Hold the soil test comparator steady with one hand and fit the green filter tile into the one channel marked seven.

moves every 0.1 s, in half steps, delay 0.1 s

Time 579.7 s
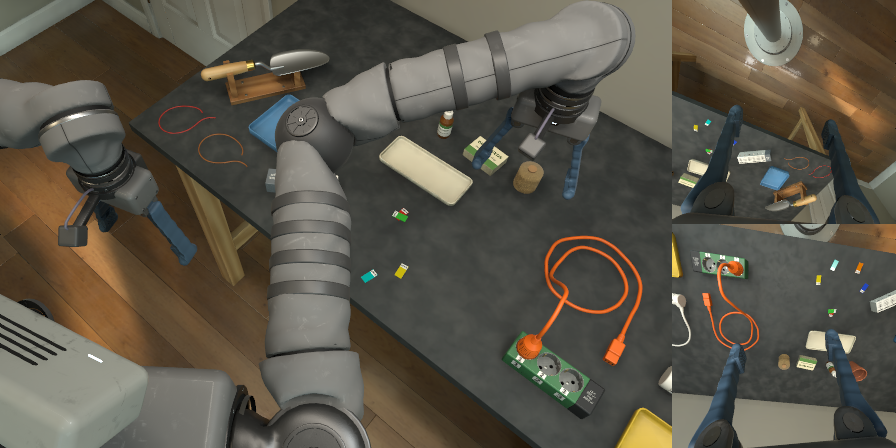C560 R571673368500600500408500540124e493635355 L430679343500600500408500540124e348624354

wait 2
R502498498500498498500
R506496497498496498500
R511492495499494494500e504508502
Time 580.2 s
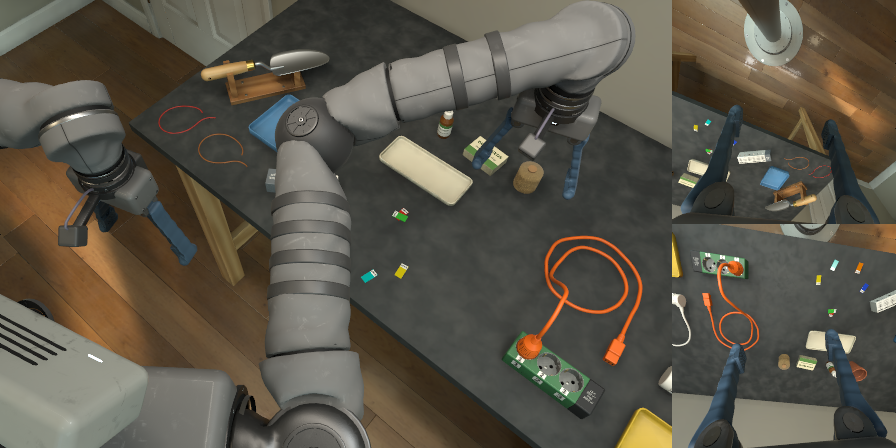C560 R571673368500600500408500540124e493635355 L430679343500600500408500540124e348624354

R515486494497490492500e506512503
R517482490497486490500e506516503
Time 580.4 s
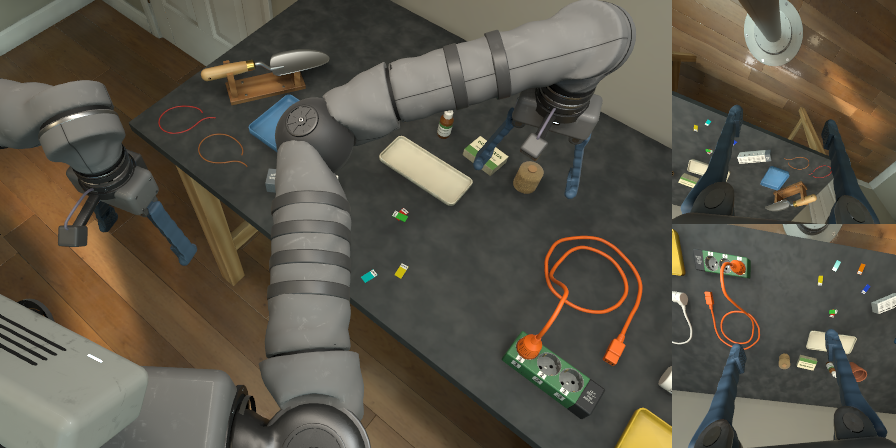C560 R572672367502600500408502538124e493635355 L430679343500600500408500540124e348624354

R519478488495482487500e508518503
R524474487496480485500e508520505
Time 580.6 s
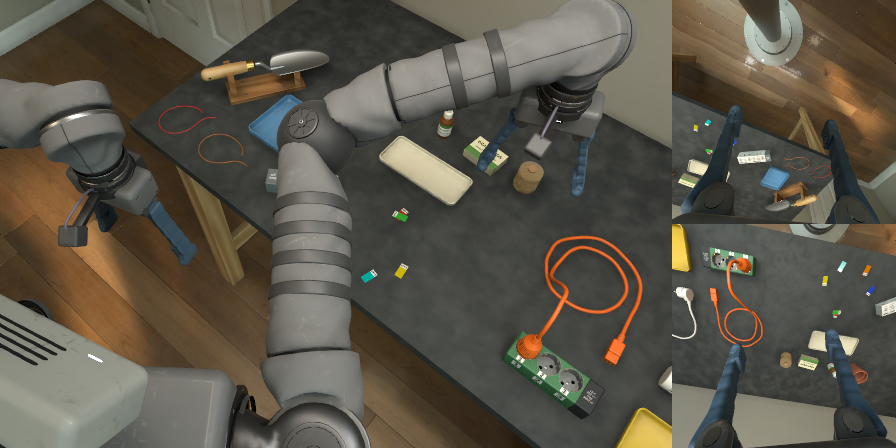C560 R573671367505600499406505535124e494636356 L430679343500600500408500540124e348624354

R526468487492476483500e508524505
R528462485490472481500e510528505
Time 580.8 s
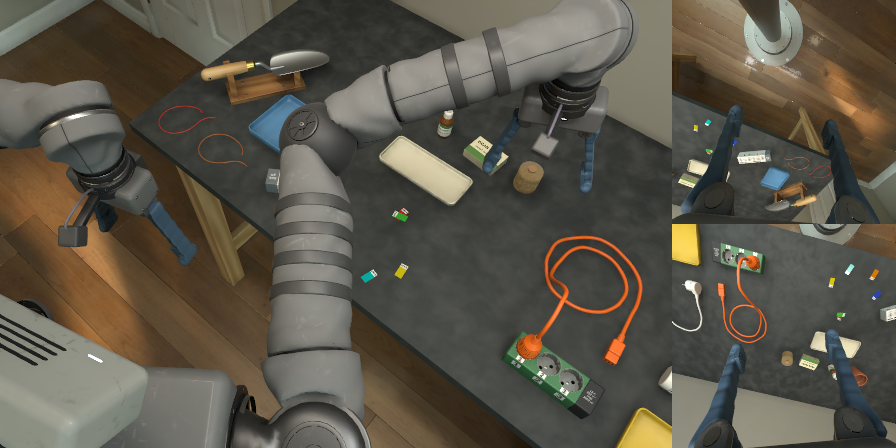C560 R575669366509600498405509529124e494638356 L430679343500600500408500540124e348624354

R528458485488470479500e510532505
R526454485485466476500e510536505
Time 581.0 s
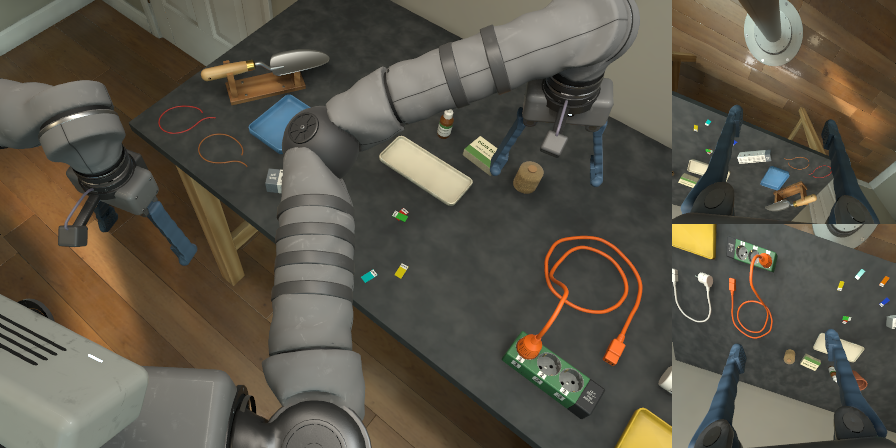C560 R577667365513599497404513523124e495640356 L430679343500600500408500540124e348624354

R524448487483462474500e510540505
R521442490477458471500e512542503
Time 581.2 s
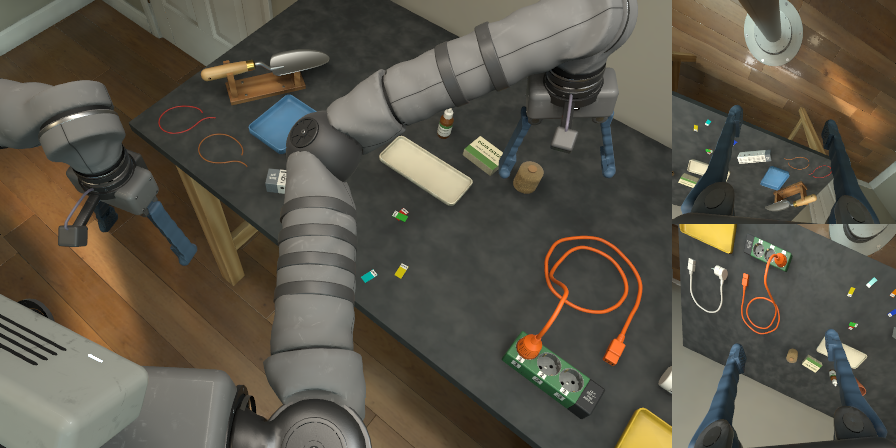C560 R580662363522597494403522511124e496643357 L430679343500600500408500540124e348624354

R515438494473456471500e512546503
R510436497467452470500e512548501
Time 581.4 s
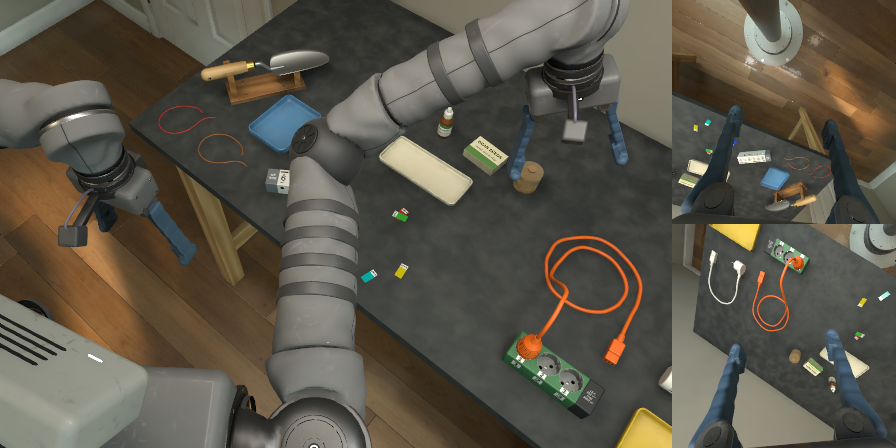C560 R582657362530595492405530498124e497646357 L430679343500600500408500540124e348624354

R504434500463450470500e512552501
R495432508457446469500e512556499
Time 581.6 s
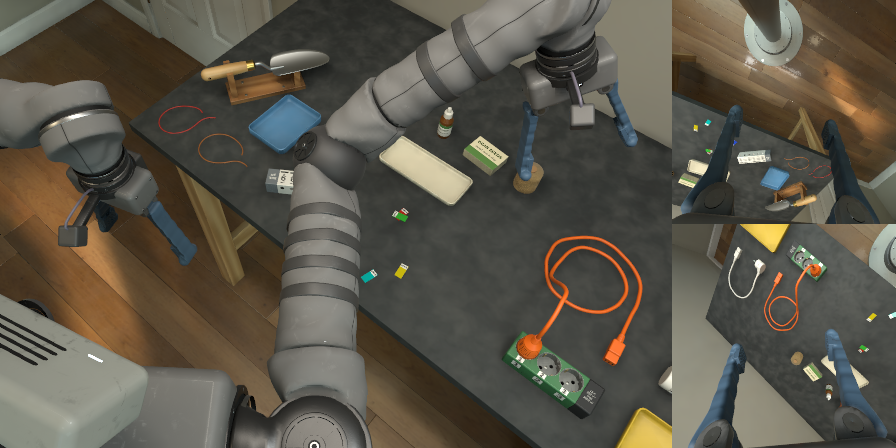C560 R583652362540591488409538482124e498650357 L430679343500600500408500540124e348624354

R484432514451444468500e512560497
R473434523445442468500e512564497
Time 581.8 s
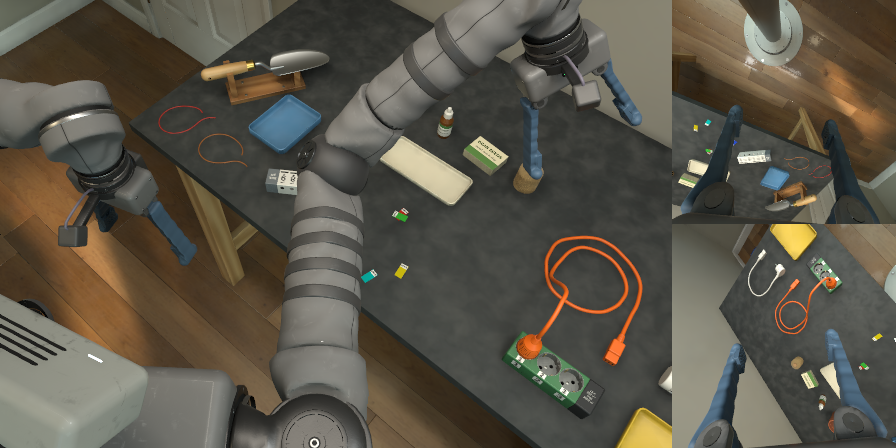C560 R583646362550585485417543464124e499655357 L430679343500600500408500540124e348624354

R464438530437442467500e513566493
R455442539429442466500e515570492
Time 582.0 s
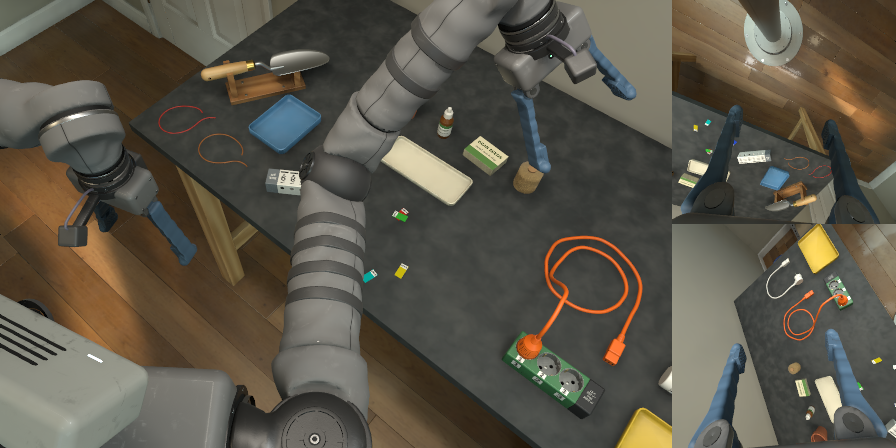C560 R581640364561577482429543444124e500660357 L430679343500600500408500540124e348624354

R452450537421448465500e522576486
R462462516414468460500e547592477
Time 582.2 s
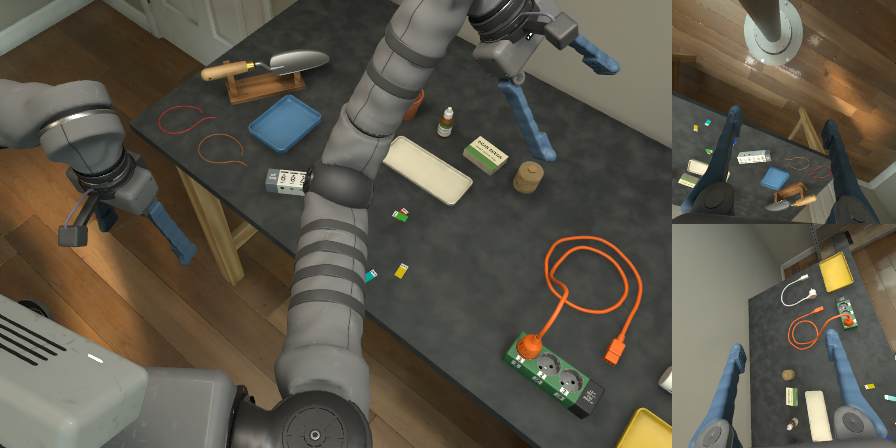C560 R577635367572566479445536425124e501666356 L430679343500600500408500540124e348624354

R487474476413498452500e583610461
R509478441420526443500e615618442
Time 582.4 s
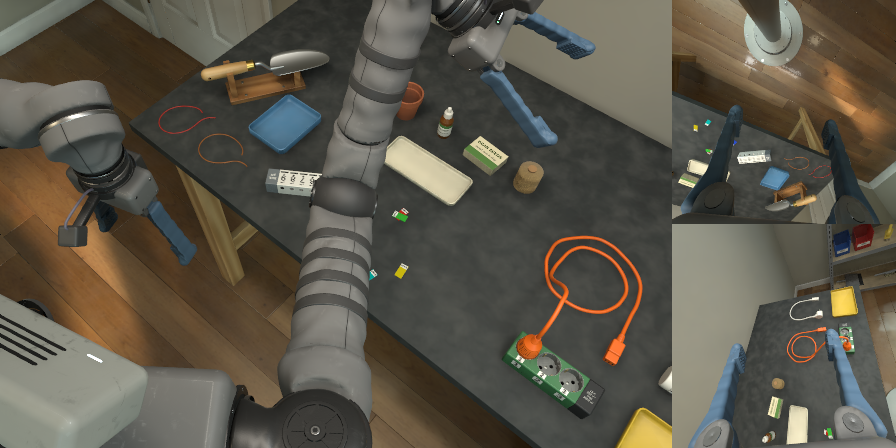C560 R573631369582552475459522411124e503673355 L430679343500600500408500540124e348624354

R515478421429544434500e633614424
R501474422434548426500e639604407
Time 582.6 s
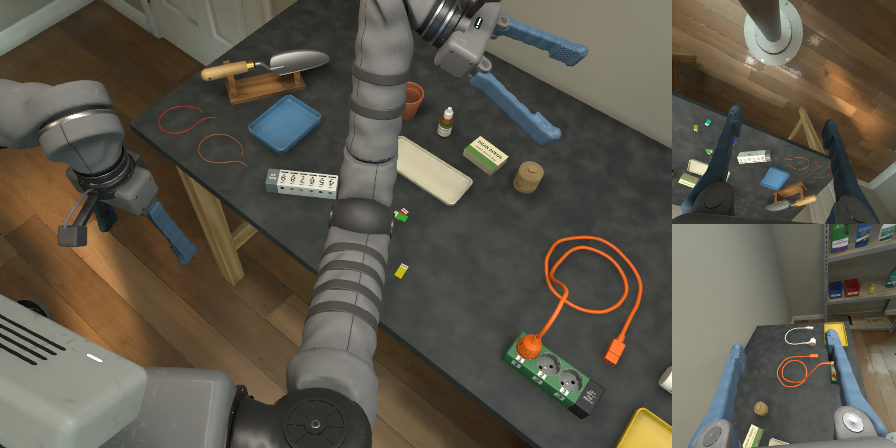C560 R573629365587530461458506410124e512683351 L430679343500600500408500540124e348624354

R477474435434548422500e641594391
R454480457433544418500e638578378
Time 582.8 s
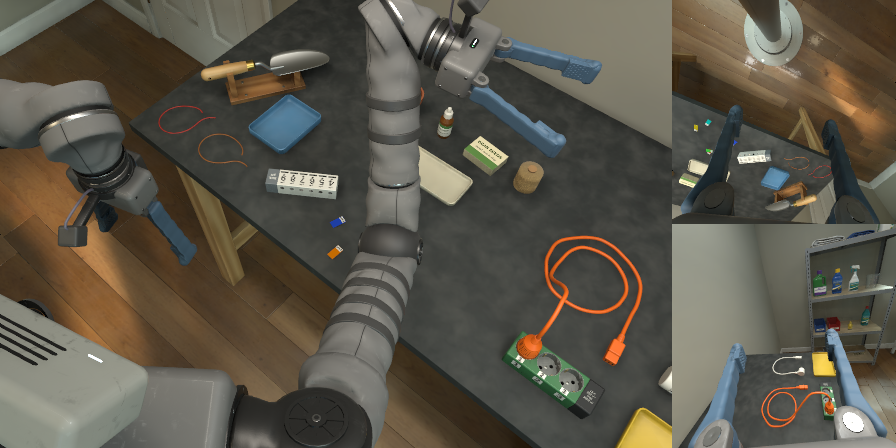C560 R574627360586510450449501414124e524692344 L430679343500600500408500540124e347624354

R434494477433540416500e634562366
R416514497431536414500e628544357
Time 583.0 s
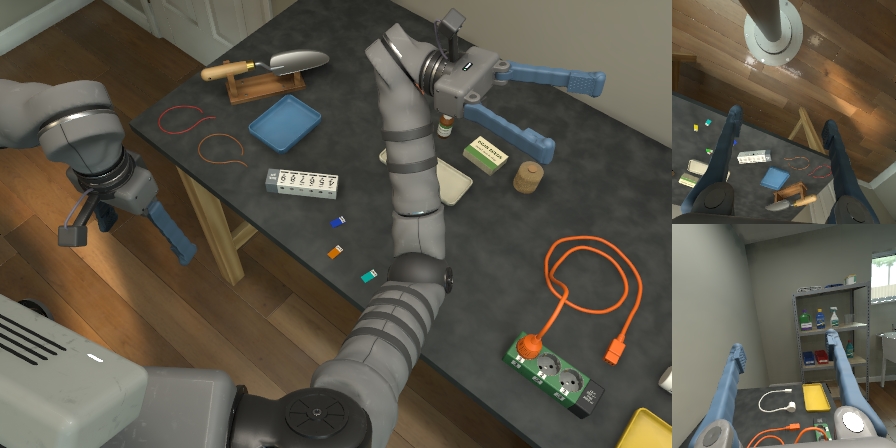C560 R571625354574472439436497423124e536700334 L430679343500600500408500540124e347624354

R402536511429530412500e623524353
R389560520427528410500e617502350
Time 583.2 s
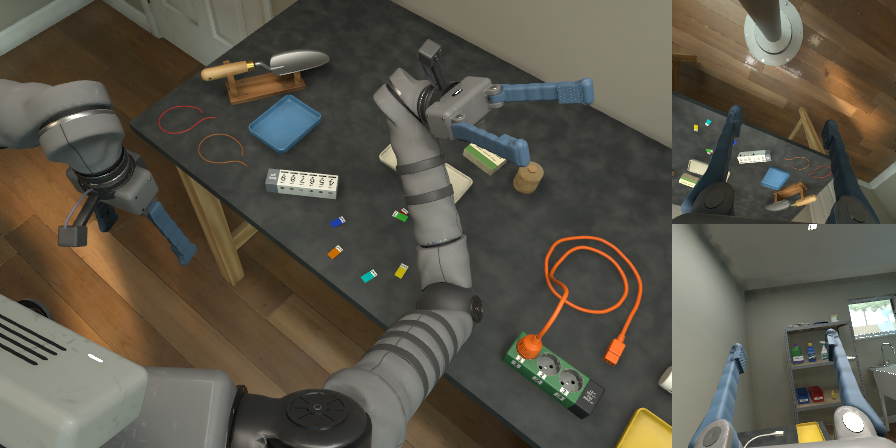C560 R565625353557443441428499431124e547704322 L430679343500600500408500540124e347624354

R354584526424546401500e608480357
R307598535440582391500e585466389
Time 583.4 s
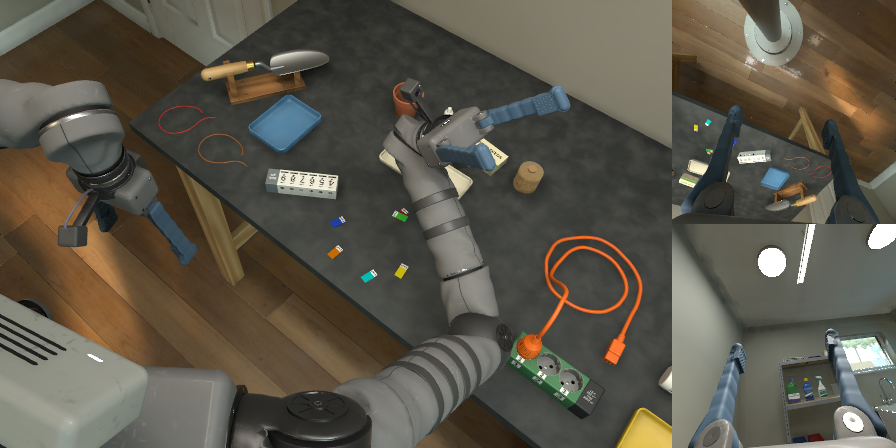C560 R555630355535420452423505436124e557706310 L430679343500600500408500540124e347624354

R281608550471616384500e555464436
R286622575509632384500e530468479
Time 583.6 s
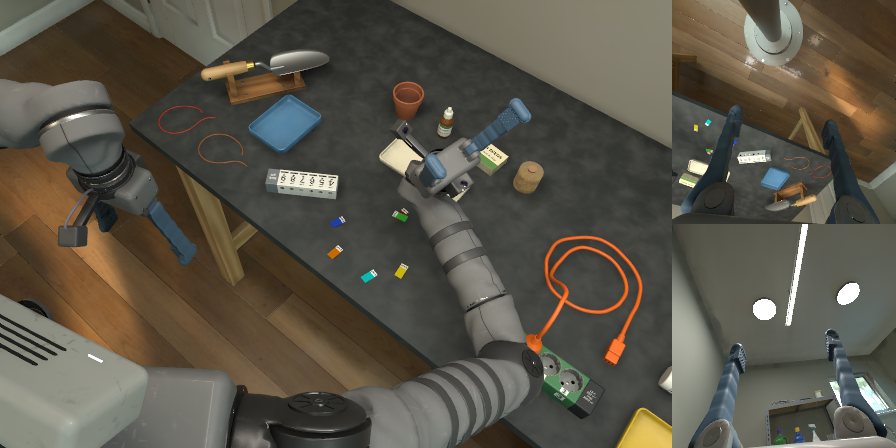C560 R541637357501405468416517449124e565703299 L430679343500600500408500540124e347624354

R318642601539632386500e516472504
R357658615559620388500e512470517
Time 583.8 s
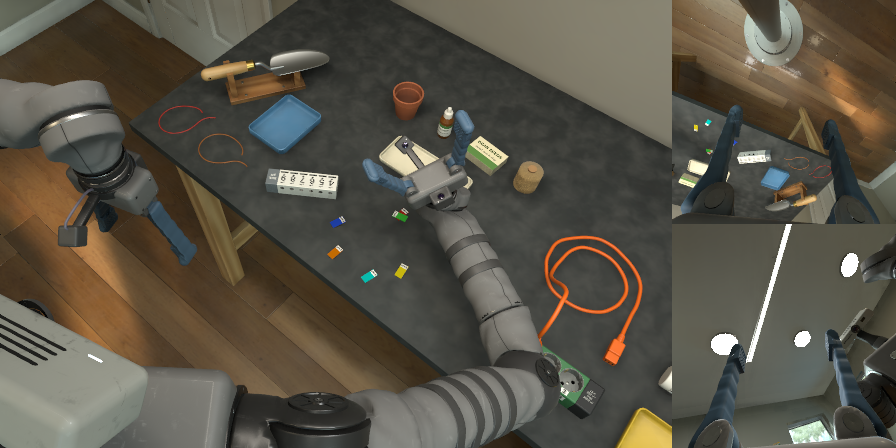C560 R522647362458412477413546480124e568701296 L430679343500600500408500540124e347624354

R391660613567596389500e513460524
R416648589568564393500e517446530
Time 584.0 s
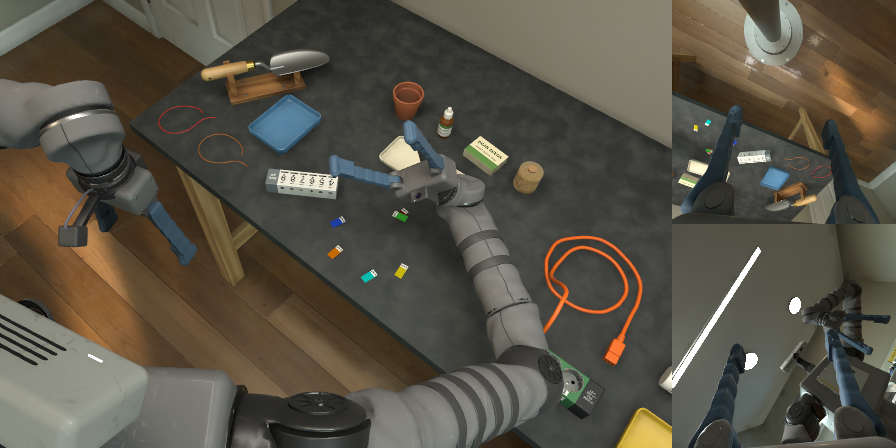C560 R508660371426434487432571518124e568699297 L430679343500600500408500540124e348624354

R432626555560530398500e518434534
R449602525547506405500e520426534
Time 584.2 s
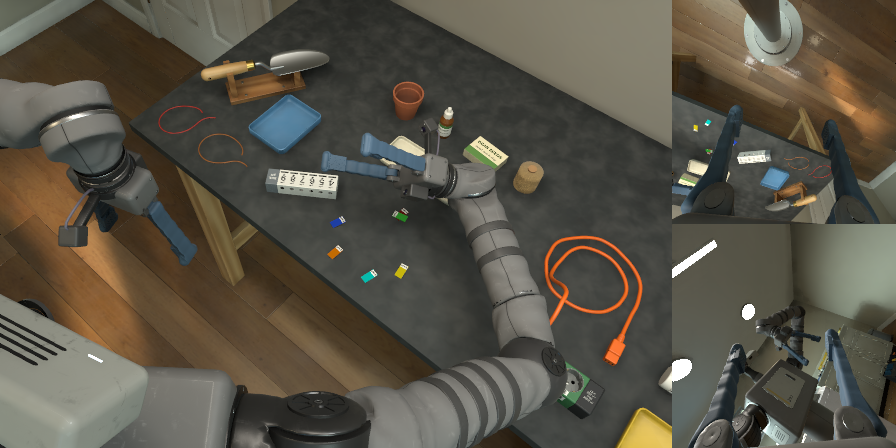C560 R499674379408461495463581545124e569696300 L430679343500600500408500540124e348624354

R467586506538494412500e521422530
R490578501531492417500e519422524
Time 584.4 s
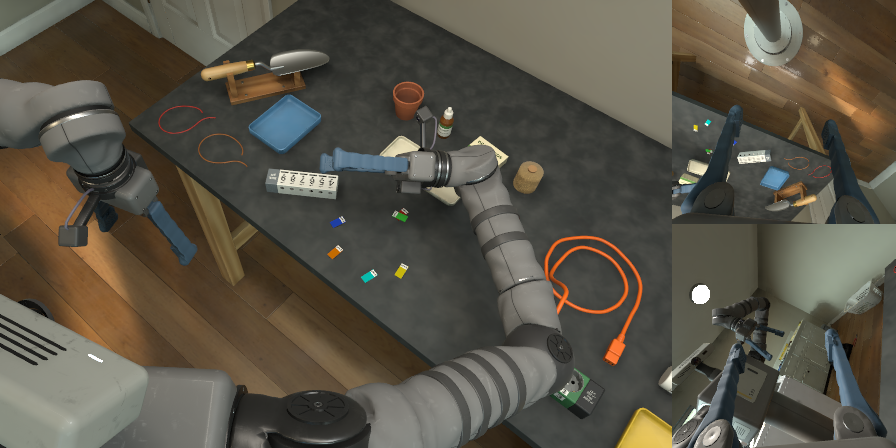C560 R494683382401489494488580559124e571690303 L430679343500600500408500540124e348624354

R512574503531492423500e518426518
R529568507528492427500e515430514
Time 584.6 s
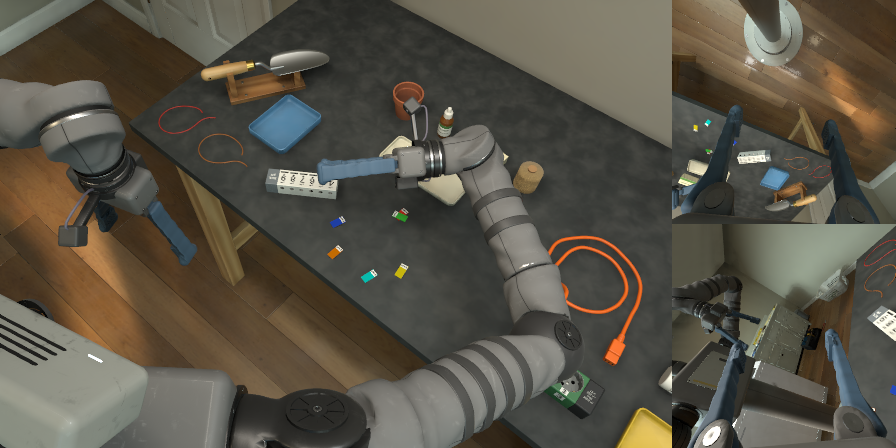C560 R492688382401508492501576565124e572684305 L430679343500600500408500540124e348624354

R545562511528494431500e513434509
R557554516525496434500e513438506
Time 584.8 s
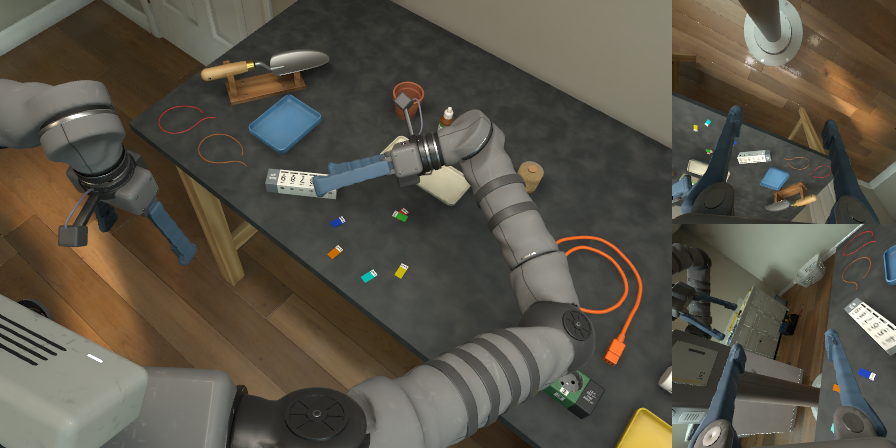C560 R494696382407535492519566573124e574678306 L430679343500600500408500540124e348624354

R566544519525496438500e512442501
R574536520522498442500e510446499
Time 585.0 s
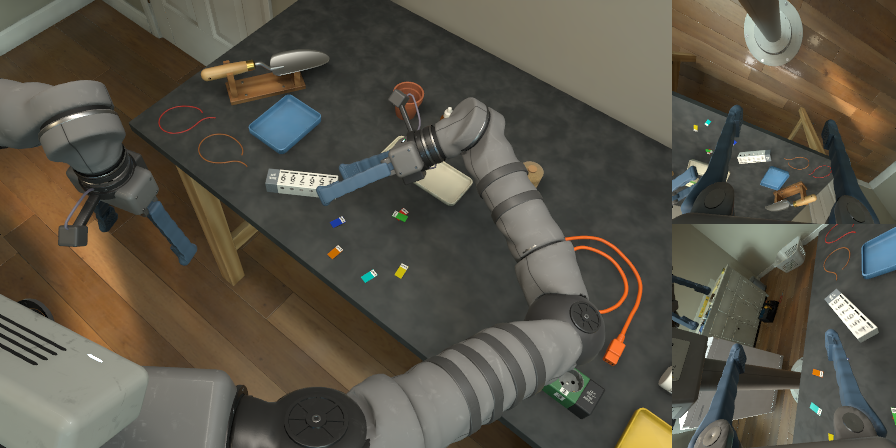C560 R498701384416553494529555578124e575673307 L430679343500600500408500540124e348624354

R576528522522498446500e511450495
R578520523520500450500e509454493
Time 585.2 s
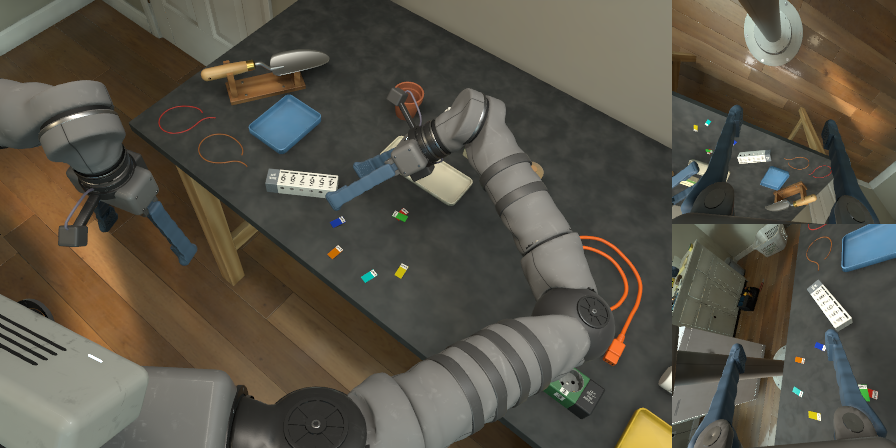C560 R505705385426567498537544582124e576668307 L430679343500600500408500540124e348624354

R576514522519500454500e509460493
R572508520517500458500e507464491
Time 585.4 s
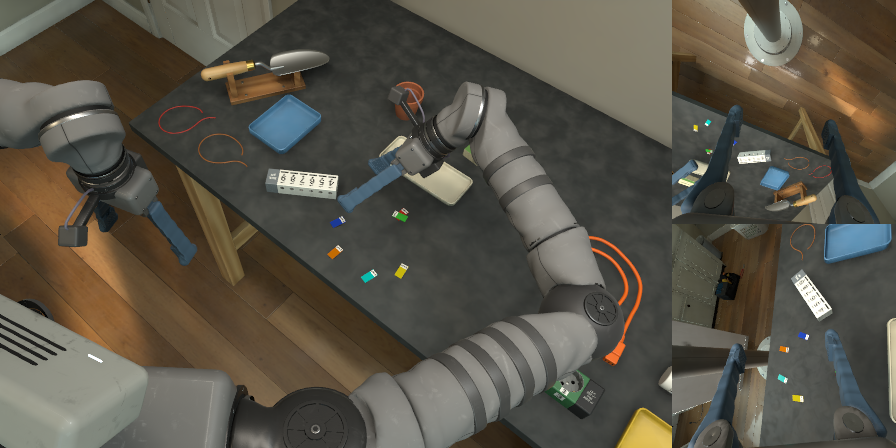C560 R511707387437577502543533584124e577664306 L430679343500600500408500540124e348624354

R568504518516500464500e507468491
R563500517514500467500e505472490
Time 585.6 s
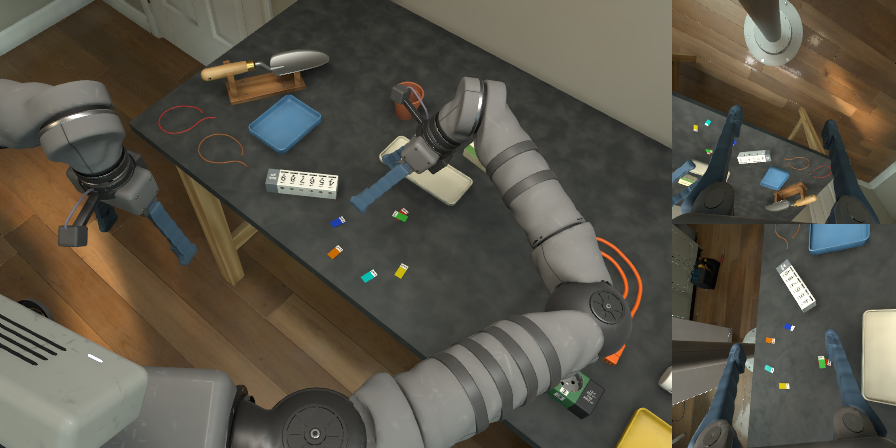C560 R516708389445583505546525586124e577661306 L430679343500600500408500540124e348624354

R557498514511502471500e505478492
R549496513511502475500e503482492
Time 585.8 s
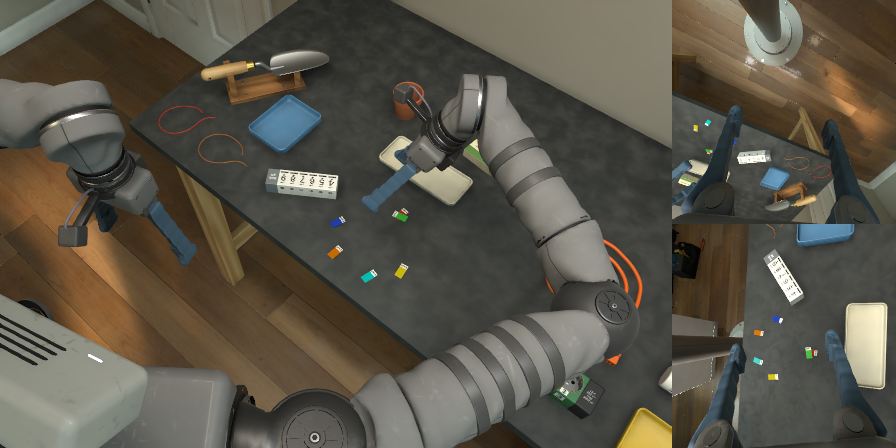C560 R523708391455589510548514587124e578658305 L430679343500600500408500540124e348624354

R541496511508502479500e503484492
R533496508508500485500
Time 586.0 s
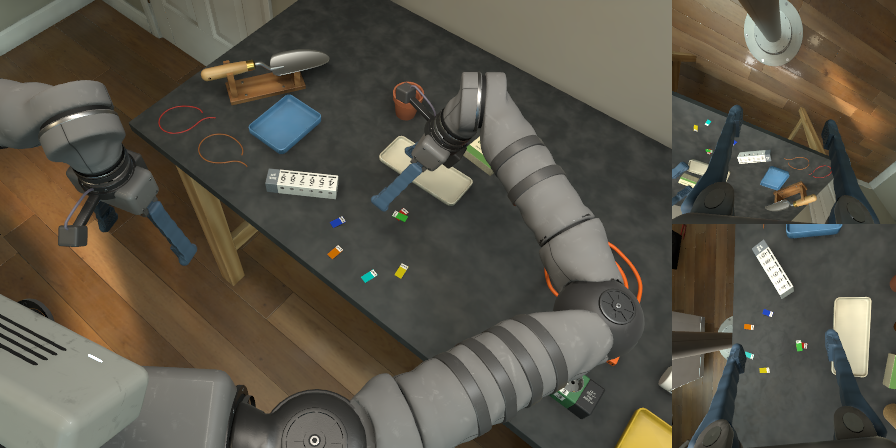C560 R527708392463592513549507587124e578657304 L430679343500600500408500540124e348624354

R523496507505500489500
R516498504
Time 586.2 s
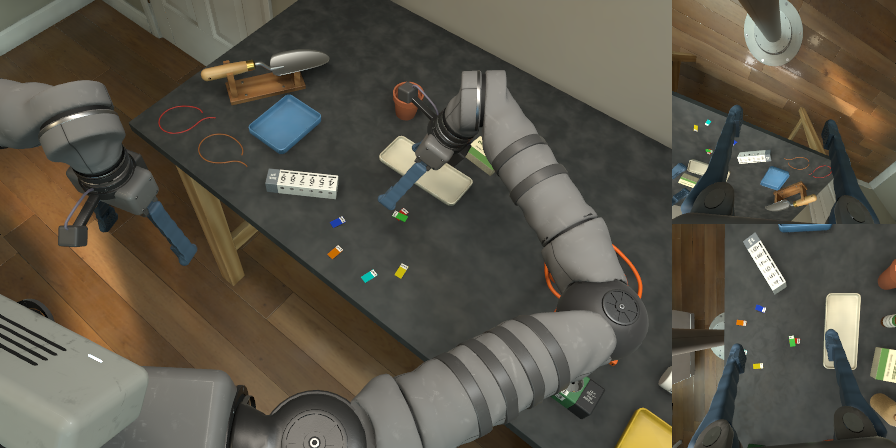C560 R531707393467593516550503587124e578655304 L430679343500600500408500540124e348624354

R508498503
hold
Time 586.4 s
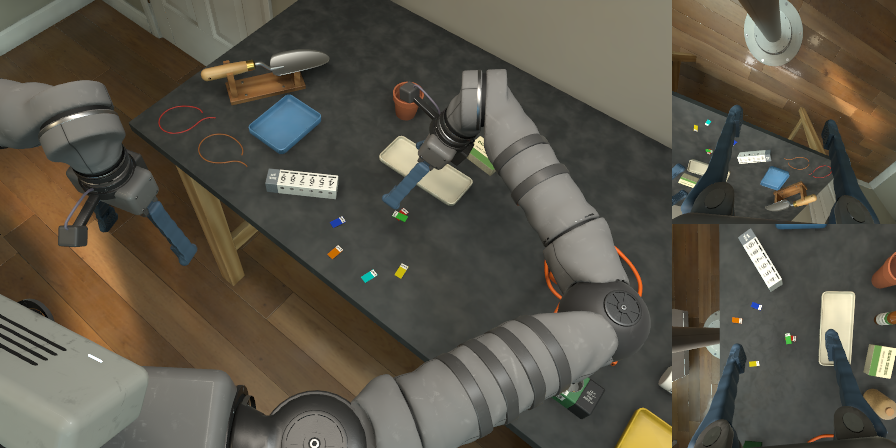C560 R532707393470594517550500587124e579655303 L430679343500600500408500540124e348624354

hold
hold
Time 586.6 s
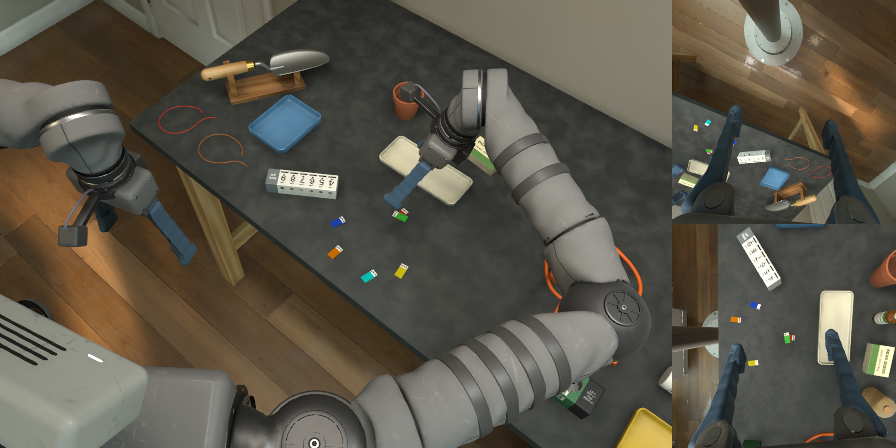C560 R533707393470594517550500587124e579655303 L430679343500600500408500540124e348624354

R500526500500500500460
R502556500500500500460
R502592498500500500460
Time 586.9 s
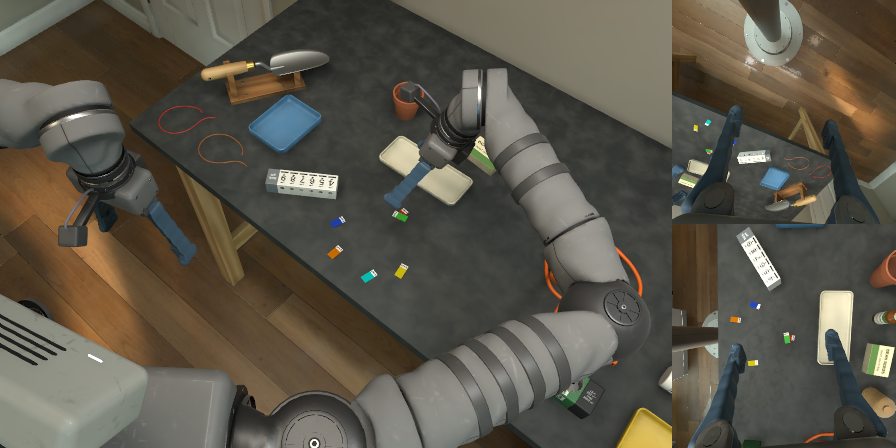C560 R533707393470594517550500587124e579655303 L430679343500600500408500540124e348624354

R504612498
R502614500500502500460
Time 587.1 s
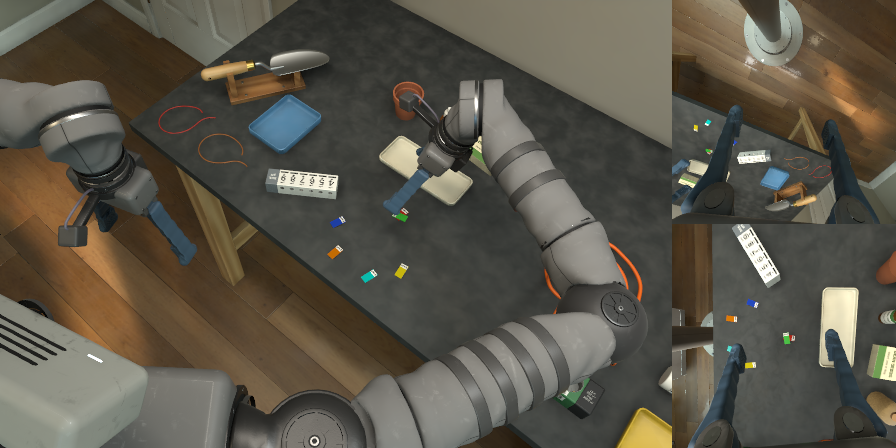C560 R533714393470594517550500587120e579657303 L430679343500600500408500540124e348624354

R502602500500502500460
R500574500500500500470
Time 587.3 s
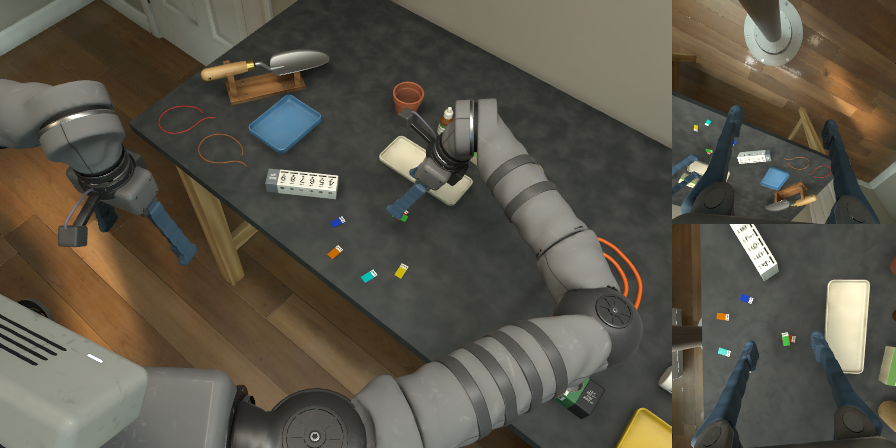C560 R533725393470594517550501587080e578661303 L430679343500600500408500540124e348624354

R500546500
R500522500502500498500
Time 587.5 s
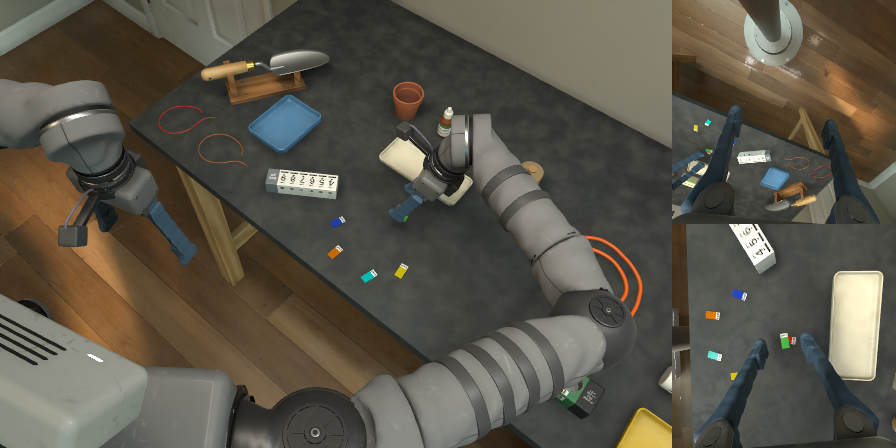C560 R533732393470594516550501587050e578663303 L430679343500600500408500540124e348624354

hold
hold
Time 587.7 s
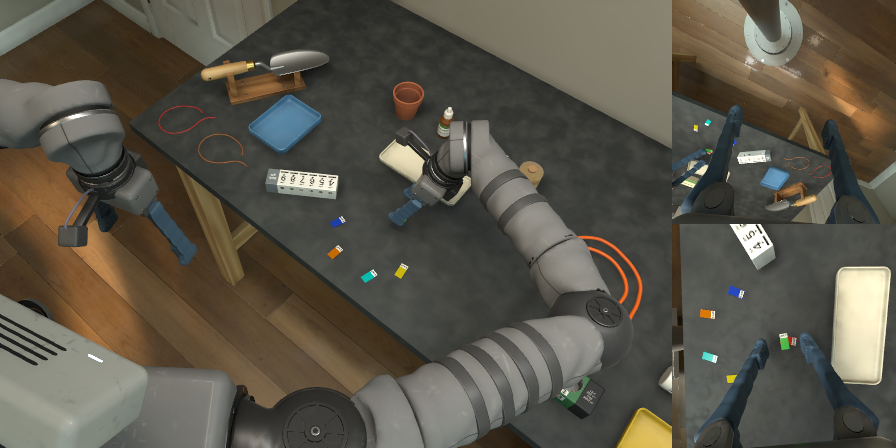C560 R533735393470594517550501587050e578664303 L430679343500600500408500540124e348624354

hold
R500506500500500500460
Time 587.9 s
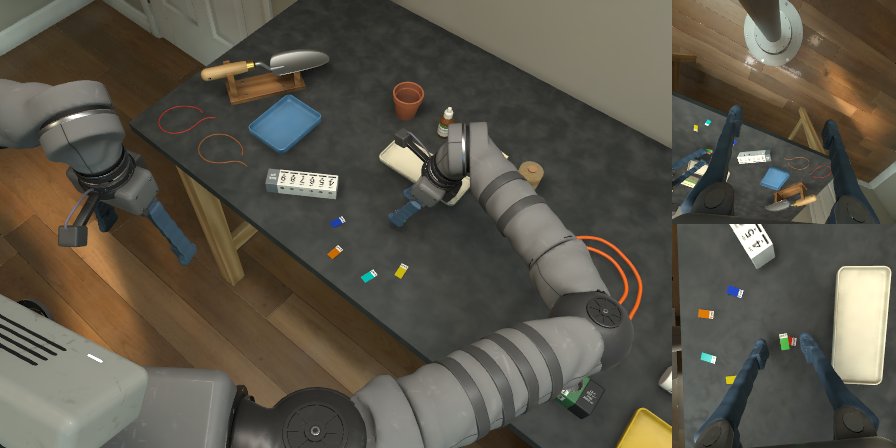C560 R533735393471594517550500587050e578664303 L430679343500600500408500540124e348624354

R500512500500500500460
R498518500500500500460
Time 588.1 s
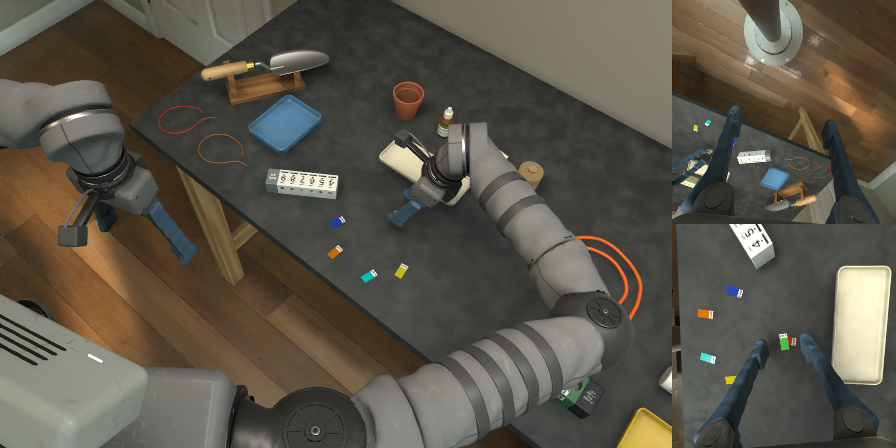C560 R533735393471594517550500587050e578664303 L430679343500600500408500540124e348624354

R498522500
R498524500500500500472
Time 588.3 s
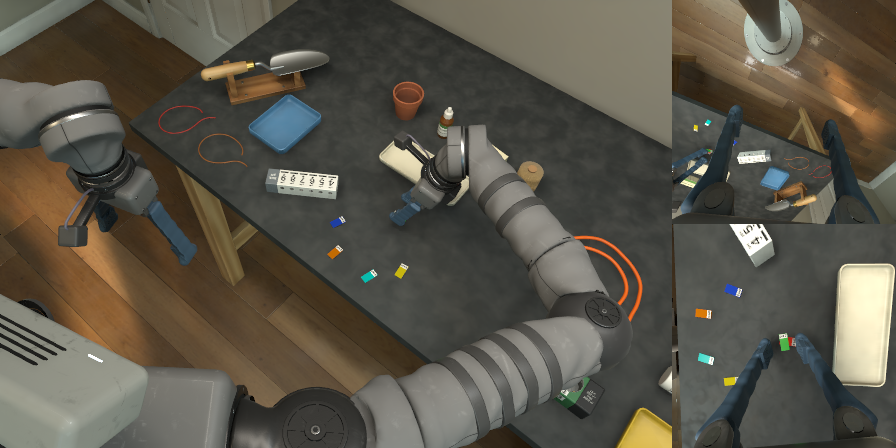C560 R533737393471594517550500587024e578665303 L430679343500600500408500540124e348624354

R498524500
R500522500
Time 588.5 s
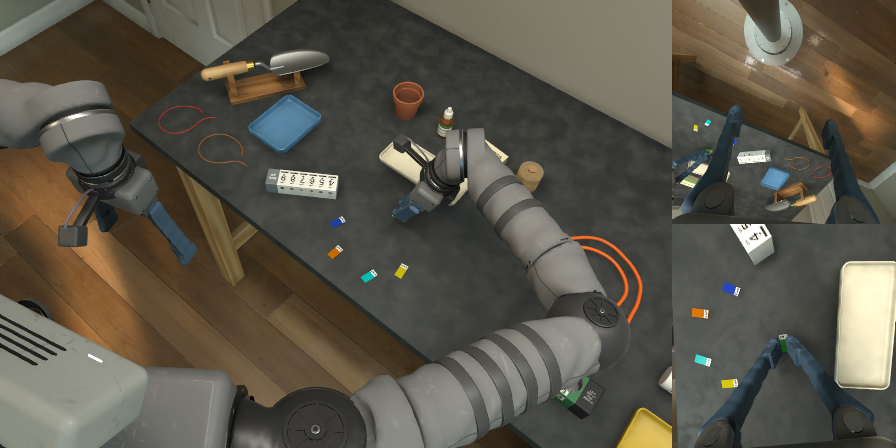C560 R533739393471594517550500587008e578666303 L430679343500600500408500540124e348624354

R500520500
R500516500
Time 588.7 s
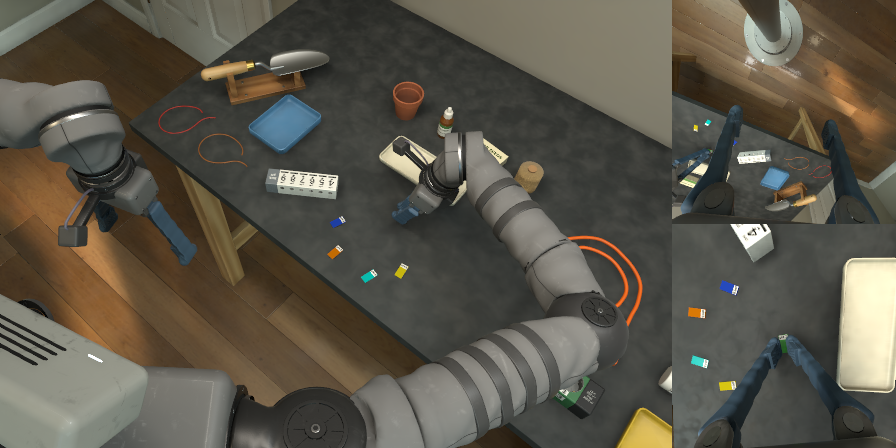C560 R533741393471594517550500587008e578666303 L430679343500600500408500540124e348624354

hold
R500506500
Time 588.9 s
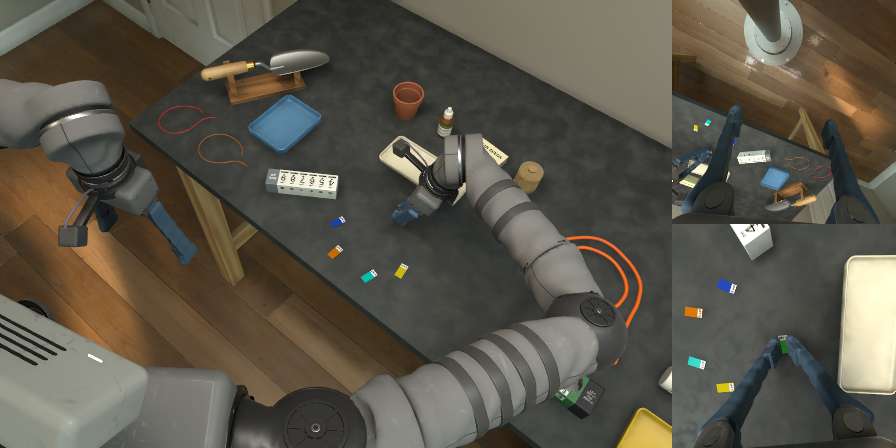C560 R533742393471594517550500587008e577667304 L430679343500600500408500540124e348624354

hold
hold
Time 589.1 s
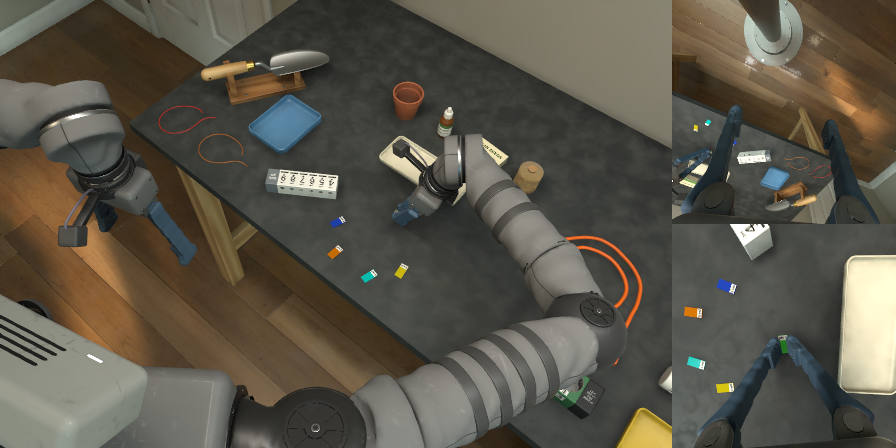C560 R533742393471594517550500587009e578667304 L430679343500600500408500540124e348624354

R504508496495500493500
R511510493490500485500
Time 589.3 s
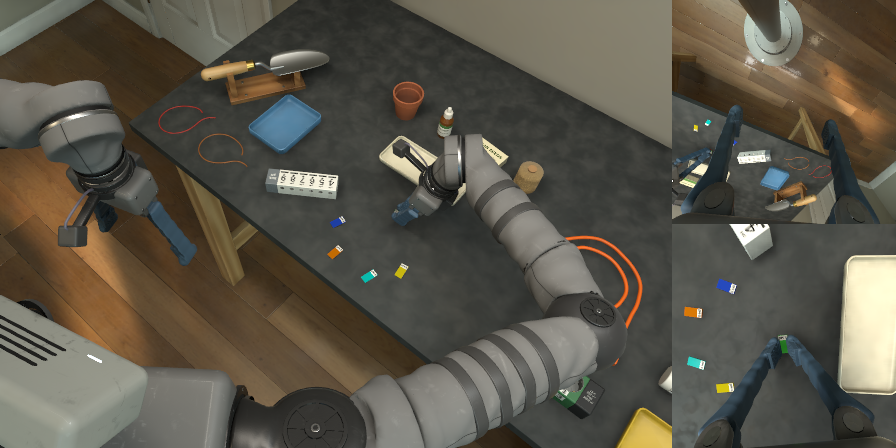C560 R533742393471594517550500587009e577667304 L430679343500600500408500540124e348624354

R520512486485500474500
R530512481479500468500
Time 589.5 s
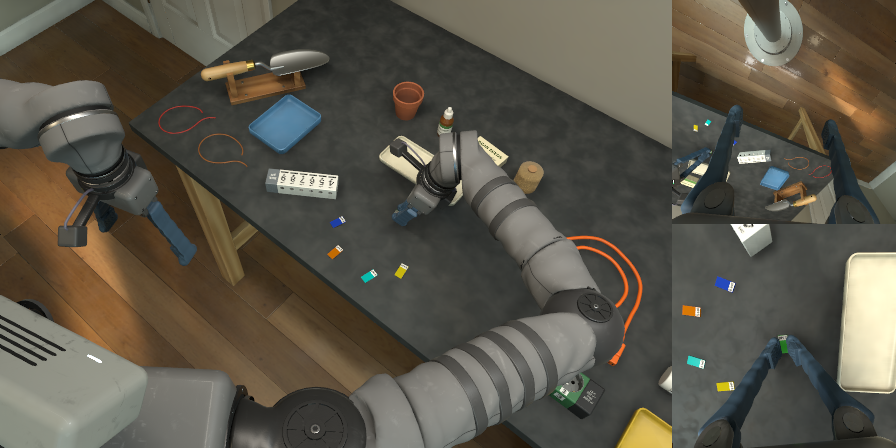C560 R533742393475596514550500587009e577667305 L430679343500600500408500540124e348624354

R537512478478500463500
R541512476478500463500
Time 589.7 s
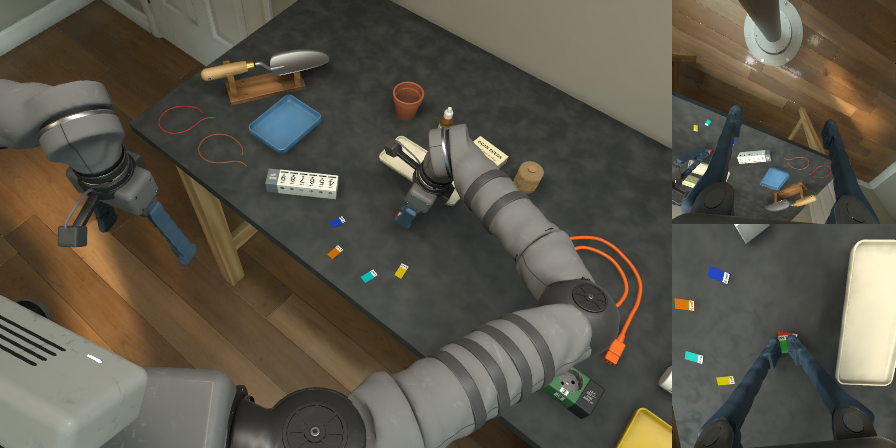C560 R535743392482598511550500587010e576666308 L430679343500600500408500540124e348624354

R537512478483502472500
R530510481490502483500
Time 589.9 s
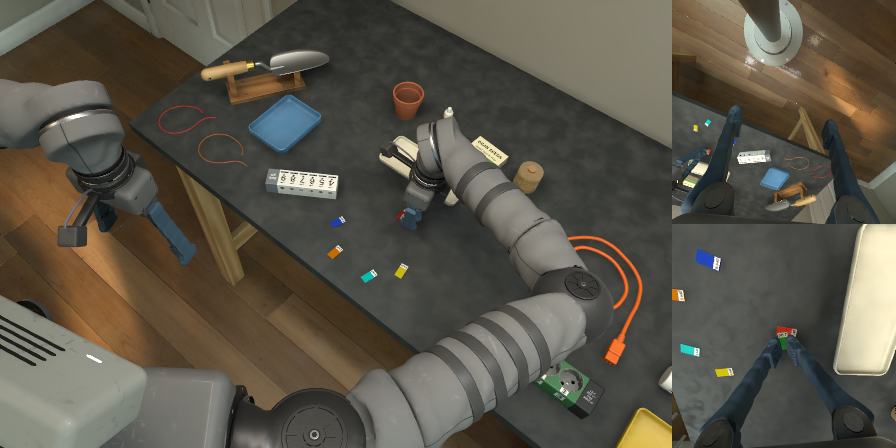C560 R539743390495600504550500587008e574664311 L430679343500600500408500540124e348624354

hold
R511510493496500496500
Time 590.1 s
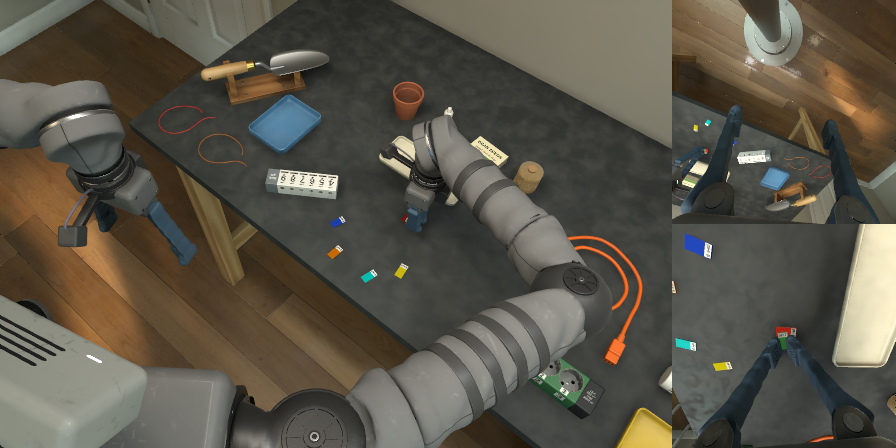C560 R541743389499600501550499586008e574663312 L430679343500600500408500540124e348624354

hold
hold
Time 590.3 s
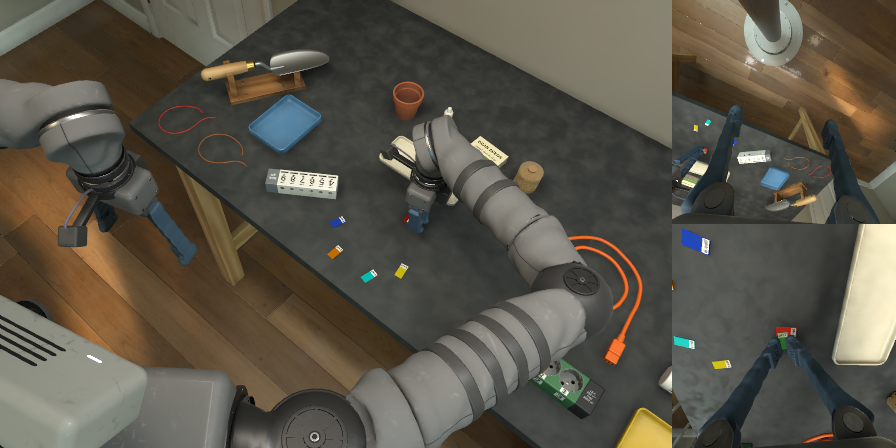C560 R541743388499600501550499586008e574663312 L430679343500600500408500540124e348624354

R502510496
hold
R502510496
hold
R502506496498500500507
R502500498
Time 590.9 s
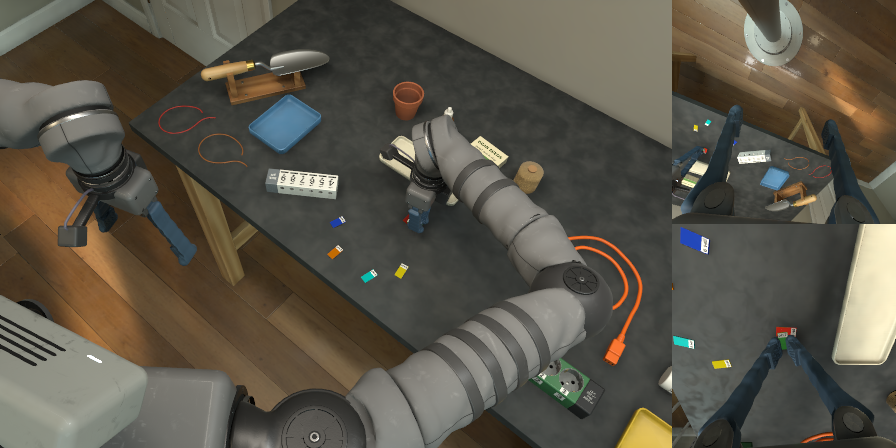C560 R541743388500600501550499587008e574663312 L430679343500600500408500540124e348624354

R502498496
R506500497
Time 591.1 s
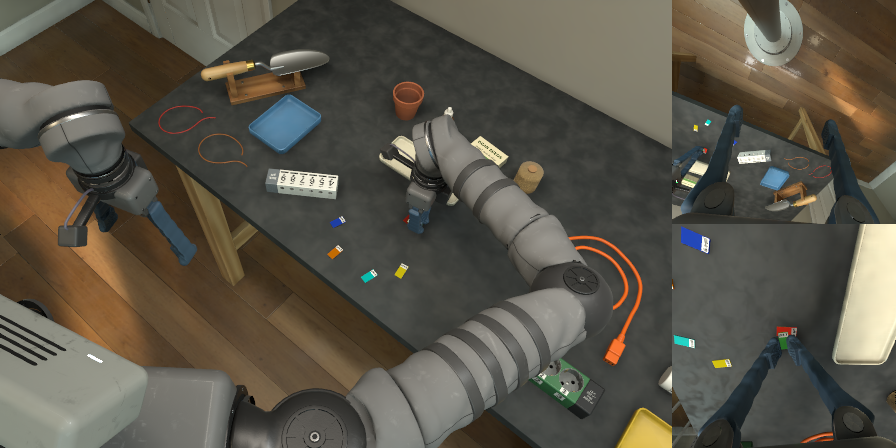C560 R541743388500600501550500587010e574663312 L430679343500600500408500540124e348624354

R504500496
R504502498500498500500
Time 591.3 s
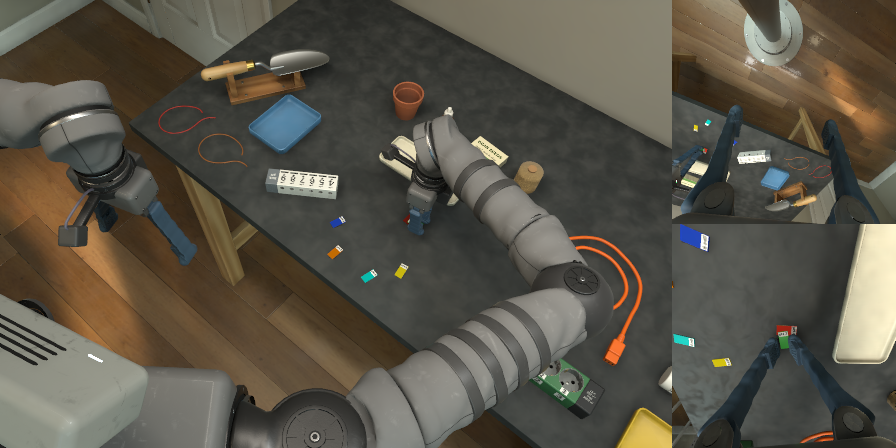C560 R542743388500600500550500586015e574663312 L430679343500600500408500540124e348624354

R498504496500488500500
R495504489500474500500
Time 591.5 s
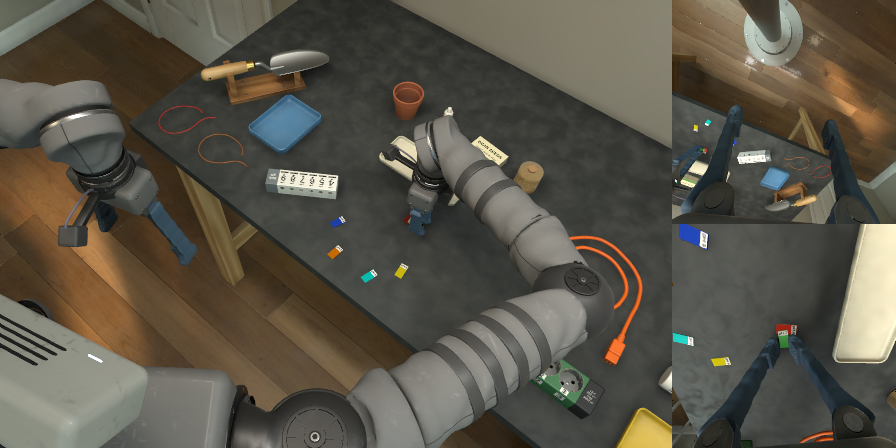C560 R542743388500600500550500587015e574663312 L430679343500600500408500540124e348624354

R494502483500462500500
R492500479500452500500
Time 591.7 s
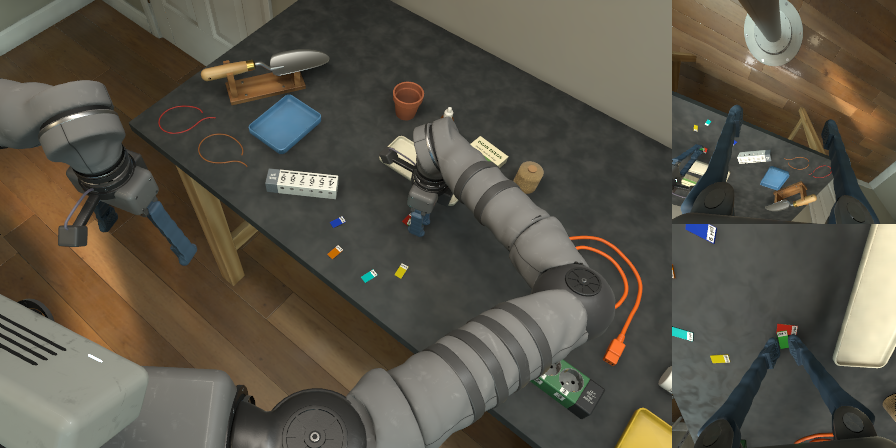C560 R542743387500600500542500591014e574662311 L430679343500600500408500540124e348624354

R494500479500450500500
R494500479498452500500e507486491
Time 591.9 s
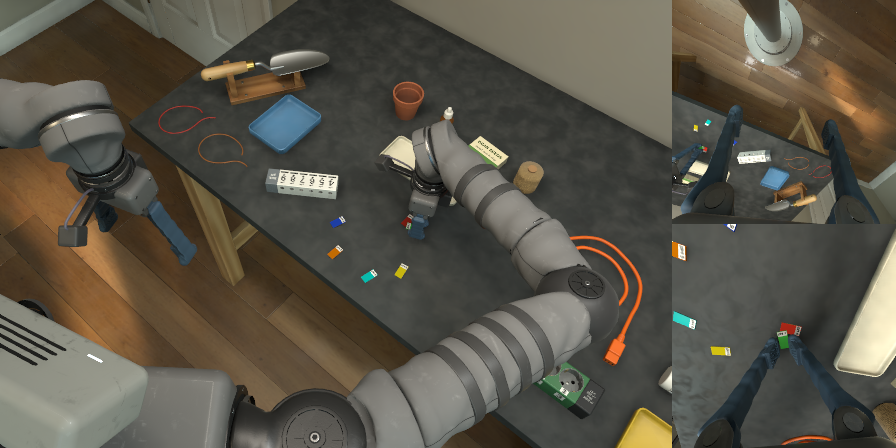C560 R541743385500600500529500596015e575662310 L430679343500600500408500540124e348624354

R498496484498462500500
R497490490
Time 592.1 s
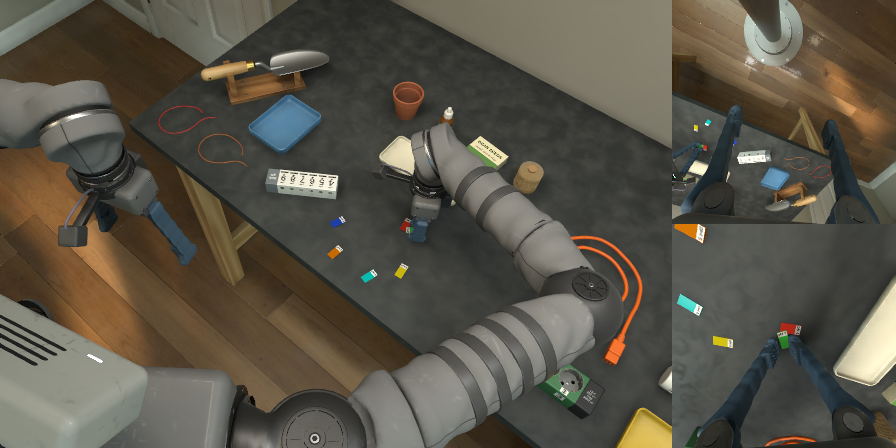C560 R541743383500600500515500599015e575661309 L430679343500600500408500540124e348624354

R500486496500490500500
R500488500
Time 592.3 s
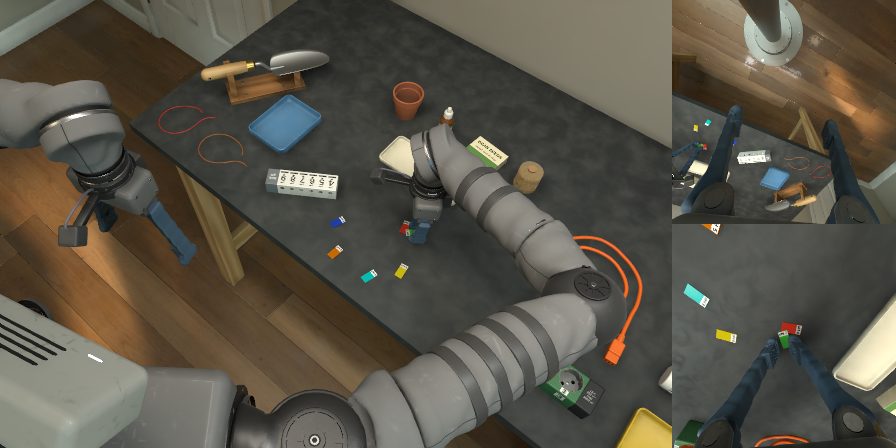C560 R541742383500600500509500600015e576660309 L430679343500600500408500540124e348624354

hold
hold
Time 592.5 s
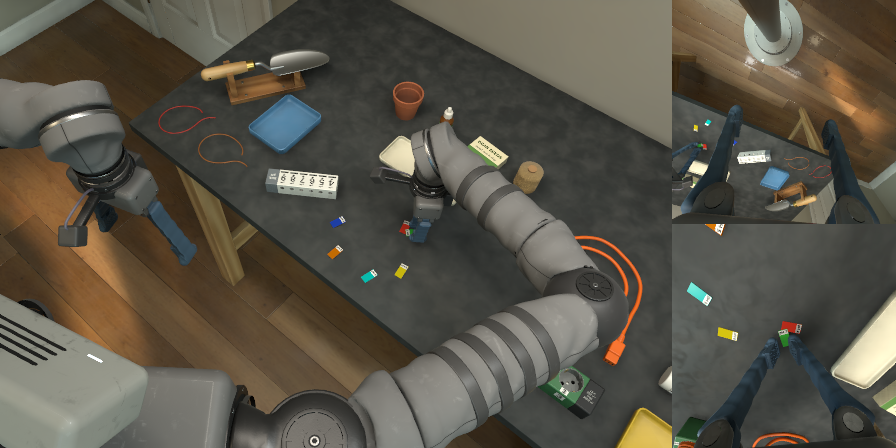C560 R541741383500600500508500600015e576659308 L430679343500600500408500540124e348624354

hold
R491500507498496502485
R482500514498492504500
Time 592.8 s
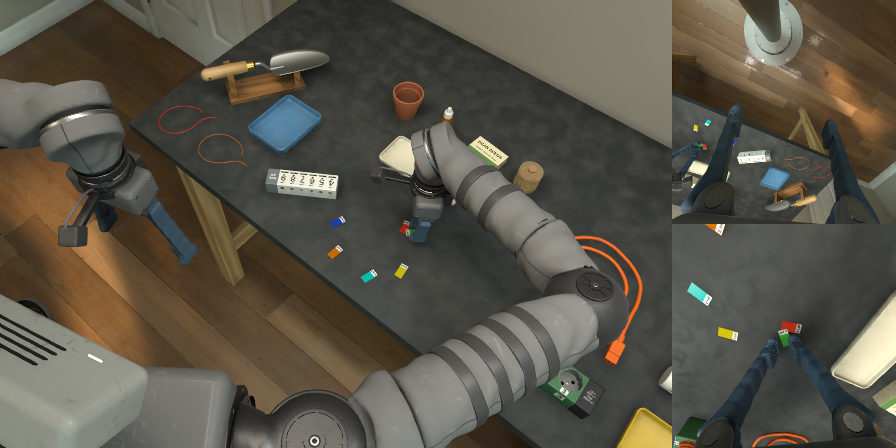C560 R541741383500600500508500600015e576659308 L430679343500600500408500540124e348624354

R472500521497488506500
R465500526497486508500
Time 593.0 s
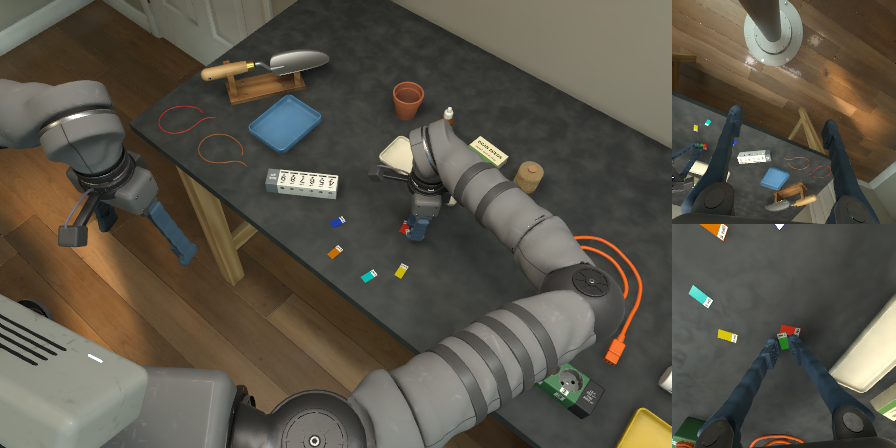C560 R539741384499600499505501600015e575660310 L430679343500600500408500540124e348624354

R465502524497488508500
R472504521497490506500
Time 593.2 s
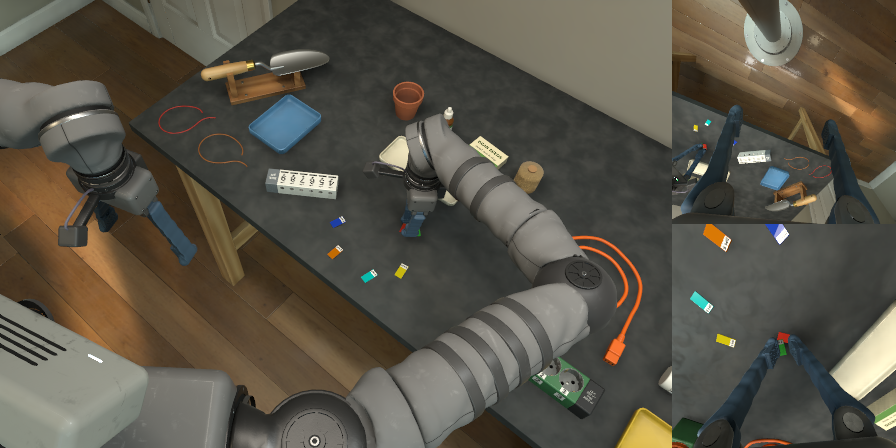C560 R536741386497600498501502600015e574660312 L430679343500600500408500540124e348624354

R483506512
R491506507
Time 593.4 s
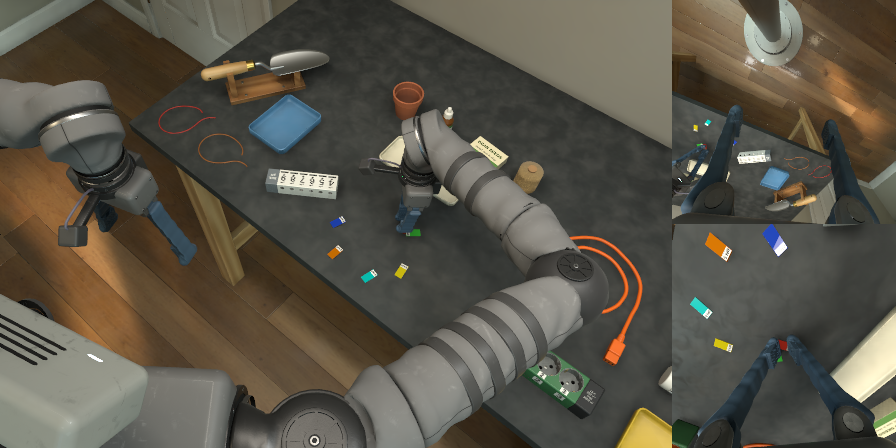C560 R534741388495600497498503600001e572660315 L430679343500600500408500540124e348624354

R498508502500498500500
R500510500
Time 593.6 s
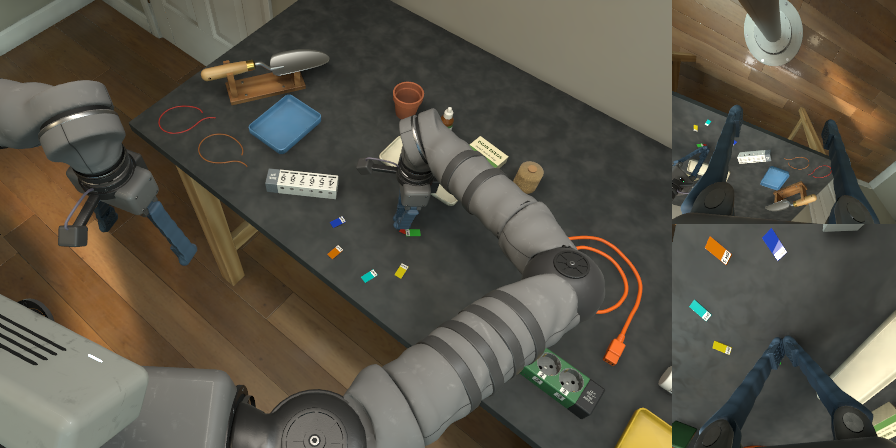C560 R533742388495600497498503600000e571660316 L430679343500600500408500540124e348624354

R500510500
R500508500
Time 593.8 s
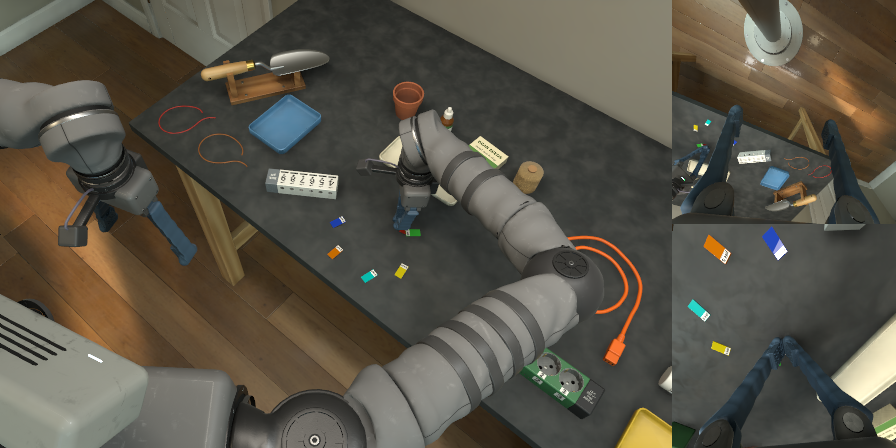C560 R533743388495600497497503600000e571661316 L430679343500600500408500540124e348624354

hold
hold
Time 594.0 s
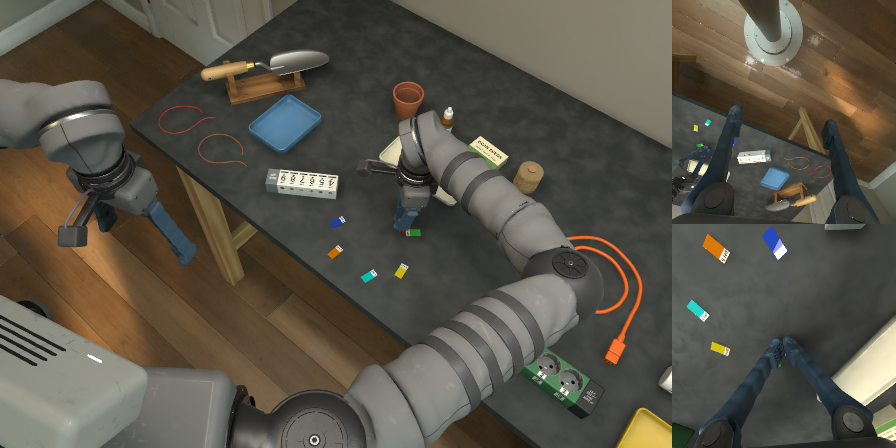C560 R533743388495600497497503600000e571661316 L430679343500600500408500540124e348624354

hold
hold
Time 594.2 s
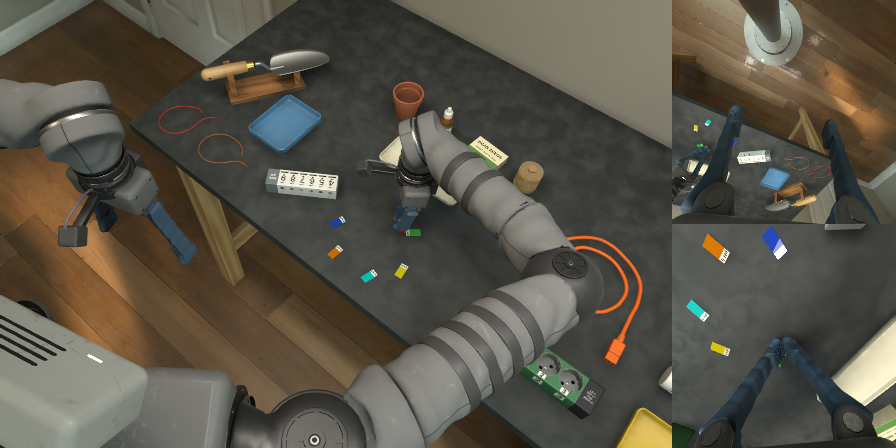C560 R533743388495600497497503600000e571661316 L430679343500600500408500540124e348624354

R500504500500500500524
hold
hold
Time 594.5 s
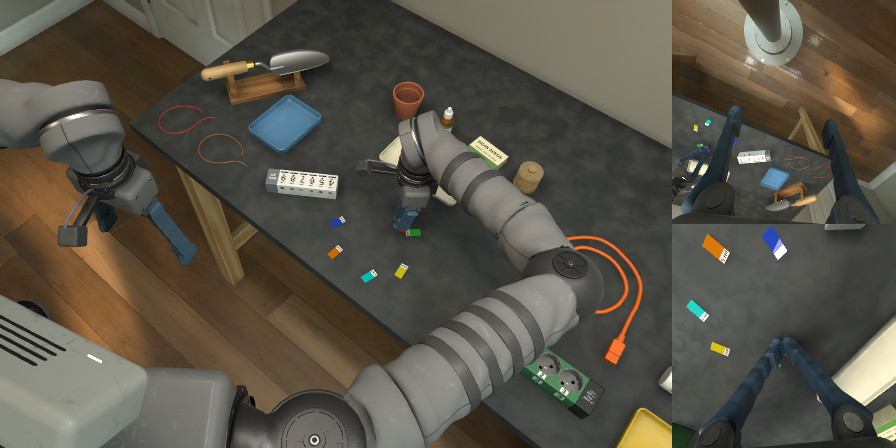C560 R533743388495600497497503600000e571661316 L430679343500600500408500540124e348624354

hold
hold
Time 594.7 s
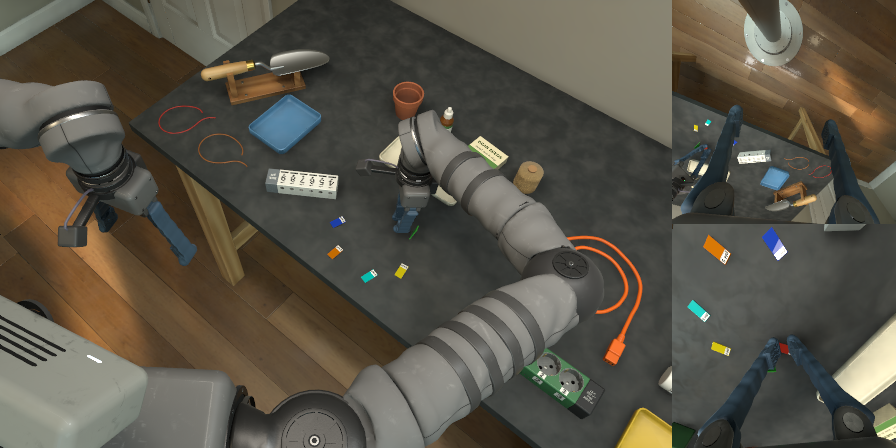C560 R533742388495600497497503600025e571661316 L430679343500600500408500540124e348624354

hold
hold
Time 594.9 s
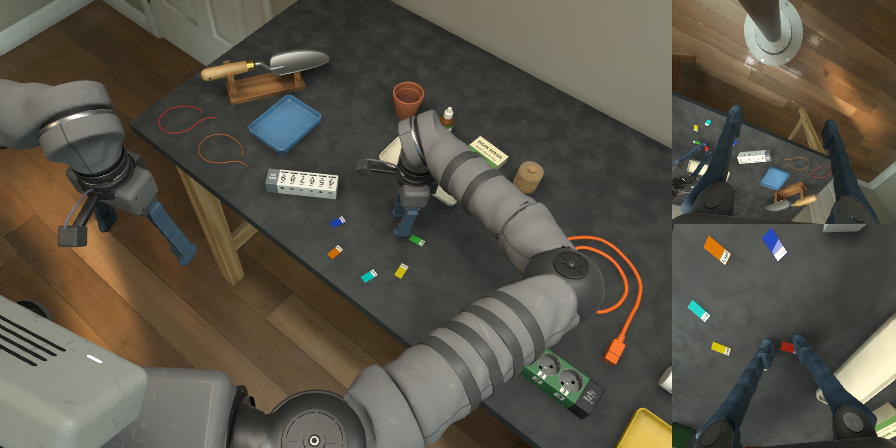C560 R533742388495600498497502600029e571661316 L430679343500600500408500540124e348624354

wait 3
R502498500
R502488496498504500500
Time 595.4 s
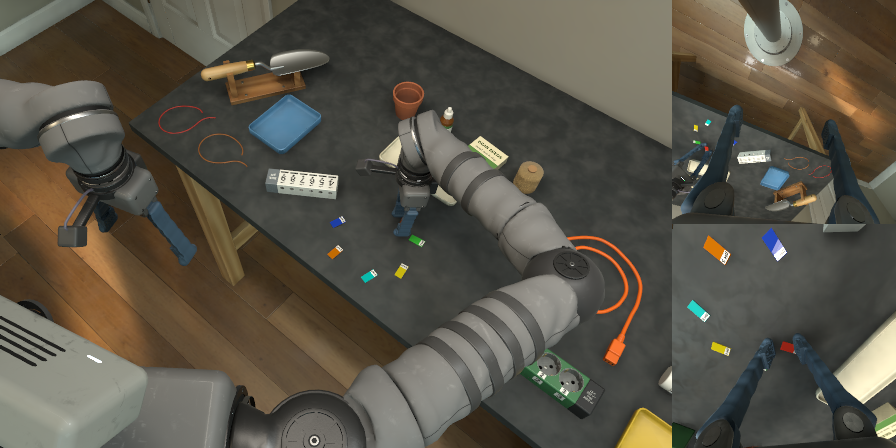C560 R533742388495600498497502600029e571661316 L430679343500600500408500540124e348624354

R507482489498518500500
R513482477500536496500
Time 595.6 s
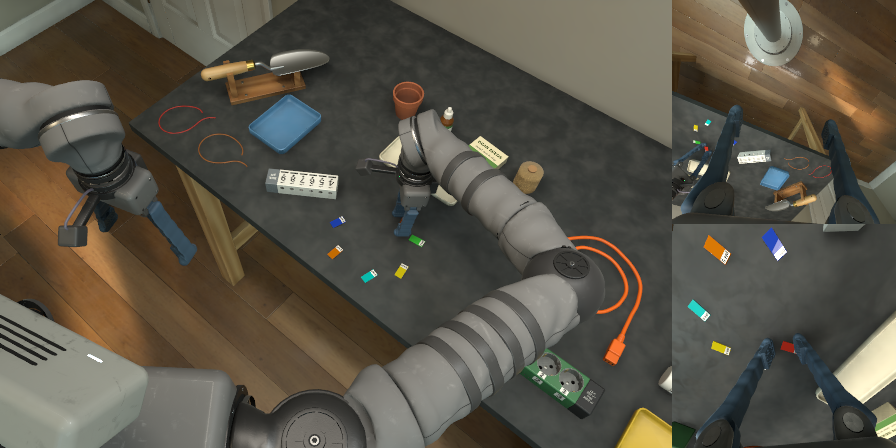C560 R533742388495600497498503600030e571660316 L430679343500600500408500540124e348624354

R522484466501558494500
R527486459503570492500
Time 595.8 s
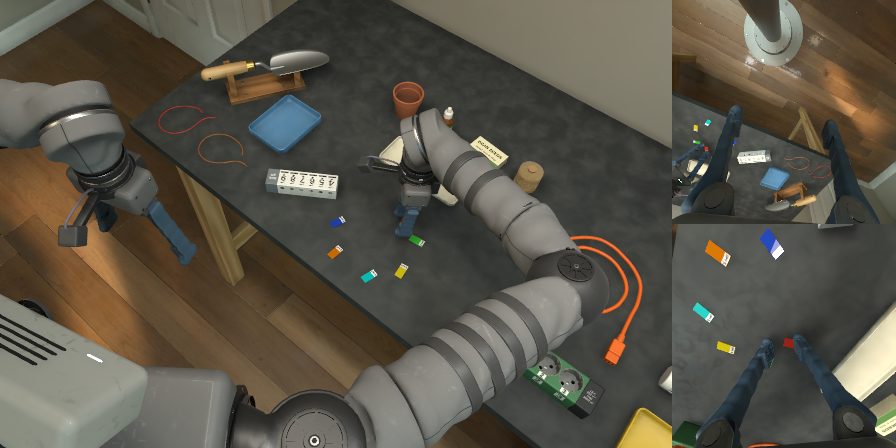C560 R534740387496600498506503600030e572660314 L430679343500600500408500540124e348624354

R524488462503564492500
R517490470503548494500
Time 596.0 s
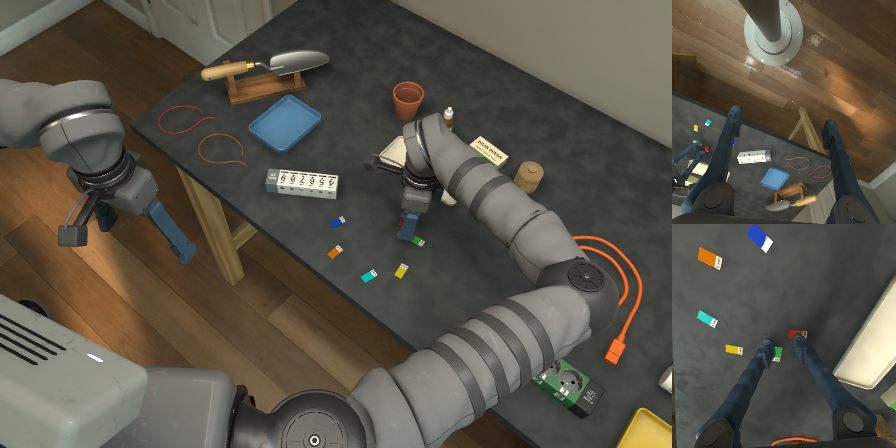C560 R536739383498600499526502597030e575660311 L430679343500600500408500540124e348624354

R510494483500528498500
R505498492
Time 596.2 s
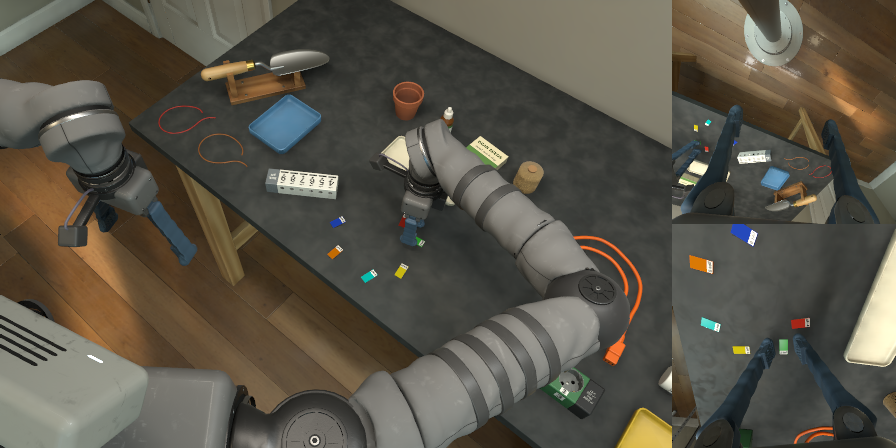C560 R537738381499600500539500592030e576660307 L430679343500600500408500540124e348624354

hold
hold
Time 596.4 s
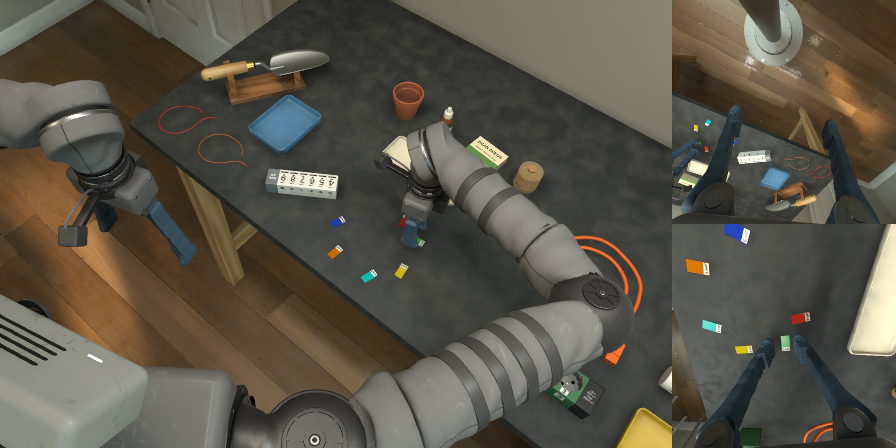C560 R538738380500600500546500589030e577660306 L430679343500600500408500540124e348624354

hold
R500506502500506500479
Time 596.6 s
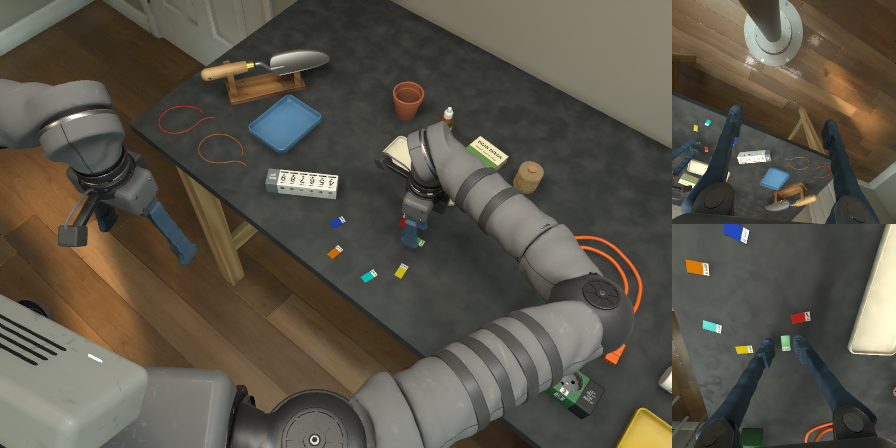C560 R538738380500600500547500589030e577660306 L430679343500600500408500540124e348624354

R502512502500512500500
R502520502500514500500
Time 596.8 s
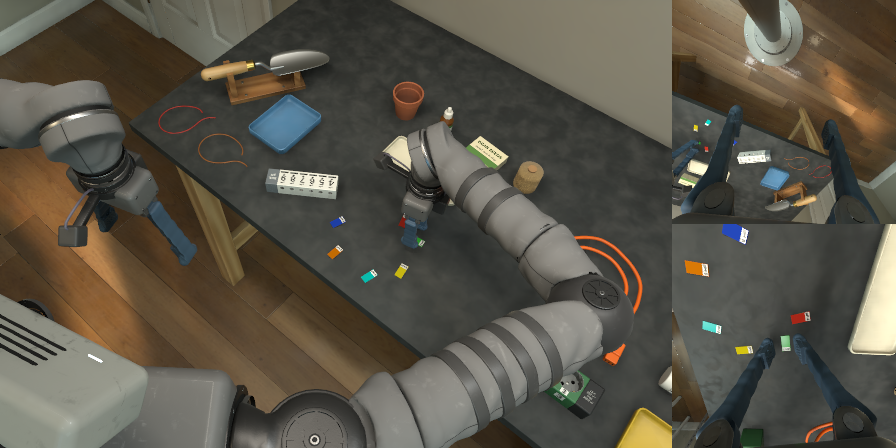C560 R538738380500600500547500588030e577660306 L430679343500600500408500540124e348624354

R502524502500512500500
R500524500
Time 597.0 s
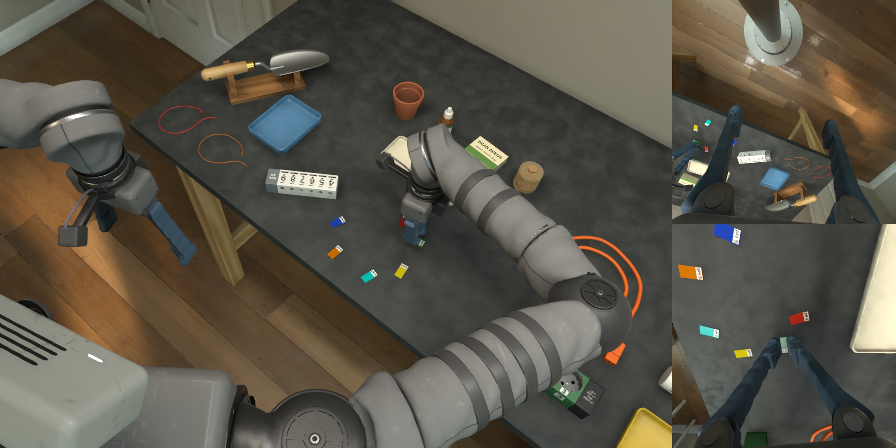C560 R539740380500600500552500586008e577660307 L430679343500600500408500540124e348624354

R500522500
R500516500
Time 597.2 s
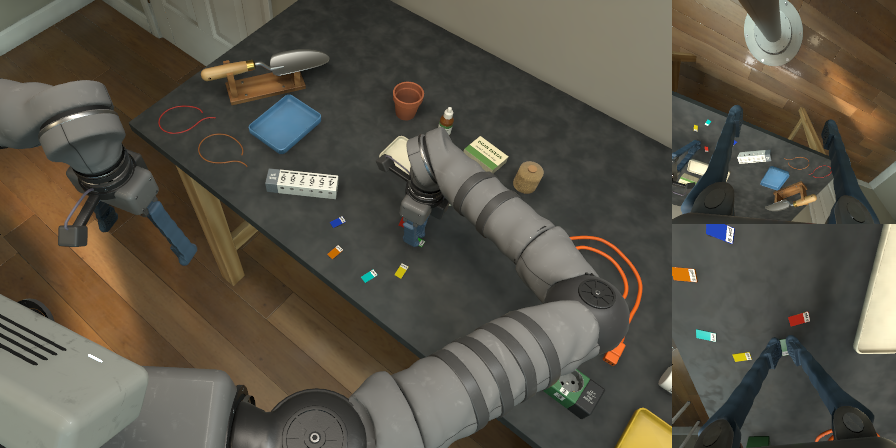C560 R539742380500600500554500584008e577661307 L430679343500600500408500540124e348624354

R500512500
R500508500
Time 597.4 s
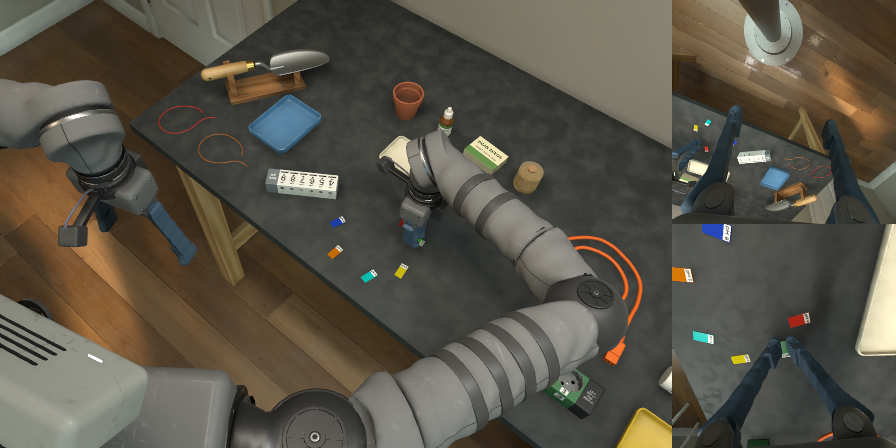C560 R539743380500600500554500584008e576662307 L430679343500600500408500540124e348624354

hold
hold
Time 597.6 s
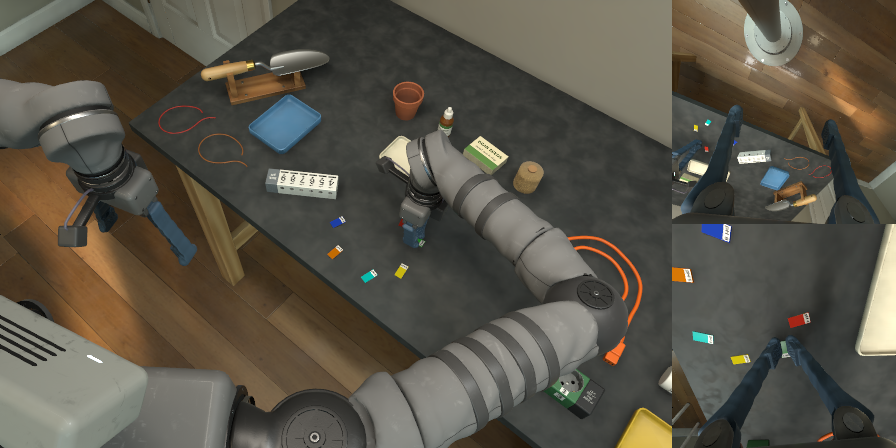C560 R539743380500600500554500584008e576662307 L430679343500600500408500540124e348624354

R500506500500522500500
R498506500500548500500
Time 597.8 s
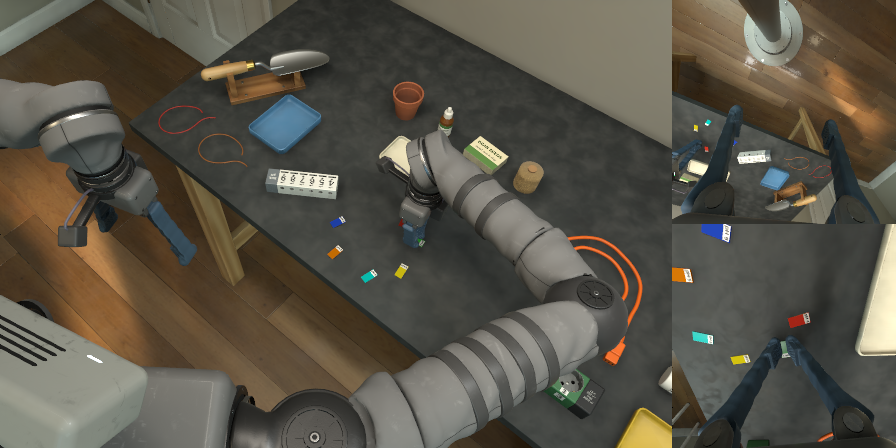C560 R539743380500600500554500584008e576662307 L430679343500600500408500540124e348624354

R498506500498578500500
R498506500498600500500
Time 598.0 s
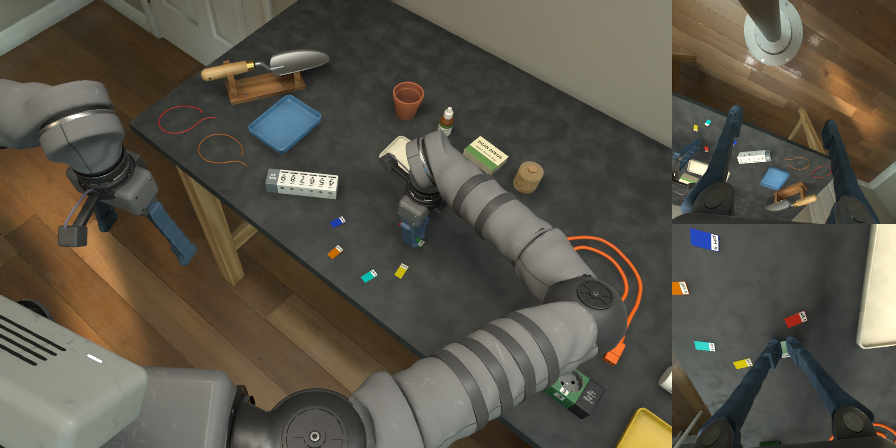C560 R538743380500600501566500575008e576662307 L430679343500600500408500540124e348624354

R498508498498616500500
R498508498500622500500
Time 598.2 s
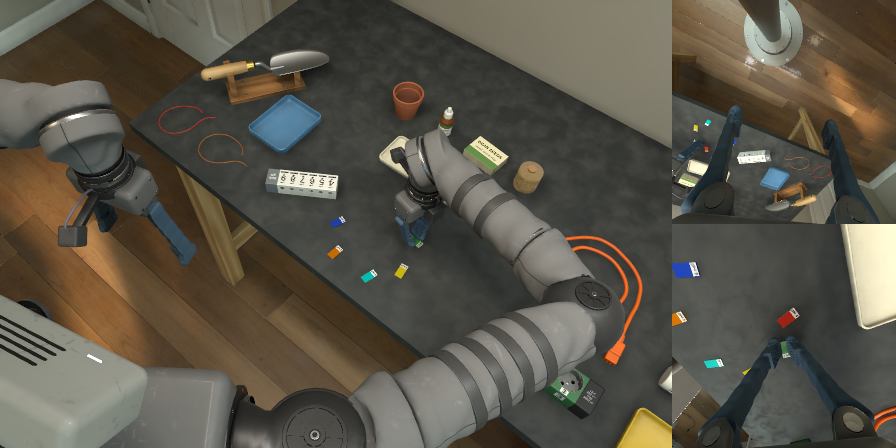C560 R538743380500600500581500559008e576663307 L430679343500600500408500540124e348624354

R497508494500624500500
R497508494500624500500
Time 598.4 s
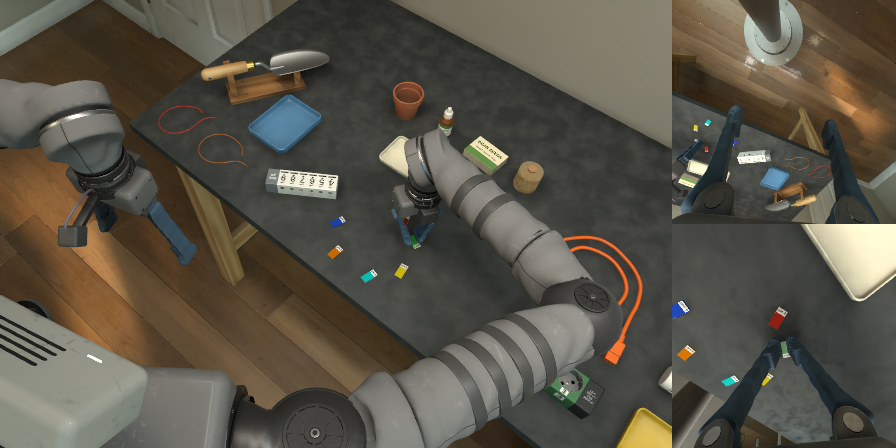C560 R538743380500600500598500518008e576664307 L430679343500600500408500540124e348624354

R493508489500624500500
R491508489500624500500
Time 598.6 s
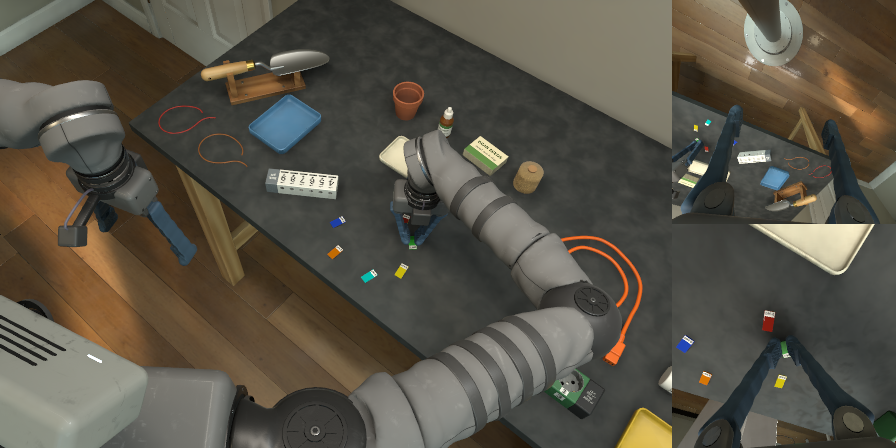C560 R538743380500600500598500482008e576666307 L430679343500600500408500540124e348624354

R484508484500624502500e501512494
R476508481500622502500
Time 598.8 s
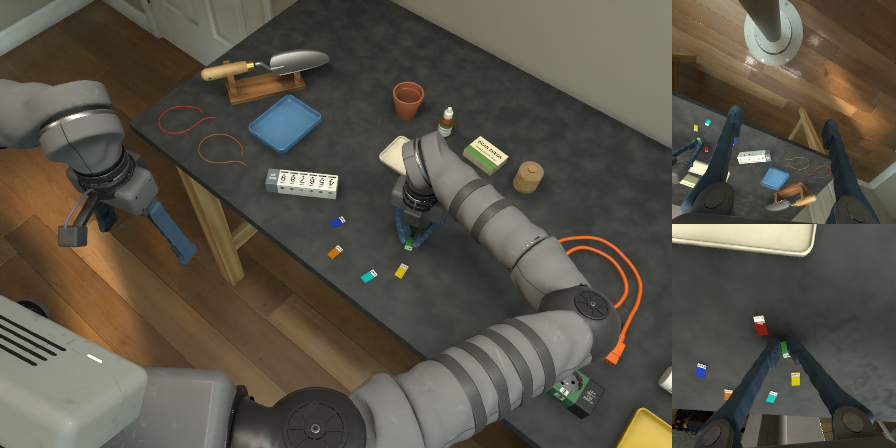C560 R537743379500600501586500449008e576667306 L430679343500600500408500540124e348624354

R460508476498614502500
R445508472498600500500
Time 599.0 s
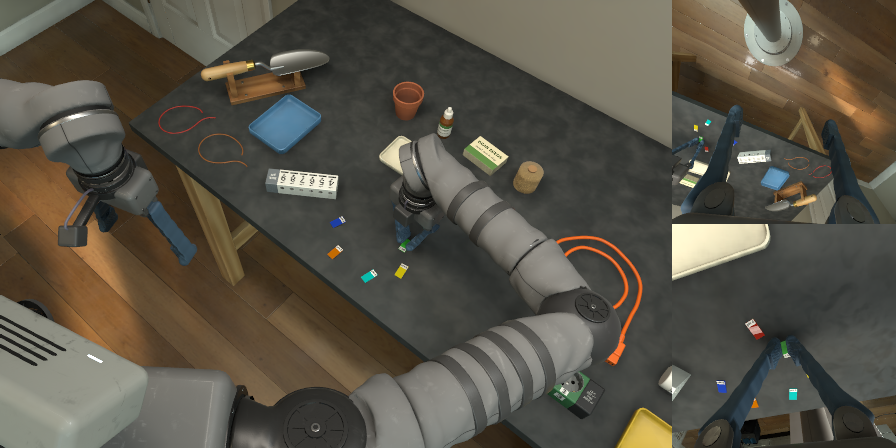C560 R535743378500600501563501422008e576668305 L430679343500600500408500540124e348624354

R429508470498574500500
R419508469498546500500
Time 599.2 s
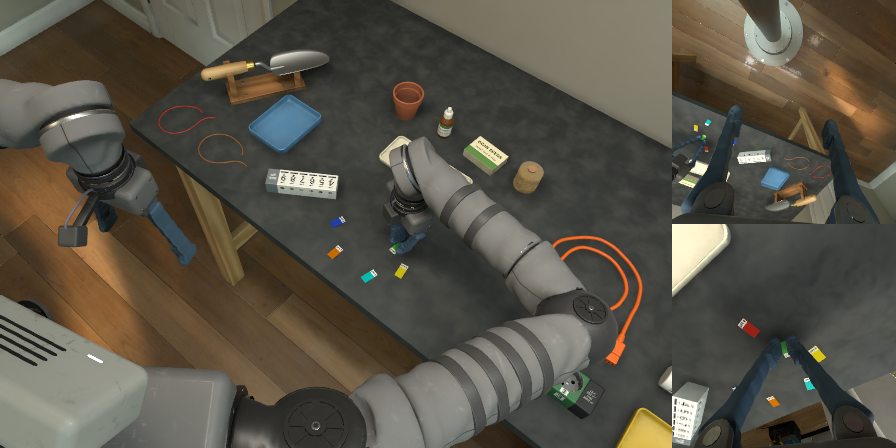C560 R530743376500600500538500408008e576669306 L430679343500600500408500540124e348624354

R415508468500518500500
R413508466498496500500
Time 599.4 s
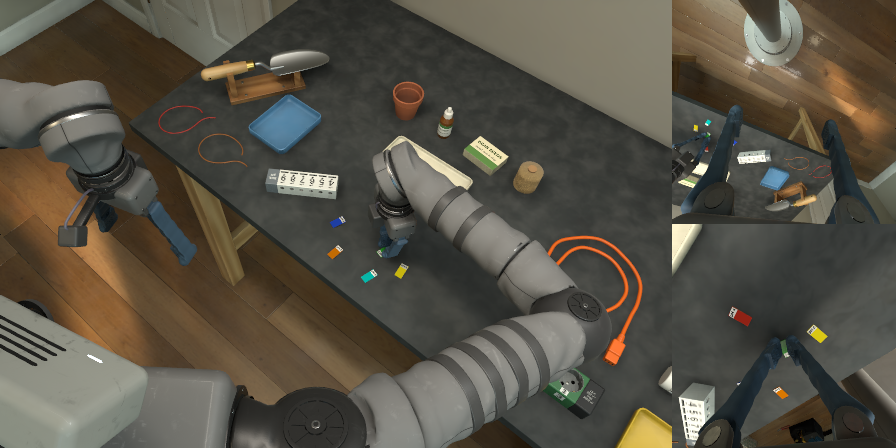C560 R526743374500600501528500404008e575671307 L430679343500600500408500540124e348624354

R414508462498478502500
R418508459498464502500
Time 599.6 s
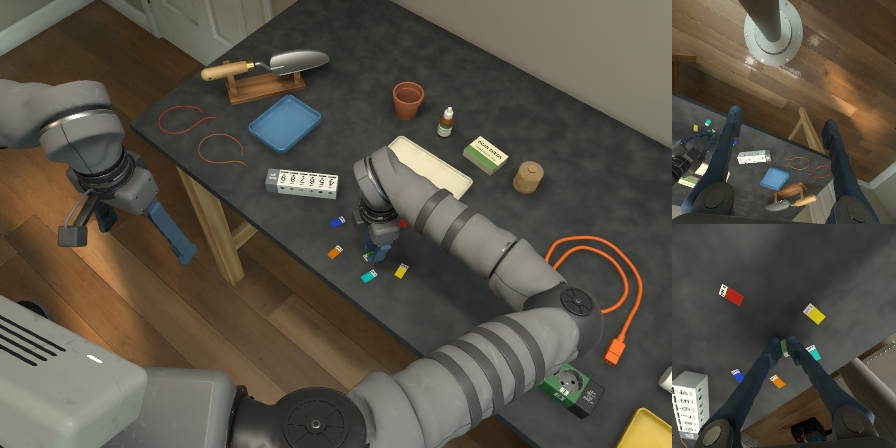C560 R517743371501600501528500404008e574672309 L430679343500600500408500540124e348624354

R428508460498452502500
R440508461498446500500
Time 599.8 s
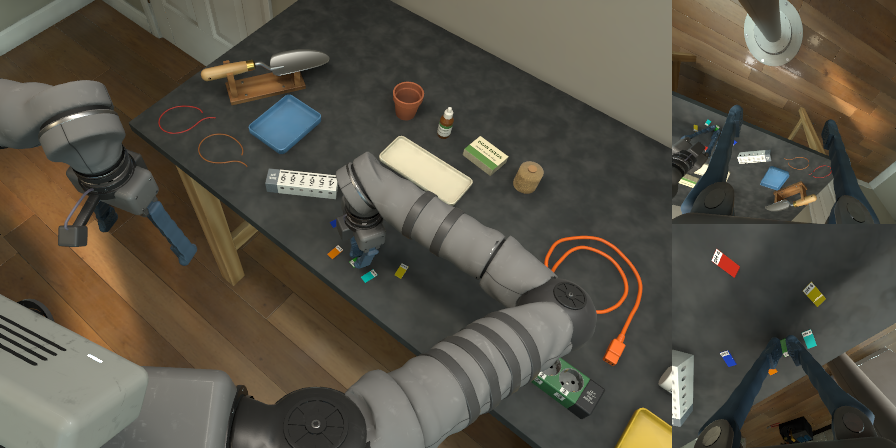C560 R511743368500600501535500406008e572673311 L430679343500600500408500540124e348624354

R457508471498450500500
R474508481498460500500
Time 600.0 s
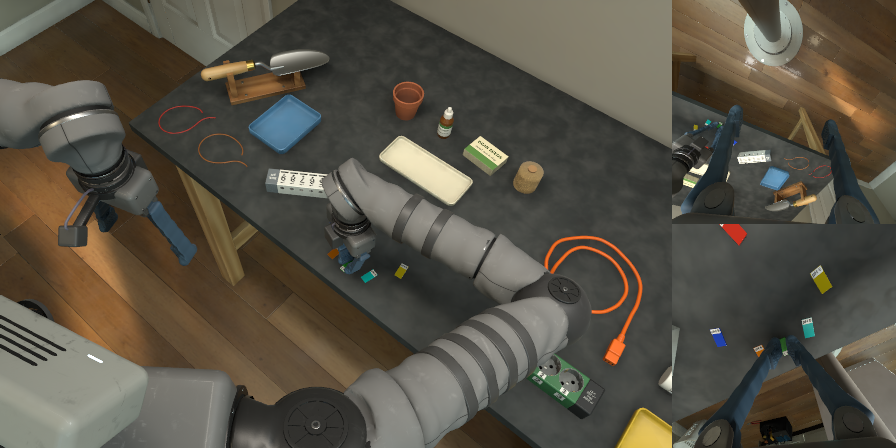C560 R505743365500600501552500415008e571673313 L430679343500600500408500540124e348624354

R487508491498474502500
hold
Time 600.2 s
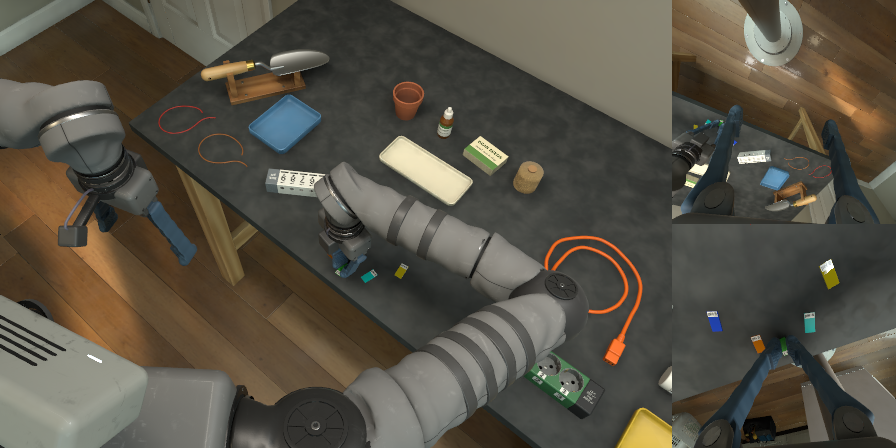C560 R503743363501600500562500421008e571673314 L430679343500600500408500540124e348624354

R498508496
R500508496500498500500
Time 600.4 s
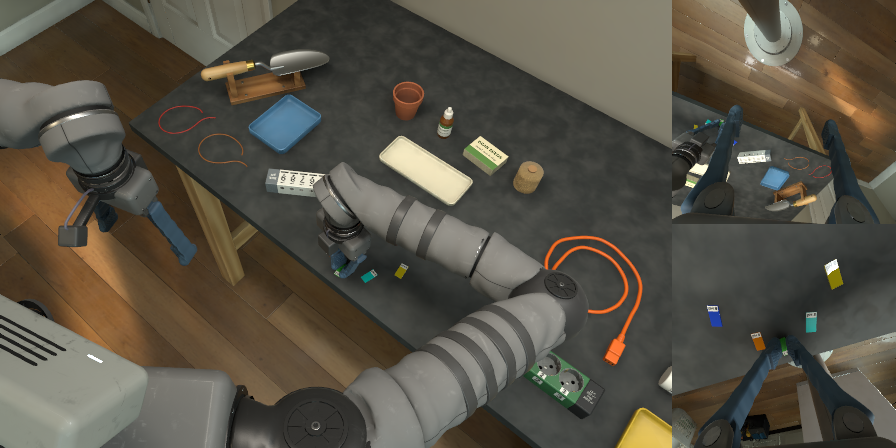C560 R503743363500600500564500423008e570673314 L430679343500600500408500540124e348624354

hold
hold
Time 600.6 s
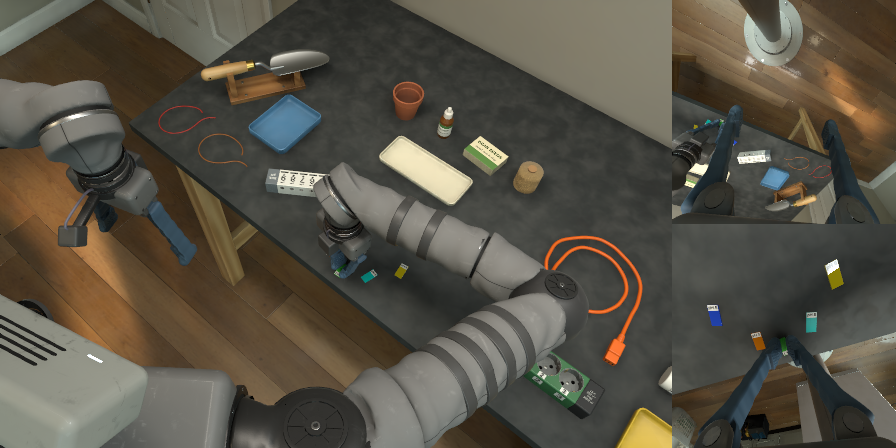C560 R503743363500600500564500423008e571672314 L430679343500600500408500540124e348624354

hold
R497508494498504500500
R493508487498510500500
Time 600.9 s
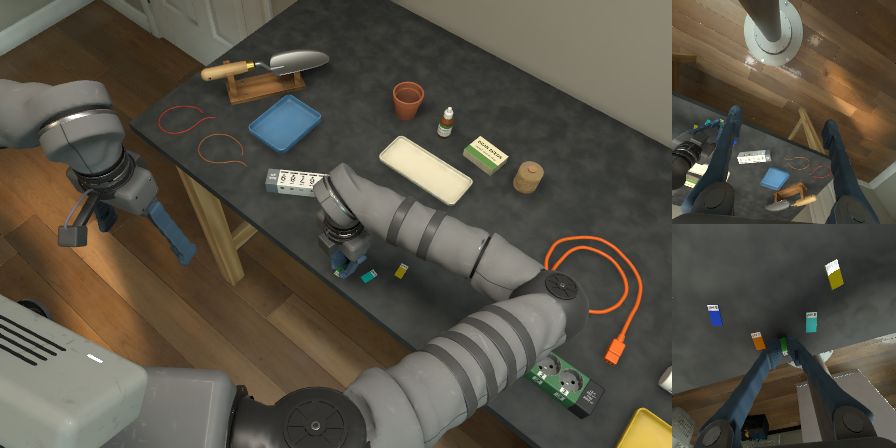C560 R503743363500600501564501424008e571672314 L430679343500600500408500540124e348624354

R486508480498516500500
R483508476498522500500
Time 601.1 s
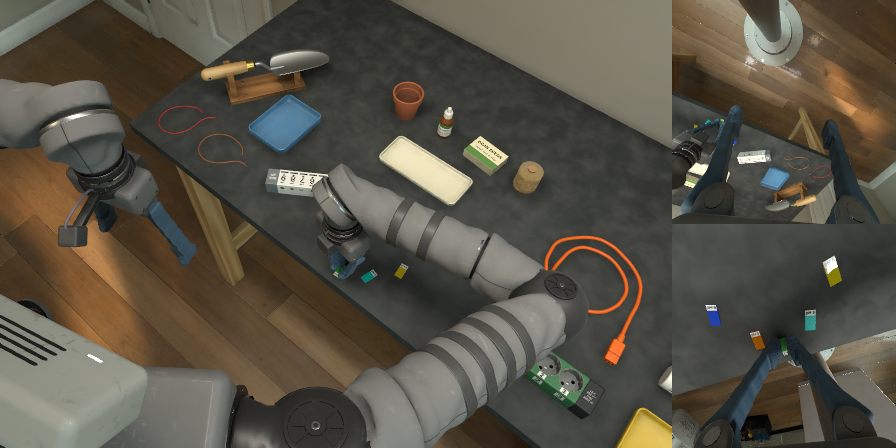C560 R502743363500600501563500422008e571673314 L430679343500600500408500540124e348624354

R481508476498524500500
R483508476498524500500
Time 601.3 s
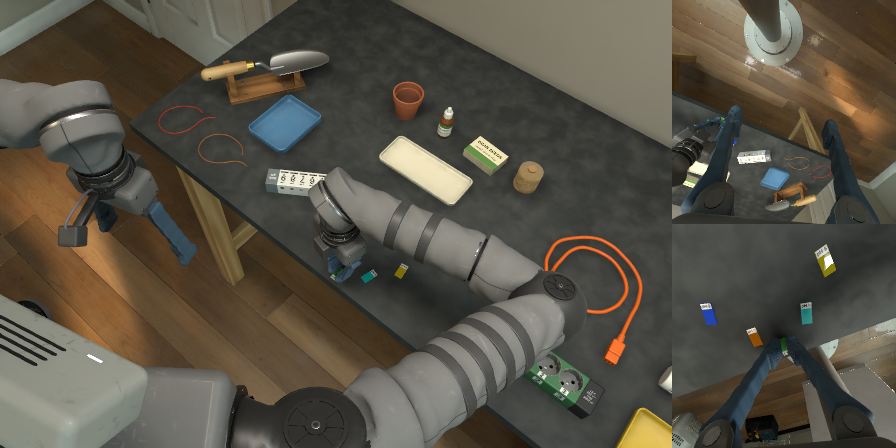C560 R501743360500600501557500418008e570673314 L430679343500600500408500540124e348624354

R486508480498518500500
R490508485500514500500
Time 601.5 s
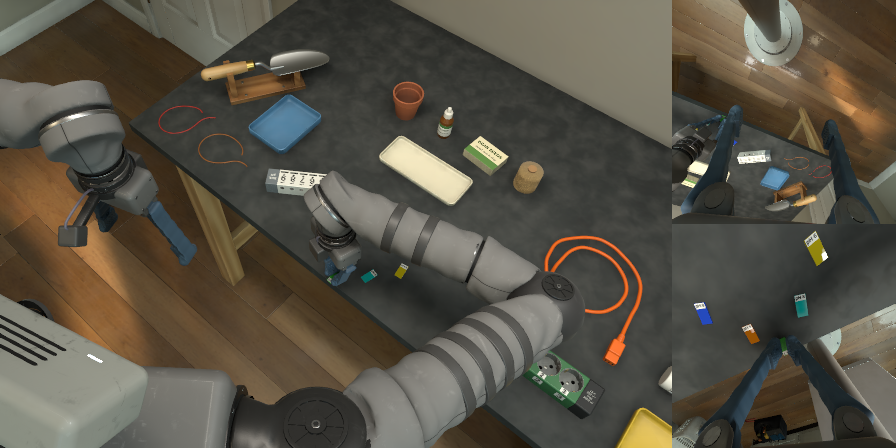C560 R499743359500600500551500414008e570674314 L430679343500600500408500540124e348624354

R493504489
R497498494
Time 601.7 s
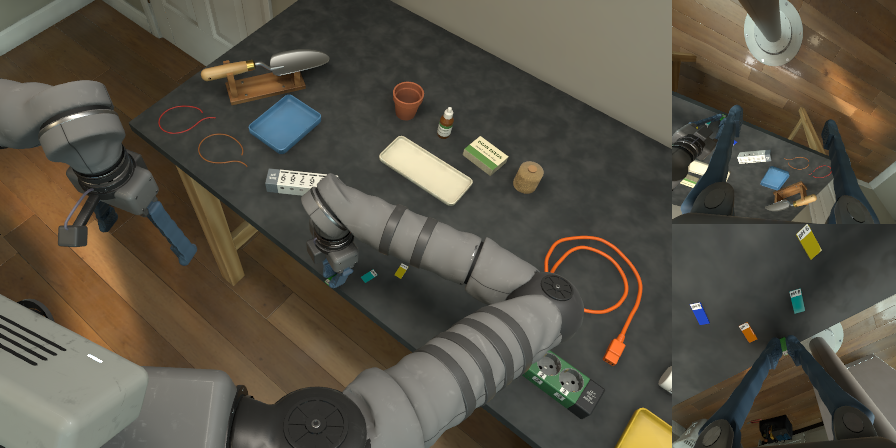C560 R498743358500600501548500412008e570675314 L430679343500600500408500540124e348624354

R500488496
R500480498
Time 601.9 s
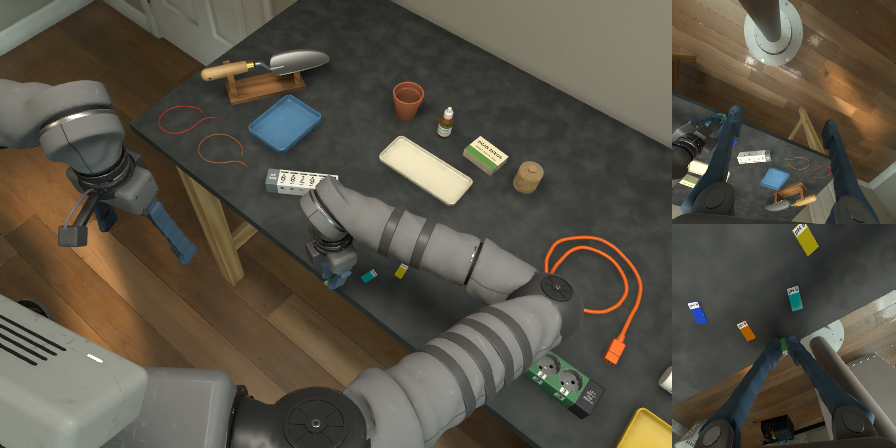C560 R498743357500600501547500412008e570675314 L430679343500600500408500540124e348624354

R500482500
hold
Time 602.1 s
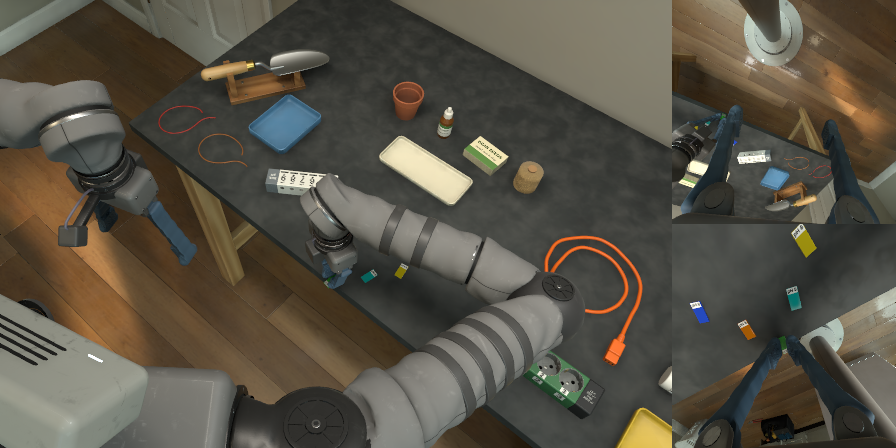C560 R498741357500600501547500412008e570674314 L430679343500600500408500540124e348624354

hold
R500498500
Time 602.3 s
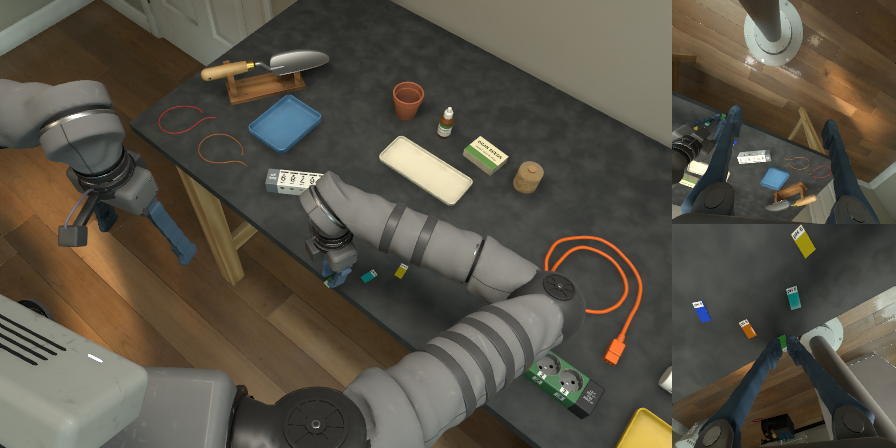C560 R498740357500600500547500412008e570674315 L430679343500600500408500540124e348624354

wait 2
R499488508501480506540 L522522500504504496460
R500472518503460512540 L546546501509508491460
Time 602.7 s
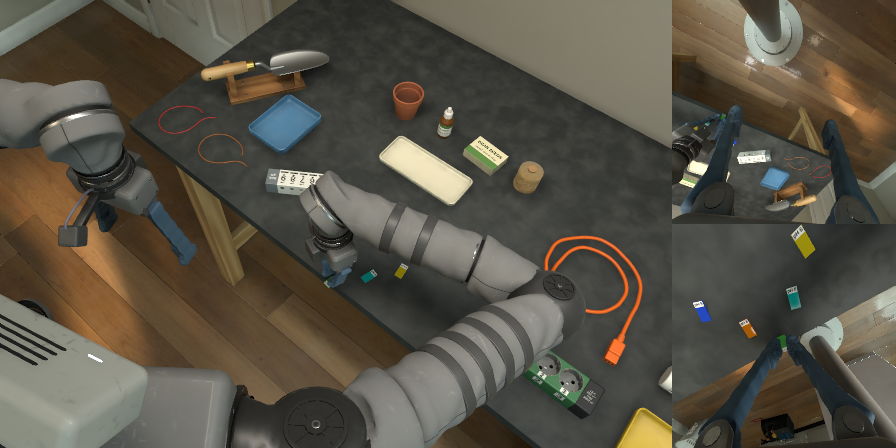C560 R498740357500600500547500412008e570674315 L430679343500600500408500540124e348624354

R501456530506434521540 L576576500513512487460
R500444540511416525540 L597596501518516482500
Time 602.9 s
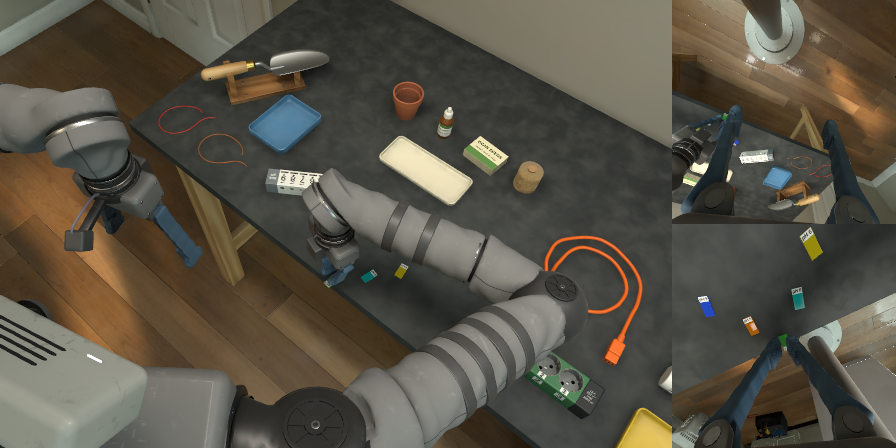C560 R498738358497600501555502417008e571673314 L433683343502600502409501541124e350626355

R500442552517404528540 L609608500520518480460
R501448564521400528536 L613612500523520478460e579576529
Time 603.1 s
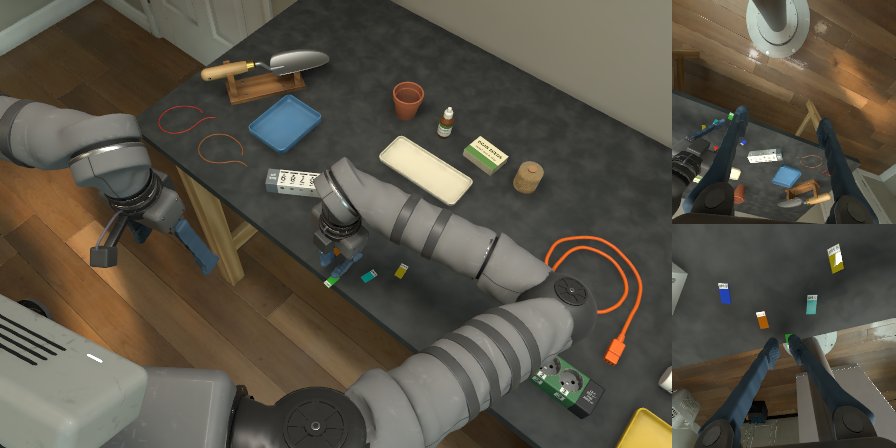C560 R498734361490600502572508431026e573670312 L441690344506600506411502545095e355630358

R505458581527398529500 L615612501523520478460e584578523
R508470593531400528500 L617614501524520479467e585580517
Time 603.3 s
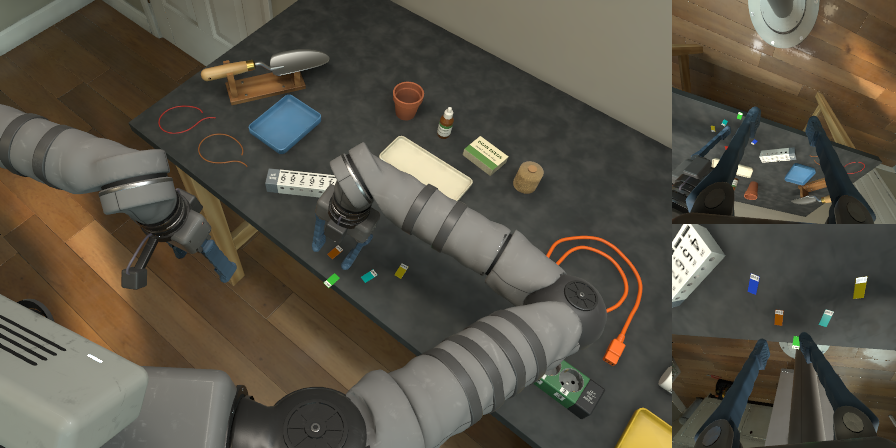C560 R498730365484599502585515449048e574668310 L448697344510599511413504549073e362636360

R511476604537402528500 L617614501524520479500e587578512
R510480608541402527500 L615614501526518479500e588578504
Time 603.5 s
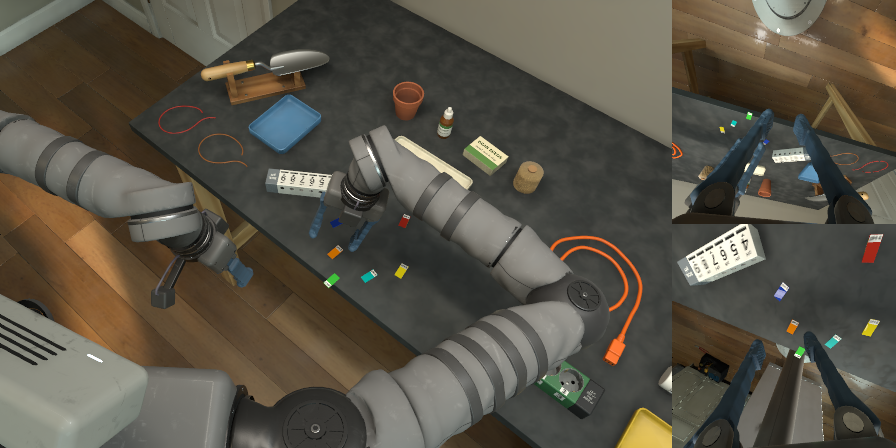C560 R499726374472596503595528485062e574667311 L460709344518597518417505556030e370642362

R510480610548404525500 L610610504526518481500e585576499
R510482608551406526500 L604604507526518481500e577576492
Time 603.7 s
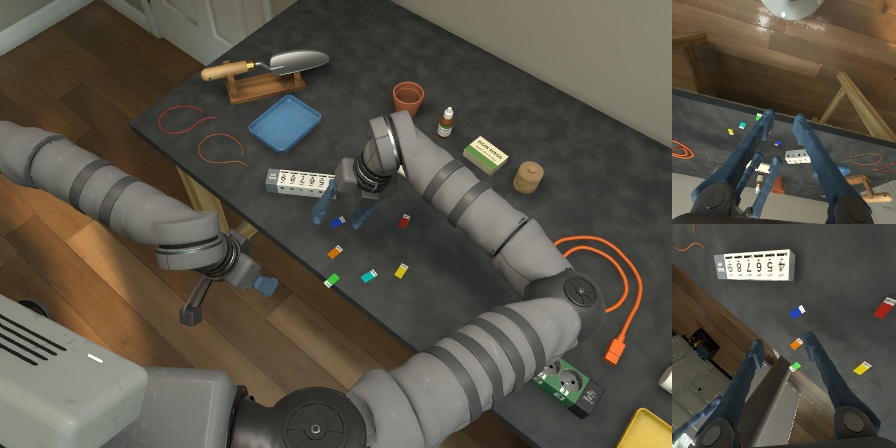C560 R499724383463593504592536516062e573667313 L469719344524594523420505560030e378649363

R510484606556410524500 L591594518528518481500e561562491
R509488600560412525500 L576584526528518481500e549538491
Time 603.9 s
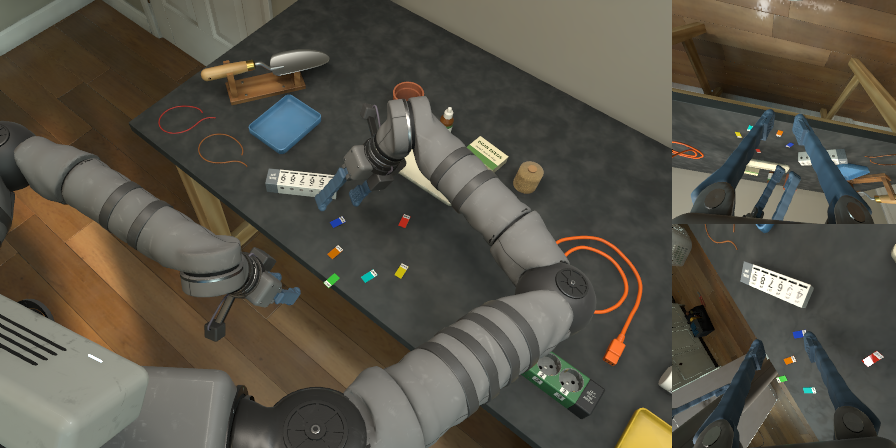C560 R500723392454589505580539546062e571668316 L479728345530591529424504565030e385655362

R503504583564414523500 L557570532524516485500e535528492
R495520562566418523500 L545558533519512488500
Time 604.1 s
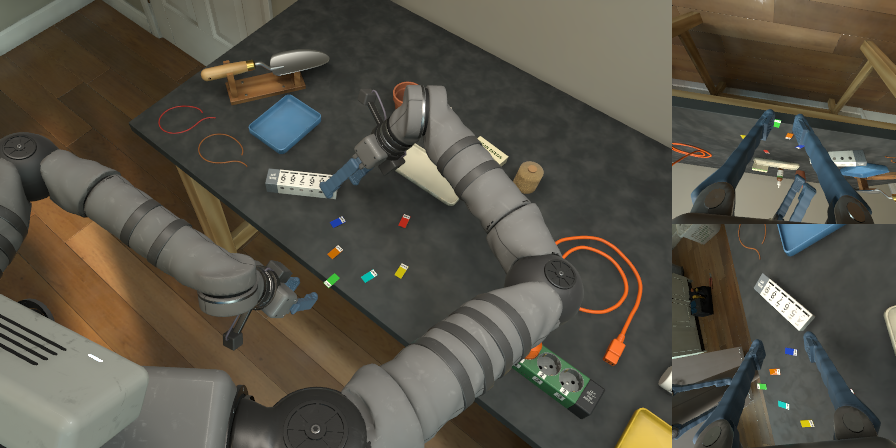C560 R501722401446584506562535570062e568669320 L485736347536587535428503569030e390659362

R488536537562430519500 L533544530513508491500
R484542518555444516500 L525530525
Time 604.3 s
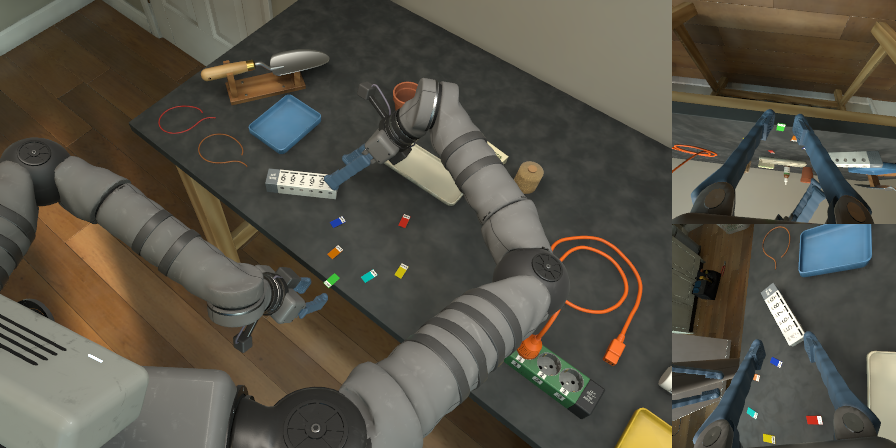C560 R501723407438578507540523589062e565672322 L490741349541583538431501572030e393661361

R485536506539462510500 L516518518
R488526501523478507500 L511510511
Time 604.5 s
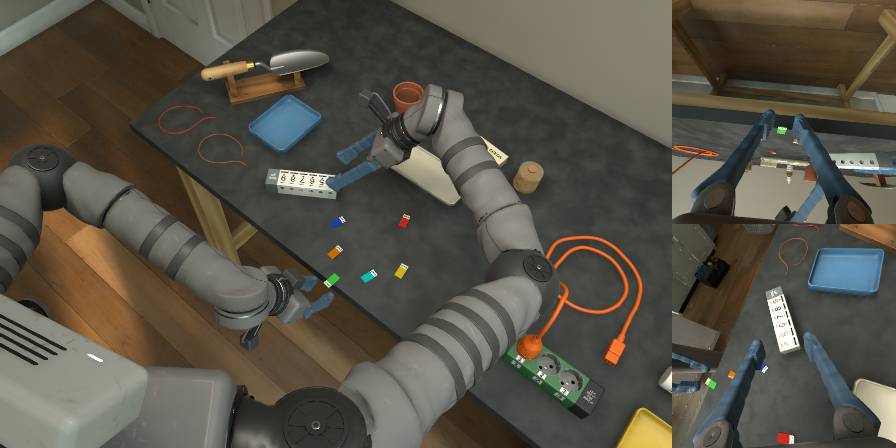C560 R499726409433574508522509597062e563675323 L492744352543581540432500573030e393664360

R492512501
hold
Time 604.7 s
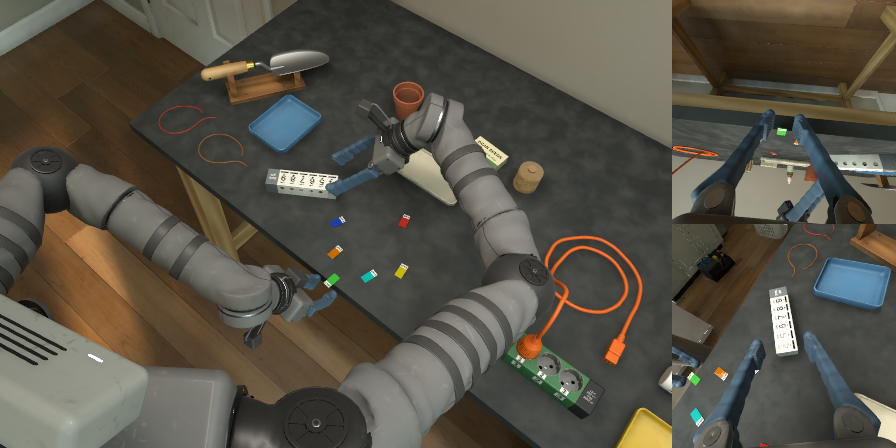C560 R498728409431572508514503599062e563677323 L493745353543581540432500573030e394665360

hold
hold
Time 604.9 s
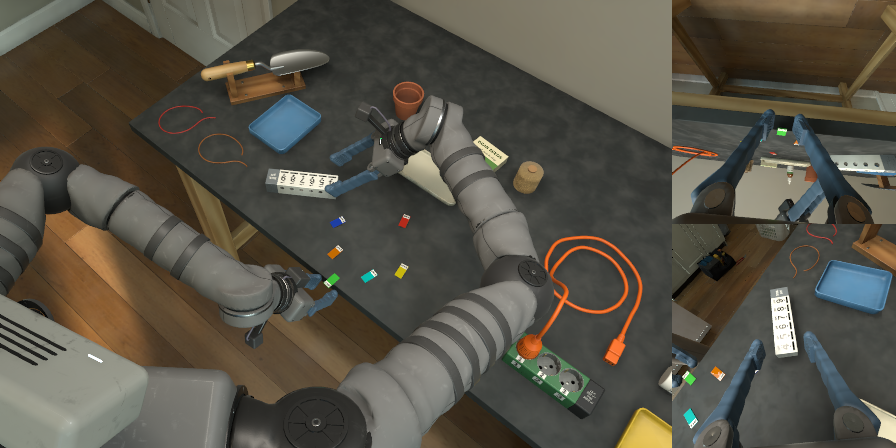C560 R498729409430571508512500599062e563678323 L493746353543581540432500573030e394665360

R498510500 L502500502500498500500
R496522502 L504498504
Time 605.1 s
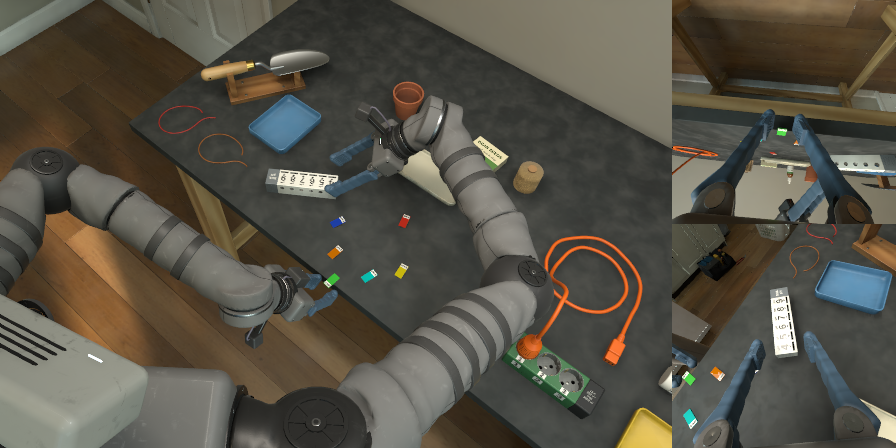C560 R498729409430571509512500599062e563678323 L494746353543581540432500573030e394665360

R492536501 L506498505
R492542503 L506498505500498500500
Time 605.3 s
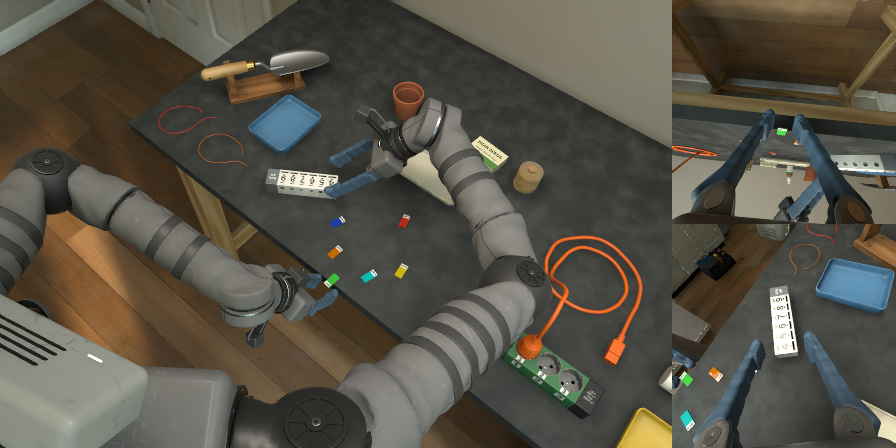C560 R497731409430571508512500599062e562679323 L494746353543581540431500573030e394665360

R492542501 L504500502
R492536501
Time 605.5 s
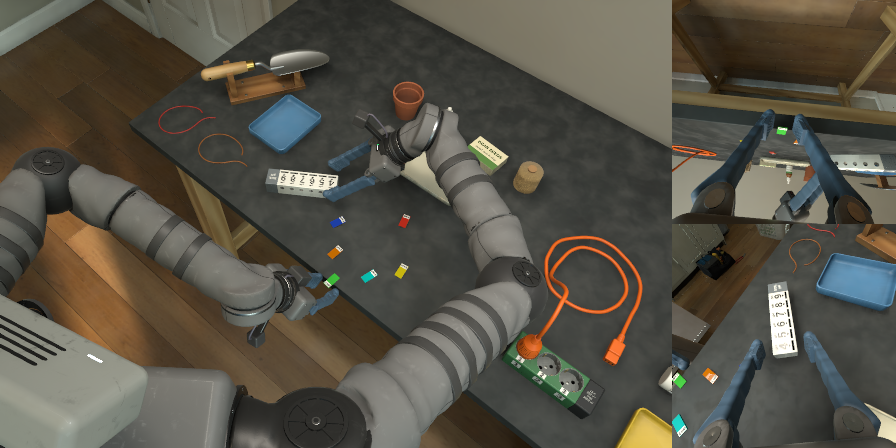C560 R497735410430571508512500599062e562680323 L494745354542581540431500572030e395665360

R494526501
R496518502
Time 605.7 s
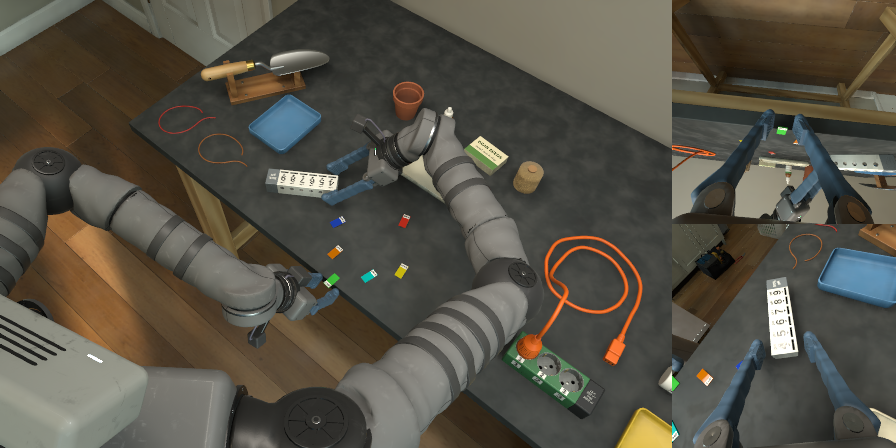C560 R496738410430571508512500599062e561682323 L494745354542581541430500572030e395665360

hold
hold
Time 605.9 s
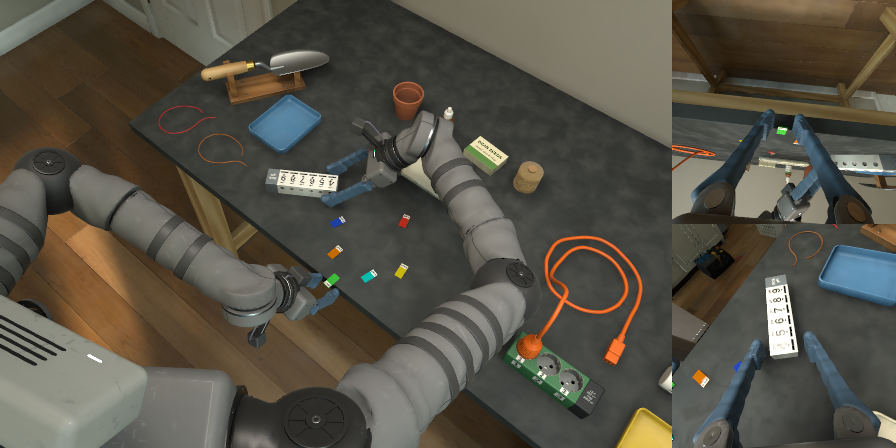C560 R495739410430571508512500599062e560683324 L494745354542581541430500572030e395665360

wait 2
R500500500500500500472 L504500502502500500482
hold
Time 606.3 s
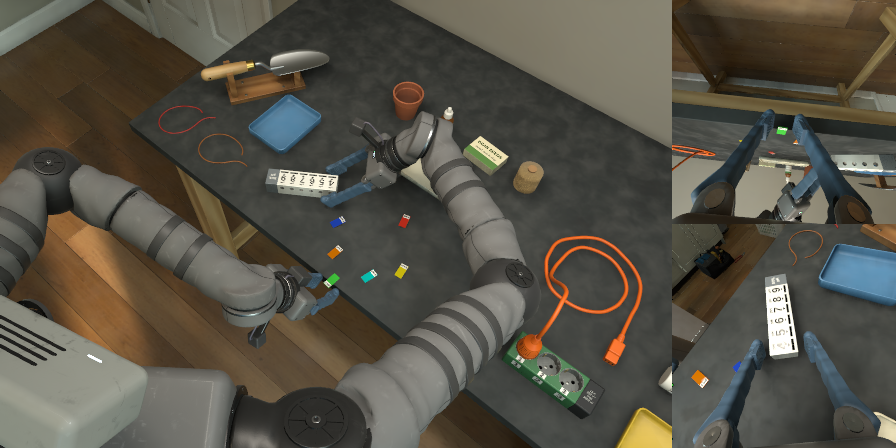C560 R495740410430571509512500599062e560683324 L494745354542581541430500572030e395665360

hold
hold
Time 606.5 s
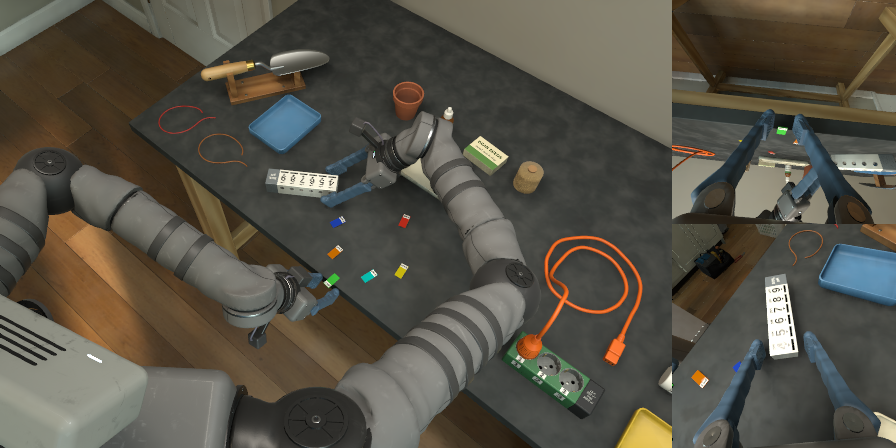C560 R495740410430571509512500599062e560683324 L494746354542581541430500572030e396665360

hold
hold
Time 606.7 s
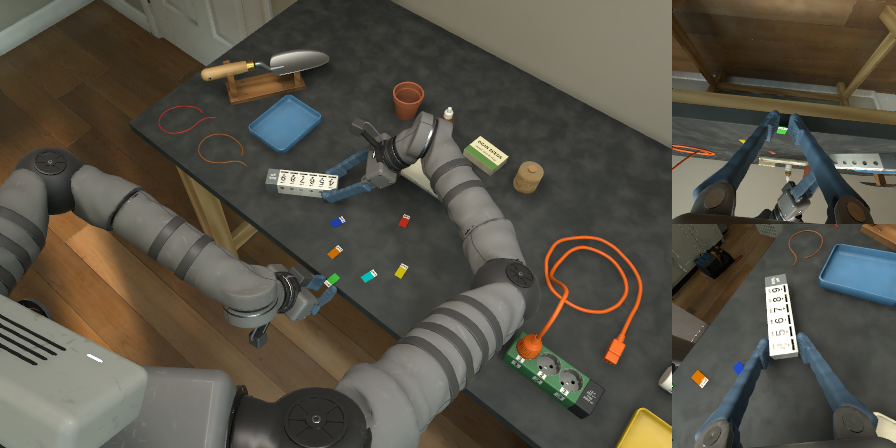C560 R495740410430571509512500599039e560683324 L494745354542581542430500572014e396665360

hold
R500500500500500500494
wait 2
L500490502498496498500
L499478506494490495500
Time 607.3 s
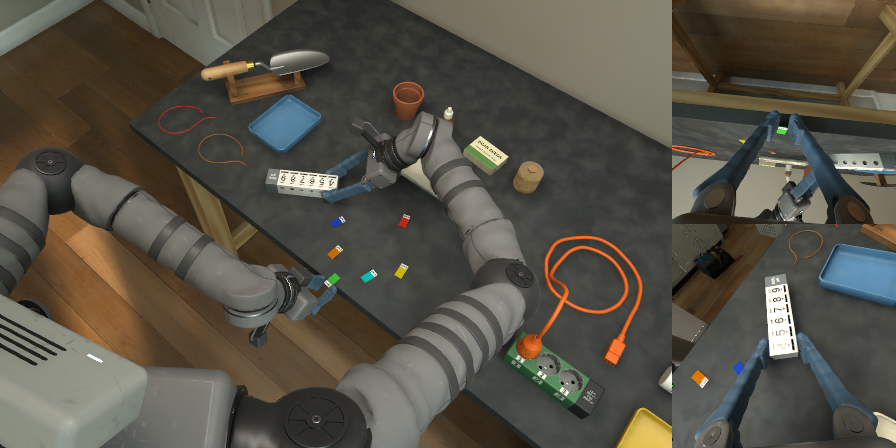C560 R495740410430571509512500599039e560683324 L494745354542581542430499572014e396665360

L496460518489470487500e498468504
L493450529482450478500e502448504
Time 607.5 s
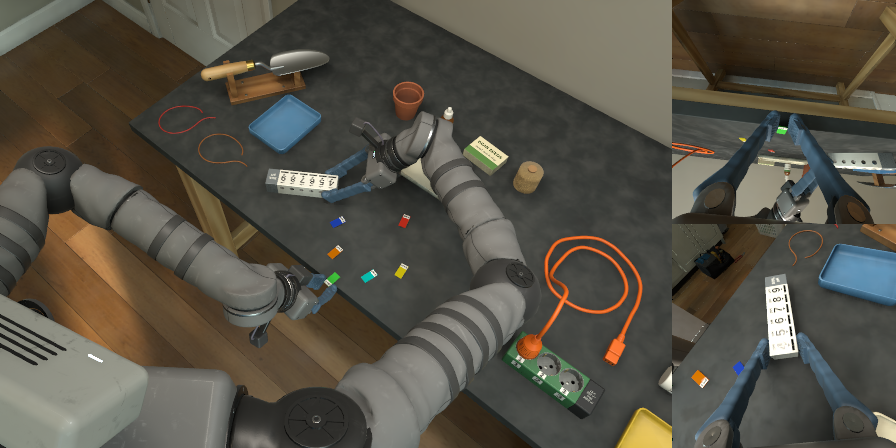C560 R495740410430571509512500599039e560683324 L495744354542581542429501570014e395664360

L491442541475426467500e506432503
L490440551472410459500e506430499
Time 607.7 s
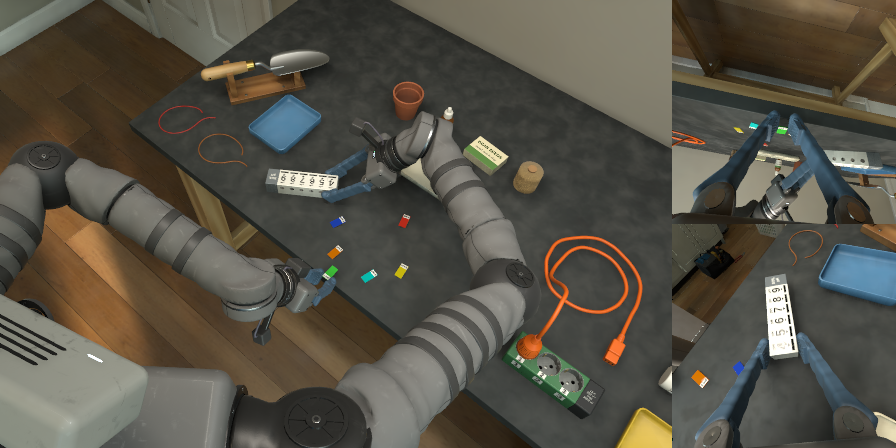C560 R495740410430571509512500599039e560683324 L494740356541580543421508561014e395660360

L490440557471402453500e504436498
L487444563471400449500e500444498
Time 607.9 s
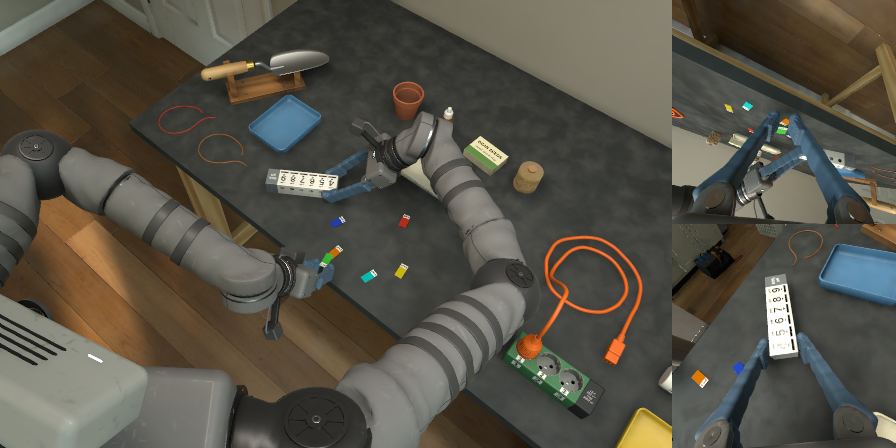C560 R495740410430571509512500599039e560683324 L493736359540580546412518545014e395654361

L484452569472400445500e496452498
L482460572474400441500e494458497
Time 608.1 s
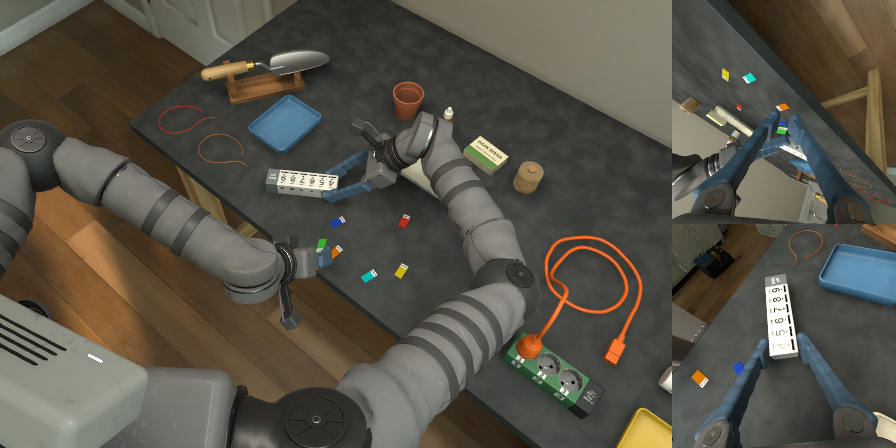C560 R495740410430571509512500599039e560683324 L492730366536578551408537508014e396650360

L480468576475400439500e498454496
L479470578477402437500e499456494
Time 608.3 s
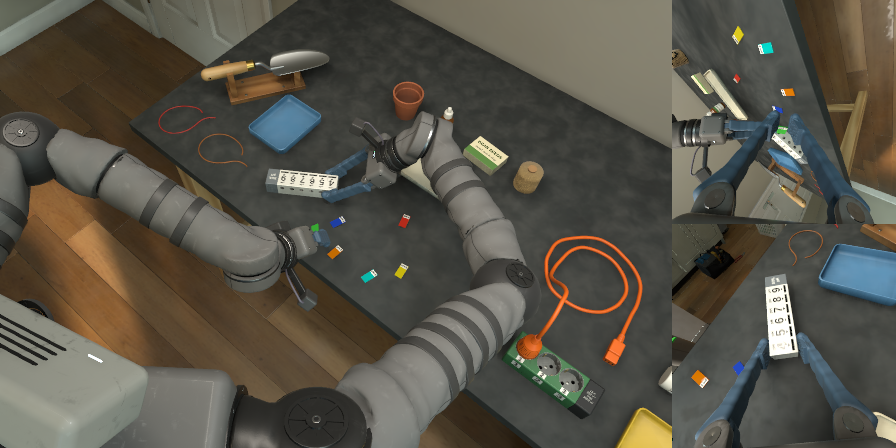C560 R495740410430571509512500599039e560683324 L491726372533576556417552479014e395646360

L479470578479404435500e499462494
L479470578481406432500e496476498
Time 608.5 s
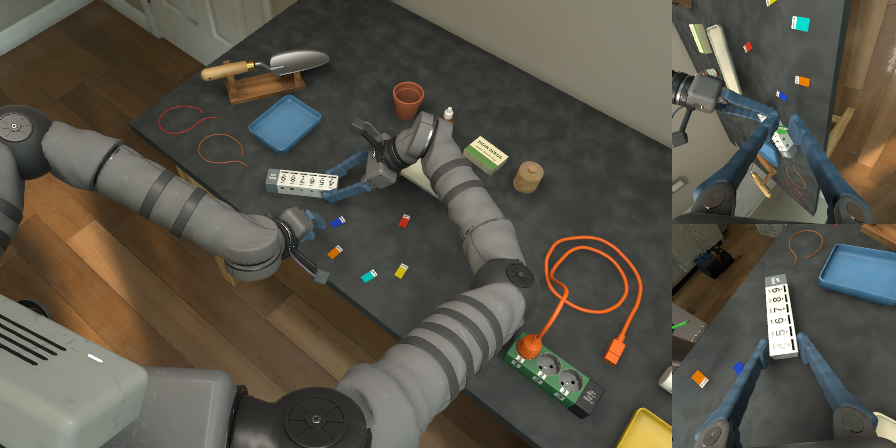C560 R495740410430571509512500599039e560683324 L489725377531575559432560459014e395642360

L479470580484406430500e496482498
L479472580484406428500e498482498
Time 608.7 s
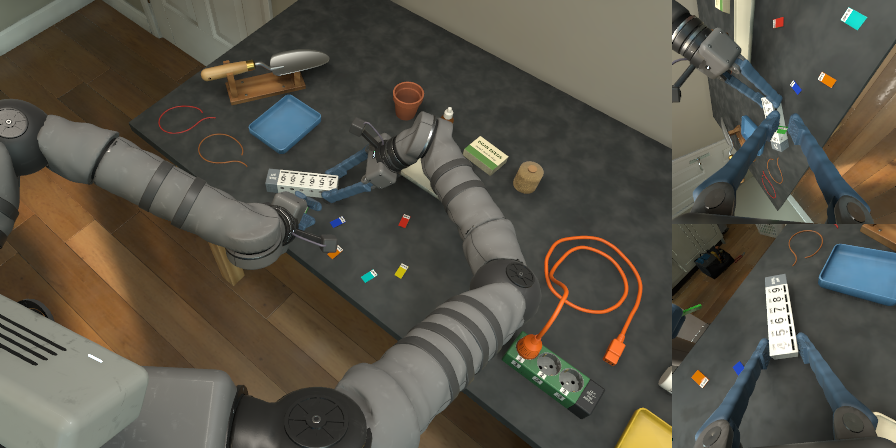C560 R495740410430571509512500599039e560683324 L487721385527572563467569436014e395640359

L479472578486408426500e502478496
L480472576488410424500e502482496
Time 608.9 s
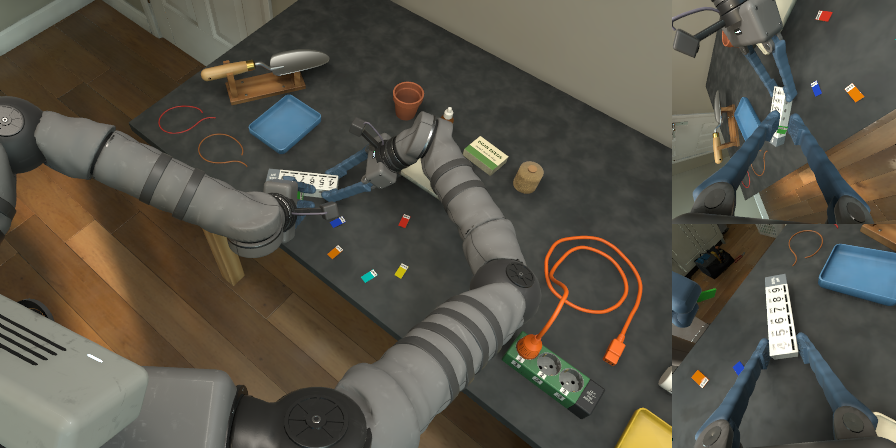C560 R495740410430571509512500599039e560683324 L485719392524570567501569428014e394638359

L482478574491412420500e506490497
L486488573493414419500e513498495
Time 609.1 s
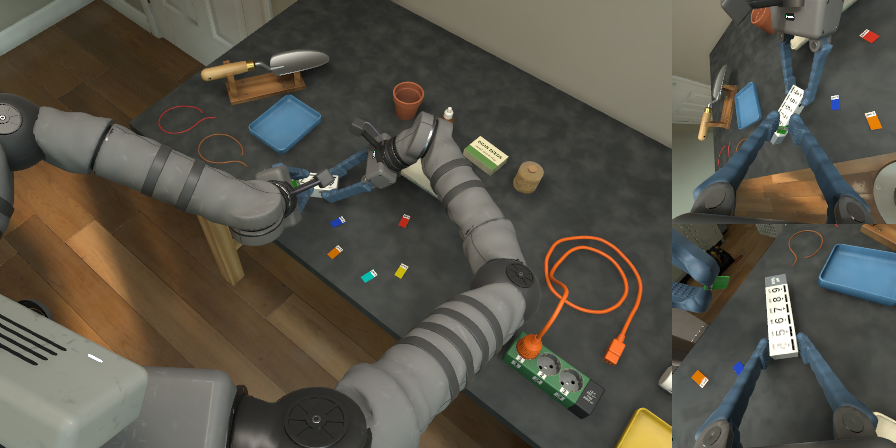C560 R495740410430571509512500599039e560683324 L483716398521568571534563430014e395637359

L493504568495416417500e520516498
L497520560495418419500e526534499
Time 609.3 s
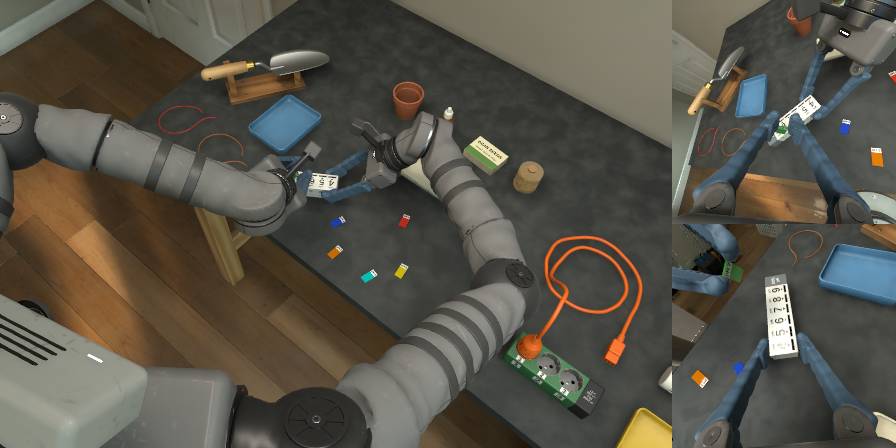C560 R495740410430571509512500599039e560683324 L482715405518565574565549442014e395636359

L500534550498428425500e530544499
L503540543499440437500e530544497
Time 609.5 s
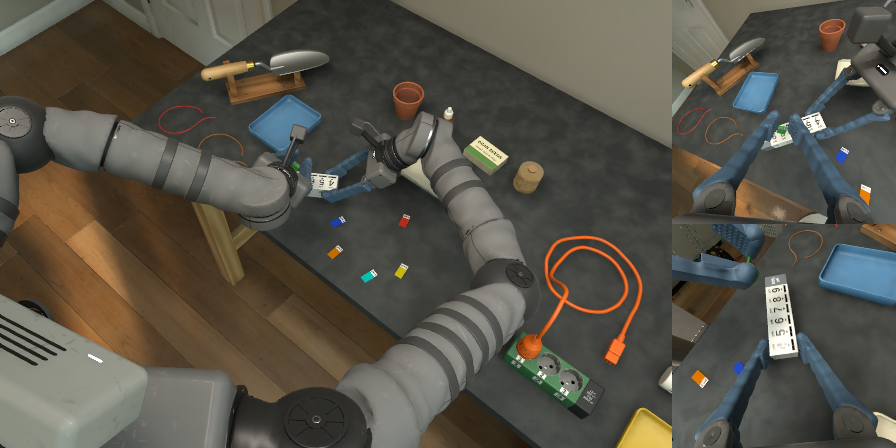C560 R495740410430571509512500599039e560683324 L482716410515562577587530460014e397639359

L502540532501460456500e524542499
L504538523501478474500
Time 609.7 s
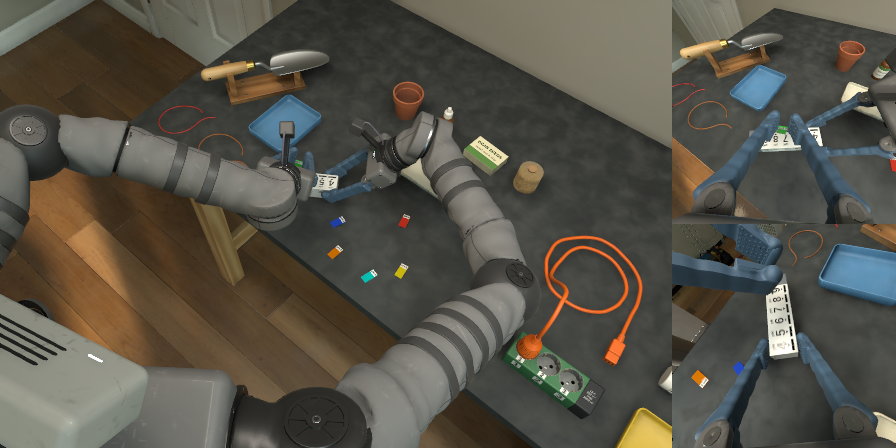C560 R495740410430571509512500599039e560683324 L482720414511560579597511478014e400643359

L501530512501490488500
L501520506
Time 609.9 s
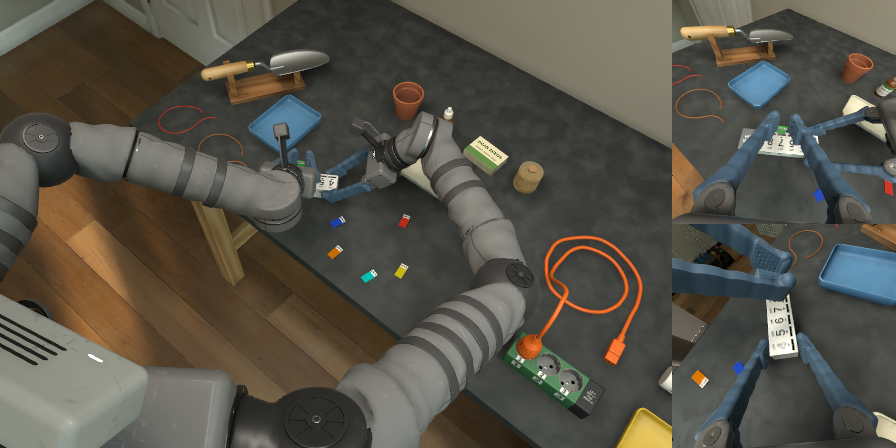C560 R495740410430571509512500599039e560683324 L482723416510559580599502486014e401646358

hold
hold
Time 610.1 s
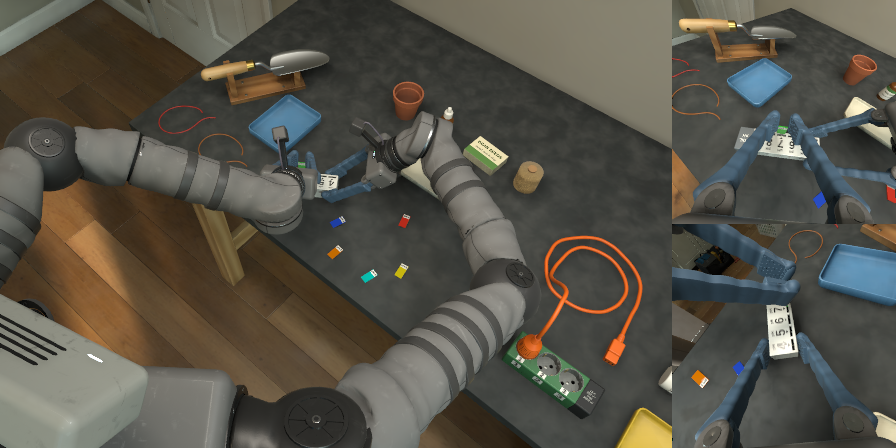C560 R495740410430571509512500599039e560683324 L482725417510558581599500488014e402648358

hold
L500504498496500496500
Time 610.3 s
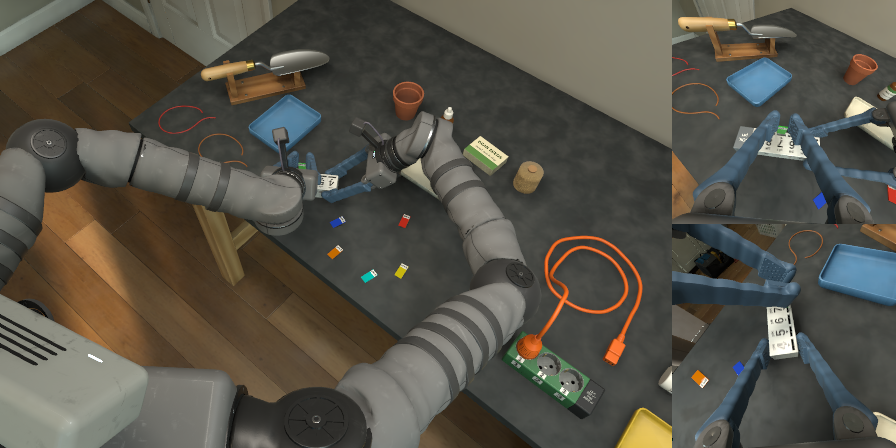C560 R495740410430571509512500599039e560683324 L482725417510558581599500488014e402648358

L502506498493500493500
L500508498493500493500
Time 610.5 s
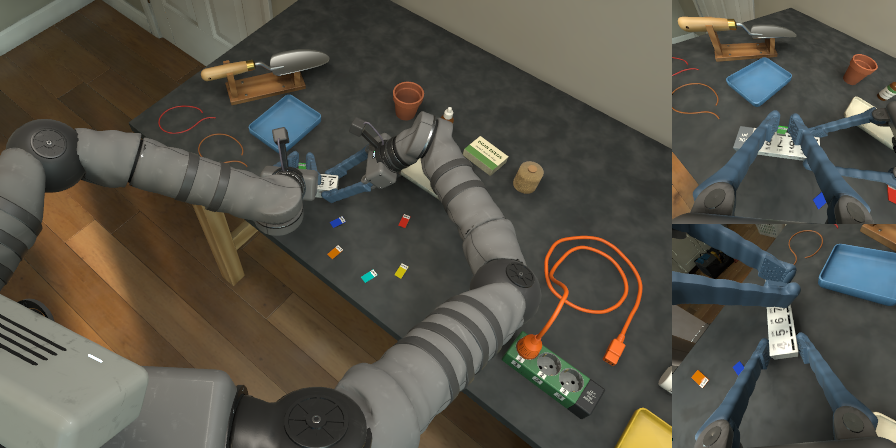C560 R495740410430571509512500599039e560683324 L482726417510558581599499488014e402648359

L500510498
L500510500
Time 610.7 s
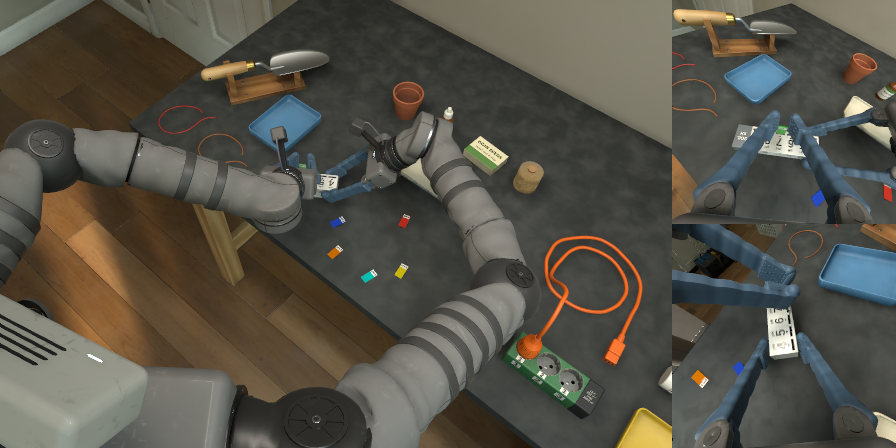C560 R495740410430571509512500599039e560683324 L482726417512560579599497488014e401649359

L502510502
L502510504
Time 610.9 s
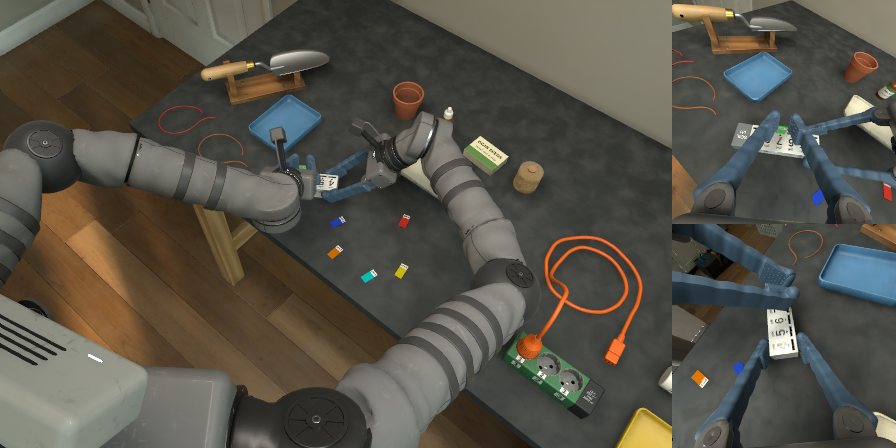C560 R495740410430571509512500599039e560683324 L482727417512560579599496488014e400650359

L500512502
L500516502
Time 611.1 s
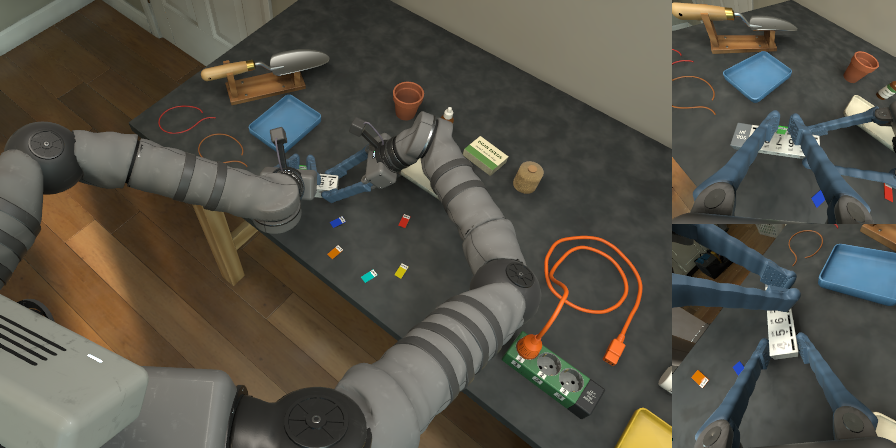C560 R495740410430571509512500599039e560683324 L482728417512560579599496488014e400650359

L500518500
L500518498
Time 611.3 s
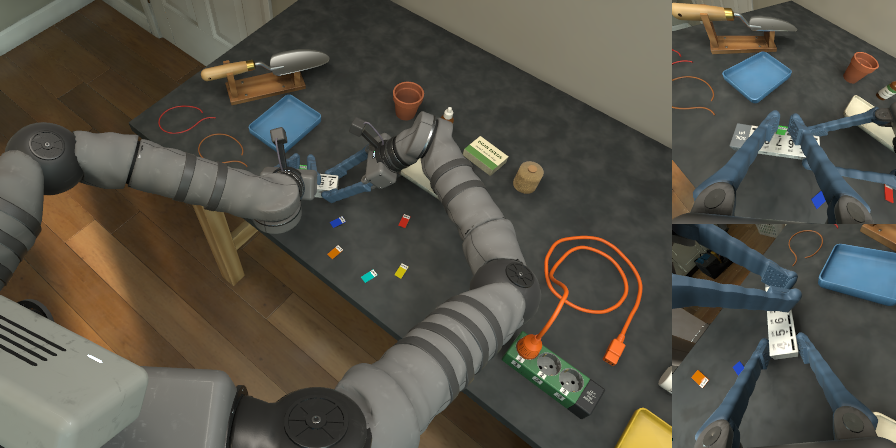C560 R495740410430571509512500599039e560683324 L483728418512560579599496488015e400651359

hold
L498514496
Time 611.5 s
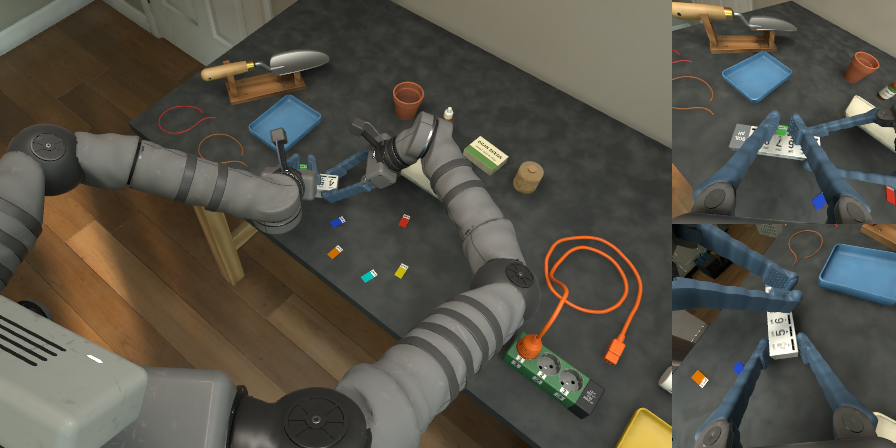C560 R495740410430571509512500599039e560683324 L483728418512560579599496488015e401651359

hold
hold
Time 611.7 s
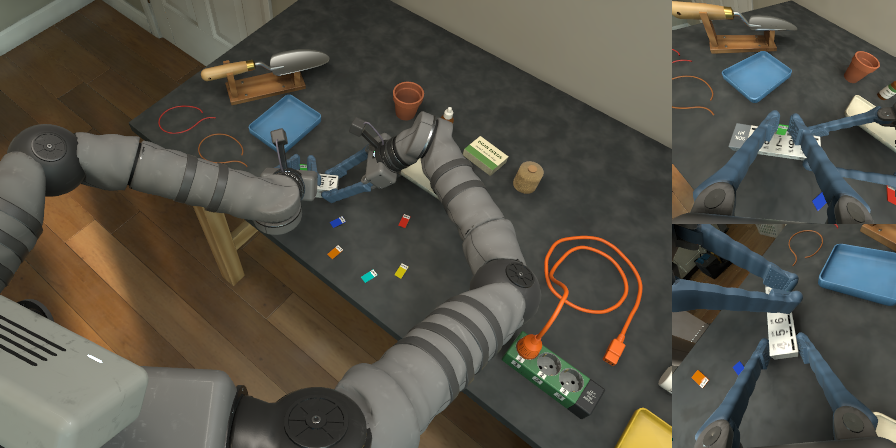C560 R495740410430571509512500599039e560683324 L483729418512560579599496488015e401652359

hold
L498506498
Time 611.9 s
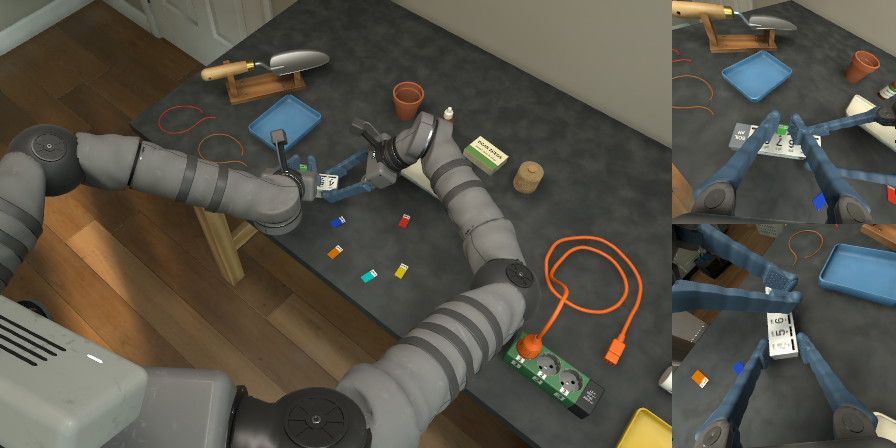C560 R495740410430571509512500599039e560683324 L483729418512560579599496488014e401652359

L498500498502500500500
L498492498508502497500e511478495
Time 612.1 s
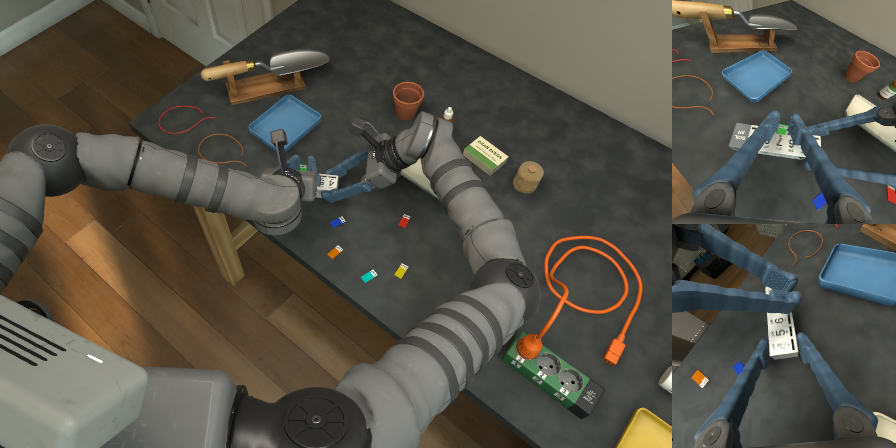C560 R495740410430571509512500599039e560683324 L483729418512560579599496488014e401652359

L500486496517502496500e532456487
L502484496523502496500e551440477
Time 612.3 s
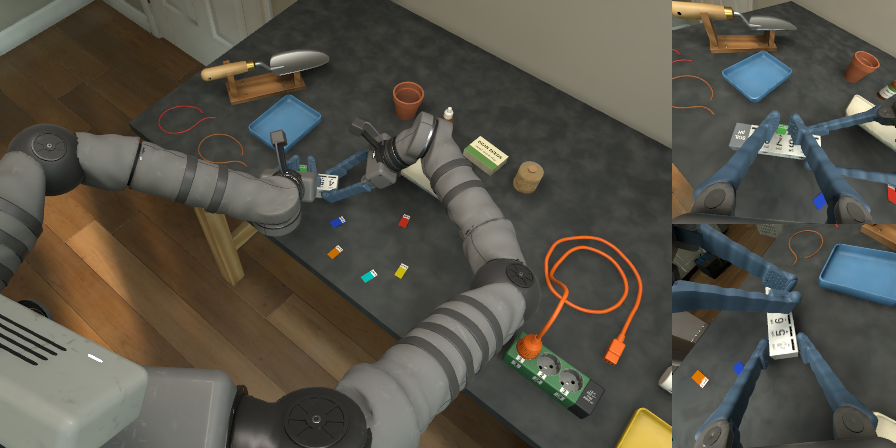C560 R495740410430571508512500599039e560683324 L482729417513559580599496488014e401651359

L500488496523500496500e560444470
Le545460477
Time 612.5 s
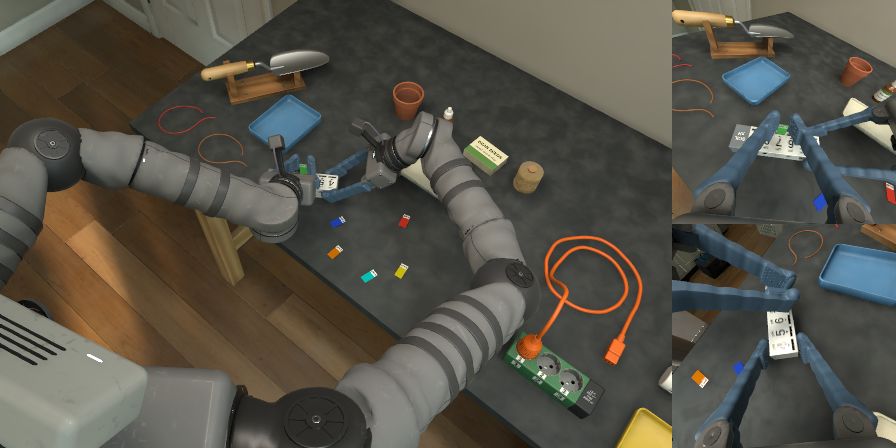C560 R495740410430571508512500599039e560683324 L483727417514553583599495486014e404646357

hold
hold
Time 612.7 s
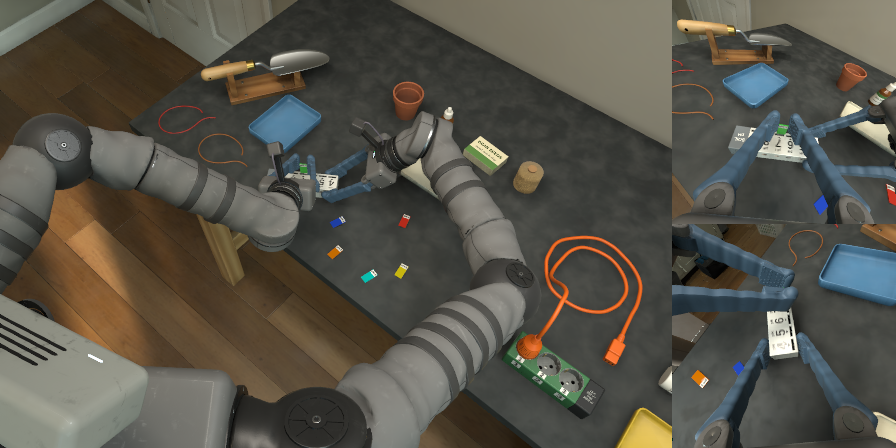C560 R495740410430571509512500599039e560683324 L483727417514549586599495486014e409642355

hold
hold
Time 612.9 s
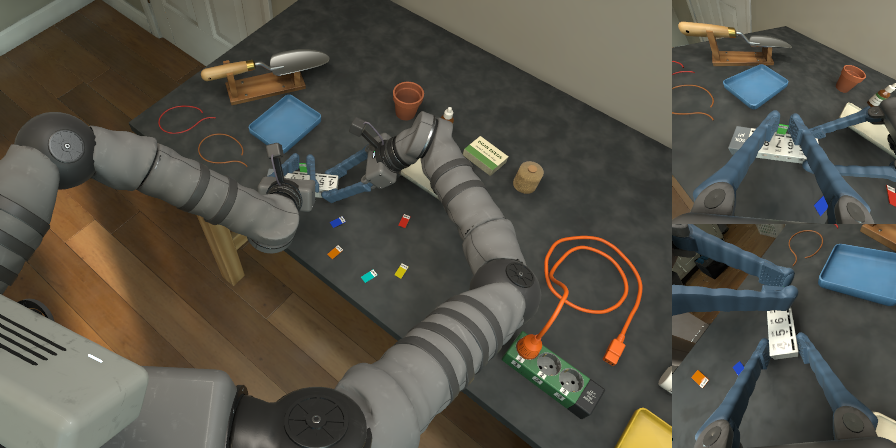C560 R495740410430571509512500599039e560683324 L482726417514547587599495486014e410641355

L498502500498500502500
L496504498496500502500
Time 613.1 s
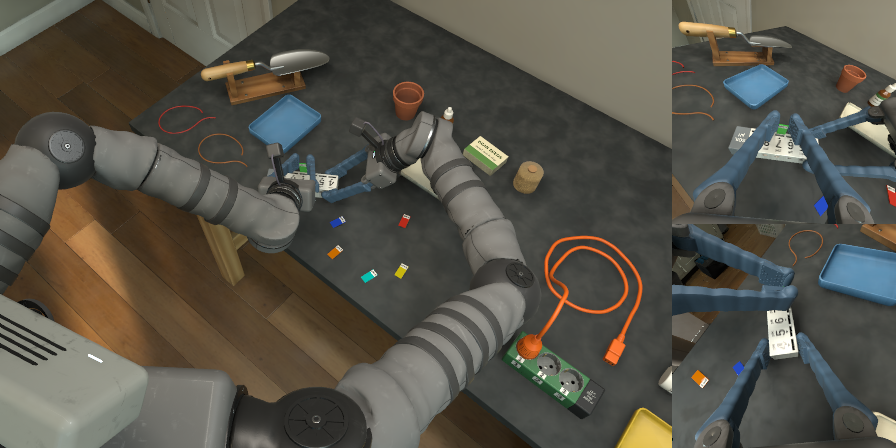C560 R495740410430571509512500599039e560683324 L482726417514548587599495486014e410641355

L496506500
L498508500496500500500
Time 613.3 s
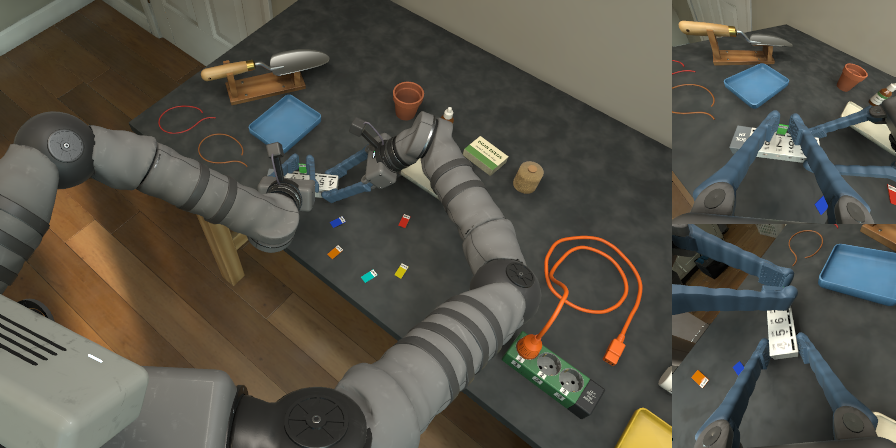C560 R495740410430571509512500599039e560683324 L482727417514549586599495487014e410641355

L500510502
L502512504
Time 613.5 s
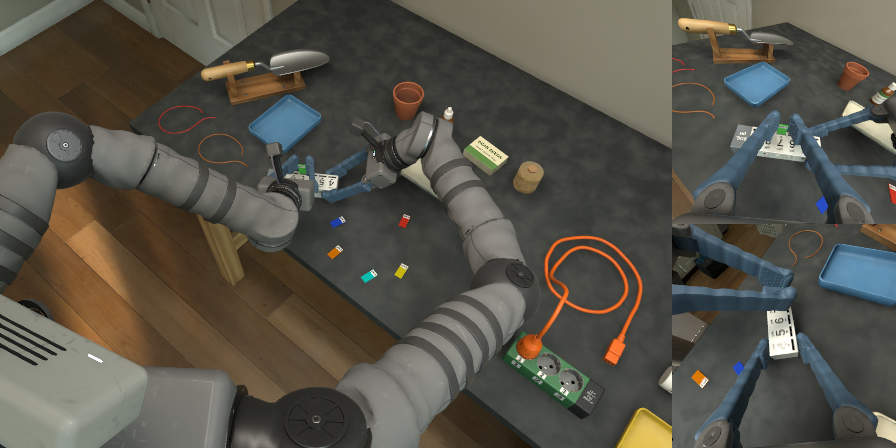C560 R495740410430571509512500599039e560683324 L482727417514549586599495487014e409641355

L502512502
L502512500
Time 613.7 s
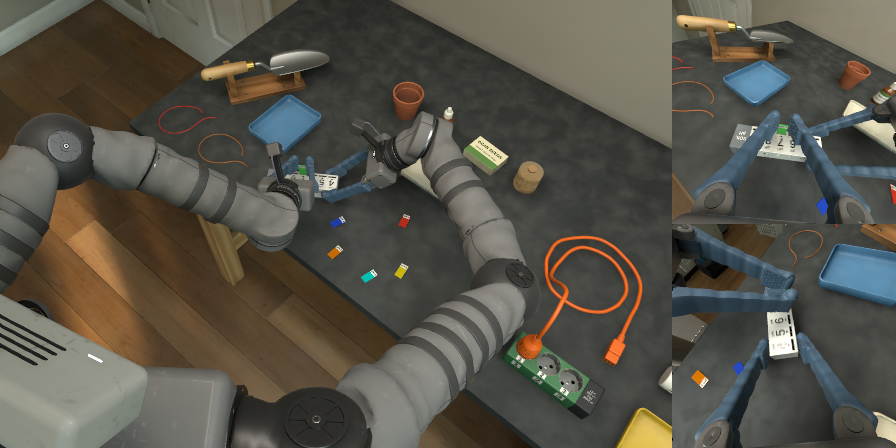C560 R495740410430571509512500599039e560683324 L482728417514550586599495487014e409642355

hold
L498508500
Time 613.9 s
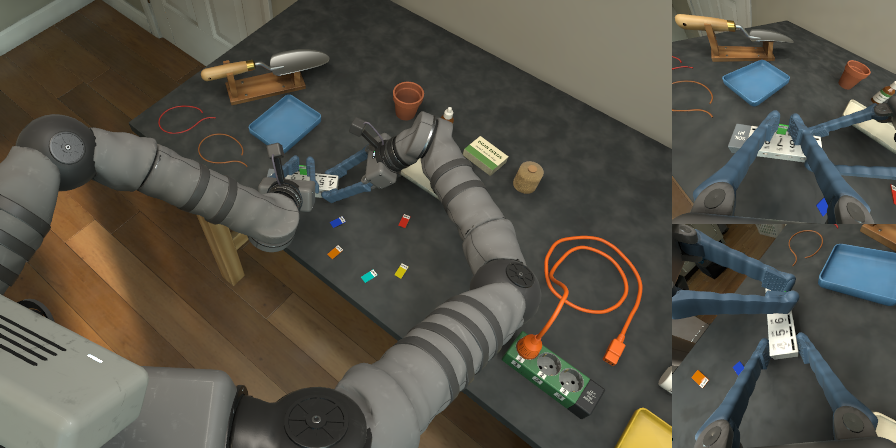C560 R495740410430571509512500599039e560683324 L482729417514550586599495487014e409642355

hold
hold
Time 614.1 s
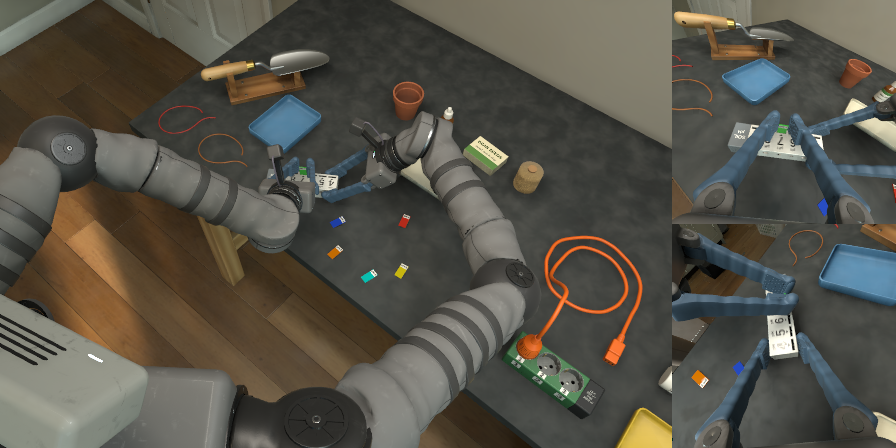C560 R495740410430571508512500599039e560683324 L482730417514550586599495487014e410643355

L498504500
L500508500
L500512500
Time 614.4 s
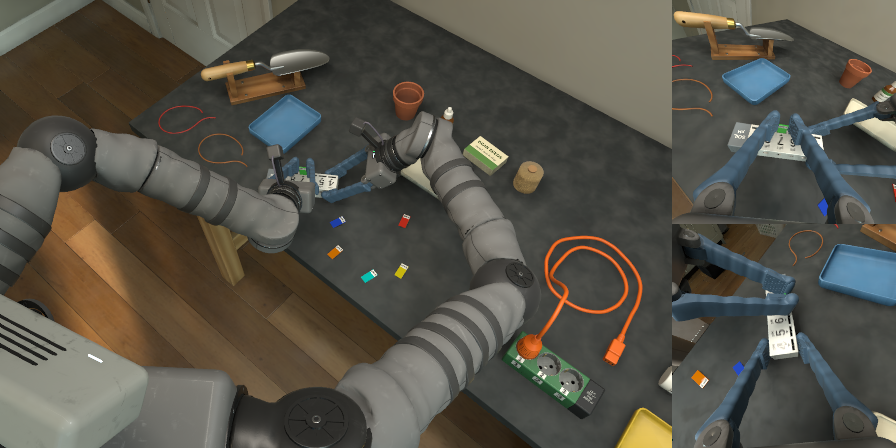C560 R495740410430571508512500599039e560683324 L482730417514550586599495486014e409643355

L500514500
L500512500
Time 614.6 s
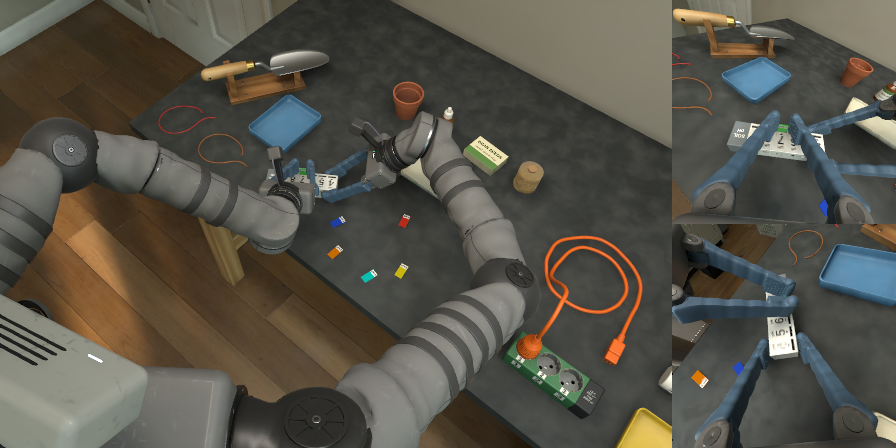C560 R495740410430571508512500599039e560683324 L482731417514550586599495487014e410644355

L498510500
hold
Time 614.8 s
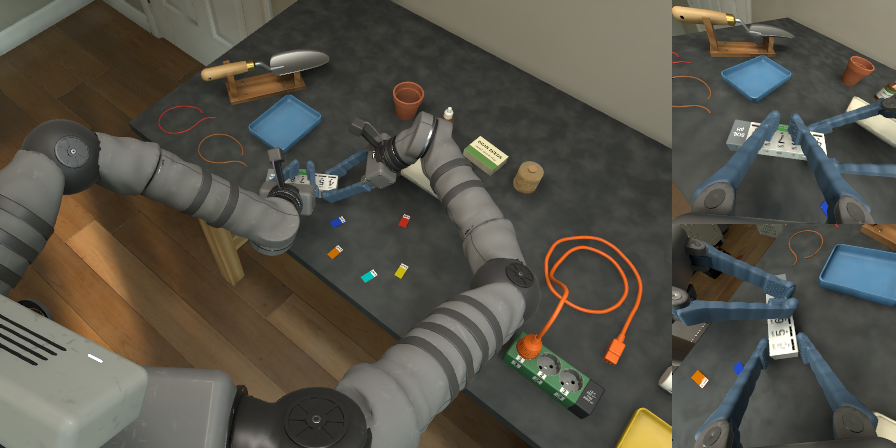C560 R495740410430571508512500599039e560683324 L482732417514550586599495487014e410645355

hold
L498504500500500500512
hold
R502500500
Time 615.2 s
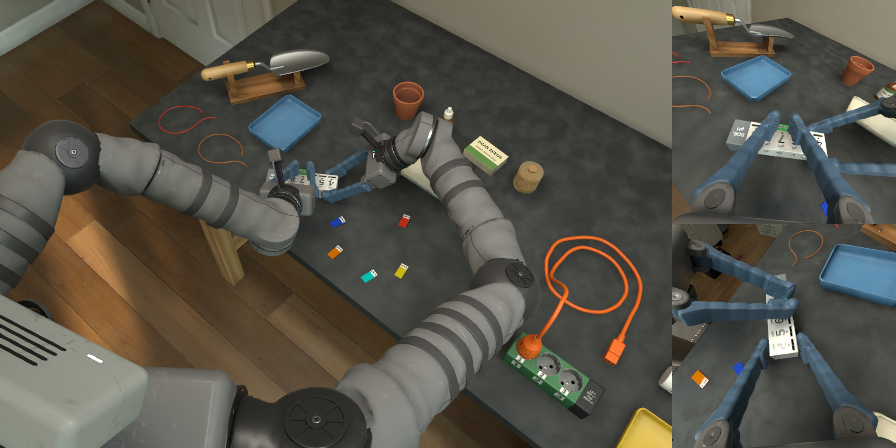C560 R495740410430571508512500599039e560683324 L482732417514550586599495486014e410645355

hold
hold
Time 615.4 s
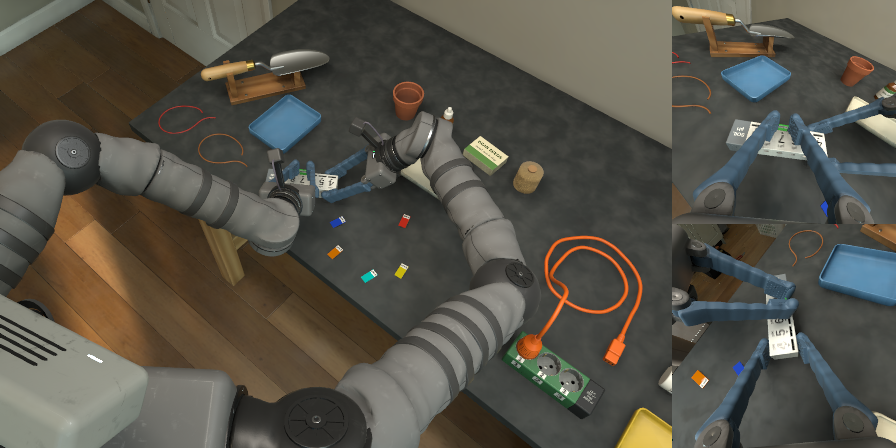C560 R495740410430571508512500599039e560683324 L482732417514549586599495486018e410645355

hold
L498506500
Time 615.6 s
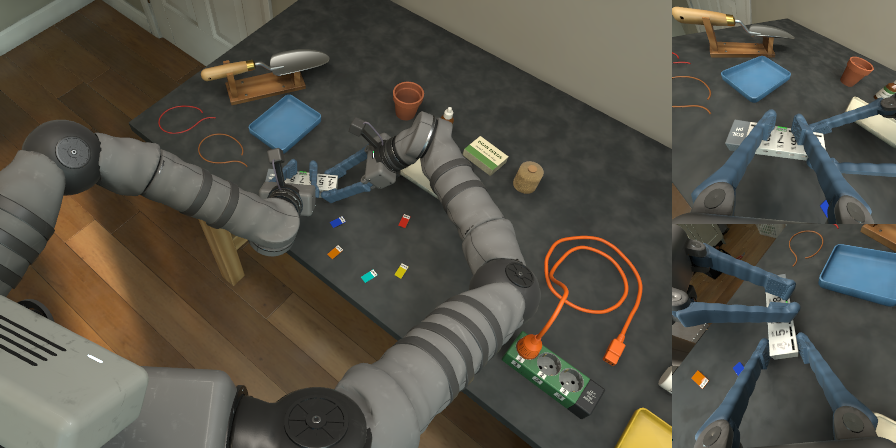C560 R495740410430571508512500599039e560683324 L482732417514549586599495486026e410645355

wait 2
L498500500
L498494500
L500486500
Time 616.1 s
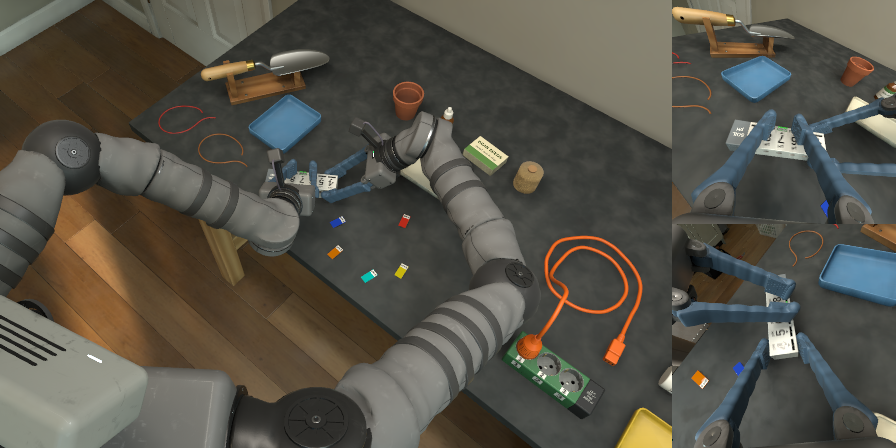C560 R495740410430571508512500599039e560683324 L482732417514549586599495486026e410645355

L502478500
L502480500
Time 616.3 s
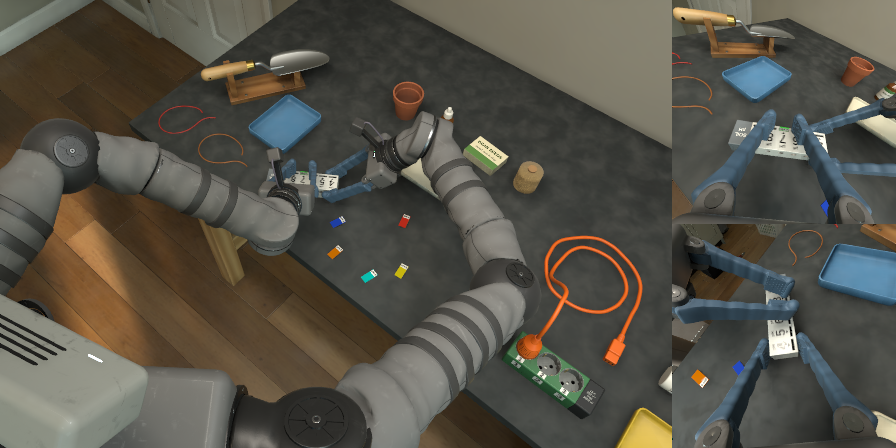C560 R496740410430571509512500599039e560683324 L482731417514550586599495486026e410644355

L500484500
hold
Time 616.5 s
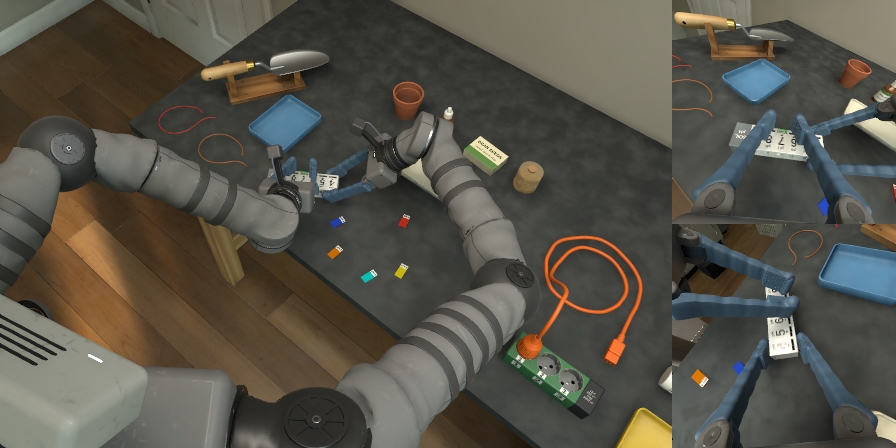C560 R496740410430571509512500599039e560683324 L482729417514550586599495486026e409643355

hold
hold
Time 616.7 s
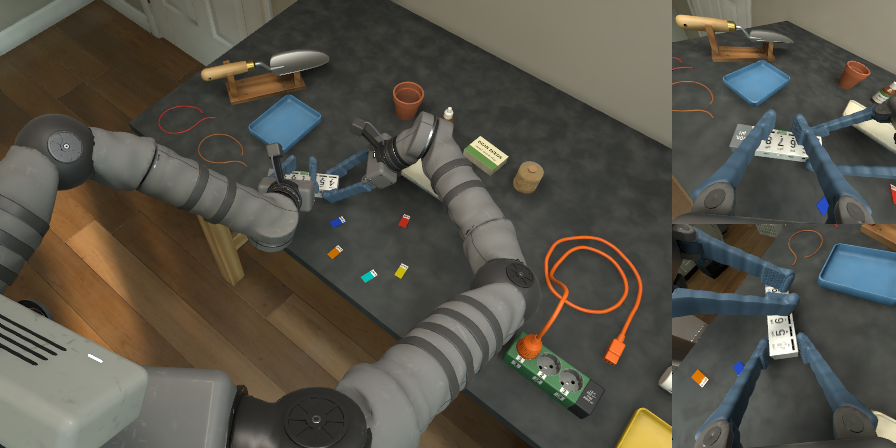C560 R496740410430571509512500599039e560683324 L482728417514550586599495486026e409642355

hold
R500500500500500500526 L499482494500500500524e502478496
L498462486
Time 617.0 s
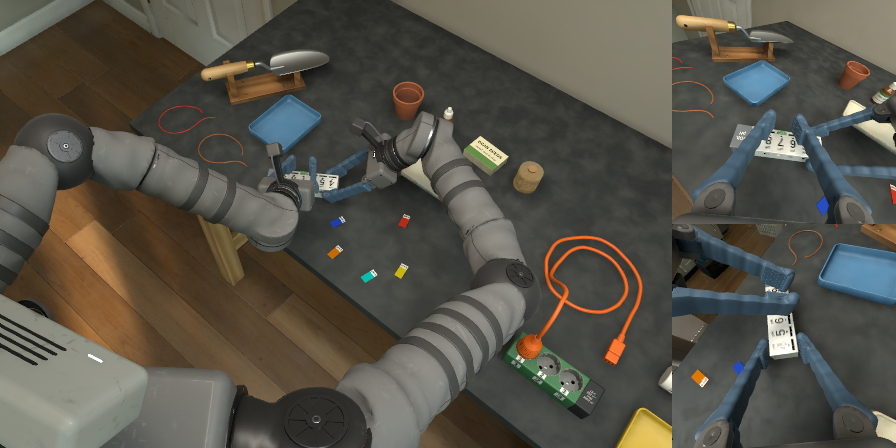C560 R496740410430571509512500599039e560683324 L482728417514550586599495487026e409642355

L497436475
L495422471
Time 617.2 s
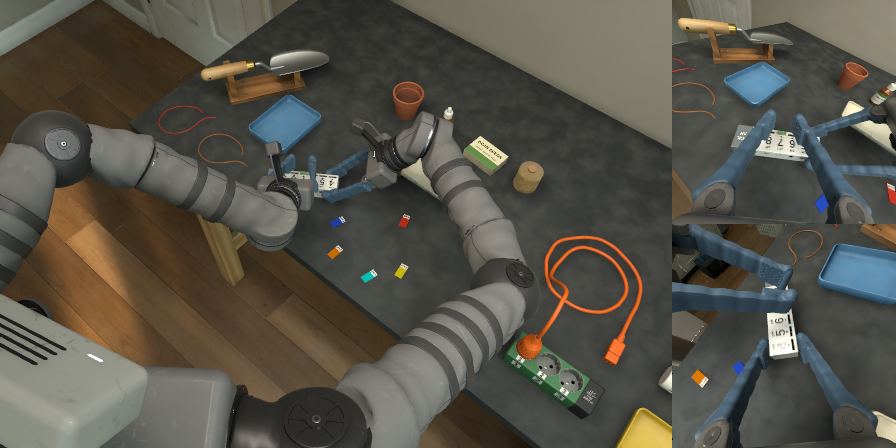C560 R496740410430571509512500599039e560683324 L482726416514549586599495486026e409639355

L493414469
L493418469
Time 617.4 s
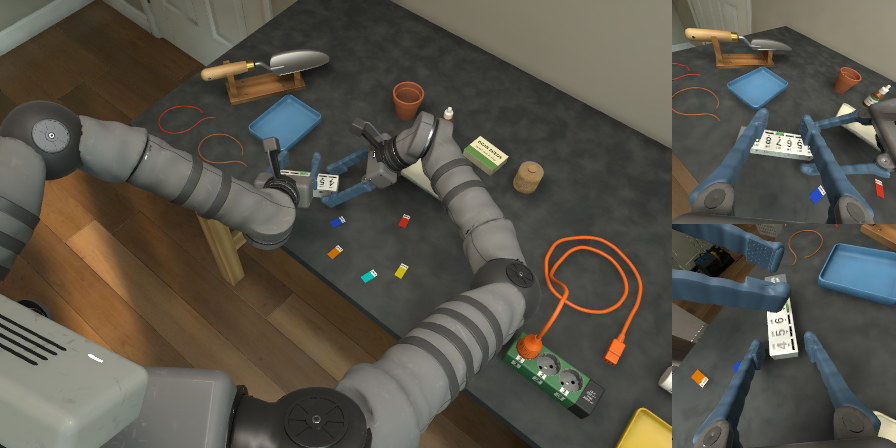C560 R496740410430571509512500599065e560683324 L482719414515550586599495486050e408634354

R504490500 L495432473
R508480499 L498452482
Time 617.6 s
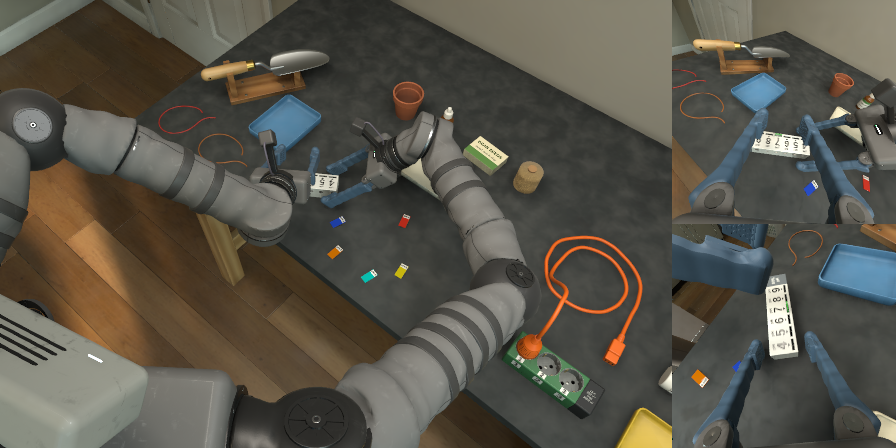C560 R496740410430571509512500599065e560683324 L481712411515550586599495486050e406628353

R514464498 L499472490
R518452498
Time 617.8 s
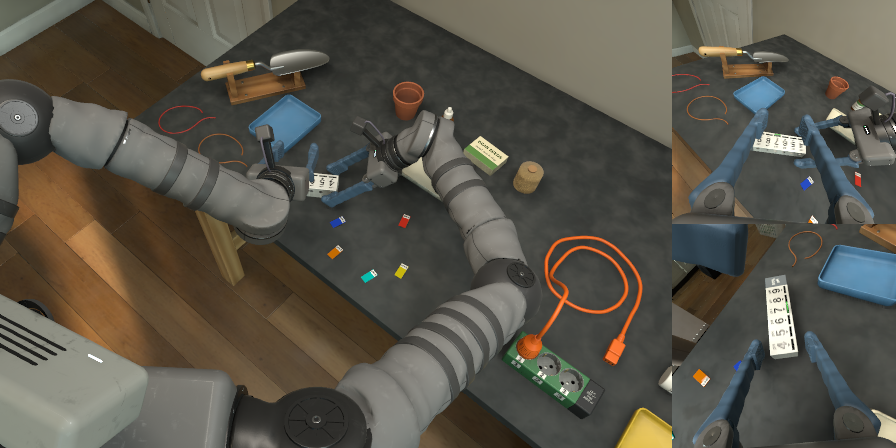C560 R496738410430571509512500599065e561682323 L481707409515550586599495486050e405624352

R522436498 L500496498
R525424497
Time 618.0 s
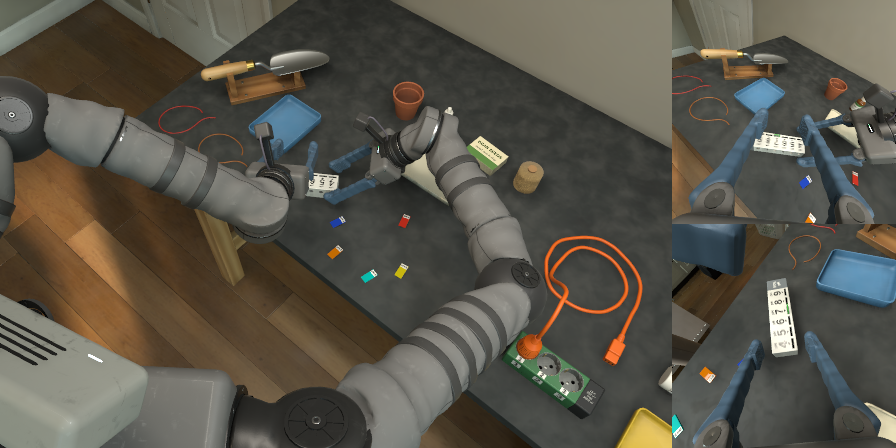C560 R497736410430571509512500599065e562680323 L481706408514550586599495486050e405623352

R529414495
R529410495
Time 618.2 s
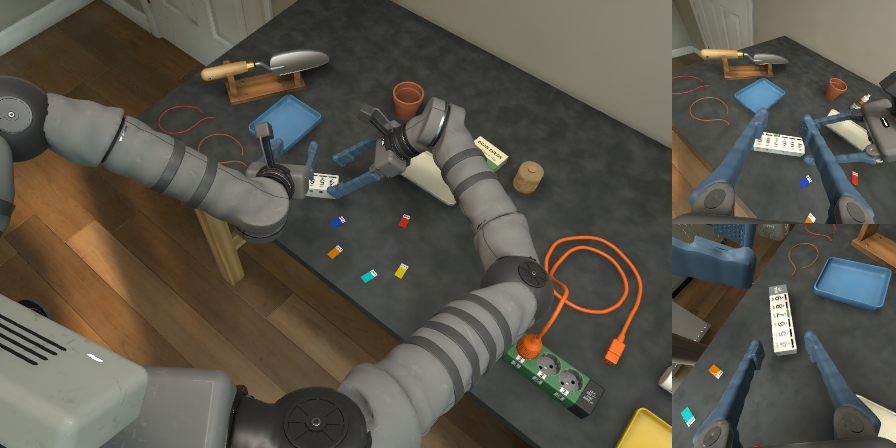C560 R500729409430571509512500599065e563678322 L481706408514550586599495486050e405623352

R523424496
R516444498
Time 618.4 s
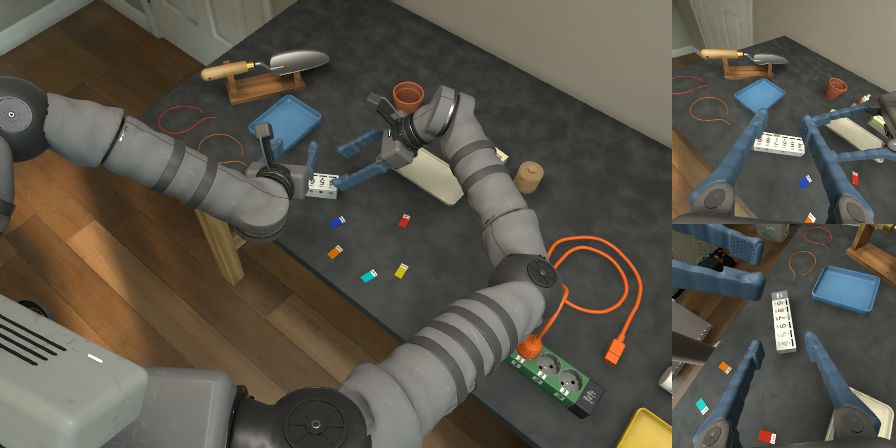C560 R502721409430571509512500599065e565674321 L481706408514550586599495486050e405623352

R508468499
hold
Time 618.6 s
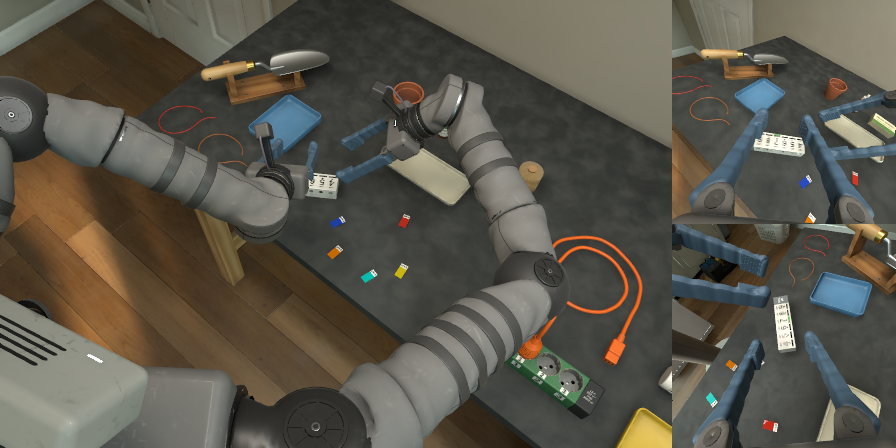C560 R504715409430571509512500599065e566671321 L481706408514550586599495486050e405623352

hold
hold
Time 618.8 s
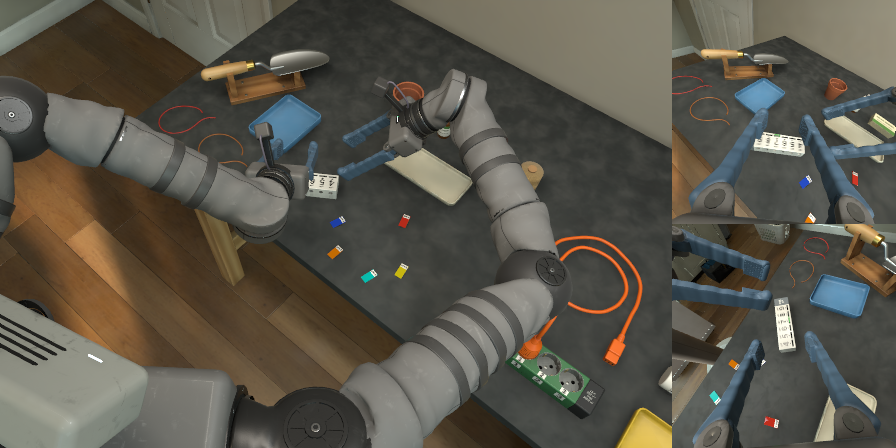C560 R504714409430571509512500599065e566671321 L481706408514550586599495487050e405623352

hold
R500500500
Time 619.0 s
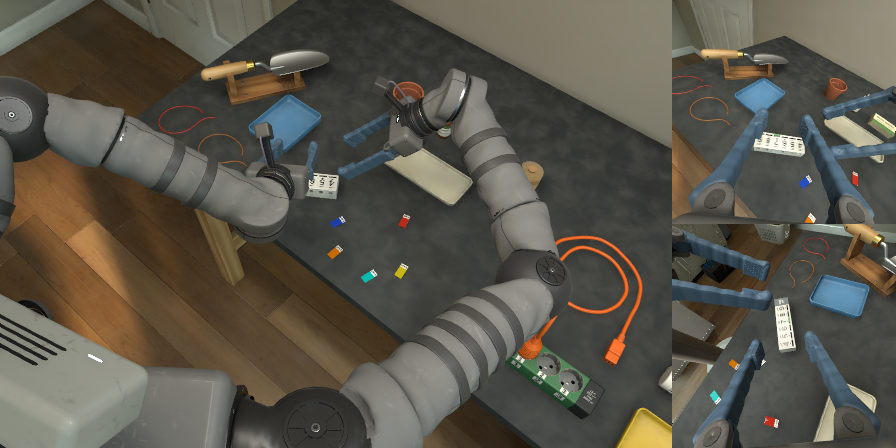C560 R504713409430571509512500599065e566671321 L481706408514550586599495487050e405623352

hold
hold
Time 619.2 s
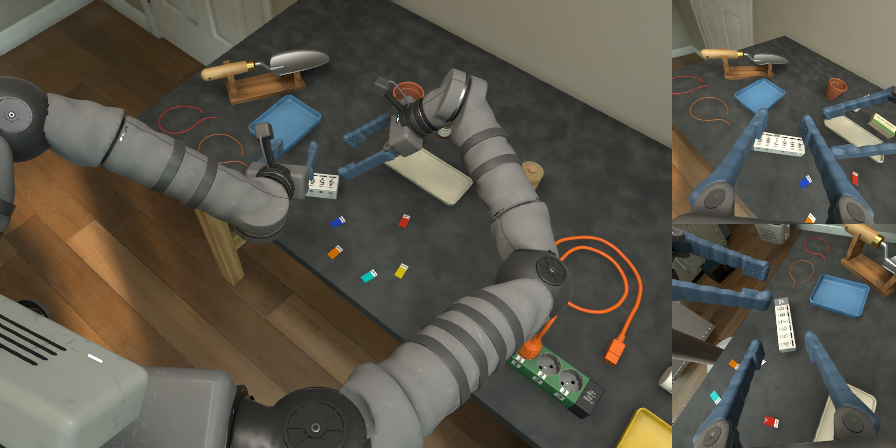C560 R504713409430571509512500599065e566671321 L481706408514550586599495487050e405623352

hold
hold
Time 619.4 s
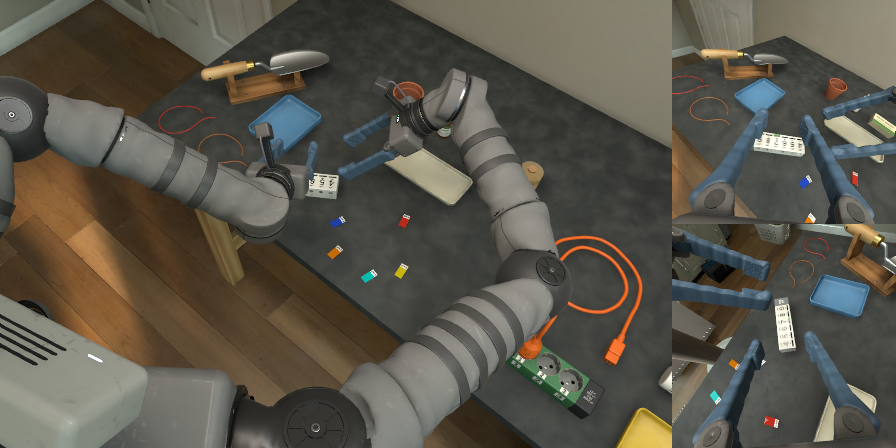C560 R504713409430571509512500599065e566671321 L481706408514550586599495487050e405623352

hold
hold
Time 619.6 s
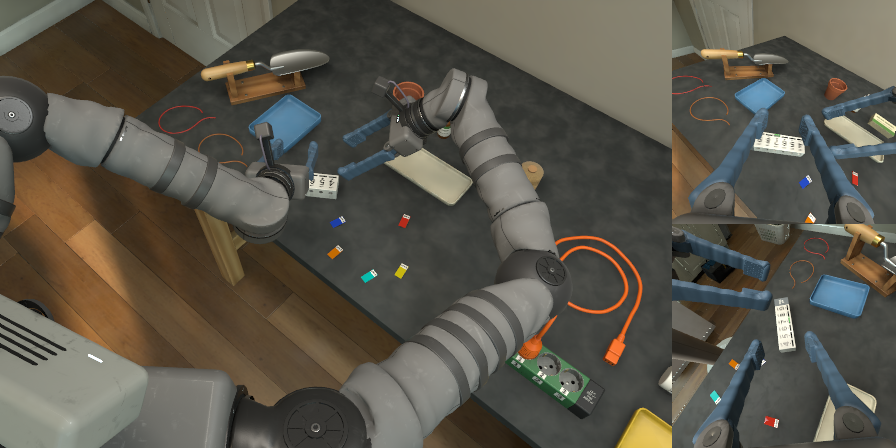C560 R504713409430571509512500599065e566671321 L481706408514550586599495486050e405623352

done
